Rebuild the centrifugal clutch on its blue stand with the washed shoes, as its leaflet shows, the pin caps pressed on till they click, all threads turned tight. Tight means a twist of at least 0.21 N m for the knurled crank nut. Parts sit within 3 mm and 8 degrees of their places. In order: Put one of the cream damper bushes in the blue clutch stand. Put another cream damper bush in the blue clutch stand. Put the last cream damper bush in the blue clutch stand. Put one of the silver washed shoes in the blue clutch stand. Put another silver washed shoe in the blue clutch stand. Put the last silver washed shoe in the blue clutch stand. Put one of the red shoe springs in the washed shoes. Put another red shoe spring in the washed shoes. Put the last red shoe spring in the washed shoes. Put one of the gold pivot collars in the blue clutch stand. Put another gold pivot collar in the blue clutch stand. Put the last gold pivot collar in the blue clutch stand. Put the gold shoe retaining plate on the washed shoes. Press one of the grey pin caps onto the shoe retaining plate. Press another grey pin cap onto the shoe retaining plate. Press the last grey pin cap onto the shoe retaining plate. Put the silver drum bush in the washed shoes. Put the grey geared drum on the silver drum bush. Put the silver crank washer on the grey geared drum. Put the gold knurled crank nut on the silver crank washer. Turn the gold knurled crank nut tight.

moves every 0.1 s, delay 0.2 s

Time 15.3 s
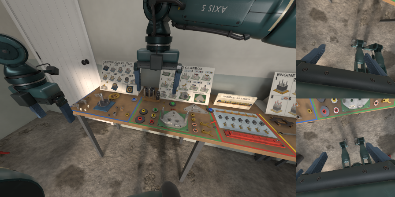C534 R509541322500600500598501482110e574498284 L423559309501600500598499482110e374520254

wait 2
L499501500
L499502500500499499500
L498504500500497498500e498507498
L498506501500497498500e498507498
L498507501500497497500e497510497
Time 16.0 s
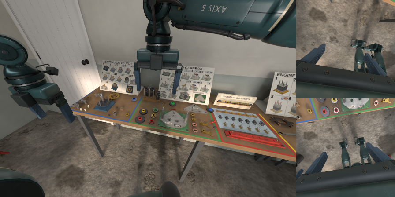C534 R509541322500600500598501482110e574498284 L423560309502600500599498484110e373521254

L498508501499496496500e497514499
L499510502499496496500e497517501
L501512503499496496500e498517503
L504512503499497496500e498518504
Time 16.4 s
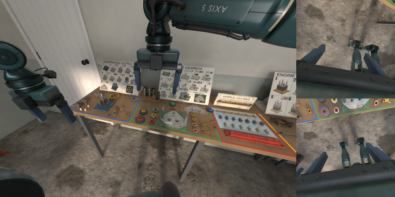C534 R509541322499600501598501482110e574498284 L422564310507600500599493489110e372527254

L506513504499497496500e498520506
L509514505499498496500e499520509
L511513507499499496500
L514512507499500497500e503519516
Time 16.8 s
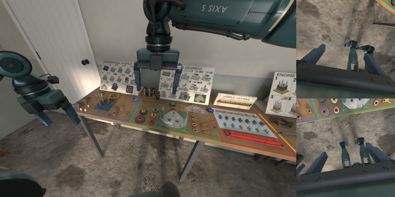C534 R509541322500600500598501482110e574498284 L425569312513599499599487494110e372535256

Re499499500 L516511507499501498500e505516518
L517510508499502499500e505511521
Re500499499 L519508509500503501500e507507522
L519508509500504502500e507504523
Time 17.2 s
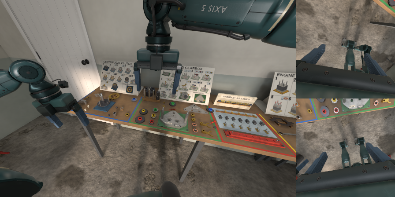C534 R509541322500600500598500482110e574498284 L431574315517599497598483493110e373542263

L517505508500503502500e508501522
L516504507501503503500e509498521
L514502507501503504500e509497520
L512501507502503505500e508495518
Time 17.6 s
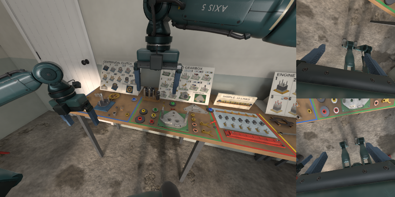C534 R509541322500600500598501482110e573497284 L438576318513599496598487488110e377542273

L510501507502503505500e507493516
L508500506502503505500e507492514
Re501499499 L506499505501502504500e506491511
L504499504501501504500e505492508
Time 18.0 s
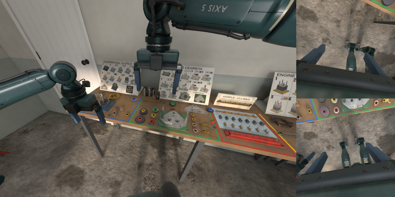C534 R509541322500600500598501482110e574497284 L443577321505600498599495484110e380540280

L503499503502501503500e505493506
L502499502501501502500
L501500501501500501500
hold
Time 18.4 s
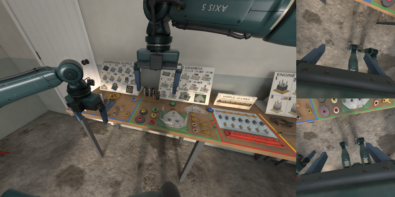C534 R509540322500600500598501482110e573497284 L444576322501600500598499482110e382537282

L500500500
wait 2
R500499500 L500499500
R500494500e501496502 L500494500e500493501
R500487500e501489502 L500487500e500486501
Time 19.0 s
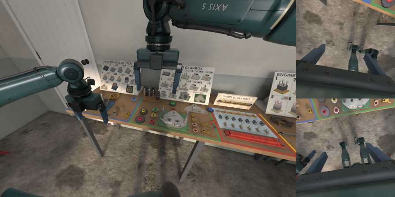C534 R509540322500600500598501482110e573497284 L444576322500600500598500483110e382537282

R500484500e501483501 L500484500e500482501
R500487500e500486500 L500487500e500485501
R500493500 L500493500
hold
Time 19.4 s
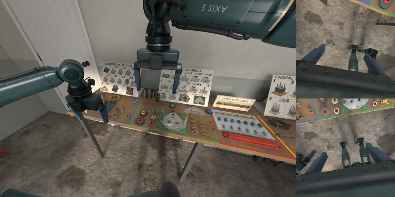C534 R509541322500600501598501482110e574498284 L444576323500600500598500483110e382537283

hold
B501501500
B503503500
B506506501
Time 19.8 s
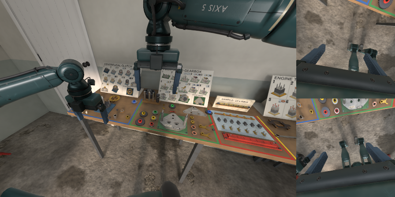C534 R509540322499600501598501482110e573498284 L444576322500600500598500483110e382537283

B509510502
B513514502
B516518502
B519521502
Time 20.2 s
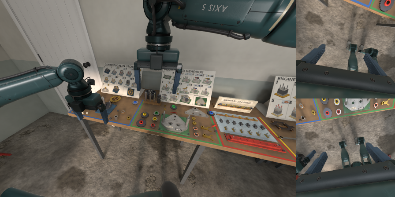C534 R509540322499600501598501482110e574498284 L444576322500600500598500483110e383537282

B521524503
B524526504
B526529504
B528531504
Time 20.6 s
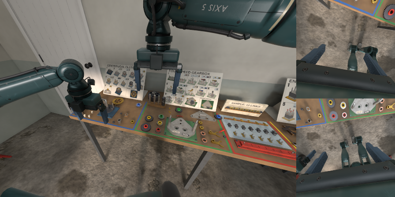C534 R509540322499600501598501482110e573498284 L444576322500600500598500483110e382536283

B530534504
B532535505
B534537505
B535539505
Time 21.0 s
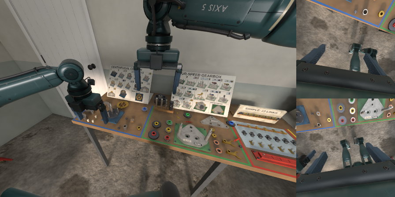C534 R509540322500600501598501482110e574498284 L444576322500600500598500483110e382536283

B536540505
B536540505
B537540505
B537541506
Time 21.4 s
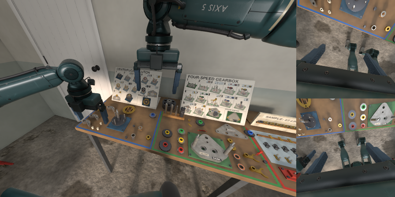C534 R509540322500600500598500482110e574498284 L444576322500600500598500483110e382536282

B536540506
B536540505
B535539505
B534538505
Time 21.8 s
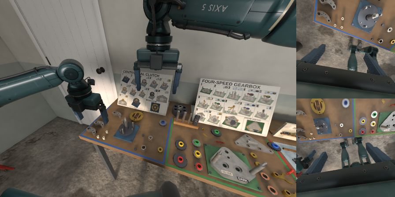C534 R509540322500600500598500482110e574498284 L444576322500600500598500483110e382536282

B533536505
B531534504
B529532504
B527529504
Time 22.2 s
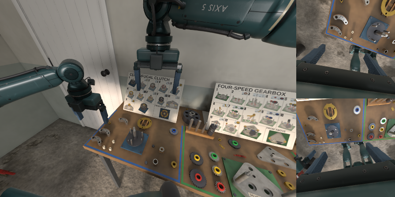C534 R509540322500600500598500482110e574498284 L444576322500600500598500483110e382536282

B525527504
B522524503
B519521503
B516518502
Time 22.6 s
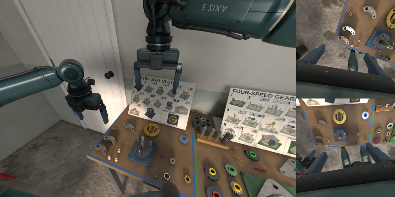C534 R509540322500600500598501482110e575498283 L444576322500600500598500483110e383536281

B513515502
B510512501
B507508501
B504504501
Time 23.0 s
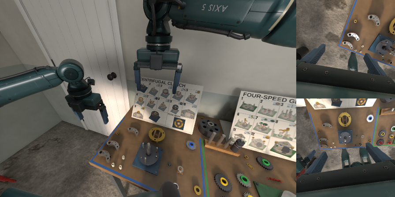C534 R509540322500600500598500482110e574498283 L444576322500600500598500483110e383536282

hold
hold
hold
hold
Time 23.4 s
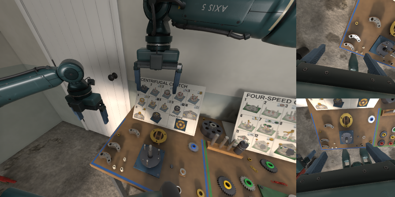C534 R509540322500600500598501482110e573498284 L444576322500600500598500483110e382536282

hold
R514500496 L508501489500496500460
R529500492 L517502477500491500460
R544501488 L526507466500484500460
R552503486 L530515460500477500460
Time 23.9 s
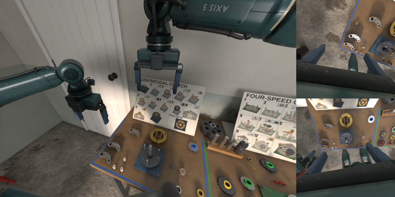C534 R513541321500600500598500482110e580498283 L446576319500600500599500487103e383536283

R555505484e551506478 L528527462499472500460
R556507484e549508475 L524538467499470499460
R555511484e546512473 L518546475500469499460
R554515485e544516472 L513551482500469499468
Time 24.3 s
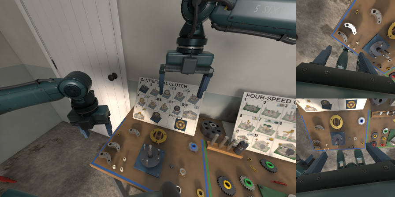C534 R534542315499600501598501482110e600501274 L457585305500600500598500520067e385539287

R552520485e541519471 L508554489499471499500
R550525486e537522471 L505554492499475500500
R545532487499500500500e533525472 L502546496500481500500
R540538489e528525473 L501535498501488500500
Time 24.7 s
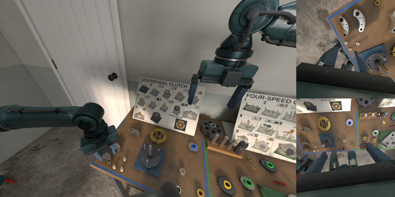C534 R557549309499600501598501482110e618509262 L462607298500600499580500559032e388548290

R533545491 L500519500501494500500
R527550493
R519554495
R512554497 L500500500
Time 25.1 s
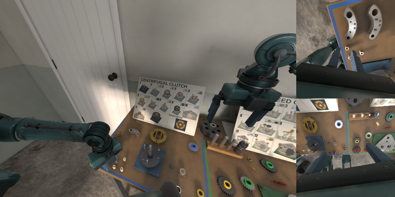C534 R573566304499600500598501482110e628520252 L463619297500600500570500571031e389552290

R506547498
R503536499e502511500
R501520500
hold
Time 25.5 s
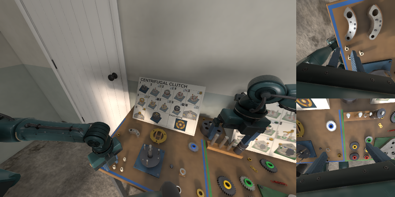C534 R577587303499600500598501482110e631528250 L463619297500600500570500571031e389552290

R500500500
hold
hold
hold
L502505501
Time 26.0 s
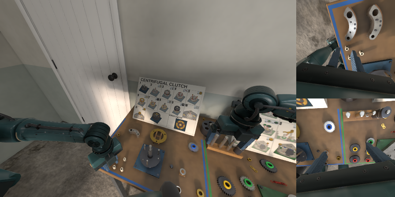C534 R577591303499600500598501482110e631529250 L463619297500600500570500571031e389552290

L503510502500499499500
L503514502
L501513501
L500511500
L500508500
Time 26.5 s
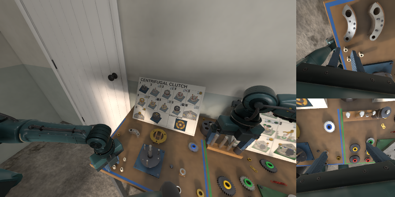C534 R577591303499600500598501482110e631529250 L464624298501600500570500572031e390554291

L500504500
hold
hold
L500500500500500500469
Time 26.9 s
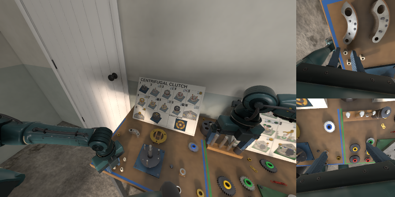C534 R577591303499600500598501482110e631529250 L464626298501600500570499572031e390555291

hold
hold
hold
hold
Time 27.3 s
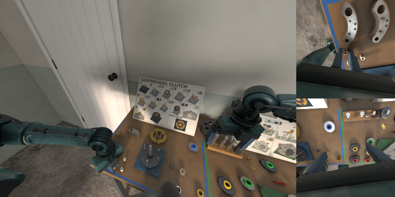C534 R577591303499600500598501482110e631529250 L464626298501600500570499572012e390555291

hold
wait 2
L501487500500503500500
L504473500500507501500
L515463502500513501500e513485517
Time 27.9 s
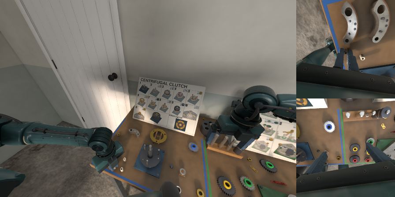C534 R577591303499600500598501482110e631529250 L464625298501600500571499571012e390555291

L528462504499519500500e523485527
L541469505499523500500e537491535
L548481505500524500500e549496537
L552493506500524500500e555501534
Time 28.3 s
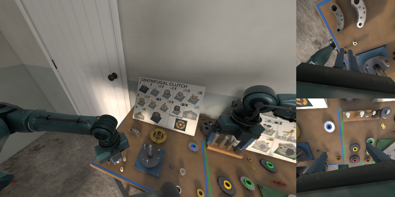C534 R577590303499600500598501482110e631529250 L474610299500600499586500551012e399549301

L550502506500521500500e553504527
L539510504500515500500e540505518
L524515502501510499500e525509508
L511511501e510505503
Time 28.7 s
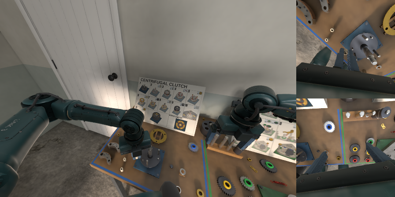C534 R577590303499600500598501482110e631529250 L494609301499600499597501523012e421550313

L503504500500501499500e502503500
hold
hold
L500501500
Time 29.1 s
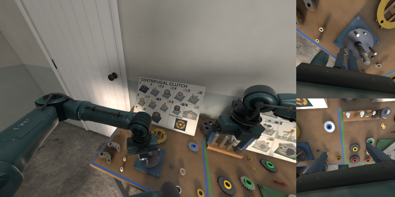C534 R577590303499600500598501482110e631528250 L497612301500600500598500519012e423552313

L500503501
L500505501
L499505501
L499505500
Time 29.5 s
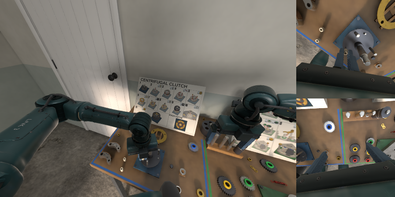C534 R577590303499600500598501482110e631529250 L497613302500600499598500519012e423553313

L500506500
L500506500
L500506500
L500505500
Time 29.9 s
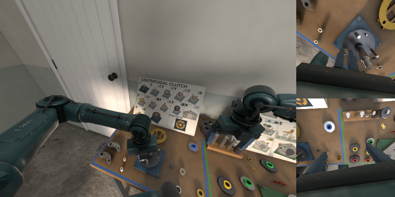C534 R577590303499600500598501482110e631529250 L497615302500600499598500520012e423554313

L500505500
L500505500500500500510
L500504500500500500508
hold
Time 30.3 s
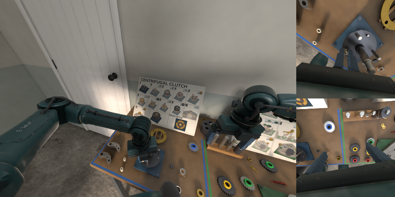C534 R577590303499600500598501482110e631529250 L497617302500600500598500520014e423555313

L500500500
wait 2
L500486500
L496475499500500500512
L479481495500499500500
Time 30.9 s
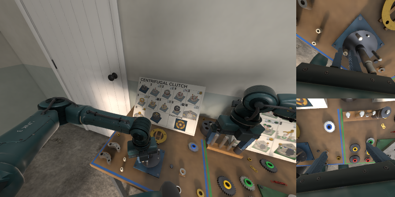C534 R577590303499600500598501482110e631529250 L497618302500600499598500520020e423554313

L459495489500497500500
L449506486500496500500e449496475
L452511487500496500500
L466516490500497500500
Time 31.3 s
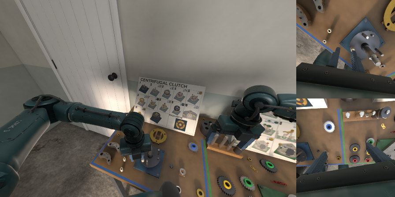C534 R577590303499600500598501482110e631528250 L486612299500600500598500522032e409551307

L481519494500498500500
L492513497500499501500
hold
hold
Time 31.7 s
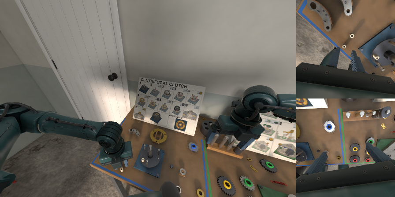C534 R577590303499600500598501482110e631529250 L473619295501600500597499526032e399553299

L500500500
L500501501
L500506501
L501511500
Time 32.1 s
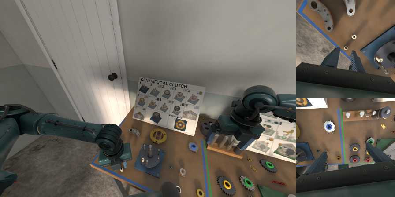C534 R577590303499600500598501482110e631529250 L473619295500600500596500526032e399553300

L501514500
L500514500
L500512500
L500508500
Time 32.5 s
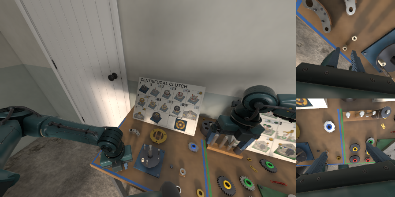C534 R577590303499600500598501482110e631529250 L473624295500600500596500526032e400556299

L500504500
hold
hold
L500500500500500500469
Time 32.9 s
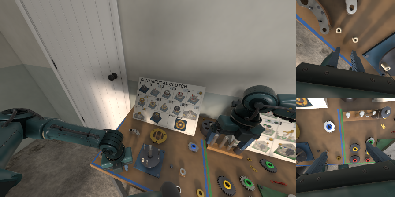C534 R577590303499600500598501482110e631529250 L473626295500600500596500526032e400557299

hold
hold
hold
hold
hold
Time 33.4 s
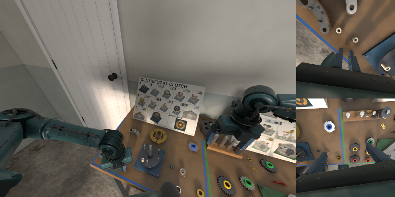C534 R577590303499600500598501482110e631529250 L473627295500600500596500526007e400557299

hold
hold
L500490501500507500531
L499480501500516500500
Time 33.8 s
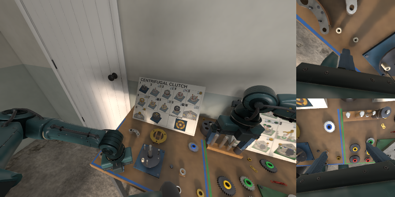C534 R577590303499600500598501482110e631529250 L473627295500600500596500526000e400557299

L498478503500525500500
L496482504500530500500e496484500
L495485506500533500500e495484499
L493488507500534500500e493487496
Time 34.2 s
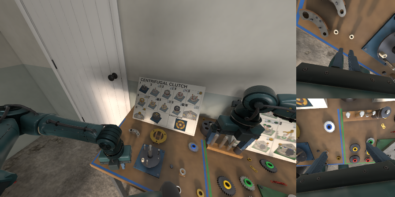C534 R577590303499600500598501482110e631529250 L472618296500600500600500494025e398551300

L492491508500533500500e492488495
L491494510500533500500e492490494
L491496511500534500500
L490499511500534500500
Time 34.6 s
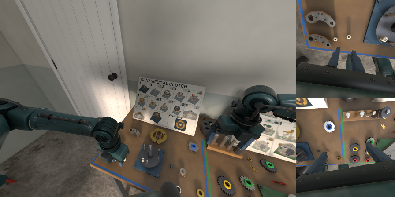C534 R577590303499600500598501482110e631529250 L469614300500600500586500448031e395546298

L489502511500533501500
L490505511500533501500
L492511509500532500500
L493515507500528500500
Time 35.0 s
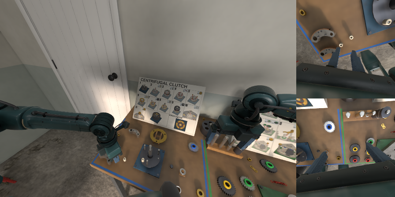C534 R577590303499600500598501482110e631529250 L465615304500600500552500414031e392545295

L496511503500517500500
L499504501
hold
hold
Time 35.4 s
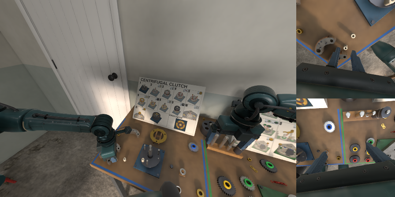C534 R577590303499600500598501482110e631529250 L463619306500600500527500404031e391546294

L500505500500501500500
L500511500
L500514500
L500514500
L500511500
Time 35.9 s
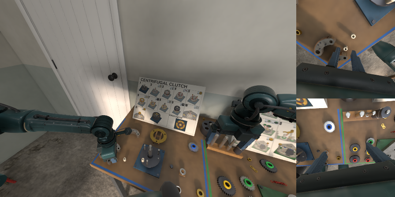C534 R577590303499600500598501482110e631529250 L463622306500600500526500404031e392548294

L500508500
L500504500501500500500
hold
L500500500
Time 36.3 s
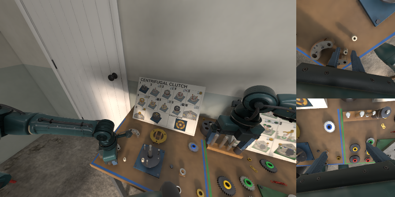C534 R577590303499600500598501482110e631529250 L463626306500600500526500404031e392549294

L500500500500500500469
hold
hold
hold
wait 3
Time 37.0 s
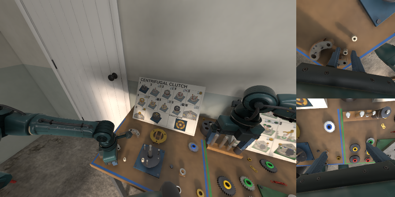C534 R577590303499600500598501482110e631529250 L463626306500600501526501404027e392549294

hold
hold
hold
hold
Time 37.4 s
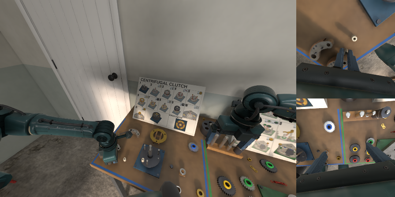C534 R577590303499600500598501482110e631529250 L463626306500600501526501404012e392549294

hold
L501484501
L505467502500499500500e499484502
L515455505e507480510
L527453508499498500500e520481520
L541460512e535483531
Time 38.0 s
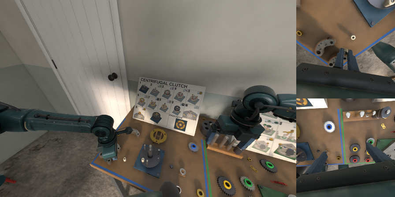C534 R577590303499600500598501482110e631529250 L466615307500600501527501404012e393544296

L550472514500498500500
L555484515500498500500
L555494515
L550502513500499499500
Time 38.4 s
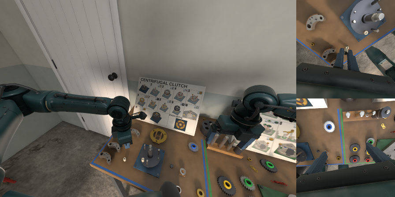C534 R577590303499600500598501482110e631528250 L485601312500600500530500405012e411539309

L542508511
L529516508
L516522505e516510504
L506523502e508509501
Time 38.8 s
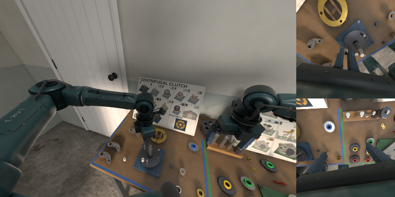C534 R577590303499600500598501482110e631528250 L502603317500600499531499405012e425540315

L501519500500499500500e503507501
L500511500
hold
hold
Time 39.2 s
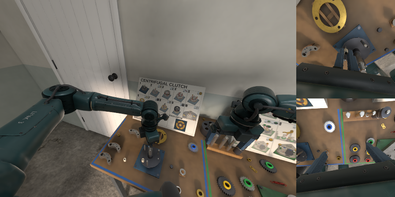C534 R577590303499600500598501482110e631528250 L505611317500600499532499405012e431544316

hold
hold
L500503500501500500500
L499505499
L499505499
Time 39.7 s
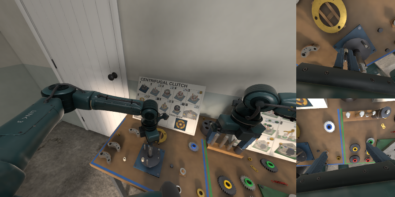C534 R577589303499600500598501482110e631528250 L505611318501600500532499405012e430544316

L500505500
L500506500
L500506499
L500506500
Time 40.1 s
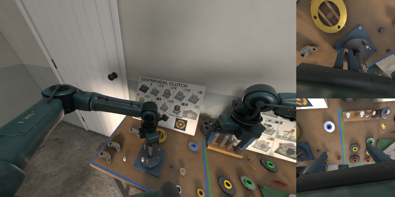C534 R577589303499600500598501482110e631528250 L504613317500600500532500405012e431545316

L500505500
L500505500
L500505500500500500510
L500504500500500500508
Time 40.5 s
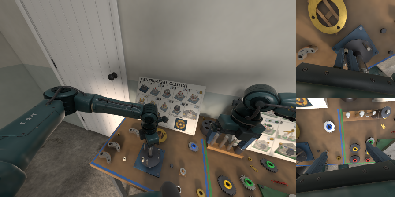C534 R577590303499600500598501482110e631528250 L505616317501600500532500405012e431546316

hold
L500500500
hold
hold
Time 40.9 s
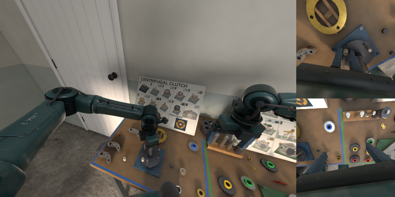C534 R577589303499600500598501482110e631528250 L505617317500600500532500405020e431547316

L500486500
L498473500
L491462497500498500500
L481460493500496500512
L467469488500494500500
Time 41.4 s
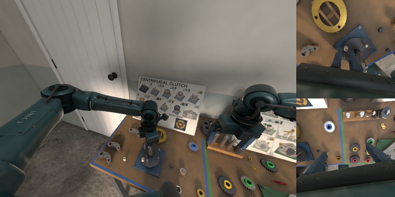C534 R577590303499600500598501482110e631528250 L503607317501600500533500405020e428542316

L456484484499493500500e458489484
L452501482499493500500e453498479
L454515482499493500500e456505477
L462531485499493501500e466514479
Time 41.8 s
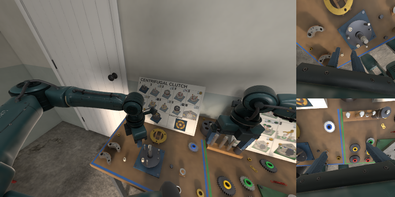C534 R577591303499600500598501482110e631529250 L487601311501600501541500409032e412540309

L473538490500493501500
L485537493500495501500
L494530496500497500500
L499517499
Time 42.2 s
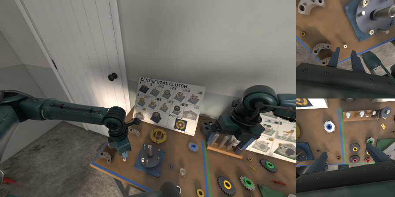C534 R577590303499600500598501482110e631529250 L475614306500600500550500413032e401545303

L499506500
hold
hold
L501505500
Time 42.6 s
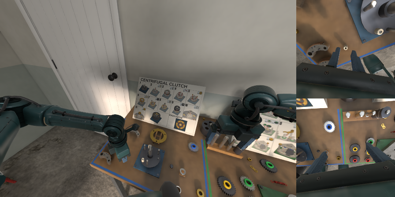C534 R577590303499600500598501482110e631529250 L474619306500600500551500414032e401547302

L501510500
L500514500499500500500
L500514501
L500512500
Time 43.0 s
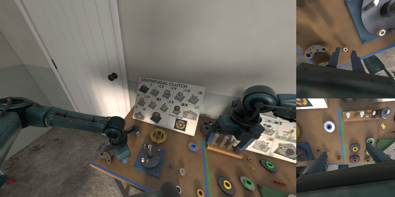C534 R577590303499600500598501482110e631529250 L474622306500600500551500414032e401549302

L500508500
L500504500
hold
hold
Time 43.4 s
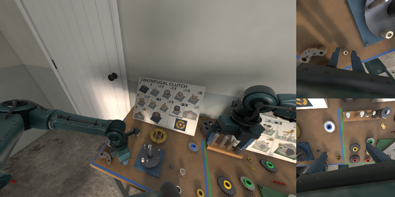C534 R577590303499600500598501482110e631529250 L474626306500600499551499414032e402551302

L500500500500500500469
hold
hold
hold
hold
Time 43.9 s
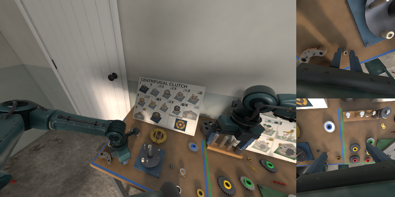C534 R577590303499600500598501482110e631529250 L474626306500600500551499414014e402551302

hold
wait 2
L500485499
L501471496
L507465482500498500500e502483504
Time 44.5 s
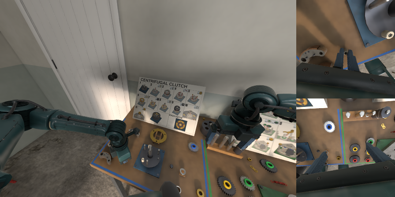C534 R577590303499600500598501482110e631529250 L474626306500600499551499414012e402550302

L514468465500497501500
L523474456500496501500
L530481455500495500500
L539488464500495500500
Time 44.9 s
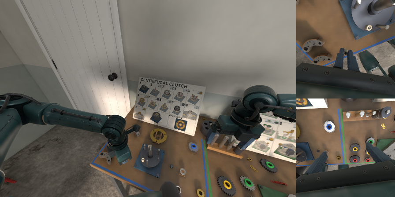C534 R577590303499600500598501482110e631529250 L478612296500600500553500415012e407545306

L547493477499495500500e564503524
L550497499499495500500e556501517
L549501520500495500500e543501510
L542505536500495499500e530502504
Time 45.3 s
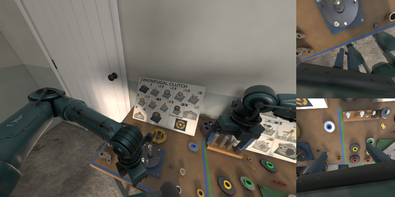C534 R577590303499600500598501482110e631529250 L495607283499600500559501419012e431546316

L535508542500496499500
L523511537501497499500
L514512528501498500500
L506509516
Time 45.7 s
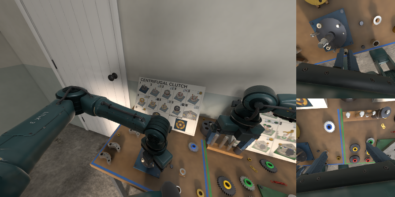C534 R577590303499600500598501482110e631529250 L512609297499600499564500423012e441547317

hold
hold
hold
L500501500500500499500
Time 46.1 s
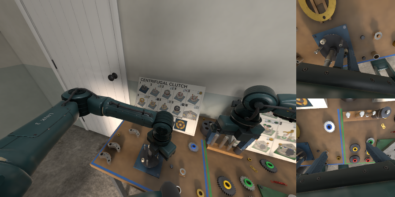C534 R577590303499600500598501482110e631529250 L515612303499600500565501424012e442549317

L500503500
L500505500500500499500
L500506500
L500506500
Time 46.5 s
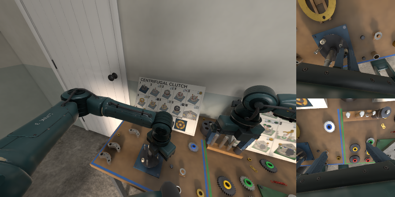C534 R577590303499600500598501482110e631529250 L514613303500600500565500424012e441549317

L500505500
L500505500
L500506500
L500506500
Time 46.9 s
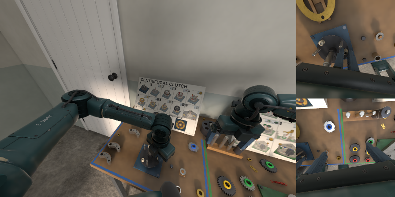C534 R577590303499600500598501482110e631529250 L514615303500600500565500424012e441551317

L500505500
L500504500500500500510
L500502500500500500507
hold
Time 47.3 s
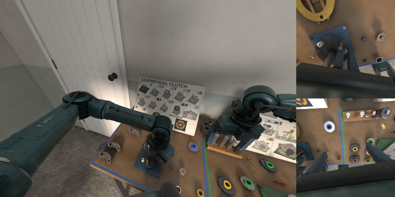C534 R577590303499600500598501482110e631529250 L515617303500600500565500424012e442552317

hold
hold
hold
L500484500
L500467500500500500523
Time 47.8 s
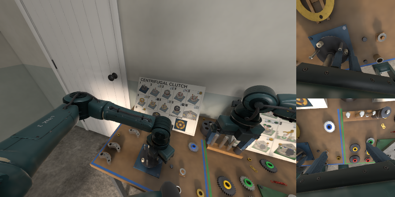C534 R577590303499600500598501482110e631529250 L515618303500600500565500424019e442552317

L500452501
L497449501500501500500e495469502
L480458503500507500500e479475499
L461472505500515501500e459485494
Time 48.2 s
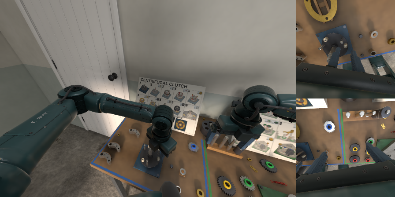C534 R577590303499600500598501482110e631528250 L514600303501600500565500424040e440542318

Re500498500 L448485506500522501500e446493488
L444495506500527500500e441497482
L443501505499530501500
L444503505500531501500
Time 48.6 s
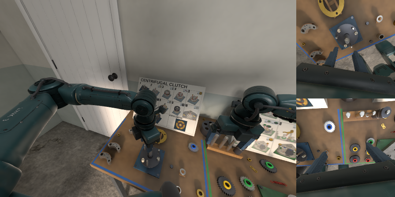C534 R577590303499600500598501482110e631528250 L495592305501600501540500408042e420538313

L445508505500531501500
L447513506500532501500
L449519505500532501500
L451525505500531500500
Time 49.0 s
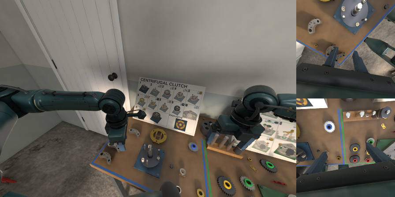C534 R577590303499600500598501482110e631528250 L472595307501600500496500400042e397540299

L458535504500529500500
L467542503500525501500
L481540501500519501500
L492532501501512500500
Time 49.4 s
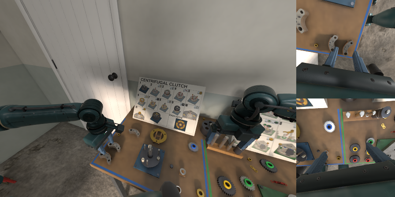C534 R577590303499600500598501482110e631528250 L454609309501600500456500410042e384545285

L498518500501506500500
L499507500
hold
hold
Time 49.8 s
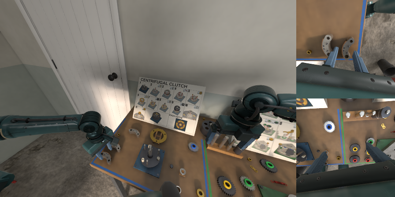C534 R577590303499600500598501482110e631528250 L452618309501600500446501416042e383547283

L500505500500500500500
L500511501e503499504
L500514501e503501504
L500513500
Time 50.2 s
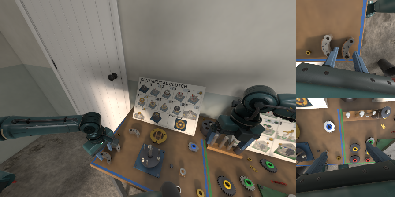C534 R577590303499600500598501482110e631528250 L452621309500600500446501416042e384547284

L501512499
L500509500
L500504500
hold
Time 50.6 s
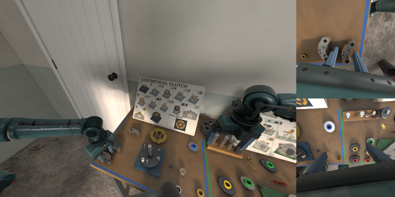C534 R577590303499600500598501482110e631528250 L452625310500600500446501416042e384548285

hold
L500500500500500500468
hold
hold
hold
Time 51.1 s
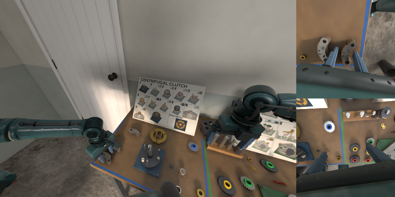C534 R577590303499600500598501482110e631528250 L452625310500600501446501416036e384549285

hold
hold
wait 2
L501486503
L504471509
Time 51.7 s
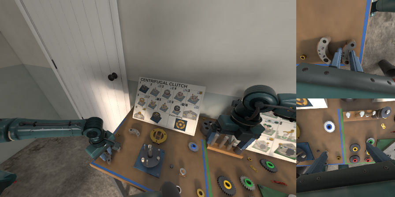C534 R577590303499600500598501482110e631528250 L452625310500600500446501416023e384549285

L511461522500501500500
L519461533
L527466540500501501500
L534473541500501501500
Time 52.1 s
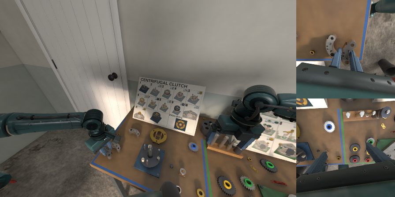C534 R577590303499600500598501482110e631528250 L455614316501600500445501416023e387545290

L542480536500502500500e540492537
L548484530
L553489518501502500500
L557493504
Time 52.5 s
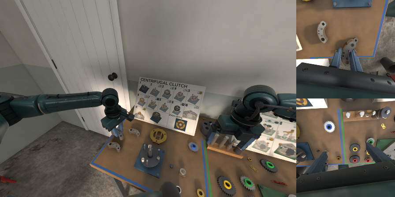C534 R577590303499600500598501482110e631528250 L468604330500600499444500417023e399543301

L557497489500502500500
L554500478e544501517
L549503468500501499500e539501512
L543505463e535503509
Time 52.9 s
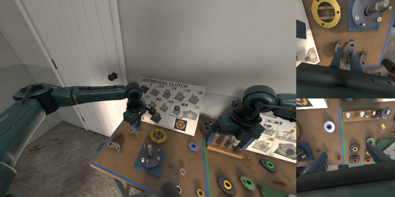C534 R577590303499600500598501482110e631528250 L494601331499600499442499419023e424543314

L532509466500501499500e528504506
L521511475e519507503
L510506488e509505501
L503502495e503503500
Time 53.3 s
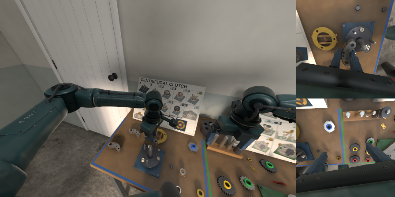C534 R577590303499600500598501482110e631528250 L510604317500600500441500419023e436545317

hold
hold
L499500500
L499502500
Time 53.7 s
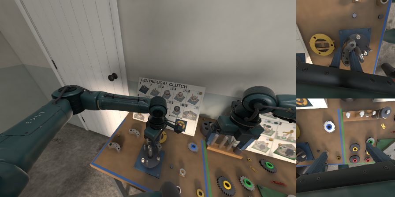C534 R577591303499600500598501482110e631529250 L512606315500600500441500419023e437546317

L499504500500501501500
L499505500
L500505500
L500505500
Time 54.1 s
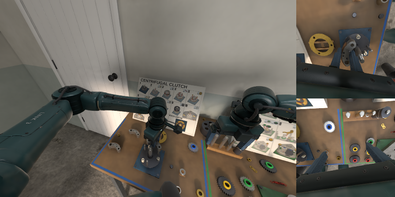C534 R577591303499600500598501482110e631529250 L511607315500600499440499420023e437547317

L499505500
L500505500
L500505500
L500505500
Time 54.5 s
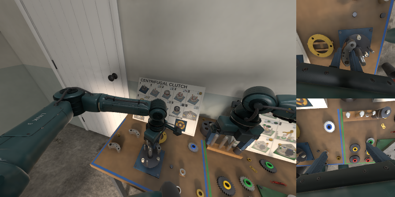C534 R577591303499600500598501482110e631529250 L511609315500600499440499420023e437548317

L499505499
L499505499
L499505500
L499505500
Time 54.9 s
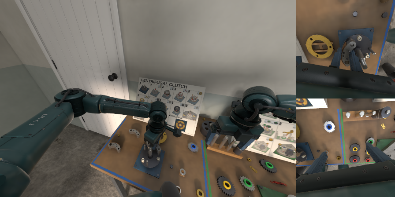C534 R577591303499600500598501482110e631529250 L511612315500600500440500420023e437550317

L499505500
L500505500
L499505500
L499505500
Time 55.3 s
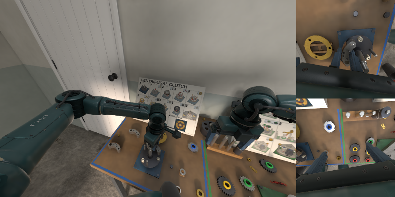C534 R577591303499600500598501482110e631529250 L511614315500600500440500420023e437551317

L499505499
L499505499
L499505499500500500510
L499503500500500500504
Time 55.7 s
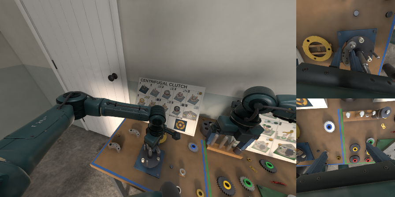C534 R577591303499600500598501482110e631529250 L511617315500600500440500420023e437552316

L500501500
hold
hold
hold
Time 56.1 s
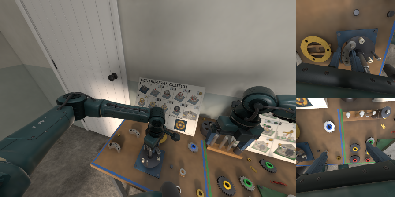C534 R577591303499600500598501482110e631529250 L511618315500600500441500420027e437553316

L499484500
L498469502e497482502
L490467511500499500500e489479501
L479475520500498501515
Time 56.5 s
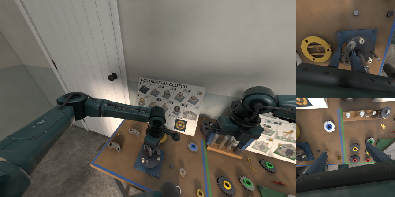C534 R577591303499600500598501482110e631528250 L511613315500600500440500420027e436549317

L466486527500496500500
L455496529500495500500
L447503523500494500500
L444505516500493500500
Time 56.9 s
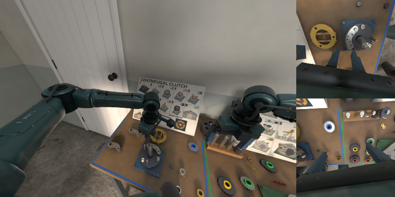C534 R577590303499600500598501482110e631528250 L501604324500600500444500417041e424544314

L443507506500493500500
L443510498500493501500e452497472
L446516490500494501500
L452521485500495500500
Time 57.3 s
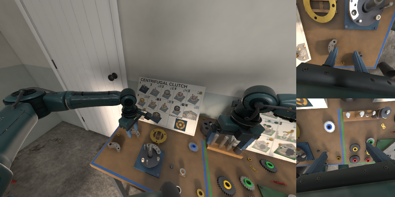C534 R577590303499600500598501482110e631528250 L477606329501600500452500412042e404544304

L467525485500496500500
L481524490
L493515495
L498505499500499500500
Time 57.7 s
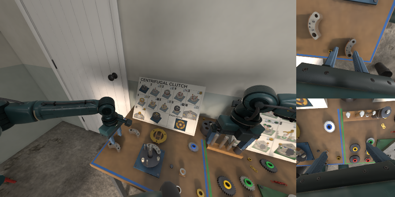C534 R577590303499600500598501482110e631528250 L460615324500600500458501409042e392547294

hold
L500500500
L500501500
L501506500
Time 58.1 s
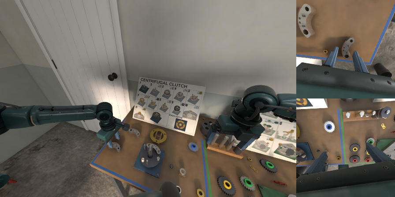C534 R577590303499600500598501482110e631528250 L459618323500600500459501409042e391547294

L501511500
L501514500
L500515500
L500512500
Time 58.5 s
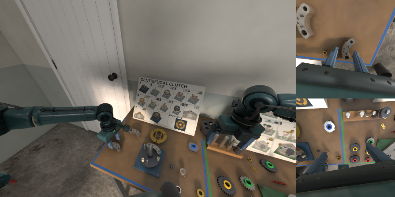C534 R577590303499600500598501482110e631528250 L459621323500600500459500409042e392549294

L500508500
L500504500
hold
hold
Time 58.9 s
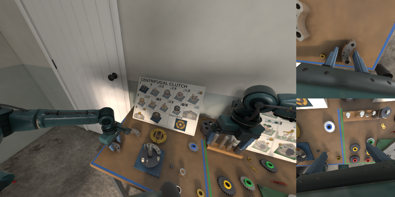C534 R577590303499600500598501482110e631528250 L459625323500600500459500409042e393550295

L500500500500500500468
hold
hold
hold
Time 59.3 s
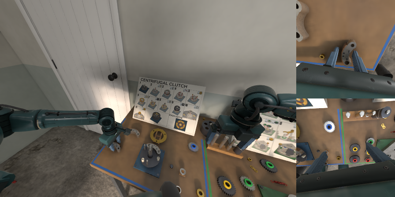C534 R577590303499600500598501482110e631528250 L459626323500600500459500409030e393550295

hold
hold
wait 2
L501487500500493500500
L502474500500485500500
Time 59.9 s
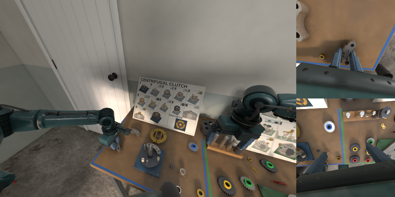C534 R577590303499600500598501482110e631528250 L459626323500600500459500409023e393550295

L505466499500477500500
L509466496499472500500e503489504
L513470495499469500500e506490507
L516474494500468500500e509492509
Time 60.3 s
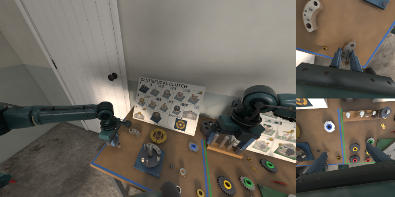C534 R577590303499600500598501482110e631528250 L460615323500600500483500402023e392548294

L518480493500468500500e510495510
L520483492500469500500e513494512
L521487492500468500500
L522490491500468500500
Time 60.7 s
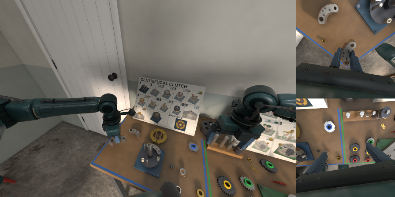C534 R577590303499600500598501482110e631528250 L468605320500600500533500406023e396544299

L524492490499468500500
L525494490499468500500
L525496490500468500500
L527498489500468499500
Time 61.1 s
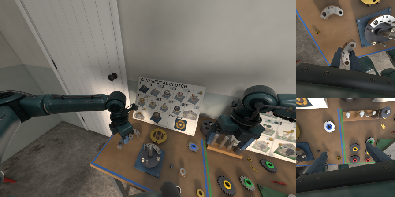C534 R577590303499600500598501482110e631528250 L478601316500600499572499431023e404544305

L529501488500469499500e525502514
L530504488500470500500e527503514
L526509490500474500500e527504512
L520513492500480500500e520508508
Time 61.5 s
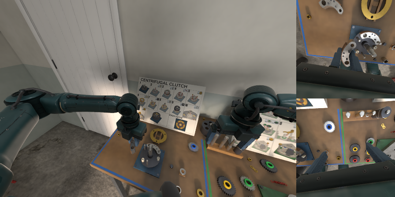C534 R577591303499600500598501482110e631528250 L490602311500600499595499469023e415546311

L511510495500488499500
hold
hold
hold
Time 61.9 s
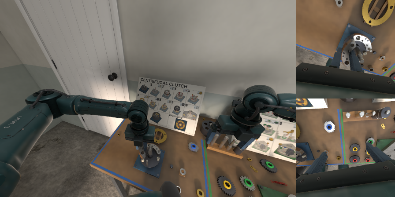C534 R577590303499600500598501482110e631528250 L496606309501600500599499488023e420548313

L500499500500500501500
L500501500
L500504500500500501500
L500505500500500501500
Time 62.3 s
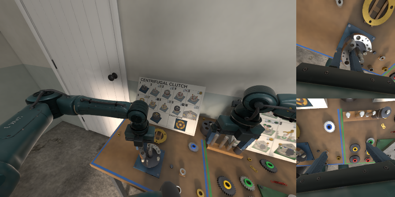C534 R577590303499600500598501482110e631528250 L495606309500600500599500488023e420548313

L500505500
L500505500
L500505500
L500505500
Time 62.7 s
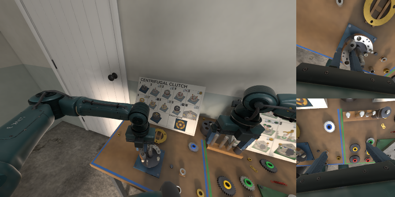C534 R577590303499600500598501482110e631528250 L495608309499600500599500488023e421549313

L500505500
L500505500
L500505500
L500505500
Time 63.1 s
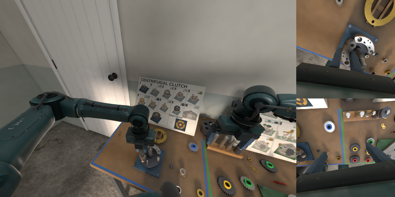C534 R577590303499600500598501482110e631528250 L495611309499600500599500488023e421550313

L500504500
L500504500
L500505500
L500505500
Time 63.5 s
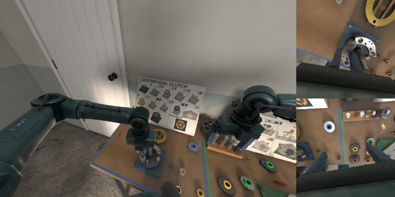C534 R577590303499600500598501482110e631528250 L495613309500600500599500488023e421552313

L500505499
L500505499
L500505500
L500504500
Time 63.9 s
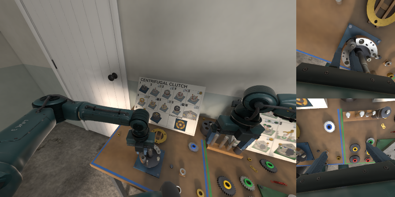C534 R577590303499600500598501482110e631528250 L495615308499600500599500488023e421553312

L500505500500500500510
L500503500500500500505
hold
hold
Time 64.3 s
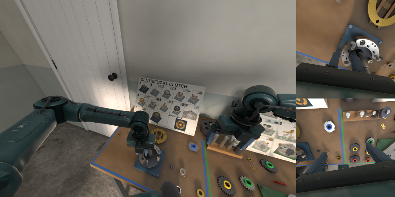C534 R577590303499600500598501482110e631528250 L495617309499600500599500488033e421554312

hold
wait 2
R514500495500506500460 L500485500
R530501490500513500460 L499471502500499500500
R544501485500521501460 L497467512500494500500e495481501
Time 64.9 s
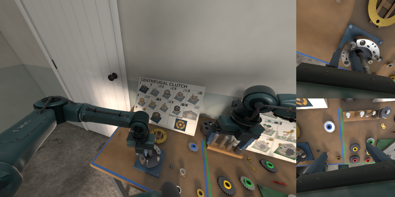C534 R579590302499600500598501479109e632529248 L496615308499600499599500488028e421553312

R550502483500528501460 L493474523500487500514e492483499
R551503483500532501460 L489486533500479500500
R548505484501533501460 L487496538500472500500
R544507486501534501460 L488503538500469500500
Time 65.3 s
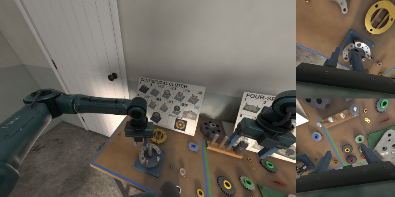C534 R599591296498600501583502445073e637534230 L493604317500600500600500506042e418547312

R542508487500533500462 L489504535500469500500
R542511487500533500500 L489506533500469500500
R541514487501533500500 L489509533501469500500
R540520487501533500500 L490515533501468500500e501504500
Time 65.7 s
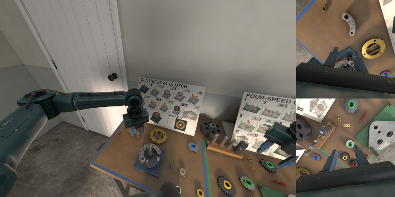C534 R617595290498600503547504412037e638539216 L488606332501600499587500549042e416548311

R538526488501533500500 L490521530501470500500e504507501
R534537489501533500500 L493525522500476500500e503509500
R528544491501531499500 L496525512500483500500
R518543495501524499500 L499516505501491500500
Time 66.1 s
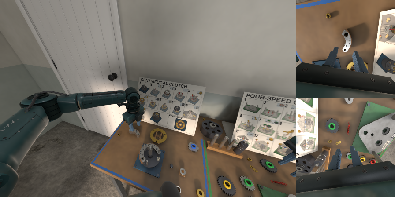C534 R632603285499600505507505400026e637541209 L484612343501600499562500579042e416550311

R508535498501515499500
R502520499501507499500 L500500500
R500507500500503500500
hold
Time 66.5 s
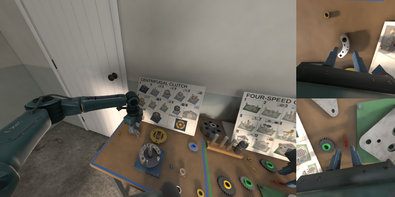C534 R638620283501600506476506403026e637542208 L484618345501600500552500585042e417553311

R500499500
L500501500
L500505500
L500511501
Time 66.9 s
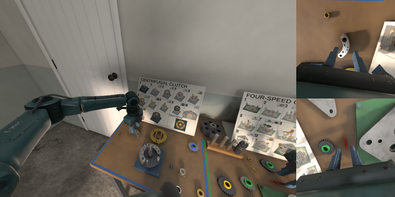C534 R638620283501600506475506403026e637542209 L484618345501600500552500585042e417553311

L500514501
L500514500
L500512499
L500509500
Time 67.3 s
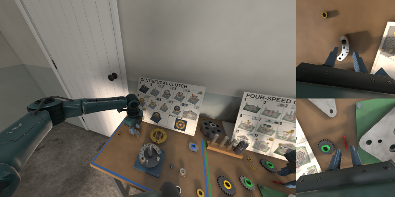C534 R638620283501600506475506403026e637542209 L484623346501600500552500585042e418555311

hold
L500501500
hold
L500500500500500500468
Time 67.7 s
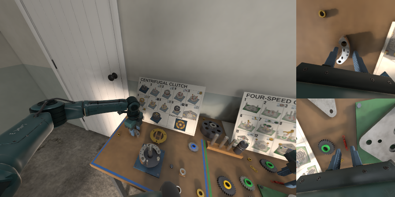C534 R638620283501600506475506403026e637542209 L484625346501600500553500585042e418556311

hold
hold
hold
hold
hold
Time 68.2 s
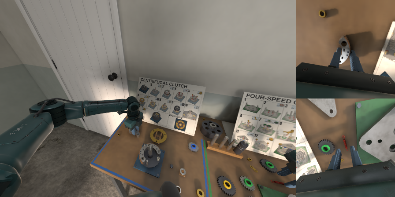C534 R638620283501600506475506403026e637542209 L484625346501600500553500585023e418556311

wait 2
L500484500500507500500
L501468499500515500500
L503457496500524500500
L505456492500530501500e499478503
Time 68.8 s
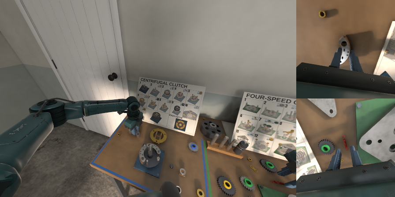C534 R638620283501600506475506403026e637542208 L484621346501600500558499581023e417554311

L507458489500533500500e500477503
L508464485500533500500
L510470482500533500500
L511474480500533501500
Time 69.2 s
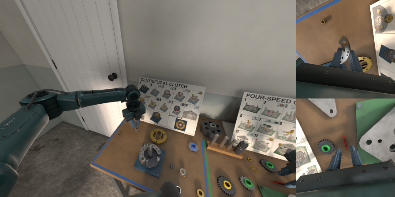C534 R638620283501600506475506403026e637542209 L486604342501600500587499549023e417545312

L513478477500533500500
L514482475500533500500
L515485474500534500500
L516487473499534500500e510492505
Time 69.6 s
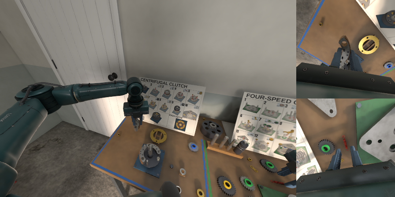C534 R638620283501600506475506403026e637542209 L491594332501600501600499503023e418542312

L516490472499533500500e511493504
L516493470500533500500e512494504
L517495468500533500500
L518497466500533500500
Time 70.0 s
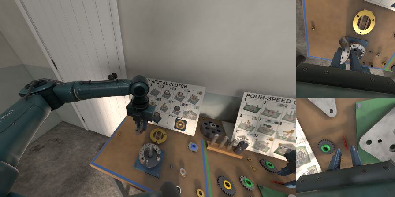C534 R638620283501600506475506403026e637542209 L497589321501600500589499455023e423539314

L520500464500533500500
L521505462500531500500
L518515468500525500500
L512524477500517500500
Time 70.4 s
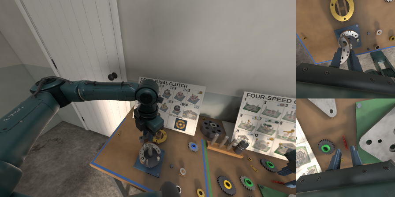C534 R638620283501600506475506403026e637542208 L505588306500600501558500419023e432539317

L506528487499509500500
L502527495
L500523500
L500518501
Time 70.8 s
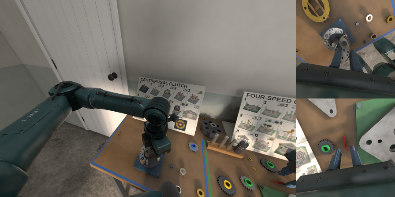C534 R638620283501600506475506403026e637542208 L510598298500600500539500408023e437545317

L500510500
hold
hold
hold
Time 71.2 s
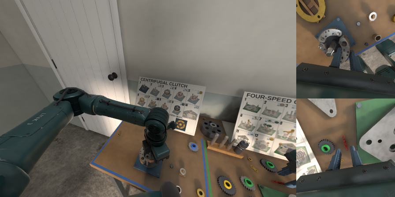C534 R638620283501600506475506403026e637542208 L510605298500600500539500408023e437548317

R500501501501499500500 L500500500
R500502501501497500500 L499502500
R500504500500496500500 L499505500
R500504500 L499505500
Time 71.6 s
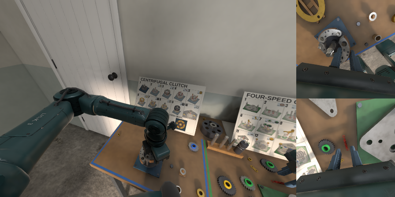C534 R638620284501600507477507403026e637542208 L509605298500600500539500408023e437548317

R500504500 L500505500
R500504500 L500505499
R500504500 L500506500
R500504501 L500505500
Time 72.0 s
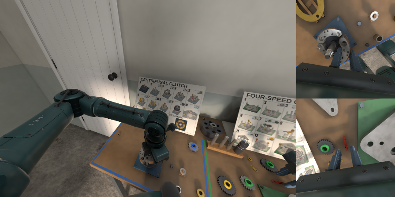C534 R638622283501600507479507402026e637542209 L509608298500600500539500408023e437550317

R500504501 L500504500
R500504500 L500504500
R500504499 L500505500
R500504499 L500505499
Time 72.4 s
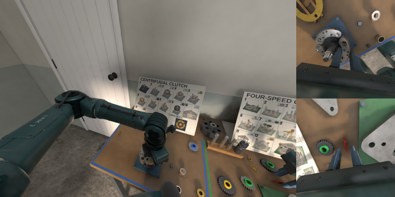C534 R638624284501600507479507402026e637542210 L509610298500600500539500408023e437551317

R500504500 L500505499
R500504500 L500505500
R500504500 L500505500
R500504500 L500505500
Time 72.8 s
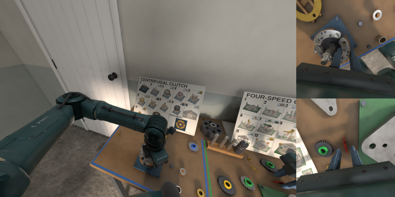C534 R638625284501600507479507403026e637542211 L509613298500600500539500408023e437552316

R500503500 L500505500
R500503500 L500505500
R500504500 L500505500
R500504500 L500505500
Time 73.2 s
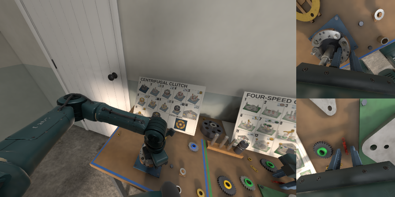C534 R638627284501600507479507402026e637542211 L509615298500600500539500408023e437554316

R500503500 L500504500
hold
hold
R500500500500500500473 L500501500500501500510
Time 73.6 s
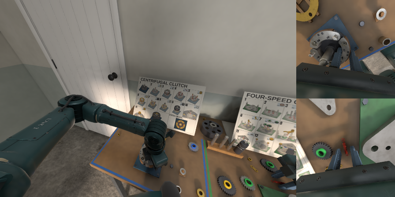C534 R638628284501600507479507402026e637542212 L509617298500600500539500408023e437555316

L500501500500500500505
Le500495501
L500500500500500499500
hold
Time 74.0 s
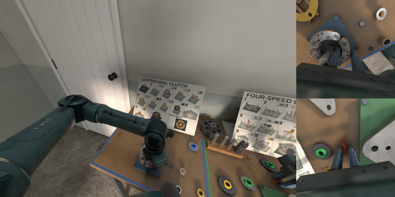C534 R638628284501600507479507402008e637542212 L509617298500600500539500408028e437554316

hold
hold
hold
R498484500500501500500 L500483500
R494466499500502500500 L500464500
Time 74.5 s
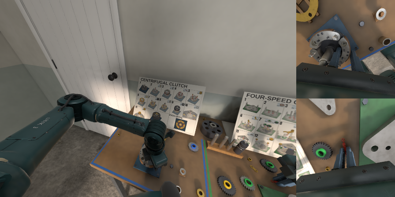C534 R638628284501600507479507402007e637542212 L509617298501600500539500408028e437554316

R484452497500502500500 L500449501
R473449495500503500500 L496447503
R462452495500504500500 L481459515500500501500
R453459494499504500500 L464475526
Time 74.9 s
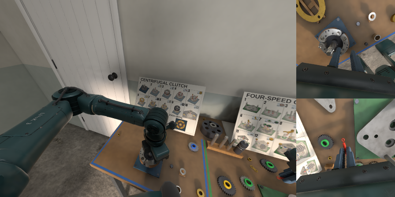C534 R632611283501600507476507403007e636541205 L509599298501600500539500408028e436544317

R445467495499505500500 L453488534
R441473497499505501500 L450495535
R439479499499505501500 L451499535
R438483500500506501500e504490536 L451502535
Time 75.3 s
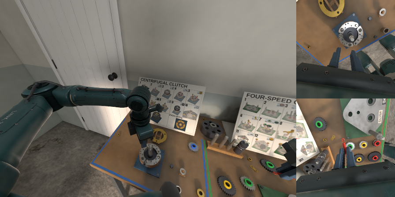C534 R610596281502600507469507405007e637541207 L492591311501600500539500408028e416541312

R437487502500506500500e502483547 L451505535e476499485
R436489504500506500500e499477558 L451507535e467500477
R437491506500506500500e492474566 L452511534e471503477
R435494506500506501500e483474572 L452515533e476504479
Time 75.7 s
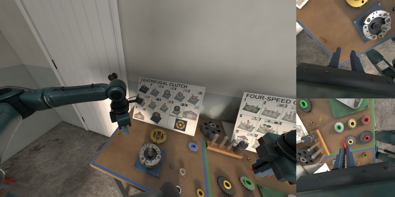C534 R584590281503600507461508408007e637534226 L471593325501600500539499408028e400541302

R436496508500506501500e473475575 L457525530e483507484
R436496510500506501500e464477574 L463532526
R436498512500506501500e455481571 L475535517501500501500
R435500514500506501500e448485565 L487530509
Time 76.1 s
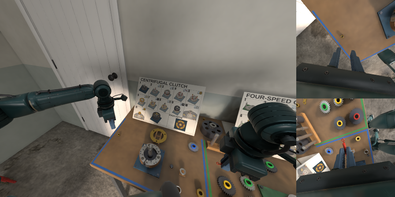C534 R558588284503600507453507412006e627524257 L453603338501600500539499408028e392544294

R436502516500505501500e442490558 L496518503
R437504517500505501500e441495549
R437505519500505502500e440499541 L501500500500500500500
R438508520500505502500e440502533
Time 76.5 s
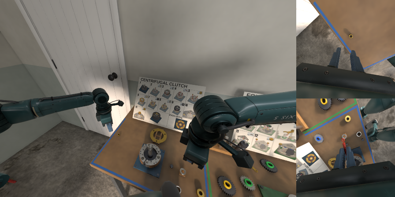C534 R532588290504600506446507416006e603519281 L450611341501600501539500408028e391547294

R440511522501504501500e442506527
R445515522501503501500
R457523518501502501500
R472530514500502501500
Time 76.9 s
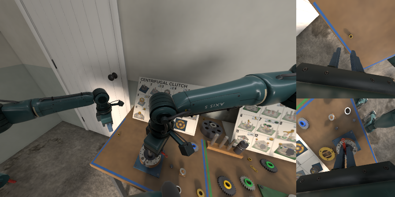C534 R508592298503600505441506420006e579521293 L450611341500600500539500408028e392547294

R486533508
R495532504
R499528502
R500521501
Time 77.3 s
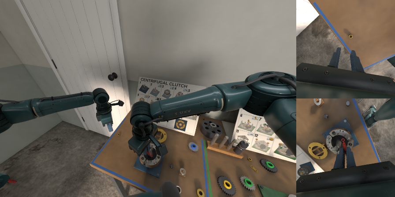C534 R500603302503600505439506421006e571527296 L450611341500600500539500408028e391547294

R500511500
R500504500
hold
hold
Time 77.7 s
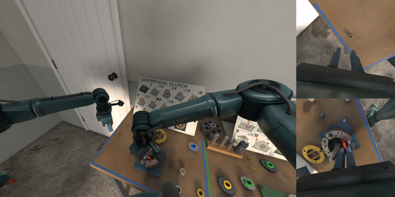C534 R500611302502600505440506421006e570532297 L450611341500600500539500408028e391547294

R500501500
R499502500
R499504499
R500504500
R500505500
R500505500
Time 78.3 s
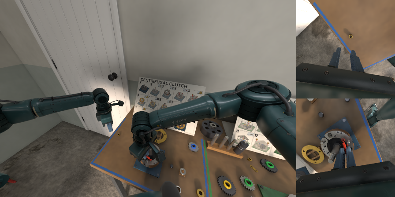C534 R499612302503600505440506421006e569533297 L450611341500600500539500408028e391547294

R500504500
R500504500
R500504500500500500510
R500502500500500500506
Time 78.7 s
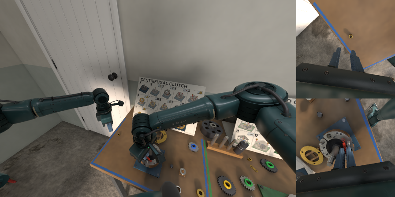C534 R499613302502600505440506421006e569534297 L450611341500600500539500408028e391547294

hold
hold
hold
hold
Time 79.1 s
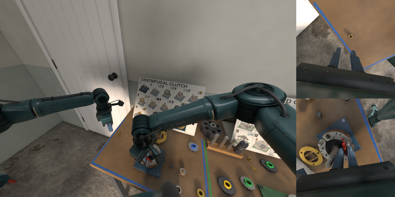C534 R499614302503600505440506421012e569534297 L450611341501600500539500408028e391547294

R500489500500500501500 L500487500
R500476499499500501500 L500472500
R499464494498500502500 L500458500
R498461488496500503500 L500453499
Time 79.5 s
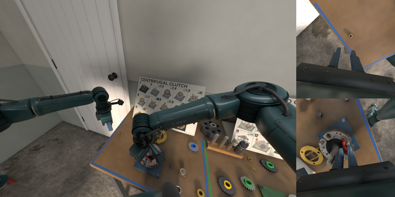C534 R499611302502600505439505421012e569533297 L450607341501600500539500408028e391546294

R497471483496500502500 L500458500
R497485482497500501500 L500470500500500499500
R497495487 L500485500
L500495500
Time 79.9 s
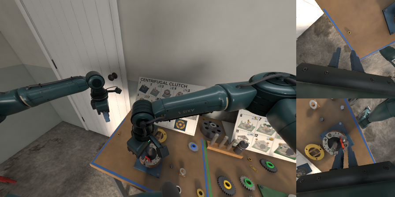C534 R498598296499600500439499420012e572527296 L450588340501600501539500408028e391540293

hold
hold
hold
B499499500
B499497500
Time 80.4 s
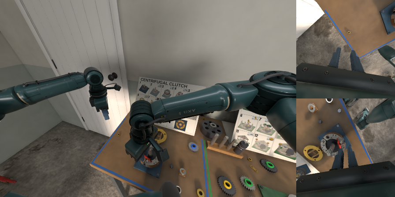C534 R498597294499600500439499421012e572526296 L450587340502600500539500408028e391540293

B498494500
B498492501
B497490501
B496488501
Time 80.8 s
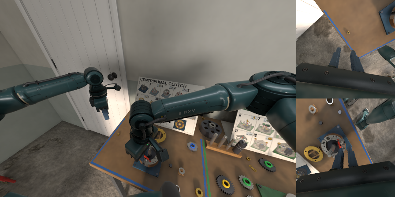C534 R498597294499600500439499421012e572526296 L450587340502600500539500408028e390540294

B495486501
B494484501
B494482501
B493479501
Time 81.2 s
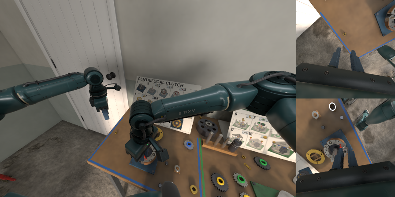C534 R498597294499600500439499421012e572526296 L450587340502600500539500408028e391540293

B493477501
B492476502
B491474502
B490472502
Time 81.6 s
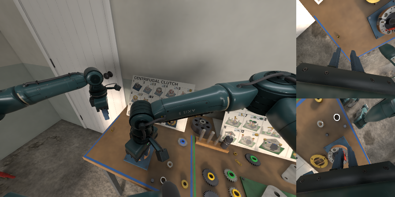C534 R498597294499600500439499421012e572526296 L450587340502600500539500408028e390540293

B490471502
B490469502
B490468502
B489466502
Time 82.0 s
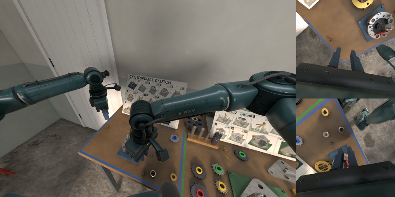C534 R498597294499600500439499421012e572526296 L450587340502600500539500408028e391540293

B488465502
B487464502
B487463502
B487461503
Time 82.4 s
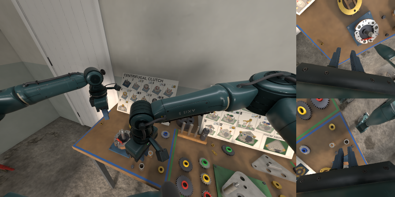C534 R498597294499600500439499421012e572526296 L450587340502600500539500408028e391540293

B487461503
B487460503
B487459502
B487459502
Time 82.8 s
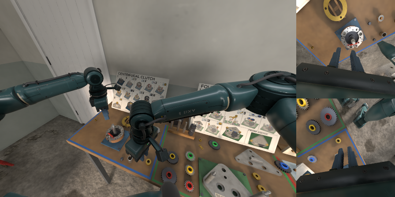C534 R498597294499600500439499421012e572526296 L450587340502600500539500408028e391540293

B486458502
B486458503
B486458503
B486458503
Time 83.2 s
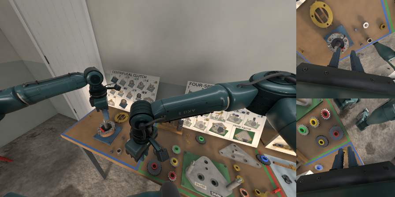C534 R498597294499600500439499421012e572526296 L450587340502600500539500408028e391540293

B486458503
B486458503
B486459502
B486459502
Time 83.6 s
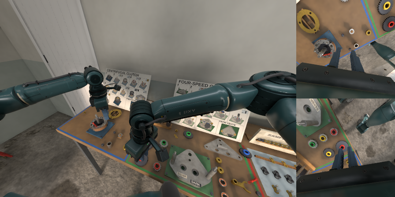C534 R498597294499600500439499421012e572526296 L450587340502600500539500408028e391540293

B486460503
B487460503
B487461503
B488462502
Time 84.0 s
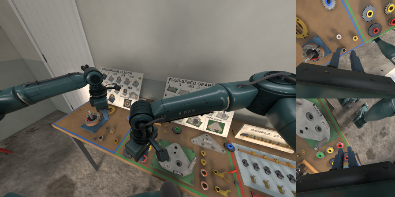C534 R498597294499600500439499421012e572526296 L450587340502600501539500408028e391540293

B488463502
B488464502
B488466502
B489467502
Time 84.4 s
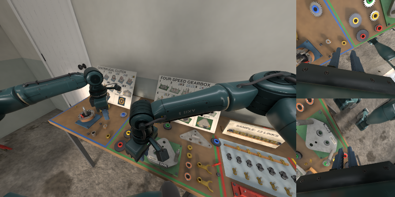C534 R498597294499600500439499421012e572526296 L450587340502600500539500408028e391540293

B490468502
B490470502
B490472502
B491473502
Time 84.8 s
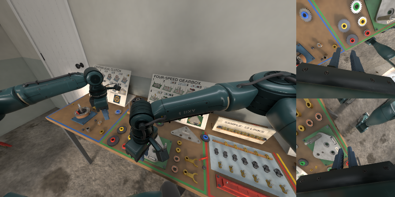C534 R498597294499600500439499421012e571526297 L450587340502600500539500408028e389540294

B492475502
B492477502
B493479501
B493480501
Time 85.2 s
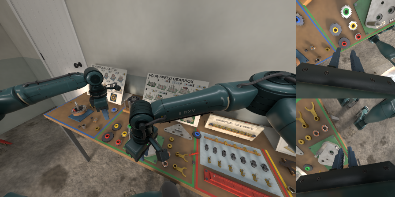C534 R498597294498600500439499421012e572526296 L450587340502600500539500408028e390540293

B494482501
B495485501
B496487501
B496489501
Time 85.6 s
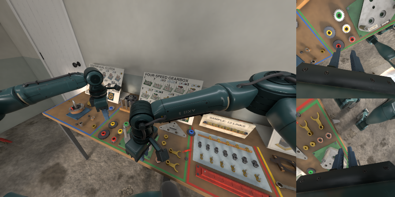C534 R498597295498600500439499421012e572526296 L450587340502600501539500408028e390540294

B497491501
B498494500
B499496500
hold
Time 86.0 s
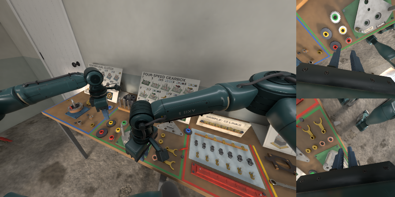C534 R498597295499600500439499421012e572526296 L450587340502600501539500408028e390540294

B500498500
B502494500
B504489501
B505484501
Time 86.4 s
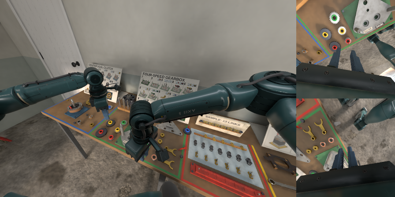C534 R498597294499600500439499421012e573526296 L450587340502600501539500408028e391540293

B507479501
B508474501
B509471502
B510468502
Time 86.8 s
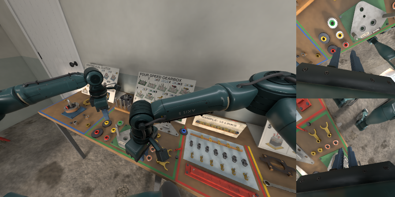C534 R498597294499600500439499421012e572526296 L450587340502600501539500408028e391540293

B512465502
B512463502
B512462502
B512462502
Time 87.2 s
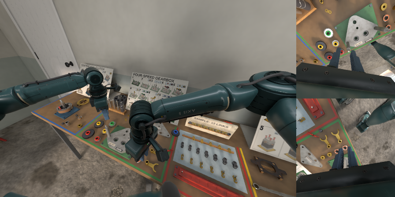C534 R498597294499600500439499421012e572526296 L450587340502600500539500408028e391540293

B513462502
B513463503
B512464502
B511467502
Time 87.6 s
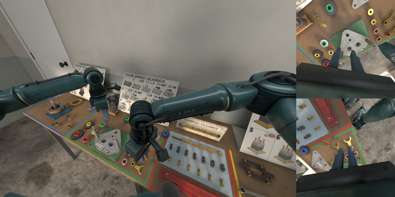C534 R498597294499600500439499421012e572526296 L450587340502600500539500408028e390540293

B510469502
B509473502
B507477501
B506481501
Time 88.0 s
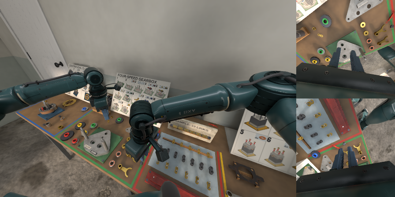C534 R498597294498600500439499421012e572526296 L450587340502600500539500408028e390540293

B504486501
B503491501
hold
hold
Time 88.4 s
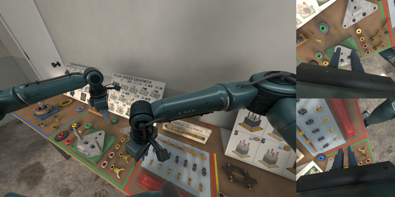C534 R498597294498600500439499421012e572526296 L450587340501600500539500408028e390540293

hold
R512494507501500499487
R526489515502499499500 L502500499
R540489523503498498500 L514500491500501500500
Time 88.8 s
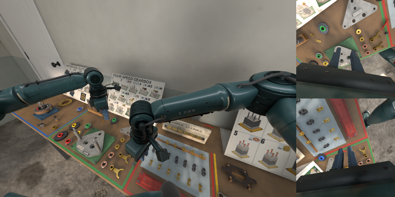C534 R500597295499600500439500420007e574526296 L450587340502600500539500408028e391540293

R548493528504498497500 L527501482499502500500
R553495531505498496500 L540502473499503500500
R554497532506497495500 L548505468499504500500
R554499532507497495500 L551509465498505499500
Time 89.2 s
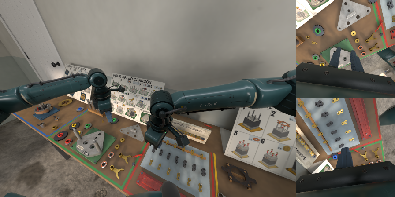C534 R518593307503600506442507419000e590523290 L460588334501600500537499407028e394540297

R554500532508497495500 L550515466497505499500e530503523
R554501532508497494500e528497481 L547523468497505499500e533508521
R554501532508497494500 L542532471498505499500e533514519
R553502533508496495500 L533543476498505499500
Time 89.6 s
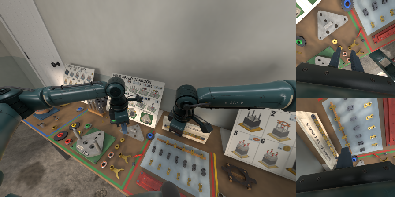C534 R538593318508598516446518418000e601523284 L478592321501600497531497405028e403541304

R553504532508496495500 L524549483498505499500
R553506532508497495500 L514547490
R553507532509497495500 L506538496499502500500
R553510532509497495500e516507485 L501521498
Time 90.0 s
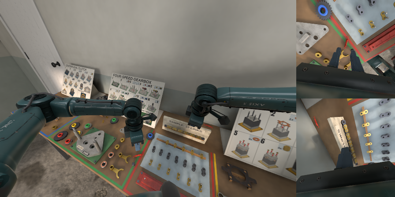C534 R564594334515594529453533418000e614524274 L491613312502600494524494403028e416552310

R552512532508497495500 L500507500
R551516531508497496500
R549522529507497497500
R545530527507497497500 L500500500
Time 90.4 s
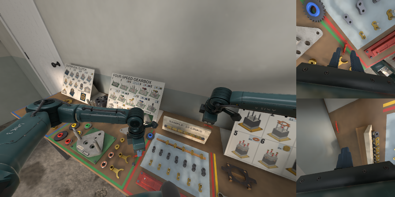C534 R586600347520589541459545421000e620529269 L492618312501600493523493403028e417555310

R538536523506498497500
R524537515505499498500
R511532508504499499500
R502519503
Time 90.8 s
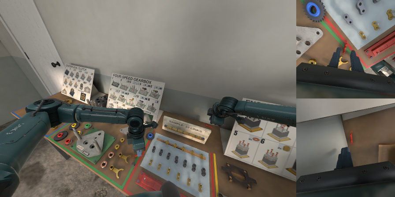C534 R602614356522585548463553423000e621537268 L492618312501600493523493403028e417555310

R499507501
hold
hold
R502507505e496500505
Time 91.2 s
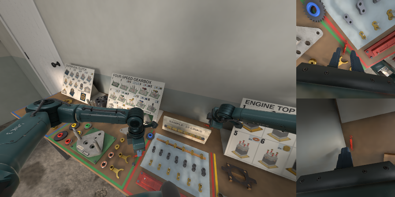C534 R602618357522584550464555424000e621540269 L492618312501600493523493403028e417555310

R505514509
R505516510500500499500
R504515507
R502511505
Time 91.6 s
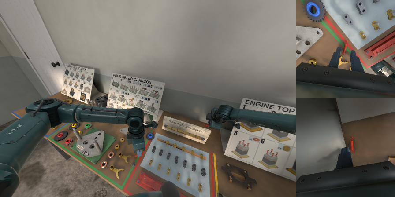C534 R604623360522584550464554424000e618542272 L492618312501600493523493403028e417555310

R502509503
R501505502
R500503500
R500501500
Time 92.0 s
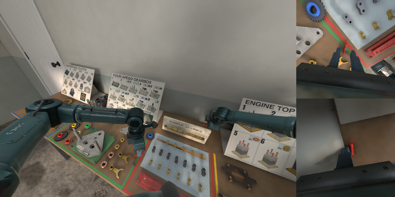C534 R605627362523584550464555424000e617544273 L492618312501600493523493403028e417555310

R500501500499500500500
R499501498497500502500
R496500495494500503500
R493500492490500505500
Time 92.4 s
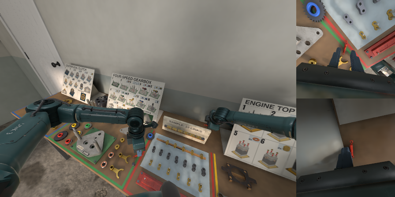C534 R604628361522585548464553423000e616544274 L492618312501600493523493403028e417555310

R490502490486500507500
R490502488484500507500
R490502487484499507500
R490501488485499508500
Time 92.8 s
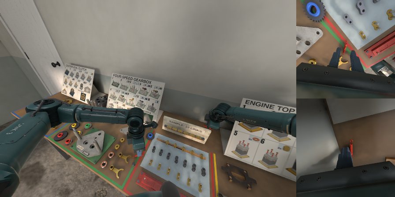C534 R601628357515594532460535415000e615544275 L492618312501600493523493403028e417555310

R490501488485500508500
R492501490487500506500
R493501493490500504500
R497501496495500502500
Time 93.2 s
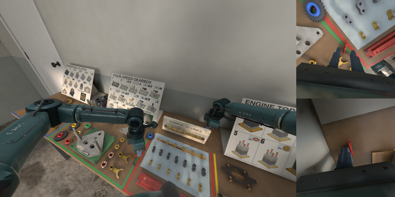C534 R598628353505599514458515410000e612545278 L492618312501600493523493403028e417555310

R499499499
R501493500
R500487501500500500527
R496484497499500501500
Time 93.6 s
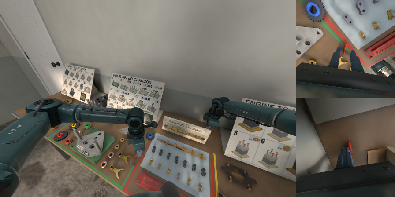C534 R597628352503600507458508410000e610545279 L492618312501600493523493403028e417555310

R492484493
R492487493499500500500
R495492496
R498497498
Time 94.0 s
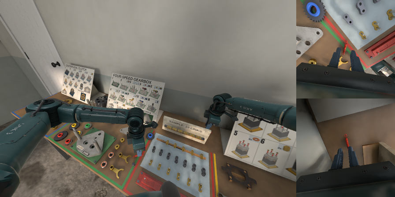C534 R595622350502600507458507409020e612543278 L492618312501600493523493403028e417555310

R499499499
hold
hold
R502507499 L501506500500501499500
R505513498 L501512499
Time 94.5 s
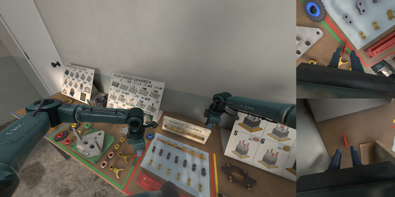C534 R594620349502600506458506409027e613541278 L492618312501600493523493403028e417555310

R505517498e499506501 L501517499
R502516500e497504502 L501516500
R499513500 L500513500
R500509500 L500509499
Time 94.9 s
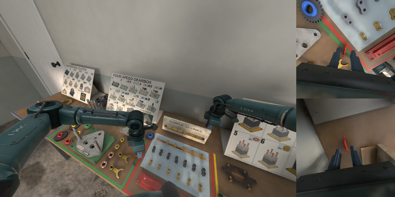C534 R595625349502600506458506409027e612543278 L492623312502600493522493403028e417558310

R500506500 L500505499
hold
hold
R500500500500499500473 L500500500500500500472
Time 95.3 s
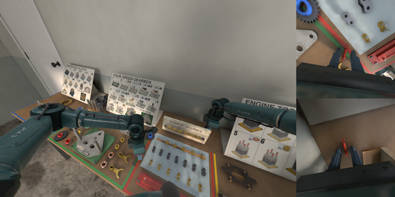C534 R595629349502600506458506409027e611545278 L492627312502600493522493403028e417559309

hold
hold
hold
hold
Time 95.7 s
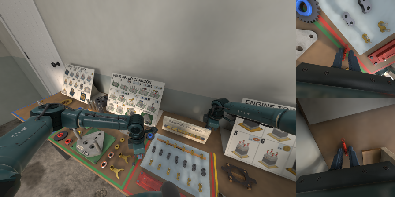C534 R595629349502600506459506409008e611545278 L492627312502600493522493403008e417559309

hold
hold
hold
R500484500 L500487500
R500467500 L498473499
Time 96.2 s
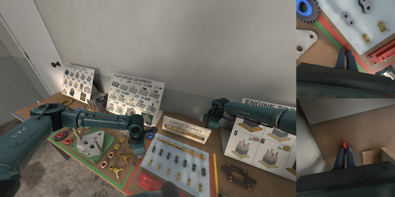C534 R595629349502600506459506409006e611545278 L492627312502600493522493403007e417559309

R500451500 L494460495
R500444500 L488456489
R500440500 L478461481e478479492
R500442500 L471473475e471481487
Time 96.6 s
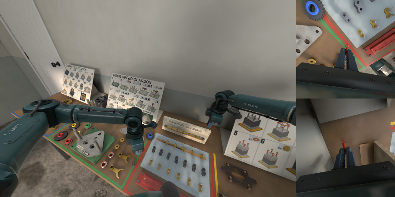C534 R595611349502600506459507409006e614536276 L490612309502600494522493403007e413553309

R499452500 L472485475e473489485
R500465500 L479494480
R501481501 L488499489
hold
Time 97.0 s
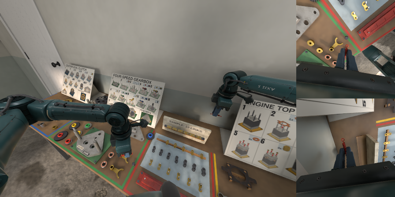C534 R595591349502600506459507409006e615527274 L479604300502600494522494403007e403548304

hold
hold
hold
hold
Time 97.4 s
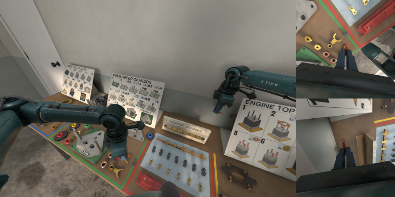C534 R595589349502600506459506409006e615527274 L478604299502600494522493403007e402548303

hold
B498504500
B496511499
R499499499 B493517499
B491522498
B489526498
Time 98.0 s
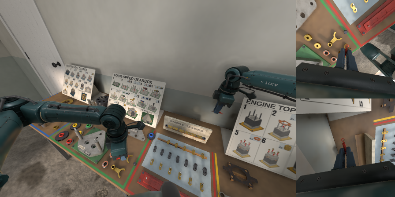C534 R595589349502600506459506409006e615527274 L478604299502600494522493403007e402548303

B487530498
B486533498
B485536497
B485537497
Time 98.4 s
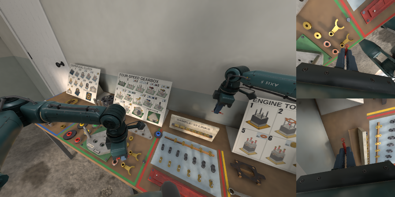C534 R595589349502600506459506409006e615527274 L478604299502600494522493403007e402548303

B484538497
B484537497
B485535497
B486533498
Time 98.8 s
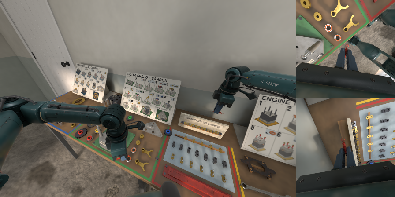C534 R595589349502600506459506409006e615527274 L478604299502600494522493403007e402548303

B488530498
B489526498
B491522498
B493517499
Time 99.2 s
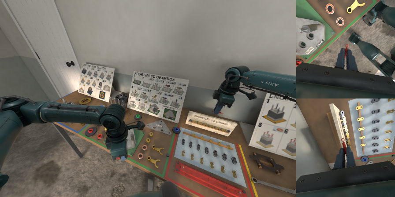C534 R595589349502600506459506409006e615527274 L478604299502600494522493403007e402548303

B495511499
B498505500
B500502500
B501502500
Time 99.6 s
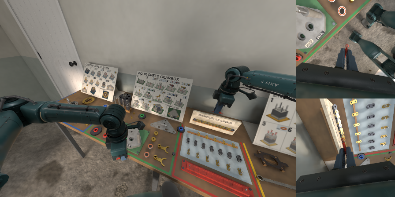C534 R595589349502600506459506409006e615527274 L478604299502600494522493403007e402548303

B501504500
B502507500
B503509499
B504512499
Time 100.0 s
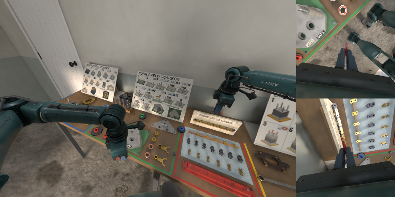C534 R595589349502600506459506409006e615527274 L478604299502600494522493403007e402548303

B504513499
B505515499
B505517499
B506520499
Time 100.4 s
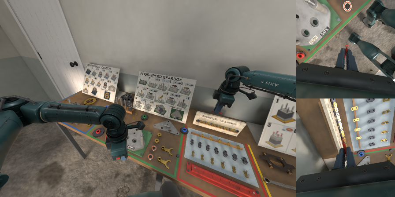C534 R595589349502600506459506409006e615527274 L478604299502600494522493403007e402548303

B507521498
B508523498
B508525498
B508527498
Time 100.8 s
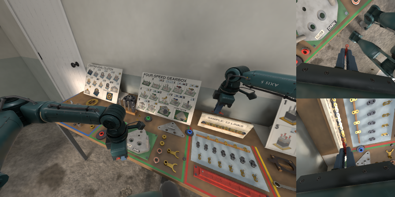C534 R595589349502600506459506409006e615527274 L478604299502600494522493403007e402548303

B509528498
B510529498
B510531498
B510533498
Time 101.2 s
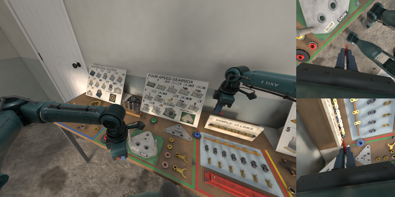C534 R595589349502600506459506409006e615527274 L478604299502600494522493403007e402548303

B511534498
B512535497
B512536497
B512537497
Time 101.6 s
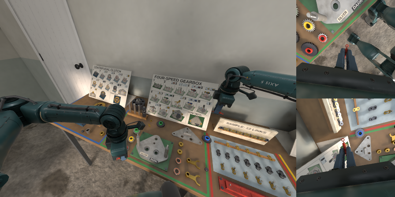C534 R595589349502600506459506409006e615527274 L478604299502600494522493403007e402548303

B512538497
B513540497
B513540497
B513541497
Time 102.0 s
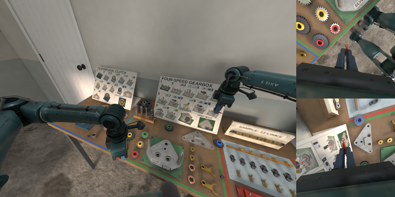C534 R595589349502600506459506409006e615527274 L478604299502600494522493403007e402548303

R500500500 B513541497
B514542497
L500500500 B514542497
B514542497
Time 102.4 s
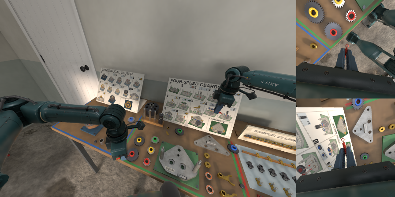C534 R595589349502600506459506409006e615527274 L478604299502600494522493403007e402548303

B513542497
B514542497
B514542497
B514541497
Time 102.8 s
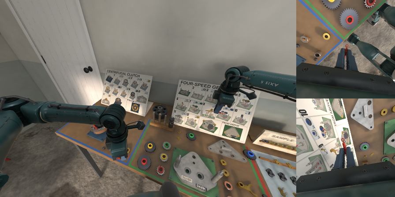C534 R595589349502600506459506409006e615527274 L478604299502600494522493403007e402548303

B513541497
B513541497
B513540497
B513540498
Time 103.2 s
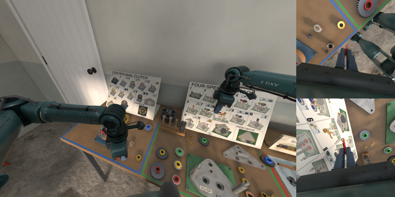C534 R595589349502600506459506409006e615527274 L478604299502600494522493403007e402548303

B512539498
B512538497
B512536497
B512535497
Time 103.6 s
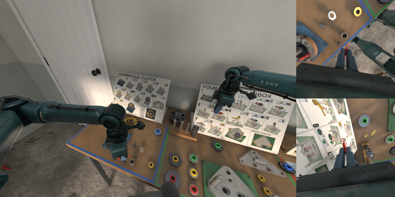C534 R595589349502600506459506409006e615527274 L478604299502600494522493403007e402548303

B511534498
B511533498
B510532498
B510530497
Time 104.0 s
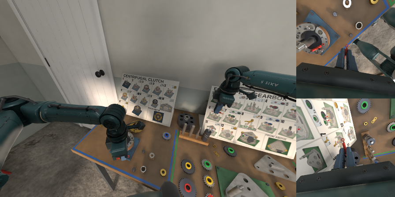C534 R595589349502600506459506409006e615527274 L478604299502600494522493403007e402548303

B509529498
B509527498
B508525498
B508523498
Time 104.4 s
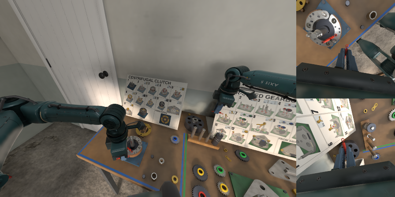C534 R595589349502600506459506409006e615527274 L478604299502600494522493403007e402548303

B507522499
B506520499
B505518499
B505515499
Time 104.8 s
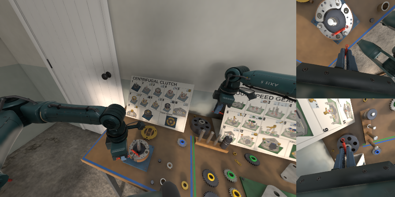C534 R595589349502600506459506409006e615527274 L478604299502600493522493403007e402548303

B505513499
B504512499
B503510499
B502507499
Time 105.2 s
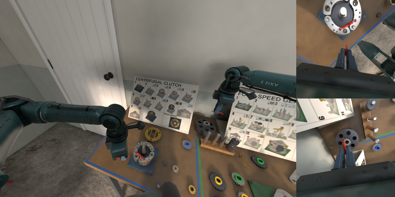C534 R595589349502600506459506409006e615527274 L478604299502600494522493403007e402548303

B502505500
hold
hold
hold
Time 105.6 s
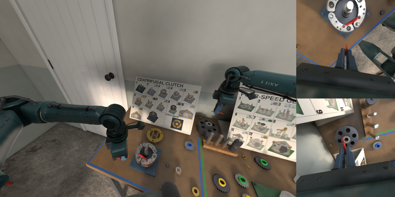C534 R595589349502600506459506409006e615527274 L478604299502600494522493403007e402548303

hold
hold
L499487506500499500500
L500475515500497500500
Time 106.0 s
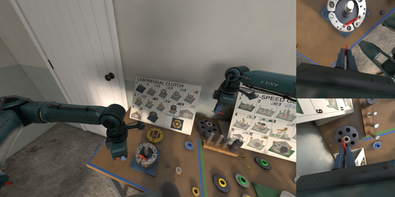C534 R595589349502600506459506409006e615527274 L478604299502600494522493403007e402548303

L504472530500495500500
L511478541500494500500
L526490539500493500500
L540505527500492500500
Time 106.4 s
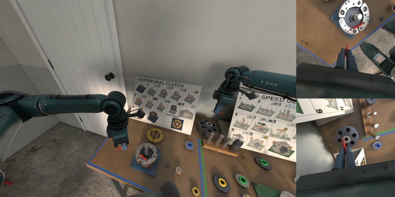C534 R595589349502600506459506409006e615527274 L480594310503600493528493404007e404543305

L545521511501492500500
L540532498501493500500e537514515
L526535494501495500500e524515508
L513530495500497499500e511515502
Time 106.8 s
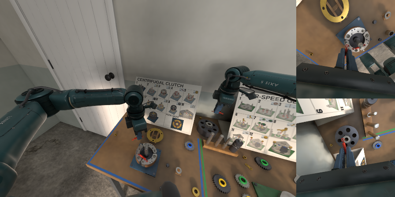C534 R595589349502600506459506409006e615527274 L494599316503600493537493408007e416545311

L504519497500498499500e504508500
Le501502500
hold
hold
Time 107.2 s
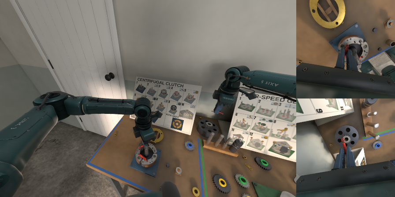C534 R595589349502600506459506409006e615527274 L500609315503600494541493409007e423550313

hold
L500502499
L501504499500501500500
L501505499
L500505500
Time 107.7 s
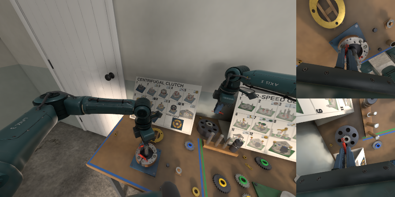C534 R595589349502600506459506409006e615527274 L500609315503600494541493409007e423551313

L500505500
L500504500
L500505500
L500506500500500500510
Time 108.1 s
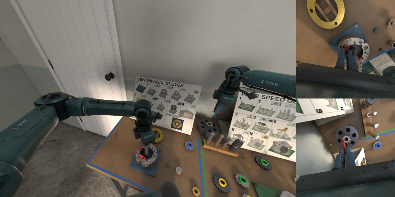C534 R595589349502600506459506409006e615527274 L500611315504600494541493409007e423551313

L500504500500500500506
hold
hold
hold
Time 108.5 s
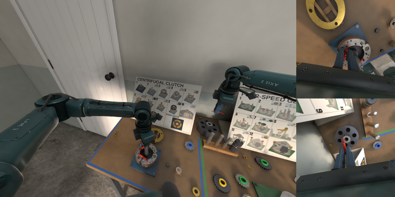C534 R595589349502600506459506409006e615527274 L500612315504600494541493409012e423552313

hold
R485500492500495500500 L499487500
R468500484500488500500 L493476503500499500520
R454499477500481500500 L476479513501495500500
R447500474500475500500 L457493523501492501500
R443502472499469500500 L448501529501489501500
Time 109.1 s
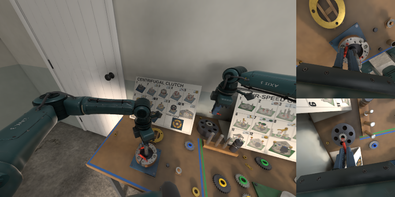C534 R586589345502600506469507405006e616526273 L498606316504600494542493409019e419549312

R442502471499466500500e492495507 L446503530501487501500
R444503472499465501500e490495509 L447505529502486502500
R447503473500465501500 L447507529502486502500
R449504474499465501500 L449513527502487502500
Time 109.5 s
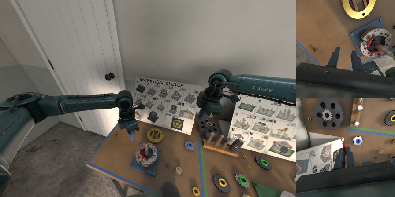C534 R563589333499600506514506401006e613524275 L476606328504600497557495418032e402548303

R449505475499464500500 L453519525502488502500
R449507475500464500500 L466523518501491502500
R448508474500465501500 L480524511500494501500e496502496
R447511474500465501500 L492516504e499501499
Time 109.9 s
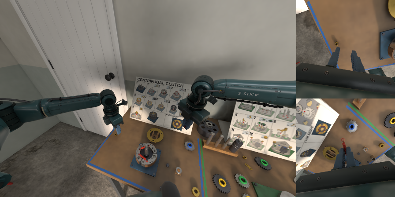C534 R541591322496600505561506421006e605525282 L456613339501600499571499429032e394549296

R446516473500466501500
R448524474500468500500
R454531476500472500500e462515519
R468535484500479501500e472517513
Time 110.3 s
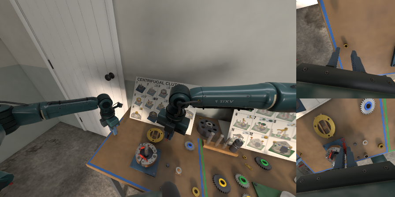C534 R519597310493600502592507461006e591528291 L452618340501600499573499432032e394549296

R483532492500486501500
R494520497
R499507499500498500500
R500500500
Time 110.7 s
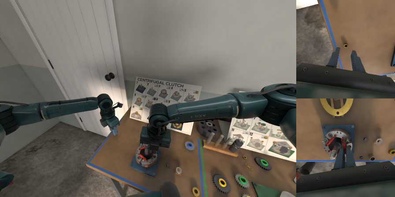C534 R507610304493600500599507488006e582535295 L453618340501600499573499432032e394549296

hold
L500500501
R501501501 L500502501501500500500
R501502501500500501500 L500504501
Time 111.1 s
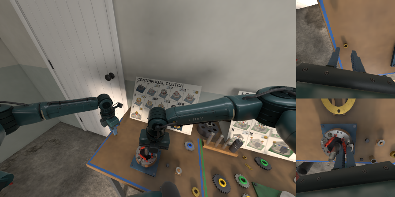C534 R507611304493600500599507488006e582535295 L453618340501600499573499432032e394549296

R501503500 L499506500
R500503500 L500506500
R500503500 L500506500
R500503500 L500506500
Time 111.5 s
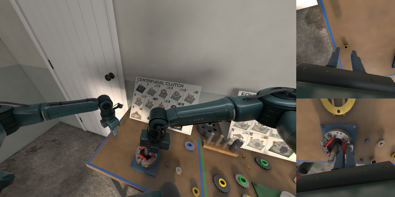C534 R507612304492600500599508488006e583536295 L453620341501600500573499432032e394550296

L500506500
R500502500 L500505500
R500503500 L500505500
R500503500 L499506500
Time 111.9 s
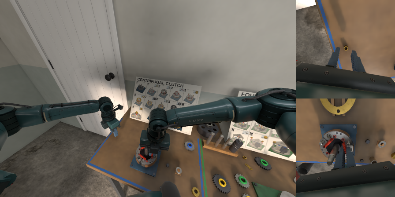C534 R507613304492600500599508488006e583536295 L453622341501600500573500432032e394551296

R500503500 L499506500
R500503500 L500506500
R500502500 L501505500
R500502500 L500505500
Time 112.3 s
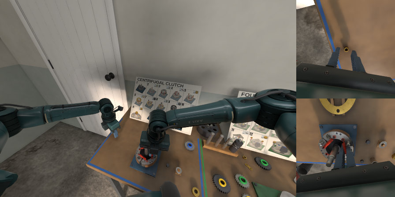C534 R507614304492600500599508488006e583537295 L452625341501600500573499432032e394552296

L500503500
hold
hold
R500500500500500500510 L500500500500500500468
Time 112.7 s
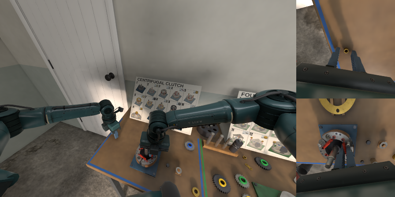C534 R507615304492600500599508488006e582537295 L453626341501600500573500432032e395553296

R500500500500500500506
hold
hold
hold
hold
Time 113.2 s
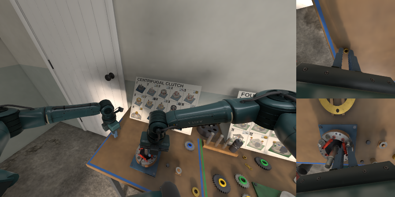C534 R507615304492600500599508488012e582537295 L452626341501600500573500432014e395553296

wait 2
R500484500 L501486499
R504469500501501500500 L504470496500499500500
R522464500502501499500 L512458488501498500500
R542470500503501499517 L522457479500496500500
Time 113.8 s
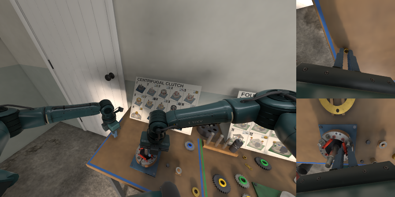C534 R507610304492600500599508488012e584534294 L453623340501600500573500432013e394551295

R555479504503502499500 L531463471500496501500
R559486507504503499500 L537472465499495501500e513492513
R560491512504503498500 L540482461499495500500e517493516
R559493516505503497500e540495467 L542488460499495500500
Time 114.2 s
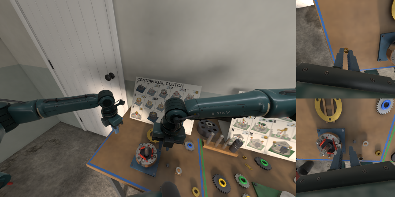C534 R525599306493600505599508486028e603528284 L463606330500600501577501436013e396547298

R558496521505503497500e534497468 L543494458499495500500
R557497525505503498500e528500470 L543497458500495500500
R555499530506503498500e522502474 L542502458500496499500
R553500534506504497500 L540506461499497499500
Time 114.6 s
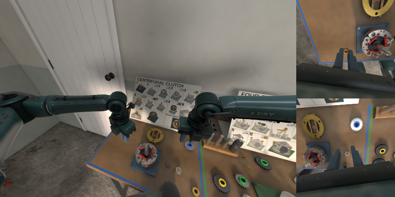C534 R549596313496599513598506482029e618527270 L480602313499600501581501442013e408546307

R549502538506504497500 L532511469499497499500
R546504541506504497500 L522513479
R543505545506504497500 L511509489
R540506548506504497500
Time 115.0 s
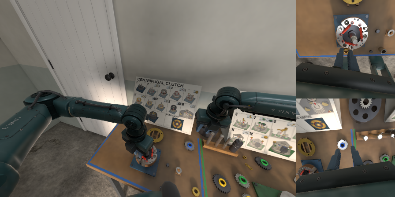C534 R571597328501598521597504478029e623529264 L495605299500600500584501446013e423550313

R535509551506503497500
R531511553506503497500
R527515554506503497500e480510525
R522519554506503498500e474512530
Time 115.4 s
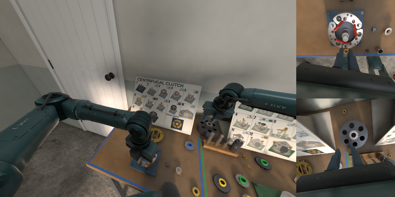C534 R588600348506596529596502473029e620533270 L497606297500600500584500446013e424551314

R517526553505503498500e469521531
R512531548505503498500e465527531
R506534534
R502530520503501499500
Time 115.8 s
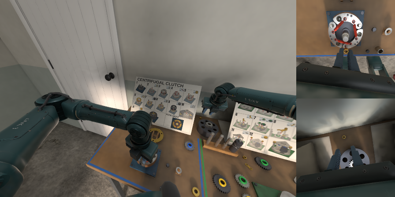C534 R597609370510593534595501469029e607541282 L497607297500600500584500446013e424551314

R499519509
hold
hold
hold
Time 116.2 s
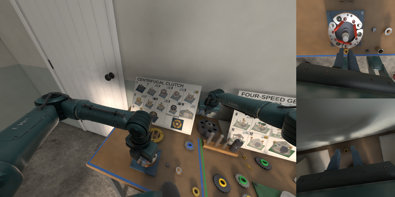C534 R599619377512592537595501467029e601547286 L497606297500600500584500446013e424551314

hold
R499502500 L500502500
R499505500 L500504500
R499507500 L500505500
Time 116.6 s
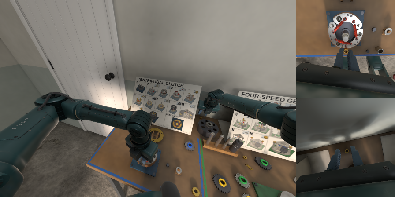C534 R599619377512592537595501467029e602547286 L497606297500600500584500446013e424551314

R500506500 L500504500
R500506500 L500504500
R499506500 L500504500
R499506500 L500505500
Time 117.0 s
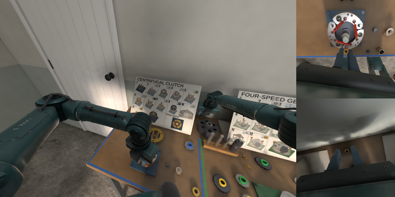C534 R599622377512592537595501467029e601548286 L497608297500600500584500446013e424552313

R500505500 L500505500
R500505500 L500504500
R500506500 L500504500
R500506500 L500504500
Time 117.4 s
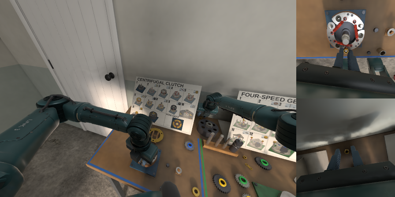C534 R598624377512592537595501467029e600549286 L497610297500600500584500446013e424553313

R500506500 L500504500
R500506500 L500504500
R500506500 L500504500
L500503500
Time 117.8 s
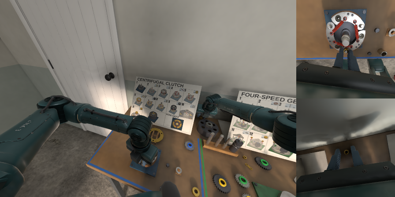C534 R598627377512592537595501467029e599551286 L497612297500600500584500446013e424554313

hold
hold
R500500500500500500470 L500501500500500501510
L500501500500500501505
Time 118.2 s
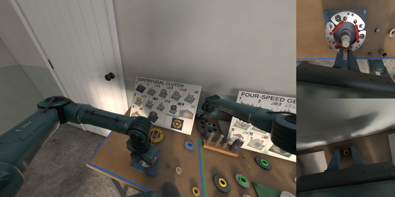C534 R598628377512592537595501467029e599552287 L497613297500600500584500446013e424554313

L500500500500500500500
hold
hold
hold
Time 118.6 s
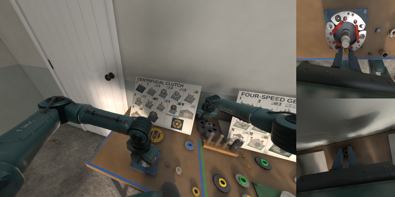C534 R598628377512592537595501467013e599552286 L497613297500600500584501446018e424554313

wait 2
R500482500 L499486501
R500463500 L496471504
R500447498 L487460513
R498445493500502500500 L476460522
R495454477500506500500 L468467529
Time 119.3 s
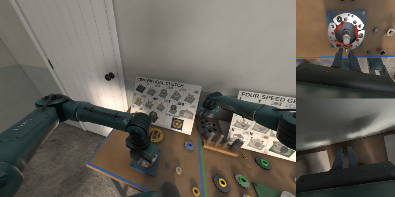C534 R598618377512592538595501467013e603544285 L496605298500600500584501446018e421549313

R491469459499509500500 L464476532e462484482
R486481448499513500500 L461484535e462489479
R481487444499516500500 L459488538e466493478
R475492444499518500500 L457493540e469495478
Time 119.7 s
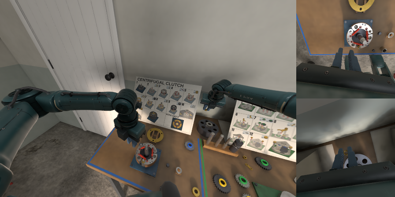C534 R596601366516592537591501459013e614532276 L482592311500600500584500446018e405542306

R470494445499519500500 L456495540500500500500
R466496447499520500500 L456497540
R462497450499521500500 L457497539
R457499454499522500500 L464499533
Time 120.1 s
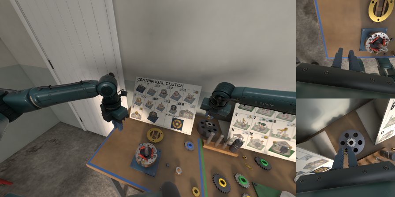C534 R586597345523592532580501440013e618528270 L466589325501600500584499446018e396541299

R454500457499522500500e477493522 L472500526
R450501462499522500500e468493528 L484500515
R446502466499522500500e461498532
R443504471499522500500e456504533
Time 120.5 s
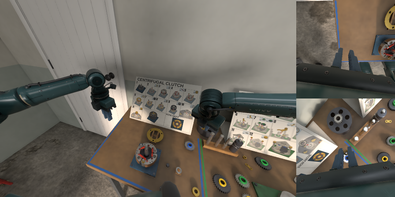C534 R567596324532592522554501416013e610524278 L450588340501600500584499445018e391541294

R442505475500521500500e452506531
R441507481500519500500e447507528
R439509486500518501500 L500500500
R439512491500517501500
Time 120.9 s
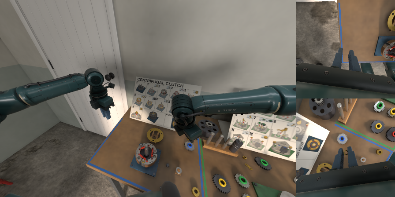C534 R543597312537592511526501403013e590526291 L450588340501600500584499445018e391541294

R441515495500515501500
R453519499500511500500
R468522501500507500500
R484516502
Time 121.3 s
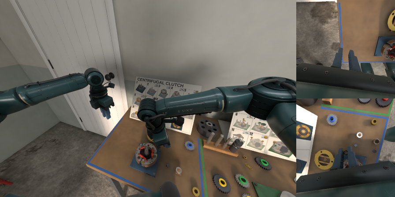C534 R518602309539592501503500400013e567533297 L450588340501600500584499445018e391541294

R495507501501501501500
hold
hold
hold
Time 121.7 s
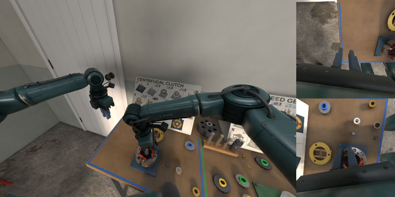C534 R512607309538592500498500400013e562536298 L450588340501600500584499445018e391541294

R500501501
R500503501499500501500
R499505500
R500506500
R500505500
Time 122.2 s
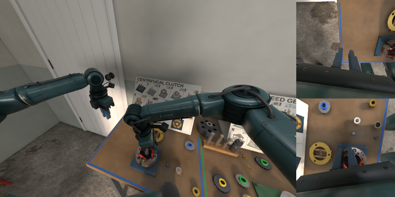C534 R512608309538593499498500400013e563537298 L450588340501600500584499445018e391541294

R500505500
R499505500
R499505500
R500505500
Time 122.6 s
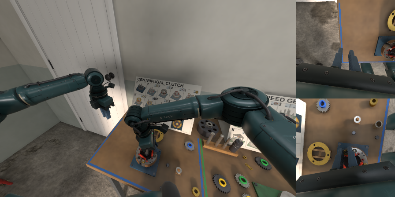C534 R512610309538593499498500400013e562538298 L450588340501600500584499446018e391541294

R500505500
R500505500
R499505500500500500510
R499504500500500500505
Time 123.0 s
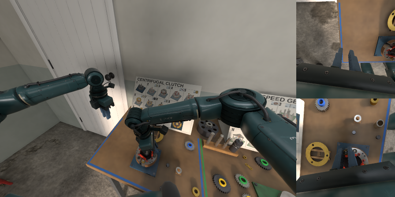C534 R512612309538593499498500400013e562539298 L450588340501600500584499446018e391541294

hold
hold
hold
hold
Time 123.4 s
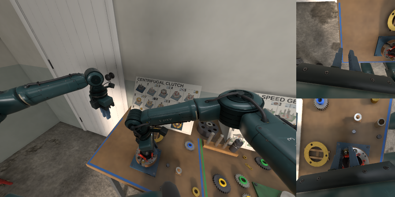C534 R512614309538593499498500400018e562540298 L450588340501600500584499446018e391541294

R503486498
R508475493500501501514
R523480481501505502500
R539493469501509504500
R550500465500511506500
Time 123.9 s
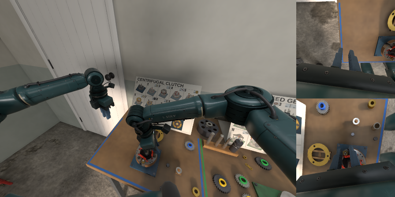C534 R516607306536593499495500400030e568535297 L450588340501600500584499445018e391541294

R554501467500512507500
R555502471501514508500
R556502476502516509500
R558502481502517509500
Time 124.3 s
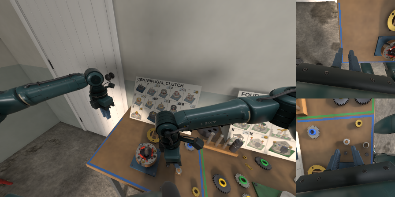C534 R538607292526597495478500402032e596534289 L450588340501600500584499445018e391541294

R560502486503517509500
R560503491504517509500e561502427
R560503496504518509500e549504422
R560503503505518508500e538505422
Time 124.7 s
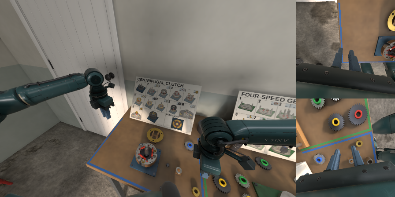C534 R562608286510599495455500411032e625535263 L450588340501600500584499445018e391541294

R561503508506517508500
R560504513506517507500
R559506517506517507500
R557506523506516506500
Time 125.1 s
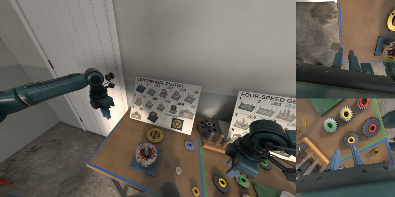C534 R587609289498600502434500425032e637538233 L450588340501600500584499445018e391541294

R556507527507514505500
R553510531506513504500
R549514533506512504500
R536517529505508502500
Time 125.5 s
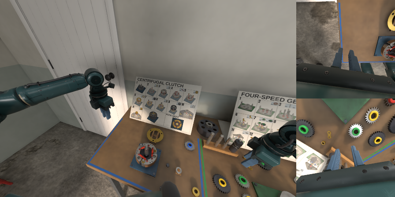C534 R611613300491599512419500441032e638540224 L450588340501600500584499446018e391541294

R523518521503505501500
R510512511
R503505504501501500500
hold
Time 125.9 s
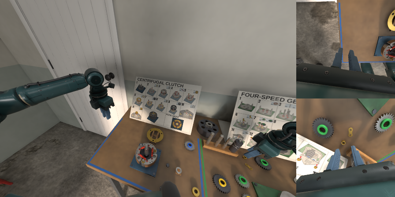C534 R623619309489598517415500448032e637541229 L450588340501600500584499446018e391541293

hold
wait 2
R500501500
R500503500
R500506500
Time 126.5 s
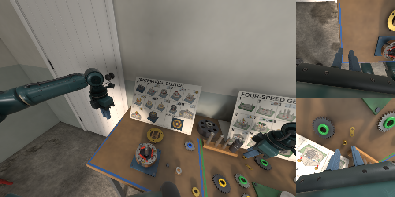C534 R622619309490598518415500448032e637542229 L450588340501600500584499446018e391541294

R500506501e500498505
R499506501
R499505501
R500507499499500500500
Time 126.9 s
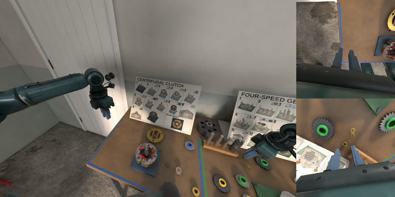C534 R622622309490598518415500448032e637541230 L450588340501600500584499445018e391541294

R500506500
R500506500
R500506500
R500506500
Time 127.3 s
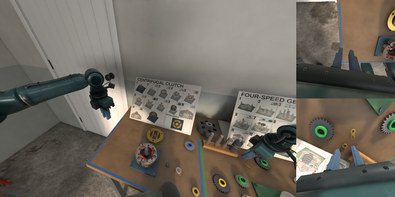C534 R622624309490598517415500448032e637542231 L450588340501600500584499445018e391541294

R500506500
R500506500
R500505500
hold
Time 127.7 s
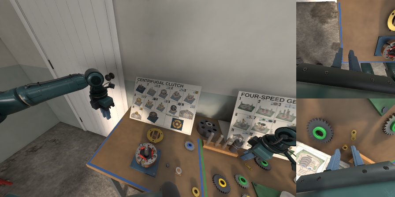C534 R622627309490598517415500448032e637543232 L450588340501600500584499445018e391541294

hold
R500500500500500500468
hold
hold
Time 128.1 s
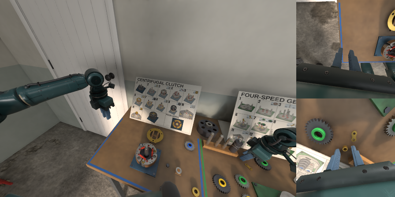C534 R622628309490598517415500448030e637543232 L450588340501600500584499446018e391541294

hold
hold
hold
R500481500
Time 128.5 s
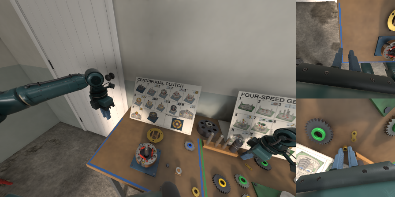C534 R622628309490598517415500448013e637543232 L450588340501600500584499446018e391541294

R500461500
R500445500
R499440499
R495437500
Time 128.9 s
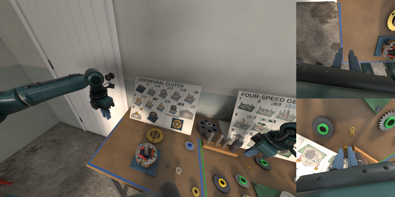C534 R622614309490598517415500448013e637540228 L450588340501600500584499446018e391541294

R490437501
R482438501500501501500
R475441501e498486508
R466447502e497482515
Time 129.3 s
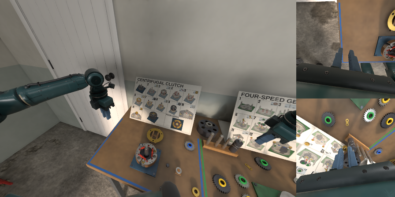C534 R620591309490598517414500448013e638538226 L450588340501600500584499446018e391541294

R458452503499500500500
R451459503499501500500
R447465503
R443472503
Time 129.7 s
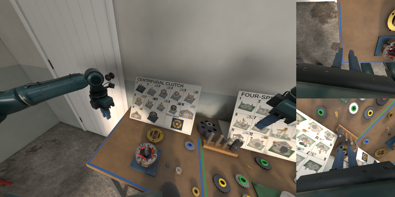C534 R602567310490598517414500450013e636529233 L450588340501600500584499445018e391541294

R440478503500501500500
R438484504e483477535
R437489504e479476536
R437493504500501500500e475478538
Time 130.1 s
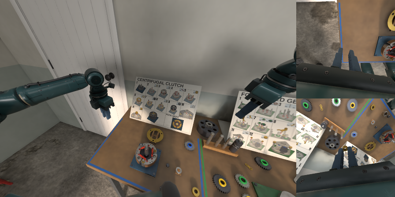C534 R580558311490598517413500451013e632523243 L450588340501600500584499446018e391541294

R436497504e471481539
R436501504500501501500e467482539
R436506504500501501500e463485538
R437511503e459488537
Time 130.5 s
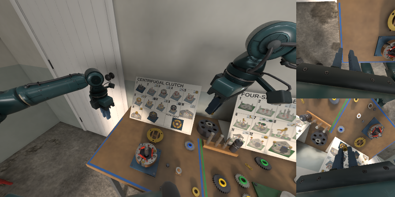C534 R550555313490598517412500452013e618511264 L450588340501600500584499446018e391541294

R438515504
R440520504501501501500
R442527504
R446534504500501501500
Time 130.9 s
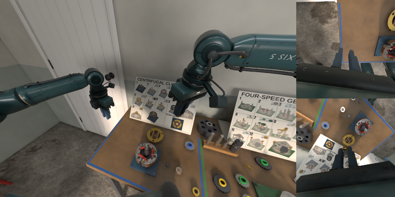C534 R524561314490598517412499453013e600508279 L450588340501600500584499446018e391541294

R450539504500501500500
R457546504
R464553503501501501500
R474558503e472525515
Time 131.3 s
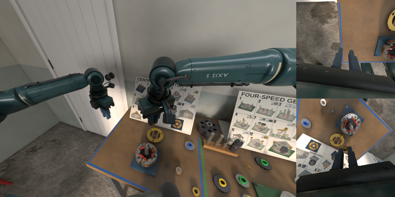C534 R502577315491598517411499454013e580513290 L450588340501600500584499446018e391541294

R482560503
R490554502
R496544502
R500525502
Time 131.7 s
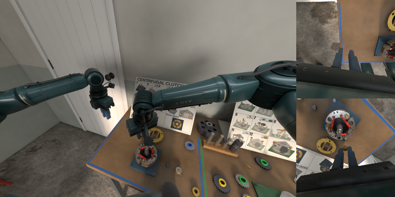C534 R493601316490598517411498455013e570524296 L450588340501600500584499445018e391541294

R500509500
hold
hold
R501500501
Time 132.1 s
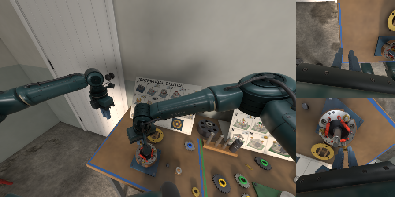C534 R493608316489598517411498455013e569528297 L450588340501600500584499445018e391541294

R501502501500500499500
R501504502
R500505501
R500505501
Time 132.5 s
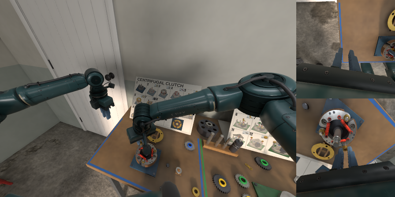C534 R493608316490598517411499454013e568528297 L450588340501600500584499446018e391541294

R500505500
R500505500
R500506500
R500507500
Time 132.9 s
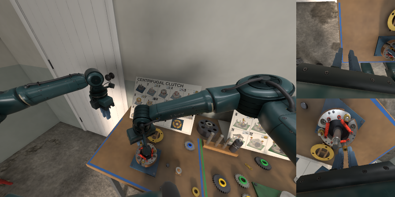C534 R493610316490598517411499454013e568529297 L450588340501600500584499446018e391541294

R500505500
R500505500
R500504500
R500504501500500500510
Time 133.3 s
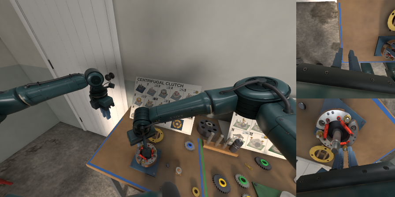C534 R493613316490598517411499455013e567530297 L450588340501600500584499446018e391541294

R500503500500501500505
hold
R500500500500500500500
R500500500
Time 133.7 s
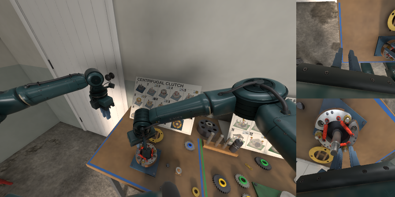C534 R493614316490598517411499455018e567531297 L450588340501600500584499446018e391541294

hold
hold
R500488500
R502477502
R513480515498502499500
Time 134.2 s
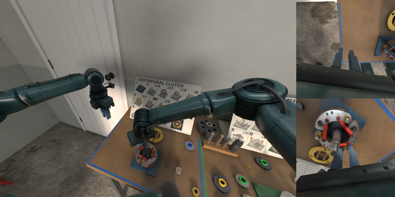C534 R493612316490598517411499455018e567530297 L450588340501600500584499445018e391541293

R525493529495505498540
R532503537492508497540
R533508538491509497540
R530516534492509497540
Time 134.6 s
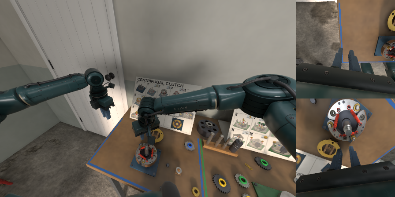C534 R502608326494599512408499461030e572530296 L450588340501600500584499445018e391541294

R526523530493508497540
R517526519495506498540
R508523509497504499540
R502514503499501499540
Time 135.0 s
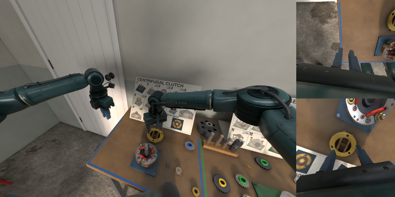C534 R512616339498600501404499472066e572538297 L450588340501600500584499446018e391541293

R500505501500500499535
hold
hold
R500500500
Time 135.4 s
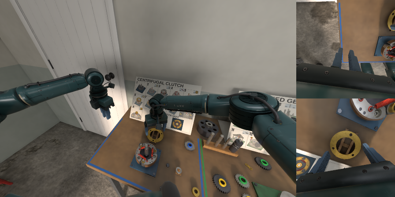C534 R513620339500600500404500473102e571540297 L450588340501600500584499446018e391541294

hold
R500501500500497500500
R500501500500493501500
R500502501500490501500
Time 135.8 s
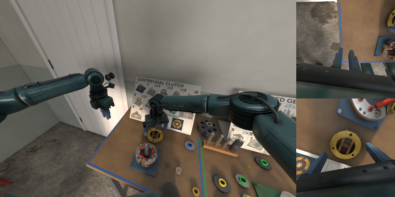C534 R513620339500600500404500472110e571540297 L450588340501600500584499446018e391541294

R500502501500488500500
R499504500500490500500
R500507500
R501510500
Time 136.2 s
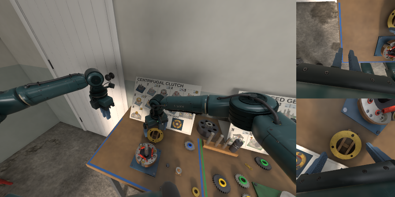C534 R513621340499600500410499457110e571541297 L450588340501600500584499446018e391541294

R500512500
R499512500
R500510500
R500507500
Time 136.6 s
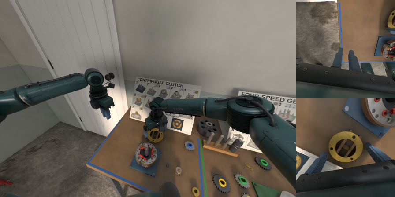C534 R513626340499600500410499457110e570544297 L450588340501600500584499445018e391541294

hold
hold
R500500500500500500476
hold
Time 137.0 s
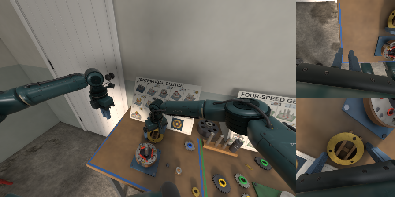C534 R513627340499600500410499457110e570545297 L450588340501600500584499445018e391541294

hold
hold
hold
hold
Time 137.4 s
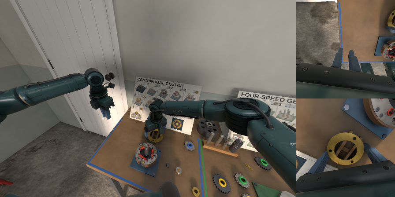C534 R513627340499600500410499457098e570545297 L450588340501600500584499446018e391541294

R500485500
R500468499
R499452497e508469499
R497445493e507466498
R495442487e507463496
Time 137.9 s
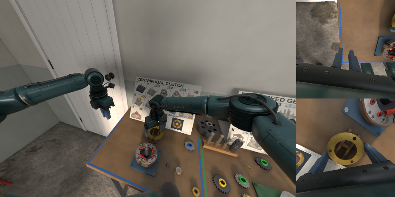C534 R513616339499600500410499457098e572538297 L450588340501600500584499445018e391541294

R492446479e506467495
R488454469
R485466459
R482486453
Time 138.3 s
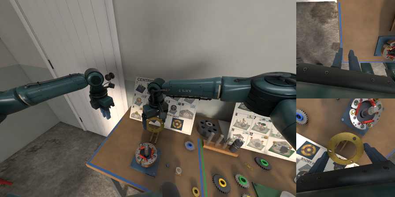C534 R509594331499600500410499457098e575524295 L450588340501600500584499446018e391541294

R481508452
R484530460
R489543471
R494543484
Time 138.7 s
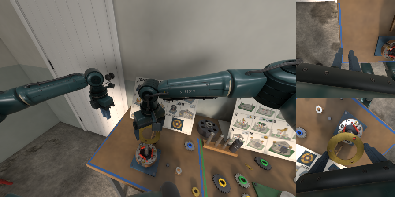C534 R502595312499600500410499457098e574521295 L450588340501600500584499446018e391541294

R497534493
R499519498
R500507499
hold
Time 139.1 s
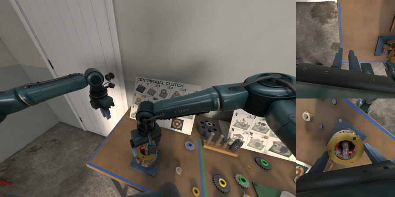C534 R500609307498600499410498457098e571529296 L450588340501600500584499445018e391541294

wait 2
R500502501
R500504501
R500505500
R500504500
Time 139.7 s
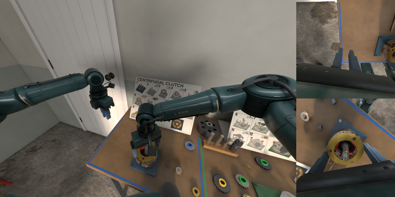C534 R501610307498600500410498457098e571529297 L450588340501600500584499445018e391541294

R500505500
R500505500
R500505500
R500504500500500500510
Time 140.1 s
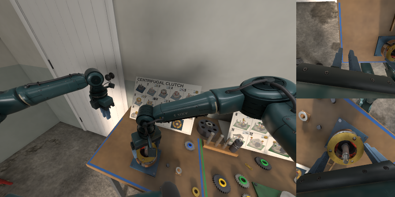C534 R500612307498600499410498457098e571530297 L450588340501600500584499445018e391541294

hold
R500501500
hold
hold
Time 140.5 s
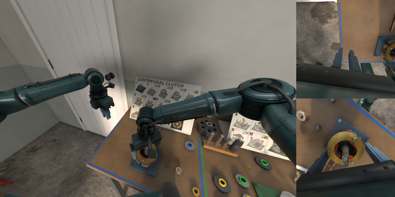C534 R500613307498600500410498457108e571531297 L450588340501600500584499445018e391541294

hold
R500486500
R502475497500498500460
R510480481500491500460
R519494462499483500460
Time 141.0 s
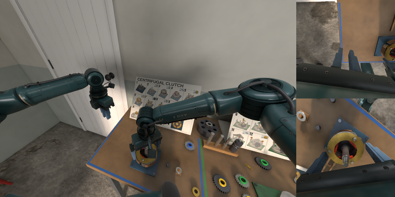C534 R500610307498600500410498457108e572528296 L450588340501600500584499446018e391541293

R525503454500477500460e521492494
R525508454500473500460e518493494
R523516456500472499460e513501497
R520523462500474499460e509509500
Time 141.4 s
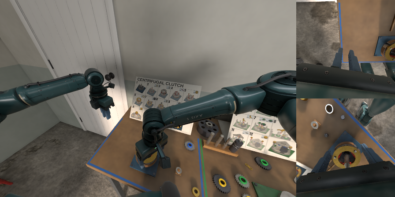C534 R508608292498600500424498435077e580525294 L450588340501600500584499445018e391541294

R514526474499481500500e502513501
R507524487499488500500e498514502
R502515496500494500500
hold
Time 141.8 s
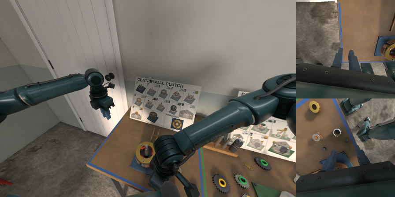C534 R515616279499600499448499415046e582528294 L450588340501600500584499445018e391541294

hold
hold
R500506500
R500513500500501500500
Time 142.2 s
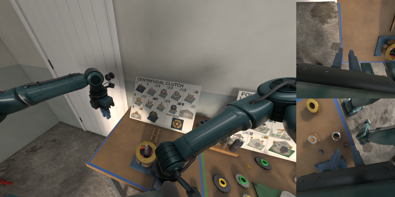C534 R516619278499600499453499412033e582530294 L450588340501600500584499446018e391541294

R500517500
R500516500
R500513500
R500509500
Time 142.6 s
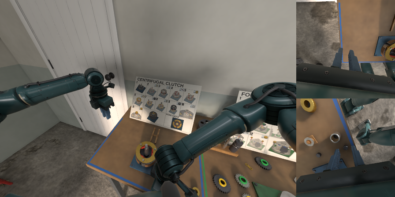C534 R516625278499600499452499412033e580534295 L450588340501600500584499445018e391541294

R500505500
hold
hold
R500500500500500500467
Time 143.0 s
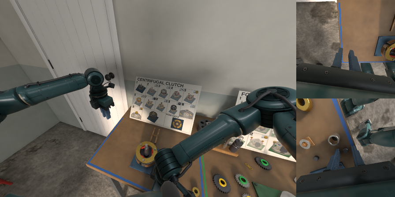C534 R516628278499600499452499412033e580536295 L450588340501600500584499445018e391541294

hold
hold
hold
hold
hold
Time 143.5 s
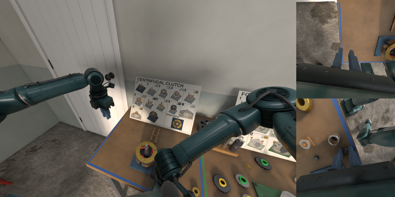C534 R516628278499600499452499412014e580536295 L450588340501600500584499445018e391541294

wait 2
R499487500
R498473502
R495460506500499500500
R490455510500498500500e501469496
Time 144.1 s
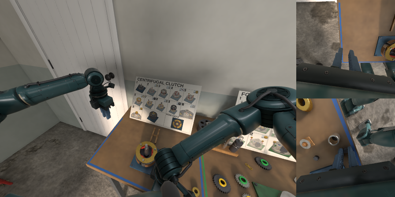C534 R515624278498600499452499412014e581533295 L450588340501600500584499445018e391541293

R482457518500498499500e492473498
R474466526500498499500e484483501
R468482533499498500500e477496504
R466495535500498500500
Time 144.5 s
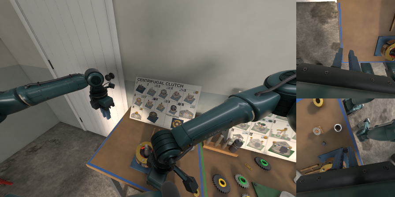C534 R510607284499600500454499411014e578523294 L450588340501600500584499446018e391541294

R474508527
R484514516501499501500
R494511507
R498504502
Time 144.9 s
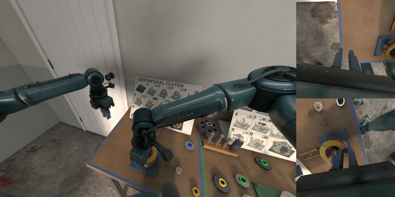C534 R499605295500600499456499410014e570524296 L450588340501600500584499446018e391541293

R500501501
hold
hold
hold
R500501500
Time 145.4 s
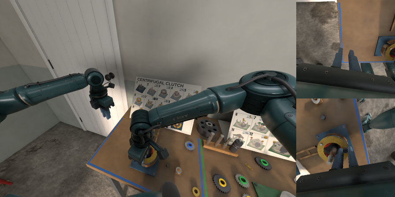C534 R497608297499600500456499410014e568526296 L450588340501600500584499445018e391541294

R500503500
R500504500500500499500
R500504500
R500504500
R500505500
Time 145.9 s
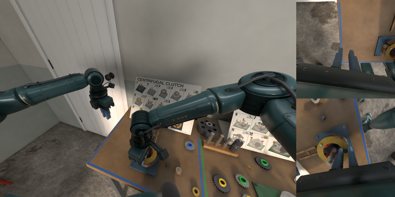C534 R497609297499600500456499410014e568527297 L450588340501600500584499445018e391541294

R500505500
R500504499
R500504500
R500506500
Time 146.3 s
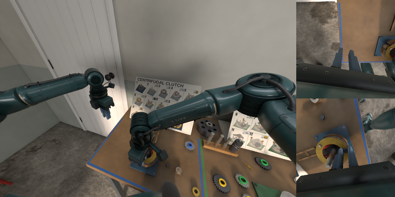C534 R497611297499600500456499410014e567528297 L450588340501600500584499446018e391541294

R500507500
hold
hold
hold
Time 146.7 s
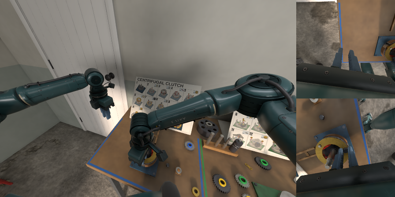C534 R497611298499600500456500410014e567528297 L450588340501600500584499445018e391541294

R501503499500500500510
R501500499500500500507
hold
hold
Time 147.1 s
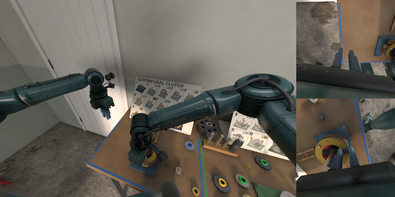C534 R497612297499600500456500410023e567528297 L450588340501600500584499446018e391541293

hold
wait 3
R503486500
R509475499500500500512 L502500499500500500515
R529479498 L513500493500501500500
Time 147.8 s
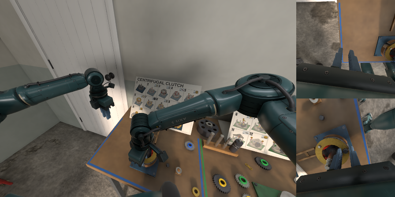C534 R497611297499600500456500410021e568527297 L450588340501600500584499446018e391541294

R550493495 L526500486500504500500
R562500493499500500500 L540501480500507500500
R563501491e559493476 L548501475500509500500e523498521
R562500490 L552502473500511500500e527497523
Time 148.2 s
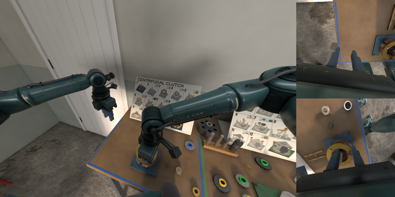C534 R512604296499600500456500410033e586523292 L457588336501600500582499442033e395541297

R561500490 L552502472500512500500
R562501489 L552504472499513500500
R562501488499501499500 L551506473499513500500
R561501486 L551507473500514499500
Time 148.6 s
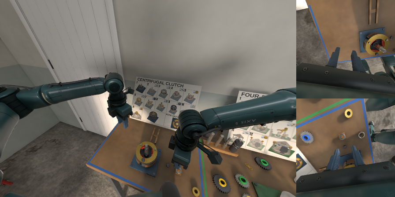C534 R538604292499600500456499410033e610522277 L478589325500600500571500430033e408541307

R560501486e544505441 L551509473500515499500
R561501485 L551512473500515500500
R560501485500501500500e535522428 L549516474500514500500e551506513
R560501483e526529426 L547521475500513499500e550509508
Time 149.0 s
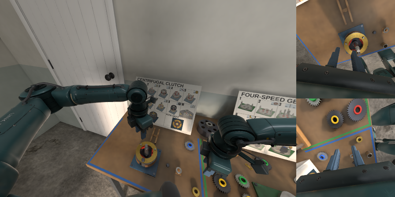C534 R564605286499600500455499411033e630525252 L500593314500600500555500417033e428544316

R561501483 L544526477500512499500e546512504
R560501483 L538535479500511499500
R560502482 L530542484500510500500
R560502481499501499500 L518540490500508500500
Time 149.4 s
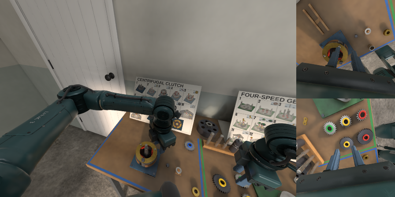C534 R589605279499600500455499411033e638537220 L519602304500600500539500408033e448549318

R561502480 L509533495500505499500
R561502480 L502519499500502499500
R560502479
R559502478
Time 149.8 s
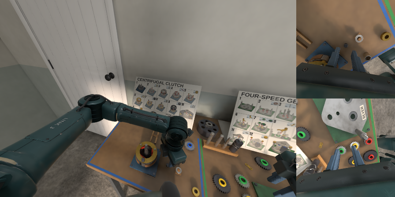C534 R614606271499600500454499411033e634546197 L526618300500600500530500405033e454556316

R559503478
R559504478500501500500e492505484
R559504477e493506487
R558505476e496504493
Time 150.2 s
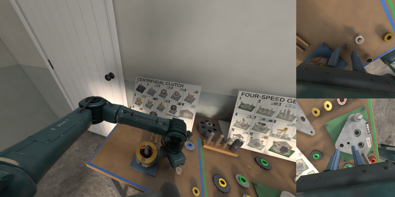C534 R635607263500600499454499411033e630549189 L526618300500600500530500405033e453556316

R558505475e498500496
R557507474e500499500
R557508474500501499500e503500506
R556511474
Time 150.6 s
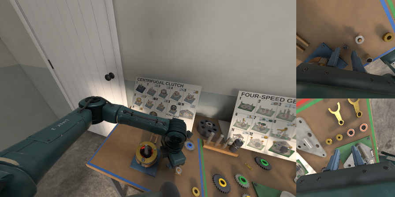C534 R662609251499600499453499412033e628551185 L526618300500600500530500405033e453556316

R552515475
R540518480
R527519486
R514512494
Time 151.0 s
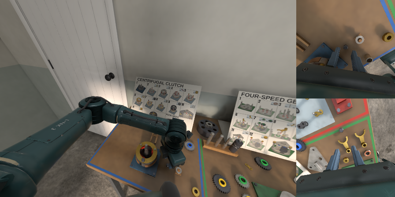C534 R684615240499600499452499412033e631549190 L526618300500600500530500405033e453556316

hold
R501500501
hold
L501501500
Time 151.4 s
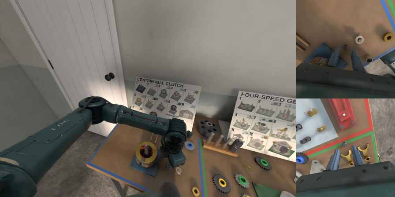C534 R689619237500600499452499412033e632549192 L526618300500600500530500405033e453556316

L500506500
L499512500500501500500
L498516500
L499516500
L500513500
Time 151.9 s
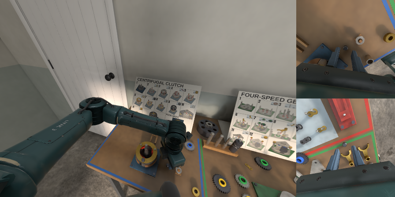C534 R689619237500600499452499412033e632549192 L526622300500600500529500404033e453559316

L500509499
L500505500
hold
hold
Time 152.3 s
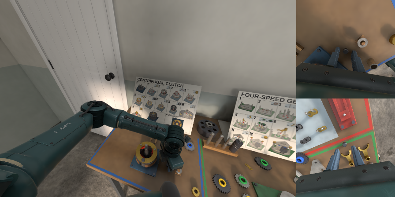C534 R689619238500600499452499412033e632549192 L526627300500600500529500404033e453561315

L500500500500500500467
hold
hold
hold
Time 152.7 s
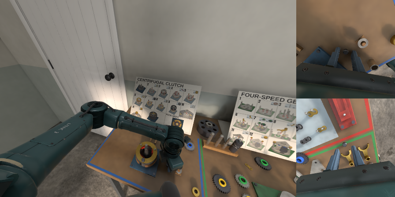C534 R689619238500600499452499412033e632549192 L526627300500600500529500404026e453561315

hold
hold
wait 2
L500485500500499500500
L498468501500497500500
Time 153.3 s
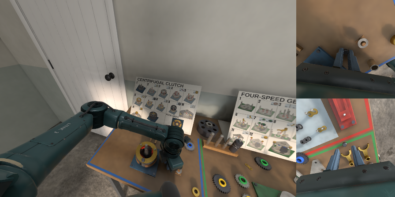C534 R689619238500600499452499412033e632549192 L526627300500600500529500404014e453561315

L494454505500494500500
L488450509500492500500e486472506
L476458517500491501500e473474505
L466472522499491501500e464483501
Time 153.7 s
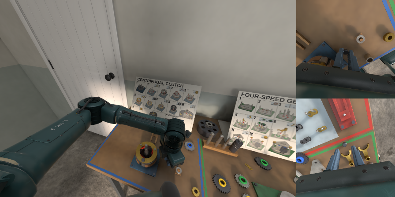C534 R689619238500600499452499412033e632549192 L524613301500600500535500406014e450552317

Re499504499 L469494520499493500500e465495498
L479511513500496500500
L490514506
hold
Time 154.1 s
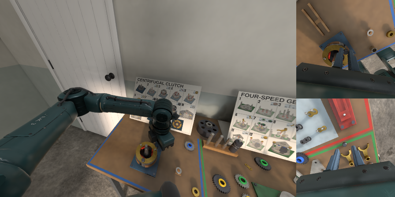C534 R689619238500600499452499412033e632550192 L513604309501600499545499411014e437549317

hold
hold
R501501500
R501503500501500499500 L501502500
R502505500 L501503500
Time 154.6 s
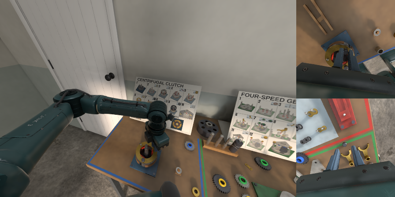C534 R689620237500600499452499412033e632550192 L511607310500600500545500411014e436550317

R502506500 L500504500
R502506501500501500500 L500503500
R501505501 L500503500
R501505500 L500503499
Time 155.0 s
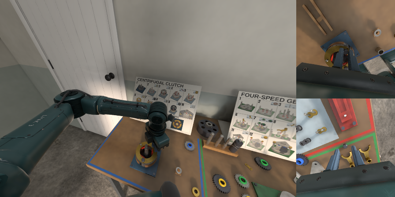C534 R690622238501600500452500412033e632550192 L511608310500600500545500411014e436550317

R500505500 L500503499
R500506500 L500503500
R500506500 L500504500
R500506500 L500506500
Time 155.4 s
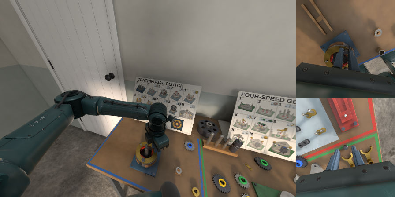C534 R690624238501600500452500412033e632549193 L511609310500600500545500411014e437551317

R500506500 L500507500
R500506500 L500506500
R500506500 L500505500
R500505501 L500506500
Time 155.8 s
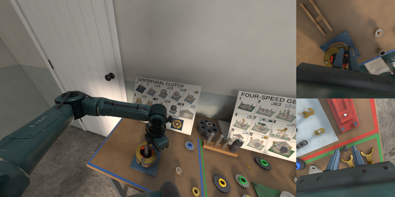C534 R690627238501600500452500412033e633549194 L511610310500600500545500411014e437552317

hold
hold
R501500500500500500467
hold
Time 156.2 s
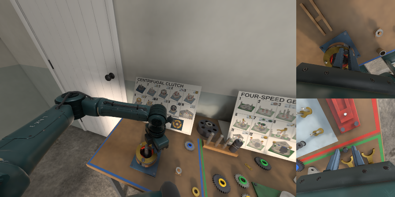C534 R690628238501600500452500412033e633549195 L511610310500600500545500411014e436552317

hold
hold
hold
hold
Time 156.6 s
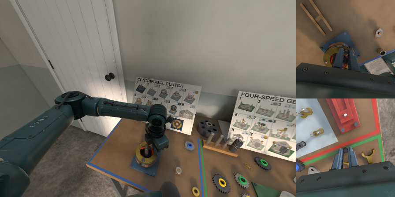C534 R690628238501600500452500412014e633549195 L511610310500600500545500411014e436552317

hold
hold
L500503500500499500510
L500501500500499500507
L500500500
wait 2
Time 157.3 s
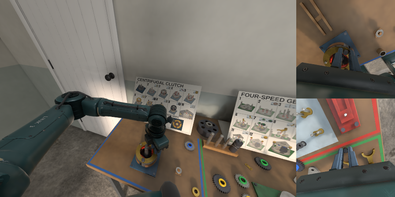C534 R690628238501600500452500412014e633549195 L511611310500600500546500411021e436552316

hold
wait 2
R496485501 L500485500
R491469503 L499470501
R479459508e492504481 L491461505
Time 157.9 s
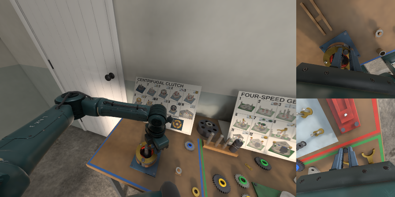C534 R690628238501600500452500412014e633549195 L511610310500600500546500411021e436552316

R467458513500499501500e490504479 L480462509
R456462517e491504482 L464473511
R450469519e491503484 L451487511
R446475521e494503490 L444496506
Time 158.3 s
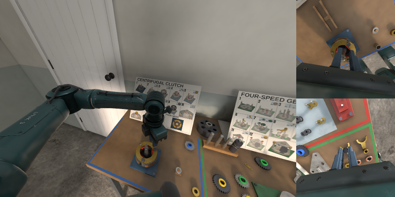C534 R680610242501600500452501412014e628550185 L505594312500600500546500411021e428543316

R444480522e496501493 L444500500
R443484522e499501499 L445503492
R442487523499499501500e502500503 L446506486
R442489523e505499508 L449512479
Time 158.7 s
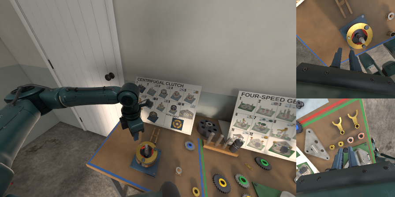C534 R657601250501600500452501412014e627551182 L482592314501600500546500411021e405542305

R441490523e507497511 L453517474
R441492523e510494517 L461525471
R441493524500499501500e513490524 L469531472
R441494524e515488530 L481533480
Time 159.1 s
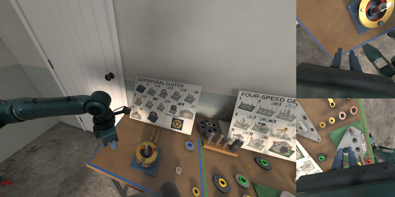C534 R633596260501600500453500412014e629550187 L462598304501600501546500411021e386544288

R441494523 L491528489
R441496523 L497517495
R441496524500499500500
R441497524e508475563
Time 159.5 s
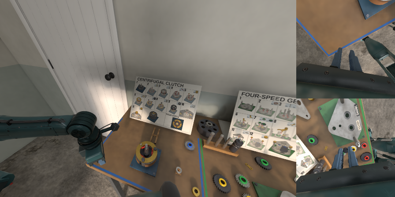C534 R609593269501600500454500411014e636543202 L455610297500600500546500411021e382547281

R441497524e502472569
R441497523e494470572
R440498523
R440499524
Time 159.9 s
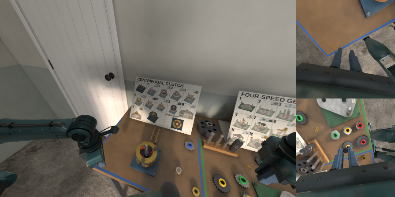C534 R585592279501600500455500411014e637532230 L454611297500600500546500411021e382547281

R440500524500499501500
R440500524501499501500
R440500523e457486561
R440500523e453488555
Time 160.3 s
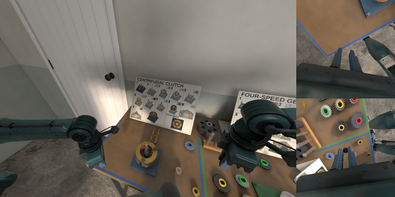C534 R560591289501600500455500410014e625525261 L454611297500600500546500411021e382547281

R440500524e448493550
R440501524e447498544
R440502523500499501500e444501538
R440503523e444502532
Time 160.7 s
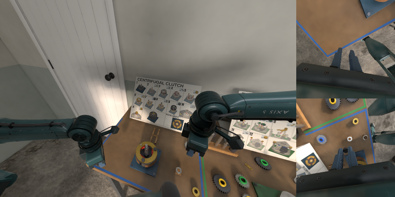C534 R535591298500600500455500410014e604521282 L454611297500600500546500411021e382547281

R440504523
R442504523
R446507521
R456513518
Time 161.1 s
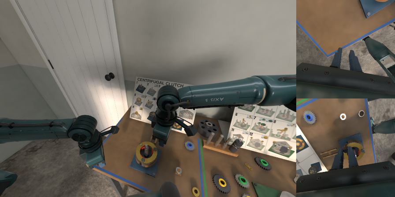C534 R511593308500600500456500410014e580523294 L454611297500600500546500411021e382547281

R467519513
R482525508
R494528503
R500526501
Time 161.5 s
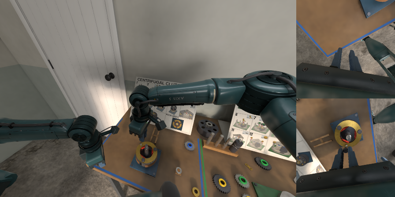C534 R494598314500600500456500410014e565529297 L455611297500600500546500411021e382547281

R500520501
R500511500
R500504500
hold
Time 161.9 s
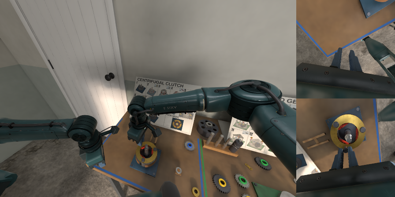C534 R494608315500600500456500410014e565533298 L454611297500600500546500411021e382547281

hold
hold
R500502500
R499504500
R499505500
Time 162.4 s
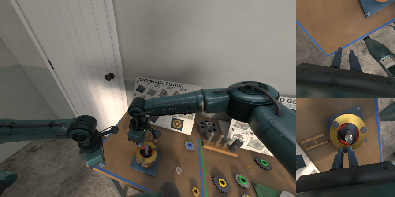C534 R494609315499600500456500410014e565534298 L454611297500600500546500411021e382547281

R500505500
R500505500
R500506500
R500506500
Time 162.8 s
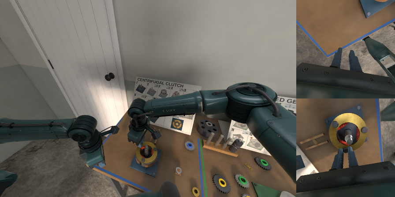C534 R494611315499600500456500410014e564535298 L454611297500600500546500411021e382547281

R500507500
R500507500
hold
hold
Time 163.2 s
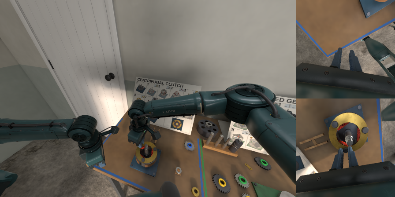C534 R494611315499600500456500410014e564535298 L454611297500600500546500411021e382547281

hold
R500503500500500500510
R501500499500500500507
hold
hold
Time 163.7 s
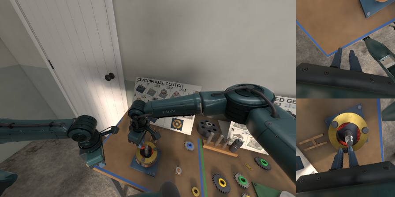C534 R494612315499600500456500410024e564535298 L454611297500600500546500411021e382547281

hold
hold
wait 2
R502485501500499500500 L508489503500500500521
R506470503500497500500 L519477506
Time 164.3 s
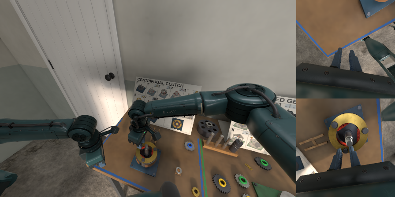C534 R494611315499600500456500410021e564535298 L454611297500600500546500411021e382547281

R520461507500495501500 L536475508500499500500
R534462511499493500539 L550480507
R545468515499492500500 L559487504500499500500e556500553
R550476517499491500500 L560492499500498500500
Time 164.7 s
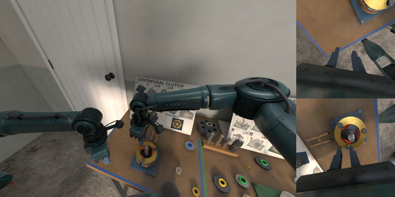C534 R500599317499600501461500408021e573527296 L465603299500600500547500412042e393547296

R554483518500490500500 L560496494
R556488519500489500500 L559499489500498500500
R556492519500488500500e537497483 L558503484
R556495519500488500500 L557506479500498499500
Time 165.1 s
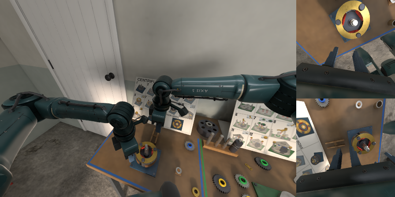C534 R518590323499600500472500404027e586525292 L487600299500600500548500413042e413548310

R557498519500487499500 L554511475e564508509
R557501519499487499500 L551516471500499499500e561511503
R557503520500488500500 L544524470500499499500e555515497
R556504520500488500500 L537530470499498499500
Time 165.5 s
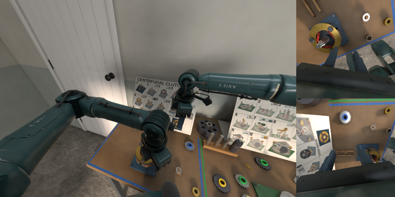C534 R545588332499600500492500400060e604526283 L513603289499600500551500414042e447552317

R556507519500488500500 L524533478
R555511519500488500500 L512530488
R554516519500489499500 L504519496
R552520518500490499500
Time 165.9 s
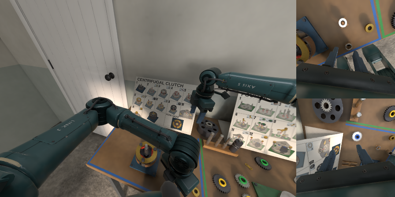C534 R569590340499600499509500400060e611530278 L527615279499600499553500415042e461560314

R547529516500491500500 L500500500
R541536514501492500500
R527537510501494499500
R513532505501496499500
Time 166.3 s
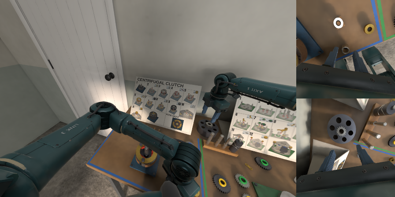C534 R590600347499600499523499403060e613537277 L528619278500600499553499415042e462561314

R503519502
R501506501500499500500
hold
hold
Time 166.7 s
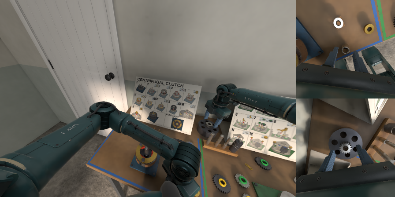C534 R595611349500600500528500404060e612541278 L528618278500600499553499415042e461561314

L499507499501500500500
L499513499501500501500
L499514499
L500511500
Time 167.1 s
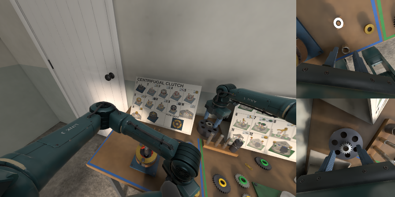C534 R595611350500600499528499404060e612541278 L527620278500600500553500415042e462562314

L500506500
hold
hold
L500500500500500500469
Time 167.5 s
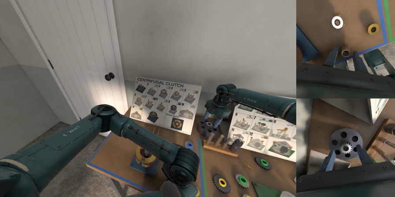C534 R595611350500600499528499404060e612541278 L527624278499600500553501415042e462563313

hold
hold
hold
hold
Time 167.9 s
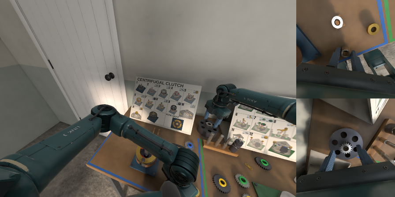C534 R595611350500600499528499404060e612541278 L527624278499600500553501415026e462563313

hold
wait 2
L499484500
L499467501
L496452506500499500500
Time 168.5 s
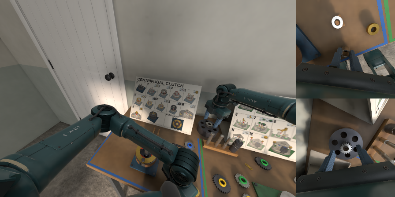C534 R595611349500600499528499404060e612541278 L527622278499600500553500415023e462562313

L492446510500498500500
L485446517500498500500e481468509
Re500496500 L478451524500498500500
L471461533
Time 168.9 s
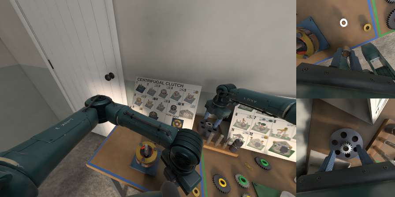C534 R595611350500600499528499404060e612541278 L524600282500600500554500416023e457551317

R499500500 L466473539500499500500
L462487543500498500500
L462497542
L470507533
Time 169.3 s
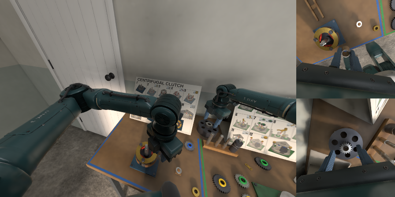C534 R595611349500600499528499404060e612540278 L510588297501600500556500417023e438544317

L480514522
L491511511
L497504504
hold
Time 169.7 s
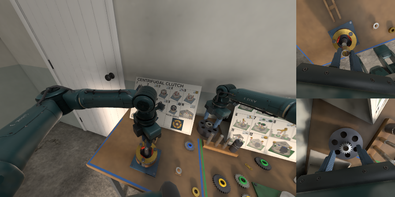C534 R595611349500600499528499404060e612540278 L501592307501600500556499417023e426547315

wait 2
R500501499501500500500 L501502500
L501504500
R501502499 L501506500
R500502500 L500506499
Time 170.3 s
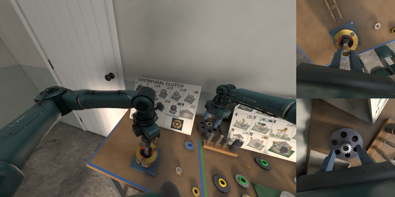C534 R595611349500600500528500404060e613540278 L501593308501600500557500417023e426547315

R500502500 L500506499
R500502500 L500505500
R500502500 L500505500
R500502500 L500505500
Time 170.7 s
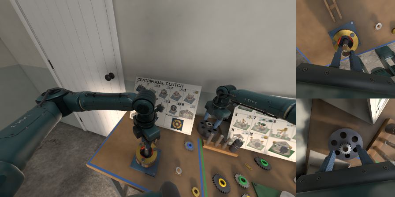C534 R595612349500600500528500404060e613541278 L501595307501600500556500417023e426548315

R500502500 L500505500
R500502500 L500505500
L500506500
R500501500 L500506500
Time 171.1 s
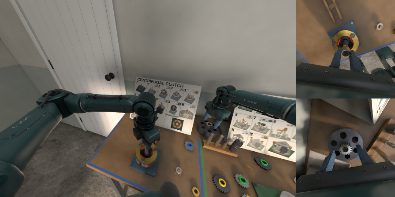C534 R595613349500600500528500404060e612541278 L501597307501600500557500418023e426550315

R500502500 L500505500
R500502500 L500505500
R500502500 L500506500
R500502500 L500506499
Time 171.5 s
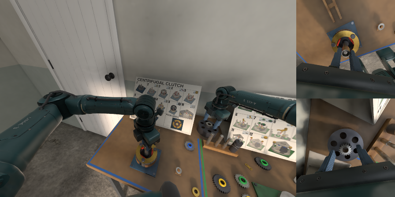C534 R595614349500600500528500404060e612541278 L501600308501600500557500418023e426551314

R500502500 L500505499
L500505499
R500501500 L500506499
R500502500 L500506499
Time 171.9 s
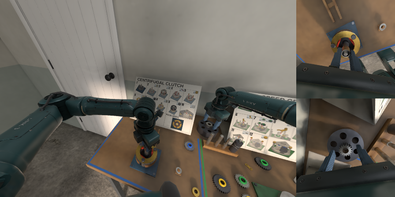C534 R595615349500600500528500404060e612542278 L501602308501600501557500418023e426552314

R500502500 L500506499
R500502500 L500505499
R500502500 L500505499
L500506499
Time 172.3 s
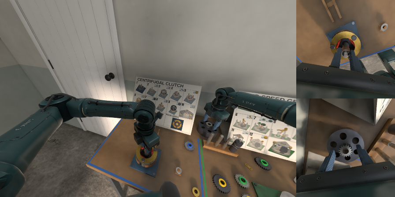C534 R595615349500600500528500404060e612542278 L501605308501600501557500418023e426553314

R500501500 L500506499
R500502500 L500505499
R500502500 L500505499
R500502500 L500506499
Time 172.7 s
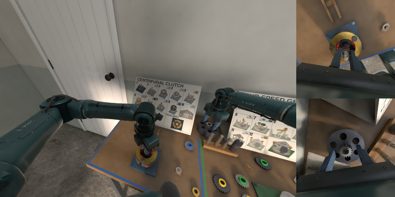C534 R595616349500600500528500404060e612542278 L501607308501600501557500418023e426554314

R500502500 L500506499
L500506499
R500502499 L500505499
L500505499
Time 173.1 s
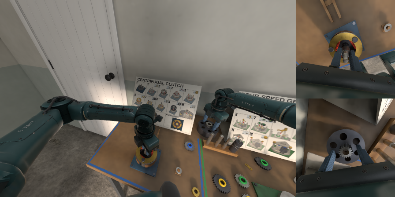C534 R595617349500600500528500404060e612543278 L501609308501600501557500418023e426556313

R501501500
hold
R500500500 L500501499
R500500500500500500464 L500501499500500500510
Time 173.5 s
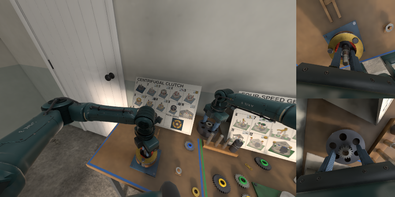C534 R595617349500600500528500404060e612543278 L501611308501600501557500418023e426556313

R500500500 L500501499500500500506
hold
hold
hold
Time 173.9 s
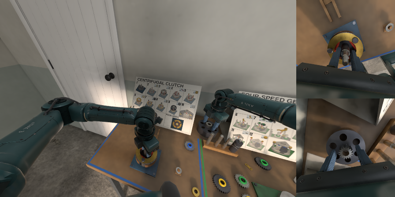C534 R595617349500600500528500404046e612543278 L501611307501600501557500418029e426556313

hold
hold
hold
R500484500 L500483500
R499467499 L499464502
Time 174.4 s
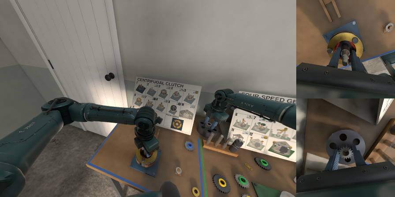C534 R595617349500600500528500404037e612543278 L501611308501600500557500418029e426556313

R497448500501499500500 L496451507
R493440497501498500500 L491450515
R483441493500497500500 L482460531
R473447488500496500500 L475475545
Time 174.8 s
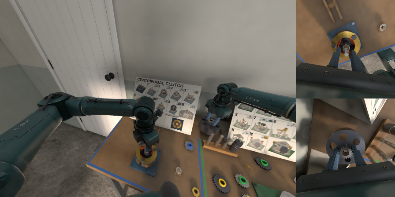C534 R595603349500600500529500404037e614535276 L500596309501600501557500418029e424548314

R462457484500494500500 L470491552500499501500e477492492
R456464481500493501500e497480499 L469502553e482495493
R451473478500493501500e494483502 L470513552
R448478477500493500500e492487504 L472523549500500500500
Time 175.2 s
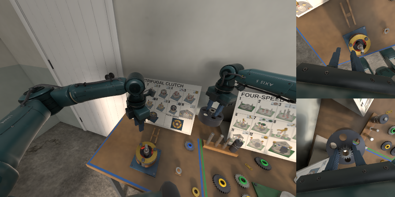C534 R582583343500600501536500407037e614526275 L489587328501600500557500418029e416543311

R446485477500493500500e488489508 L477537540
R446488477500492500500e485489510 L482547530
R446492476499492500500e482491512 L489546517
R445495476499492501500e479493514 L495538507
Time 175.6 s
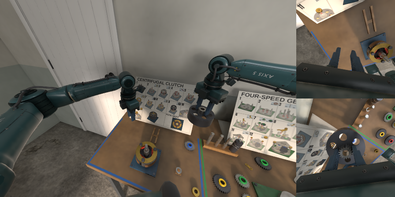C534 R561575334500600501545501411037e609521277 L479598347501600499557499418029e413548310

R445498476500492501500e477494515 L500522501
R445500476500493500500e474494516
R445503476500493500500e470496517 L501501499
R446507476500493500500e467498517
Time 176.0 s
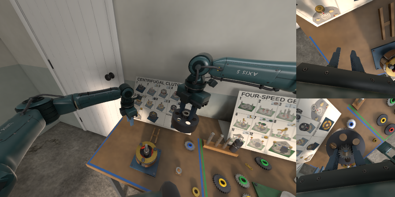C534 R538574324499600500555500417037e600518284 L477610350501600500557499418029e413552309

R447512476500493501500e464501517
R449517477500494501500e463504516 L500500500
R454525480500494500500e464509515
R461533483500495500500e466513513
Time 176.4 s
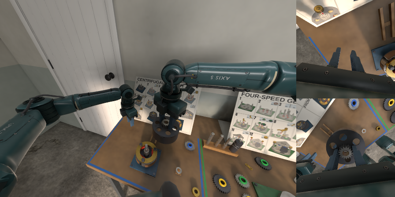C534 R515578314499600500563501422037e585519291 L477611350501600500557499418029e413553309

R474534489500496500500
R487529494
R496516499500499501500
R500505500
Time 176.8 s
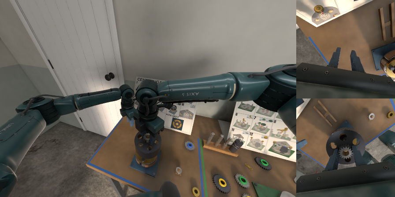C534 R501592307499600500568500427037e574525295 L477611350501600500557499418029e414553309

hold
hold
hold
R500500500
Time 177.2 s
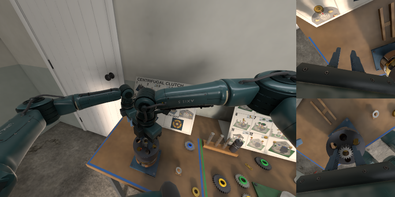C534 R500595307499600500569501427037e574526295 L477611350501600500557499418029e414553309

R500502500500500499500
R500504500
R500504500
R500504499
R500503499
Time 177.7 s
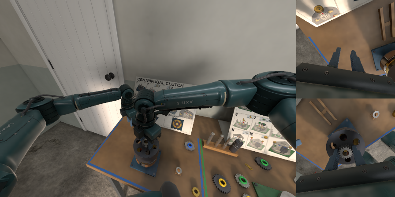C534 R501597307499600500569500427037e574527296 L477611350501600500557499418029e414553309

R500503500
R500504500
R500504500
R500504500
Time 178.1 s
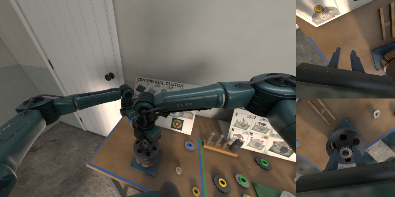C534 R501599307499600500569500427037e573528296 L477611350501600500557499418029e413553309

R500503500
R500503500
R500503500
R500504500
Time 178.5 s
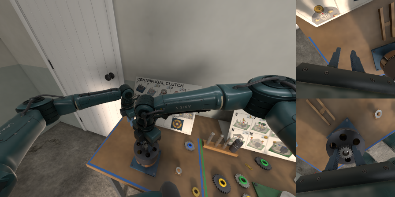C534 R500601307499600500569500427037e573529296 L477611350501600500557499418029e413553309

R500504500
R500504500
R500503500
R500503500
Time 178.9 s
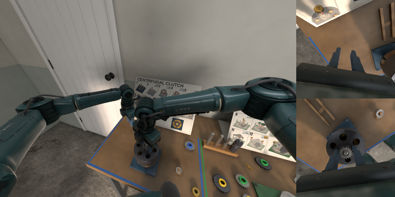C534 R500604307499600500569500427037e573531296 L477611350501600500557499418029e413553309

R500503499
R500504500
R500504500
R500505500500500500510
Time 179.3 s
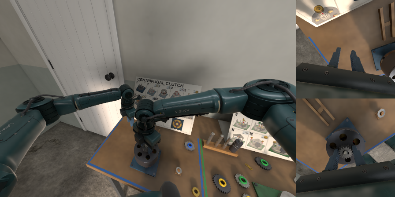C534 R500606307499600500569500427037e573532296 L477611350501600500557499418029e413553309

R500503500500500500509
hold
hold
hold
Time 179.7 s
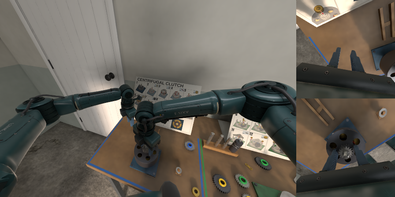C534 R500607307499600500569500427046e573533297 L477611350501600500557500418029e413553309

hold
R502486500
R507475502
R525479510
R544493517 L502499499500501500515
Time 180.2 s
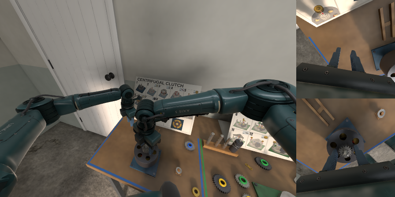C534 R502602308499600500569500427046e574530296 L477611350501600500557499418029e414553309

R556500517 L513494497
R559501512 L527488493
R559500506500500500500e547496477 L541488486
R559500501 L550491479
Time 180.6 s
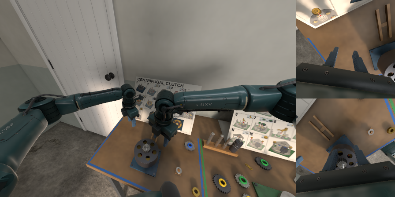C534 R523601314499600500569500427046e592529290 L482608348501600500557499418044e417552311

R558501494 L553495473500501500500
R558502488 L552497469
R556502480 L550499465500501500500e536502507
R553503474 L547500462500501500500e539499506
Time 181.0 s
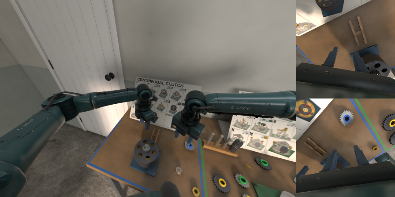C534 R547601312499600500568501427046e612529277 L503606338500600500556500417044e432553315

R549504468500500500500 L544502459500502500500
R545505463 L541504456
R540506458 L538506453
R536508455 L534508451500501500500
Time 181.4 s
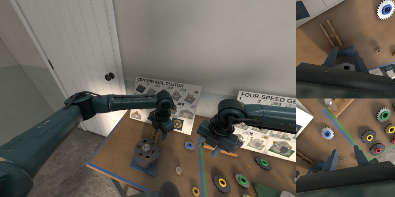C534 R566602301498600501569501427046e625530262 L520606323500600500554500416044e444553317

R532512452 L529513450
R526515452 L525518451499501499500
R518518462 L517522463499501499500
R510518475 L509522476
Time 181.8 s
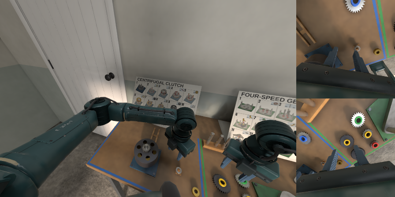C534 R582607280499600501569502427046e637537230 L535612301500600500553500415044e461559314

R504512488 L503515490
hold
hold
R500500501
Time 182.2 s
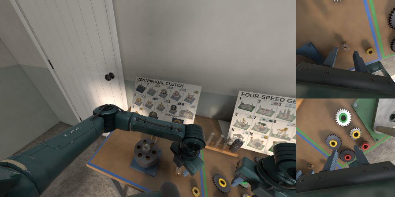C534 R584612273499600501569501427046e638540222 L537618294500600500553500415044e465563312

hold
hold
L499505500
L498510499
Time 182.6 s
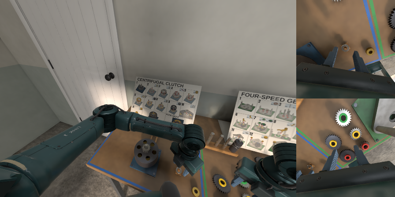C534 R584612273499600500569501427046e638540222 L537618294500600499553499415044e465563312

L498513499
L500512500e501502499
L500511501
L500507500
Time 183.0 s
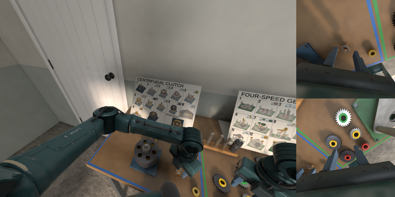C534 R584612273499600500568501427046e638540222 L537623294500600499553500415044e464565312

L500504500
hold
hold
L500500500500500500469
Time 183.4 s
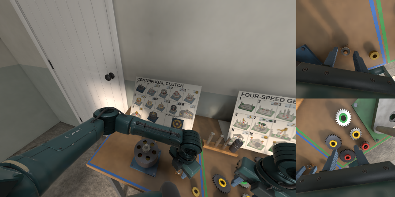C534 R584612273499600500568501427046e638540222 L537625294500600499553500415044e464566312

hold
hold
hold
hold
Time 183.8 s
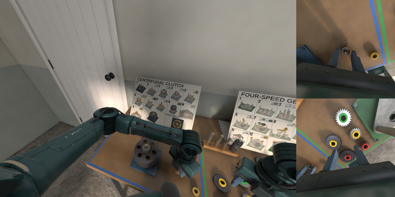C534 R584612273499600500569501427046e638540222 L537625294500600499553500415026e464566312

hold
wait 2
L499485500
L498469501
L495454503
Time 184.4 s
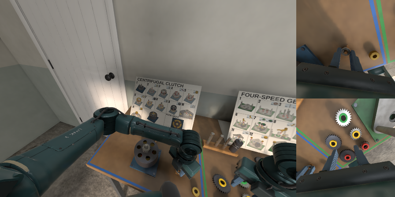C534 R584612273499600500568501427046e638540222 L537623294500600499553499415025e464565312

R499499501 L489448504500499501500
R494493509500498500500 L479448508500498501500
R485487518500496500500e497489530 L470454512500498500500
R471487526500493500500 L459465516500498500500e461481507
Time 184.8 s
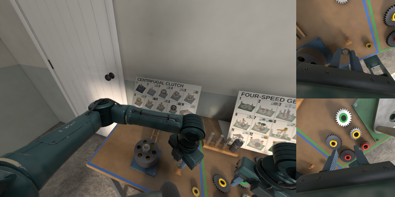C534 R583611274499600501569501428046e638539224 L532603296500600500554500416025e460556316

R459491527500490500500 L452476518e452485504
R449498516500488500500 L448489520499498501500
R446506502500488500500 L448500519
R450515487500488500500 L459508515
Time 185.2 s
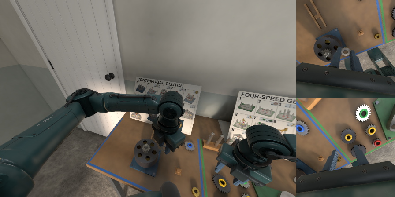C534 R568607283499600500578501438046e632533249 L513592303500600500556500417025e441550317

R458522479500489501500 L474513510
R473526480500492501500 L488511505
R486525487500495501500
R495516494
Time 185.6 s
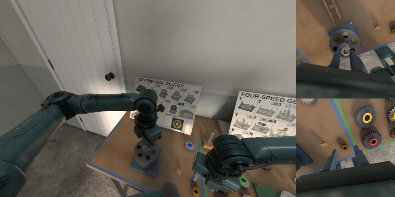C534 R550615277499600500587501450046e622537268 L501595308500600499556499417025e427552314

hold
hold
hold
hold
R500501500
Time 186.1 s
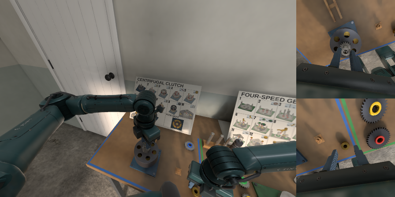C534 R549620275498600500588501452046e621540269 L501596308500600499556500417025e427552314

R500503501 L500502500
R500505501500499499500 L500504500500500499500
R500505500 L500505500
R500505500 L500504500
R500505500 L500504500
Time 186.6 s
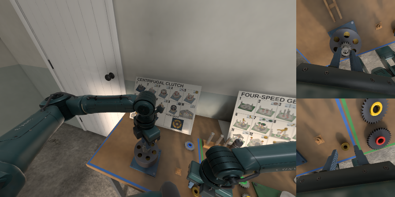C534 R549621275499600500588501453046e620541270 L501597308500600499556499417025e426553314

R500506500 L500504500
R500506500 L500505500
R500506500 L500505500
R500505500 L500504500
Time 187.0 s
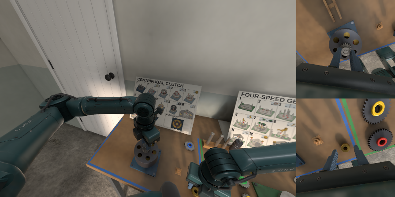C534 R549623275499600499588501453046e620543270 L501598308501600499556499417025e426554314

R500505500 L500504500
R500505500 L500504500
R500506500 L500505500
R500506500 L500504500
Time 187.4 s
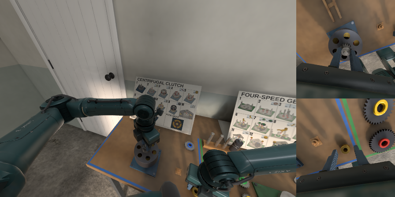C534 R549625275499600500588501453046e619544270 L501600308501600499556499417025e426555314

R500505500 L500504500
R500503500
hold
hold
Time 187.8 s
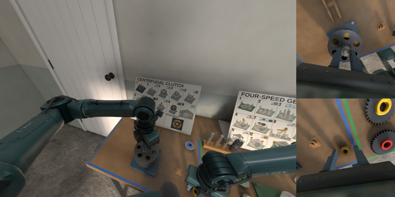C534 R549628275499600500588501453046e619545270 L501602308501600499556499417025e426555313

R500500500501500500469 L500500500501500500510
L500500500501500500507
L500500500500500500500
hold
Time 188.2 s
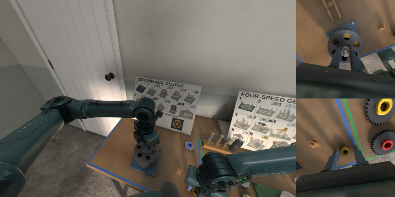C534 R549628275499600500588501453032e619546270 L501602308501600500556500417032e426555313

hold
hold
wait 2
R499483501500496500500 L493490497
R497464502500490500500e501474501 L484482494
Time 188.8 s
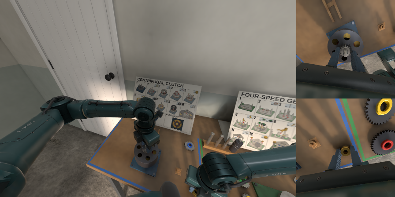C534 R549628275499600500588501453026e619546270 L501602308501600500556500417032e426555313

R490450506500481500500e496464505 L467482493
R483445510499474500500e489461510 L453488494
R474448516499469500500e478465517 L445495501
R466455522500466500500e470470523 L445500511
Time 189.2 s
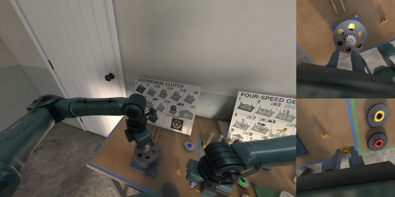C534 R546613277499600501596502471026e619537271 L491597305501600500556500417032e419553312

R459466527500464500500 L449506522
R455476529500464500500 L456513531
R452485531500465500500 L465521536500499501500
R450491533500465501500 L473528535
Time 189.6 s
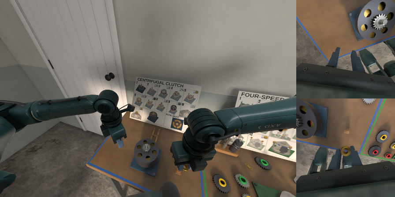C534 R529594288499600500597501526026e603523283 L467598313501600500556499417032e394550296

R448497534500467501500e449504524 L484530526
R448503534501471501500e450505520 L493528514
R458510527501479500500e458510515 L498517505
R472514519501486500500e472511509
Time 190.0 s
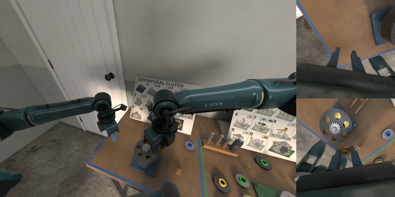C534 R508592302499600499574501567026e582525293 L459609324501600500557499418032e391553292

R487511510501493501500 L501500500
hold
hold
R500500500
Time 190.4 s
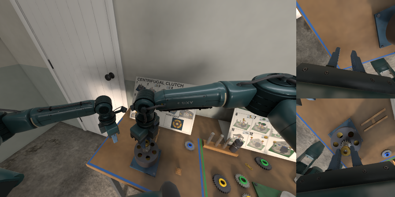C534 R500596307498600500565501576026e574528296 L459611325500600500557500418032e391553292

R500501500
R500502500
R501504500
R501505500
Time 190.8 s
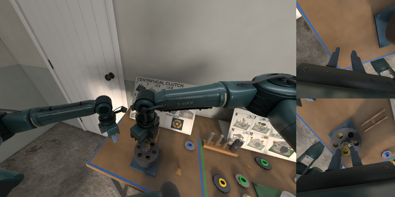C534 R500597307498600500565501576026e574528296 L459611325501600500557500418032e391553292

R500505500
R500505500
R500505500
R500505500
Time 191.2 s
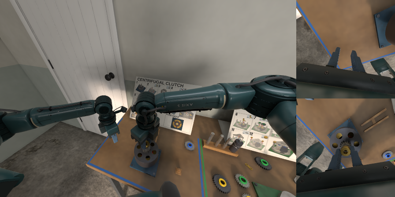C534 R500599307498600500565501576026e574529296 L459611325501600500557500418032e391553292

R500505500
R500505500
R500505500
hold
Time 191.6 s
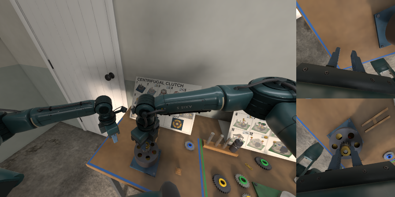C534 R500601307498600500565501576026e574530296 L459611324501600500557500418032e391553292

R500500500
hold
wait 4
R500500500500522500500
R500500500500545500500
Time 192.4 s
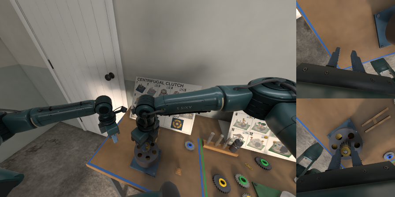C534 R500601307498600500565501576026e574530296 L459611324501600500557500418032e391553292

R500500500500556500500
R500500500500556500500
R500500500500556501500
R500500500500556501500
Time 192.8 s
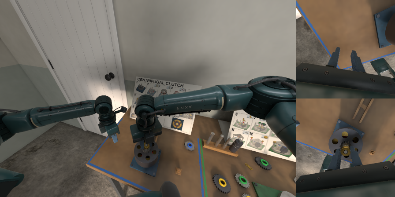C534 R500601307499600501599501514026e573529296 L459611325501600500557500418032e391553292

R500500500499557501500e498492499
R500500500499557501500
R499500500500556501500
R499500500500556500500
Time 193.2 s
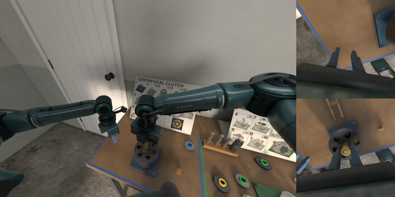C534 R501601307499600500578501438026e573526296 L459611325501600500557500418032e391553292

R499500500500557500500
R499499500500557501500
R499499500500556501500
R499499500500556501500
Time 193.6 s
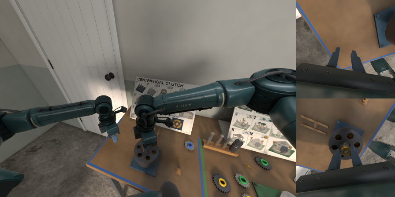C534 R501601307499600500508500400026e572524296 L459611325501600500557500418032e391553292

R499499501500557500500
R499499501500557500500e497489498
R499499501500557501500
R499499501500556501500
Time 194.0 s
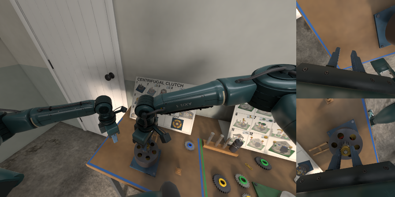C534 R501601307499600500433499426026e571522295 L459611325501600500557500418032e391553292

R499499501500556501500
R499499501500557501500
R499499501500557501500
R499499501499557501500e495488497
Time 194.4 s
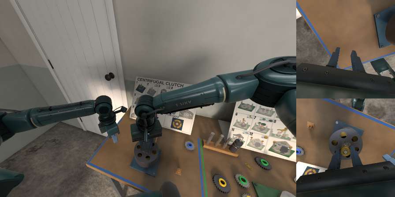C534 R500601307499600500400499498026e570518294 L459611325501600500557500418032e391553292

R500499501500556501500
R500499501500556501500
R500499501500556500500
R500499501500553500510
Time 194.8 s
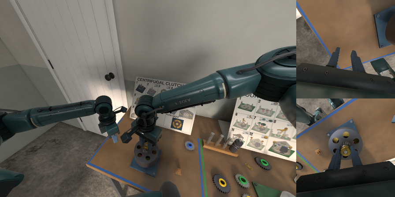C534 R500601307498600500423499564026e568515293 L459611325501600500557500418032e391553292

R500499501500534500500
R500499500500514500500
hold
R500501500500498500500
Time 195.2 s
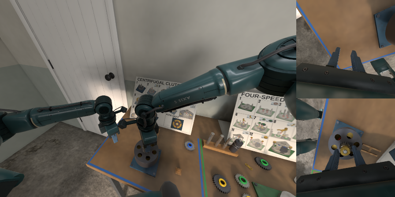C534 R500601307498600500474499597036e566510292 L459611325501600500557500418032e391554292

R500505500500491500500
R500507500500482500500
R500506500500467500500
R500502500500454500500
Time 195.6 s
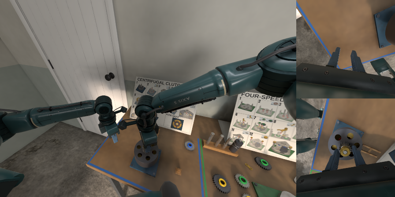C534 R500602307498600500462499593036e566512293 L459611324501600500557500418032e391553292

R500500500501448499500
R500500500501446500500
R500500500500446500500
R501500500500446500500
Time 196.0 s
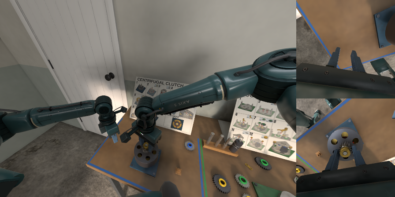C534 R500603307498600500411498545036e568517294 L459611325501600500557500418032e391553292

R500500500501446500500
R500500499501447500500e502505501
R500500500500447500500
R500500500500446499500
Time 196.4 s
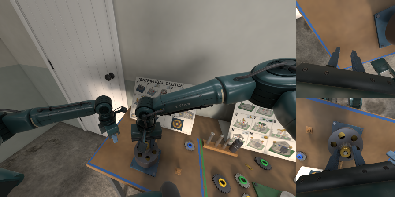C534 R500603307498600500405498470036e570520295 L459611324501600500557500418032e391553292

R500500500501446500500
R500500500501446500500
R501500500500446500500
R500501500500447500500
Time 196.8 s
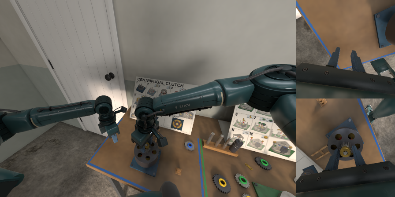C534 R500603307499600501454500411036e571524295 L459611325501600500557500418032e391553292

R500500500500447500500e501502500
R500500500500446499500
R500500500501446499500
R500500500500446500500
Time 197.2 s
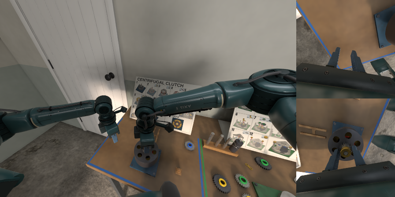C534 R500603307499600500529501404036e572525296 L459611324501600500557500418032e391553292

R500500500500447500500
R500500501500446500500
R500500500500446500500
R500500500500446500500e502501500
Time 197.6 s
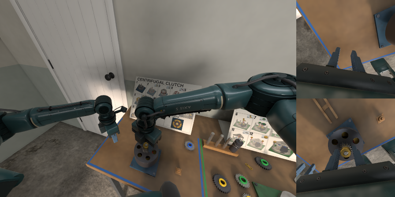C534 R500603307499600501588501452036e573528296 L459611325501600500557500418032e391553292

R500500500500446500500
R500500500501446500500
R500501500501447500500
R500500500500447500500
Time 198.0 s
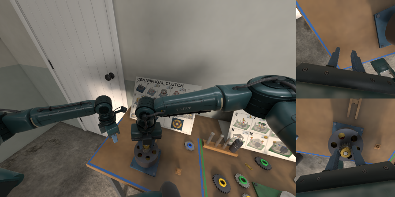C534 R500603307498600501596502528036e574530296 L459611325501600500557500418032e391553292

R500500500500446499500
R500500500500450499500
R499500500500468500500
R499500500500488500500
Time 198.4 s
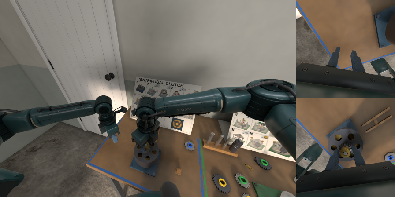C534 R500603307498600500557501582036e574531296 L459611324501600500557500418032e391553292

R500500500
R500500500500500500464
hold
hold
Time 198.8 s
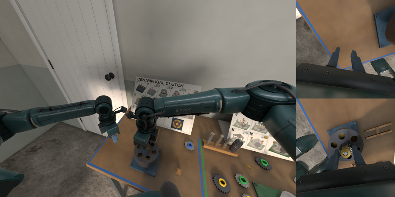C534 R500603307498600500541500591034e574532296 L459611325501600500557500418032e391553292

hold
hold
hold
R501500500500522500500e498496500
R501500500500544500500
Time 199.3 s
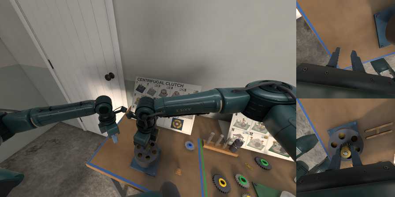C534 R500603307498600500541501591026e574532296 L459611325501600500557500418032e391553292

R500500500500555500500
R500500500500556500500
R500500500500555500500
R500500500499555500500e499493499
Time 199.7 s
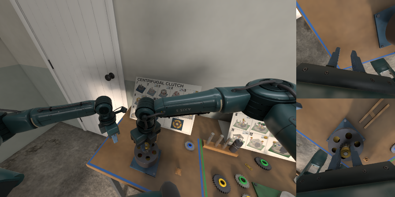C534 R500603307498600501590501543026e573531296 L459611325501600500557500418032e391554292

R500500500499555500500
R500500500500555500500
R500500500500555500500
R499499500500556500500
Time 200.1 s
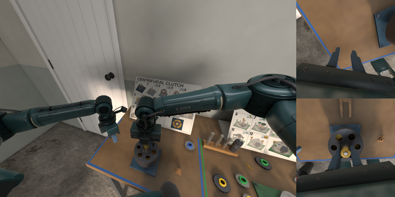C534 R500603307499600500597501475026e573528296 L459611324501600500557500418032e391553292

R499499500500555500500
R499499500499555500500
R499499500499555501500
R499499500500556501500
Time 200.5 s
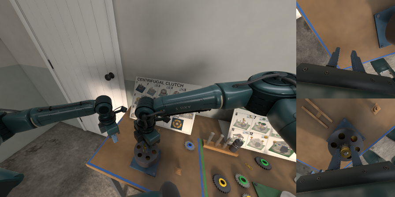C534 R501603307499600500550501413026e572527296 L459611325500600500557500418032e391553292

R499499500500556500500e497491499
R499499500500555500500
R499499501500555500500
R499499501500555500500
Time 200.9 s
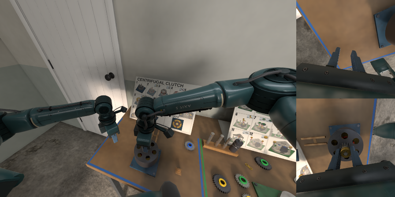C534 R501603307499600500463499407026e571524296 L459611325501600500557500418032e391553292

R499499501500556501500
R499499501500555501500e497490498
R499499501500555500500
R499499501499556500500
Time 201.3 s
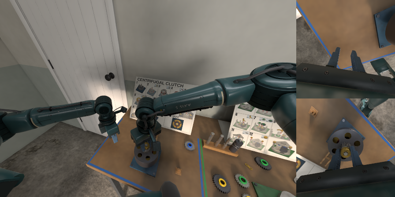C534 R501603307498600500408498462026e570521295 L459611325501600500557500418032e391554292

R499499502499556501500
R499499502500555500500
R499499502500555500500
R500499502500555500500e493486496
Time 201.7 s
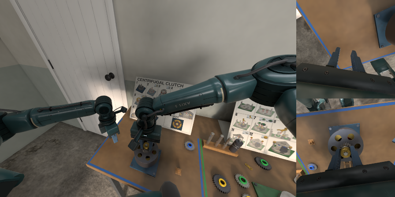C534 R500603307498600500408499540026e569517294 L459611325501600500557500418032e391554292

R500499501500556500500
R500499501500552500510
R500499501500533500500
hold
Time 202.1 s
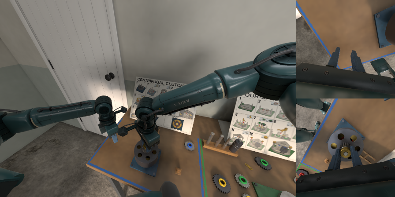C534 R500603307498600500463499593026e566512293 L459611324501600500557500418032e391554292

R500499501500502500500
hold
hold
R500500500500496500500
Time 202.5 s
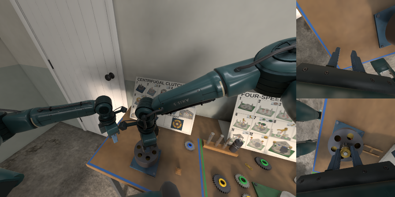C534 R500603307498600500474499597036e566511292 L459611325501600500557500418032e391553292

R500500500500478500500
R500500500500458499500
R501500500501447499500
R500500499501445500500
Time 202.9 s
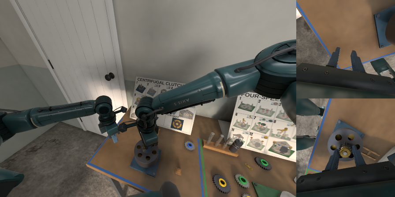C534 R500603307498600500446499584036e567513293 L459611325501600500557500418032e391554292

R500500499500445500500
R500500500500445500500
R500500500500445500500
R500500500501445500500
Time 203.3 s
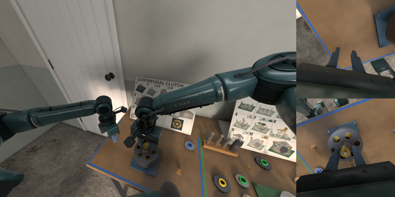C534 R500603307498600500402498520036e569518294 L459611324501600500557500418032e391554292

R500501500501445500500
R500500500500444500500e503506501
R500500500500444500500
R500500500500445500500
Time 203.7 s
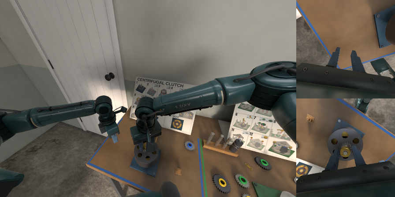C534 R500603307498600500417499444036e571522295 L459611324501600500557500418032e391554292

R500500500500445500500
R500500500500445500500
R500500500501445500500
R500500500501445500500e503502500
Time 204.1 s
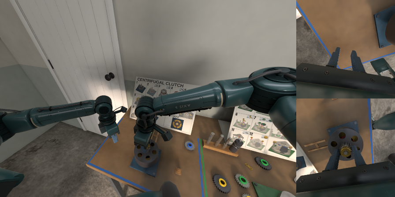C534 R500603307499600499483499402036e572525296 L459611324501600500557500418032e391553292

R500500500500445500500
R500500500500445500500
R500501500500445500500
R500500500500444500500
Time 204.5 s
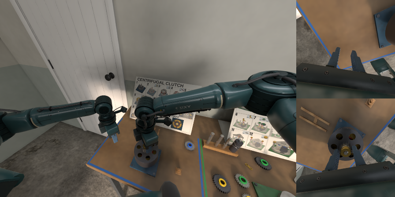C534 R500603307499600500558501419036e572527296 L459611325501600500557500418032e391553292

R500500500500445500500
R500500500500445500500e501502500
R500500500501445500500
R500500500501445500500
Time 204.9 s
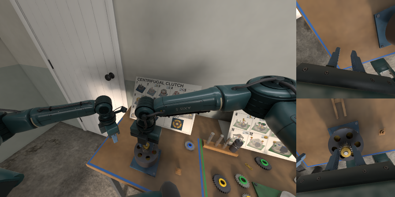C534 R500603307499600500599501485036e573529296 L459611324501600500557500418032e391553292

R500500500500445500500
R500500500500445500500
R500500500500444500500e501501500
R500500500501448500500
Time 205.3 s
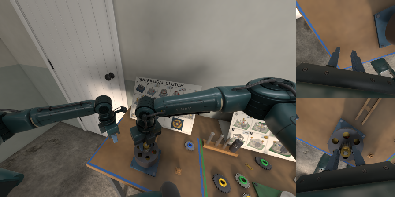C534 R500603307498600500585501552036e574530296 L459611324501600500557500418032e391553292

R500500500501467500500
R500501500500487500500
R500500500
R500500500500501500463
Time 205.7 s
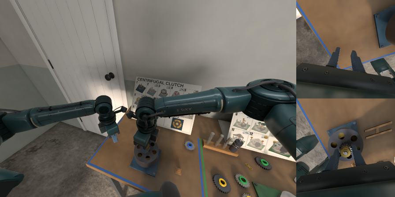C534 R500603307498600501540500591036e574531296 L459611325501600500557500418032e391553292

hold
hold
hold
hold
hold
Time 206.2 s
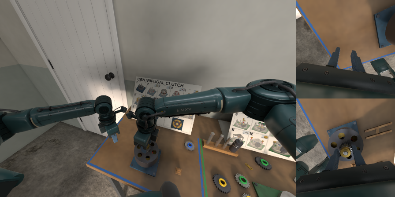C534 R500603307498600501541500591036e574531296 L459611324501600500557500418032e391553292

hold
hold
hold
hold
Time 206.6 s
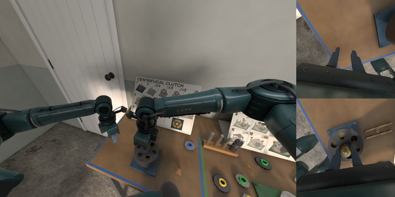C534 R500603307498600501541500591026e574531296 L459611325501600500557500418032e391553292

R500500500500522500500
R500500500499544500500
R500500500499554500500
R500500500499555500500
R500500500499555501500
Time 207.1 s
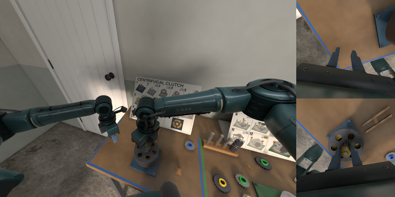C534 R500603307498600501580501560026e574531296 L459611325501600500557500418032e391553292

R500500500499555501500e500493499
R500499500499555501500
R499499500499555500500
R499499500499556500500
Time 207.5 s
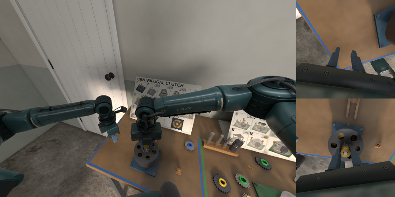C534 R500603307498600500599502485026e573528296 L459610324501600500557500418032e391553292

R499499500500556501500
R499499500500555501500
R499499500500555501500
R499499500500555501500
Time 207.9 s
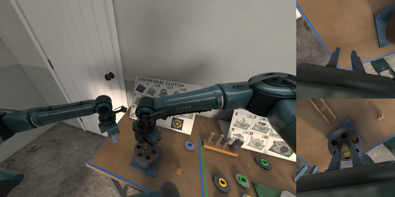C534 R500603307498600500558501419026e573527296 L459610324501600500557500418032e391553292

R499499501499555501500
R499499501499555501500
R499499501499555500500e497491499
R499499501500555500500
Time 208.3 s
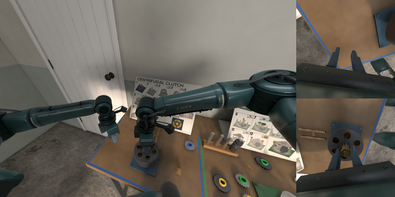C534 R500603307498600500482500402026e572525296 L459610325500600500557500418032e391553292

R499499501500556501500
R499499501500556501500
R499499501500555501500
R499499501499555501500
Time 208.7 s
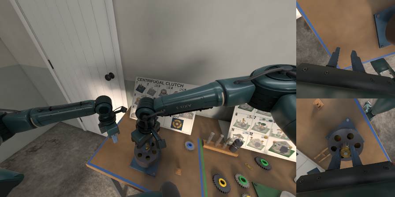C534 R500603307498600501417499444026e571522295 L459611325501600500557500418032e391553292

R499499501499555501500e496490498
R499499501500555501500
R499499501500556500500
R499499501500555501500
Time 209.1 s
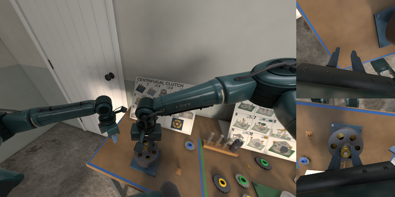C534 R500603307498600501402498520026e569519295 L459611325501600500557500418032e391553292

R499499501500555501500
R500499501500555501500
R500499501499552501510
R500499501500533500500
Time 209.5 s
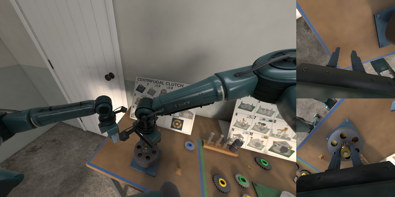C534 R500603307498600501446498584026e567515294 L459611325501600500557500418032e391553292

R500499501500513500500
hold
R500500500500496500500
R500500499500477500500
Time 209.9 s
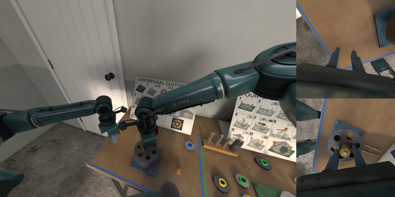C534 R500603307498600501474499597036e567513293 L459611325501600500557500418032e391553292

R500500499500457500500
R500500500501447500500
R500500501501445500500
R500500500501445499500e503508502
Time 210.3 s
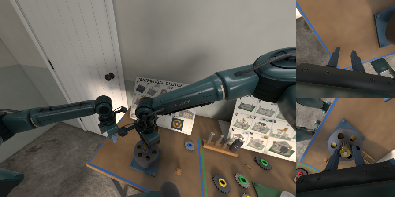C534 R500603307498600501437498578036e568515294 L459611324501600500557500418032e391553292

R500500500501445499500
R500500500501445500500
R501500500500445500500
R500500500500445500500e503506501
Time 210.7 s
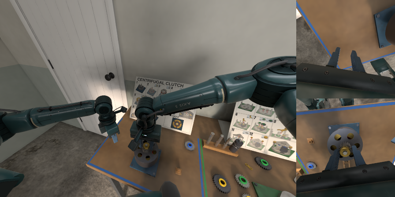C534 R500603307498600501400498500036e570520295 L459611324501600500557500418032e391553292

R500500500501445500500
R500500500501445500500
R500501499501444499500
R500501500501444499500
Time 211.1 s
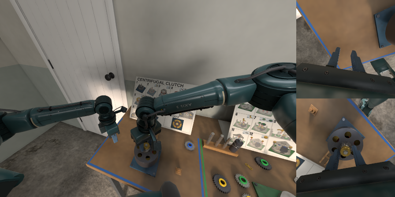C534 R500603307497600501430499428036e572523295 L459611325501600500557500418032e391553292

R500500500500445500500
R500499500500445500500
R500500500501445500500e502502500
R500501500501445500500
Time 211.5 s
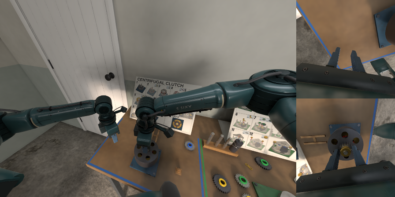C534 R500603307498600500503500400036e573526296 L459611325501600500557500418032e391553292

R500500500501445500500
R500500500500445499500
R500500500500444499500
R500500500500445500500
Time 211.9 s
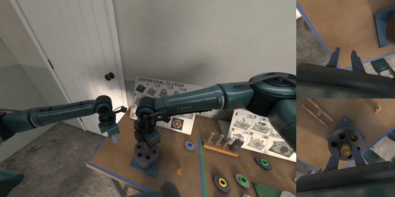C534 R500603307498600500574502433036e573528296 L459611324501600500557500418032e391553292

R500500500501445500500
R500500500501445500500e501500500
R500500500501445500500
R500500500500445499500
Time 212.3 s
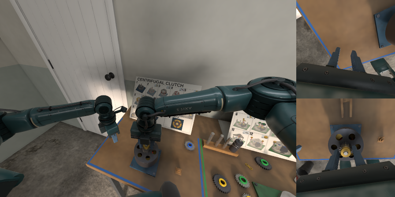C534 R500603307498600500600502506036e574530296 L459611325501600500557500418032e391553292

R500500500500445499500
R500500500501444500500
R500500500501448500500
R500500500500467500500
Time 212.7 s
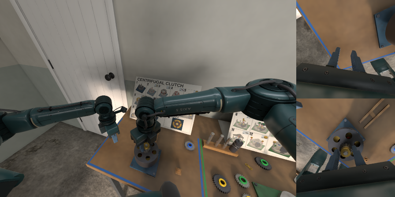C534 R500603307498600500565501576036e574532296 L459611324501600500557500418032e391553292

R500500500500487500500
R500500500
R500500500500500500463
hold
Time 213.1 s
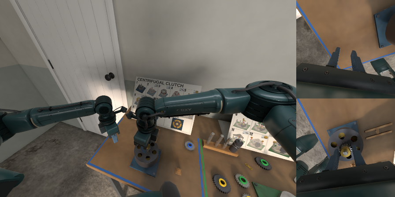C534 R500603307498600500540500592036e574532296 L459611324501600500557500418032e391553292

hold
hold
hold
hold
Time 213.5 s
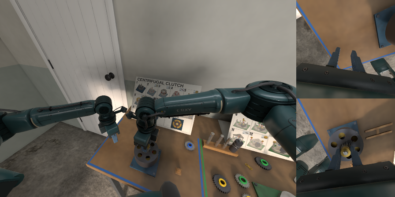C534 R500603307498600500540501592026e574532296 L459611325501600500557500418032e391553292

R500500500500523500500
R500500500500545500500e497495500
R500500500500554500500
R500500500499555500500
R500500500499556500500
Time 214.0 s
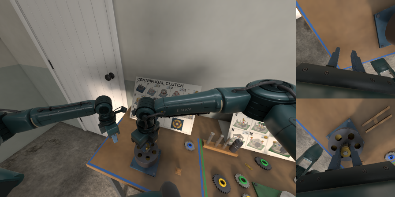C534 R500603307498600501573501568026e574532296 L459611325501600500557500418032e391554292

R500500500499556500500
R500500500499555500500e499493499
R500500500499555500500
R500500500499555500500
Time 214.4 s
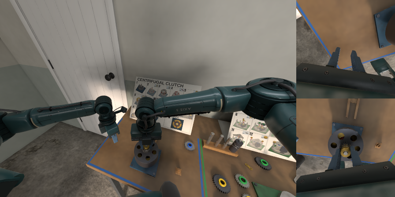C534 R500603307499600500599501485026e573529296 L459611324501600500557500418032e391553292

R499500500500555500500
R499500500500556500500
R499500500499556500500
R499500500499555500500
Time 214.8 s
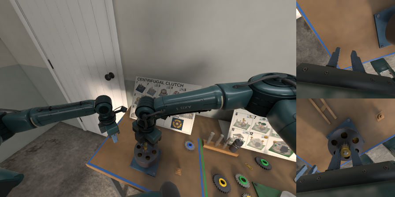C534 R500603307498600500558501419026e573527296 L459610325501600500557500418032e391553292

R499500500499555500500
R499499500500555500500
R499499500500556501500e498492499
R499499501499556501500
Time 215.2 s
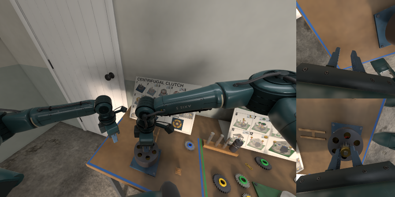C534 R500603307498600500482500402026e572525296 L459610325501600500557500418032e391553292

R499499501499555501500
R499499501499555500500
R499499501500556500500e496490498
R499499501500556500500
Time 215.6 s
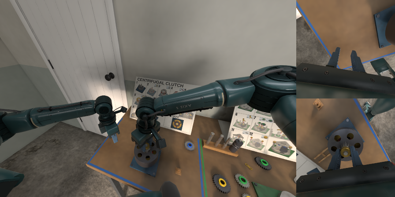C534 R500603307498600500417498444026e571523295 L459611325501600500557500418032e391554292

R499499501500555500500
R499499501500555500500
R499499501500555501500
R499499501500555501500e495488497
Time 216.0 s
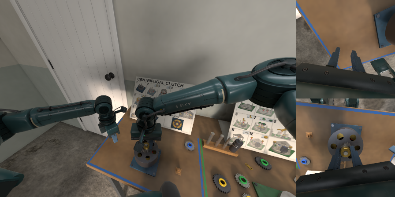C534 R500603307498600500401498511026e570520295 L459611324501600500557500418032e391553292

R499499501499556500500
R499499501499556500500
R500499501500552500510
R500499501500533500500
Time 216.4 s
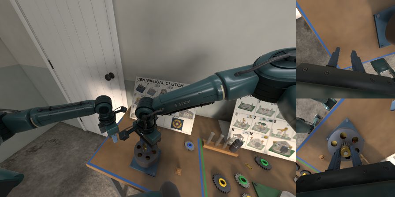C534 R500603307498600500447499585026e567514293 L459611325501600500557500418032e391553292

R500499501500513500500
hold
hold
hold
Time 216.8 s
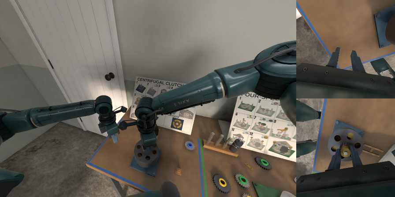C534 R500603307498600500475499597026e566513293 L459611325501600500557500418032e391553292

hold
hold
R500500500500496500500
R500500500500477500500
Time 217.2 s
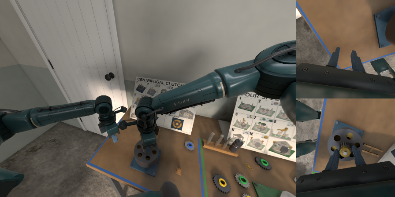C534 R500603307498600501475499597036e566512293 L459611325501600500557500418032e391553292

R500500500500456500500
R500500500501445500500
R500500500501443500500
R500501499501443500500
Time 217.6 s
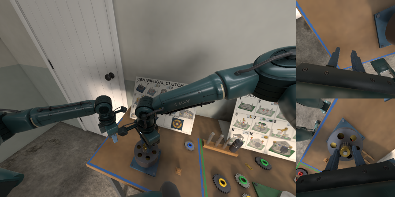C534 R500603307498600501430498571036e568516294 L459611324501600500557500418032e391553292

R500500500500443500500
R500500500500443500500e502508502
R500500500501443500500
R500500500501443500500
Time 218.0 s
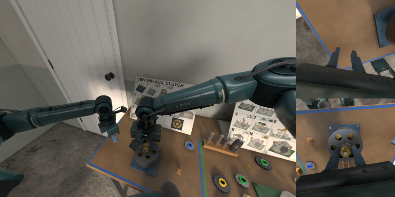C534 R500603307498600500400498496036e570520295 L459611324501600500557500418032e391553292

R500500500501443500500
R500500500500443500500
R500500500500442500500
R500500500501443500500e501505501
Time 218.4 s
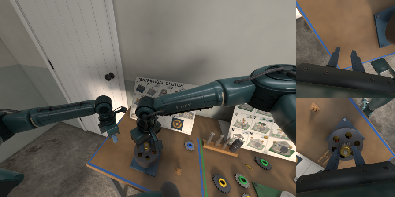C534 R500603307498600500435498424036e572524295 L459611324501600500557500418032e391553292

R500500500501443500500
R500500500501443500500
R500501500500443500500
R500500500500443500500
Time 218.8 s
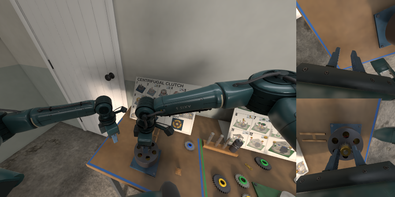C534 R500603307498600500512500401036e573527296 L459611325501600500557500418032e391554292

R500500500501443500500e501502500
R501500500501443500500
R500500500500442500500
R500500500500442500500
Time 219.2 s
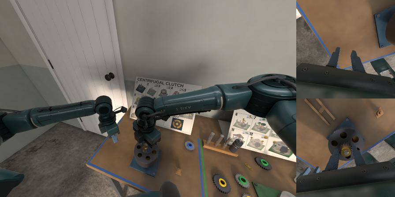C534 R500603307498600500581502442036e573528296 L459611324501600500557500418032e391553292

R500500500501443500500
R500500500501443500500
R500500500501447500500
R500500500500466500500e499499500
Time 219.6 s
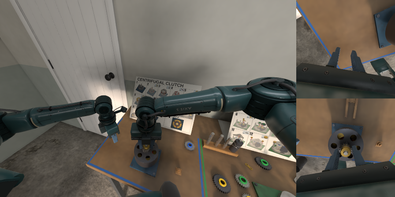C534 R500603307498600500599502511036e574530296 L459611324501600500557500418032e391553292

hold
R500500500500498500500
R500501500500500500463
hold
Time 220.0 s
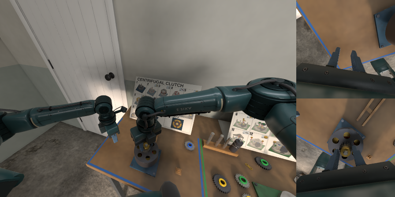C534 R500603307498600500587502549036e574530296 L459611324501600500557500418032e391553292

hold
R500500500
hold
hold
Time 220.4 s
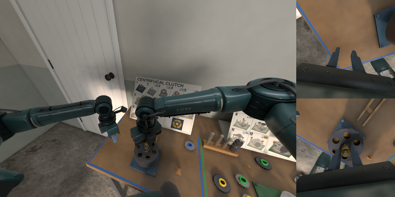C534 R500603307498600500587502549027e574530296 L459611325501600500557500418032e391553292

R500500500500521500500
R500500500500542500500
R500500500499551500500
R500500500499552500500
R500500500499552500500
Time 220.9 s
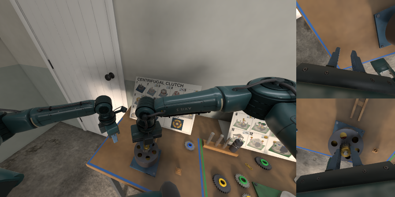C534 R500603307498600500600502504027e574530296 L459611325501600500557500418032e391553292

R499500500500552500500
R499500500500552500500
R499500500499552500500e499492499
R499500500499552500500
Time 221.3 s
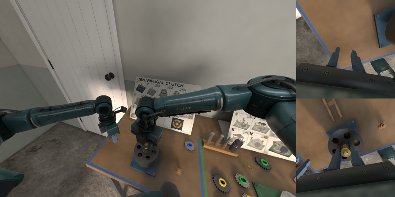C534 R500603307498600500575501434027e573529296 L459611325500600500557500418032e391553292

R499499500499552500500
R499499500500552500500
R499499500500552500500
R499499500500552501500
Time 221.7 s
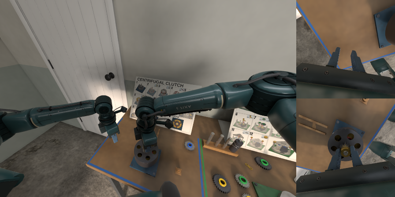C534 R501603307499600500510500401027e572526296 L459611324501600500557500418032e391553292

R499499501500552501500
R499499501499553500500
R499499501499553500500
R499499501500552501500
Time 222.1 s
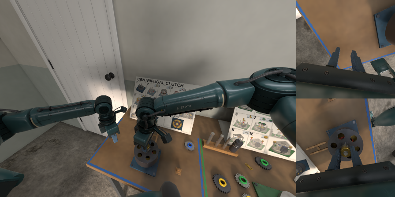C534 R501603307498600500439499421027e572524296 L459611325501600500557500418032e391553292

R499499501500552501500e497490498
R499499501500552500500
R499499501500551500500
R500499500499543500500
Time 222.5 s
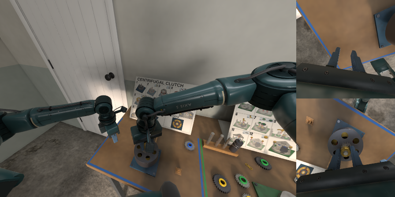C534 R500603307498600500401498483027e570520295 L459611324501600500557500418032e391553292

R499499500499534501500
R499499500500529500500
R499499500500528500500
R499499500500528501500
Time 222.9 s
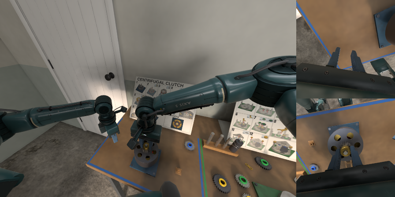C534 R500603307498600500407498536027e569518294 L459611324500600500557500418032e391553292

R499500500500527501500
R499500500500517500500
R499500500500507500500
hold
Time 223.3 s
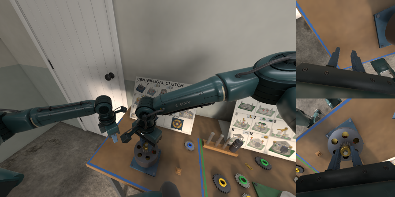C534 R500603307498600500423498564027e569517294 L459611325500600500557500418032e391553292

hold
R499500501500504500500
R499500501500508500500
hold
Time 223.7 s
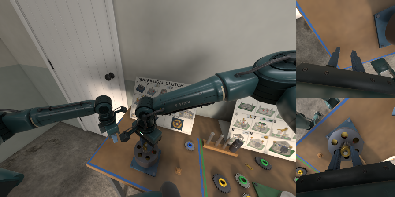C534 R500603307498600500426499568027e568516294 L459611325501600500557500418032e391553292

hold
hold
R499500501500505501500
R499500501500509501500
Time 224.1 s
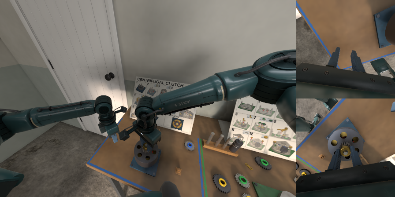C534 R500603307499600500430499571026e568516294 L459611325501600500557500418032e391553292

hold
R499500500501503500500
hold
hold
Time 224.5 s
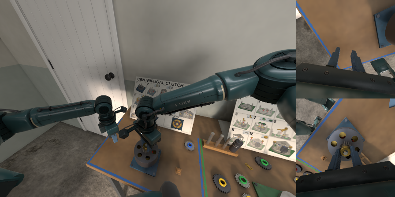C534 R501603307498600500435499576026e568516294 L459611325501600500557500418032e391553292

R499500500500500501510
hold
hold
R500500500
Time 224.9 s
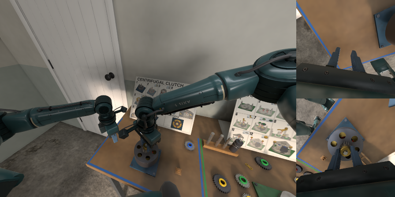C534 R500603307498600500436498577036e568516294 L459611325501600500557500418032e391553292

hold
hold
R502486499
R507471497
R521464491
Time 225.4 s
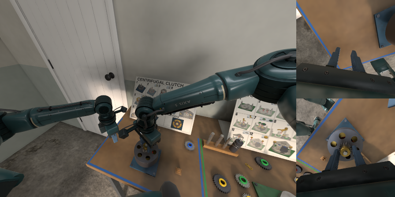C534 R501601307498600500436498577036e569515293 L459611324501600500557500418032e391553292

R536467484
R547476479
R552486476
R555493476e551491470
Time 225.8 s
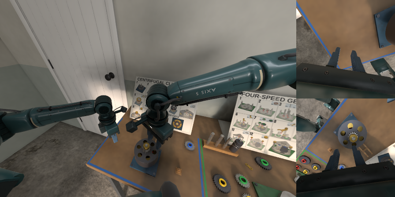C534 R514587301498600501436498577036e584506286 L459611325501600500557500418032e391553292

R553496477
R543498480
R532500485
R518500492
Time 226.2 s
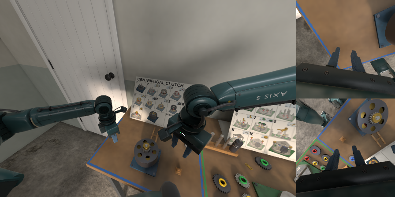C534 R534585292497600501436497577036e604504274 L459611325501600500557500418032e391553292

hold
hold
hold
hold
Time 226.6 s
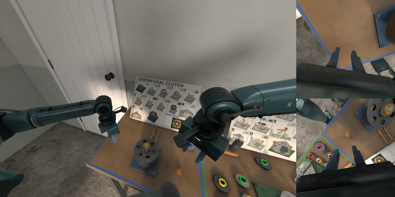C534 R539585290498600501436498577036e608505270 L459611324501600500557500418032e391553292

hold
hold
hold
hold
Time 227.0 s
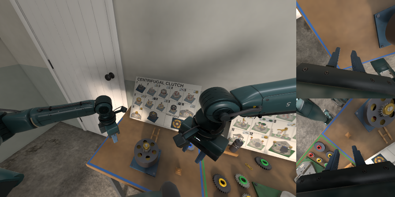C534 R539585290498600501436498577036e608505270 L459611324501600500557500418032e391553292

hold
hold
hold
hold
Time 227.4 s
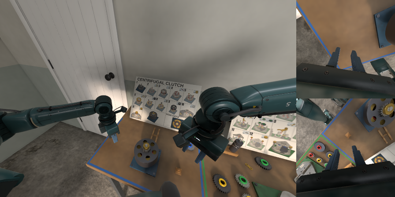C534 R539585290498600501436498577036e608505270 L459611325501600500557500418032e391553292

done
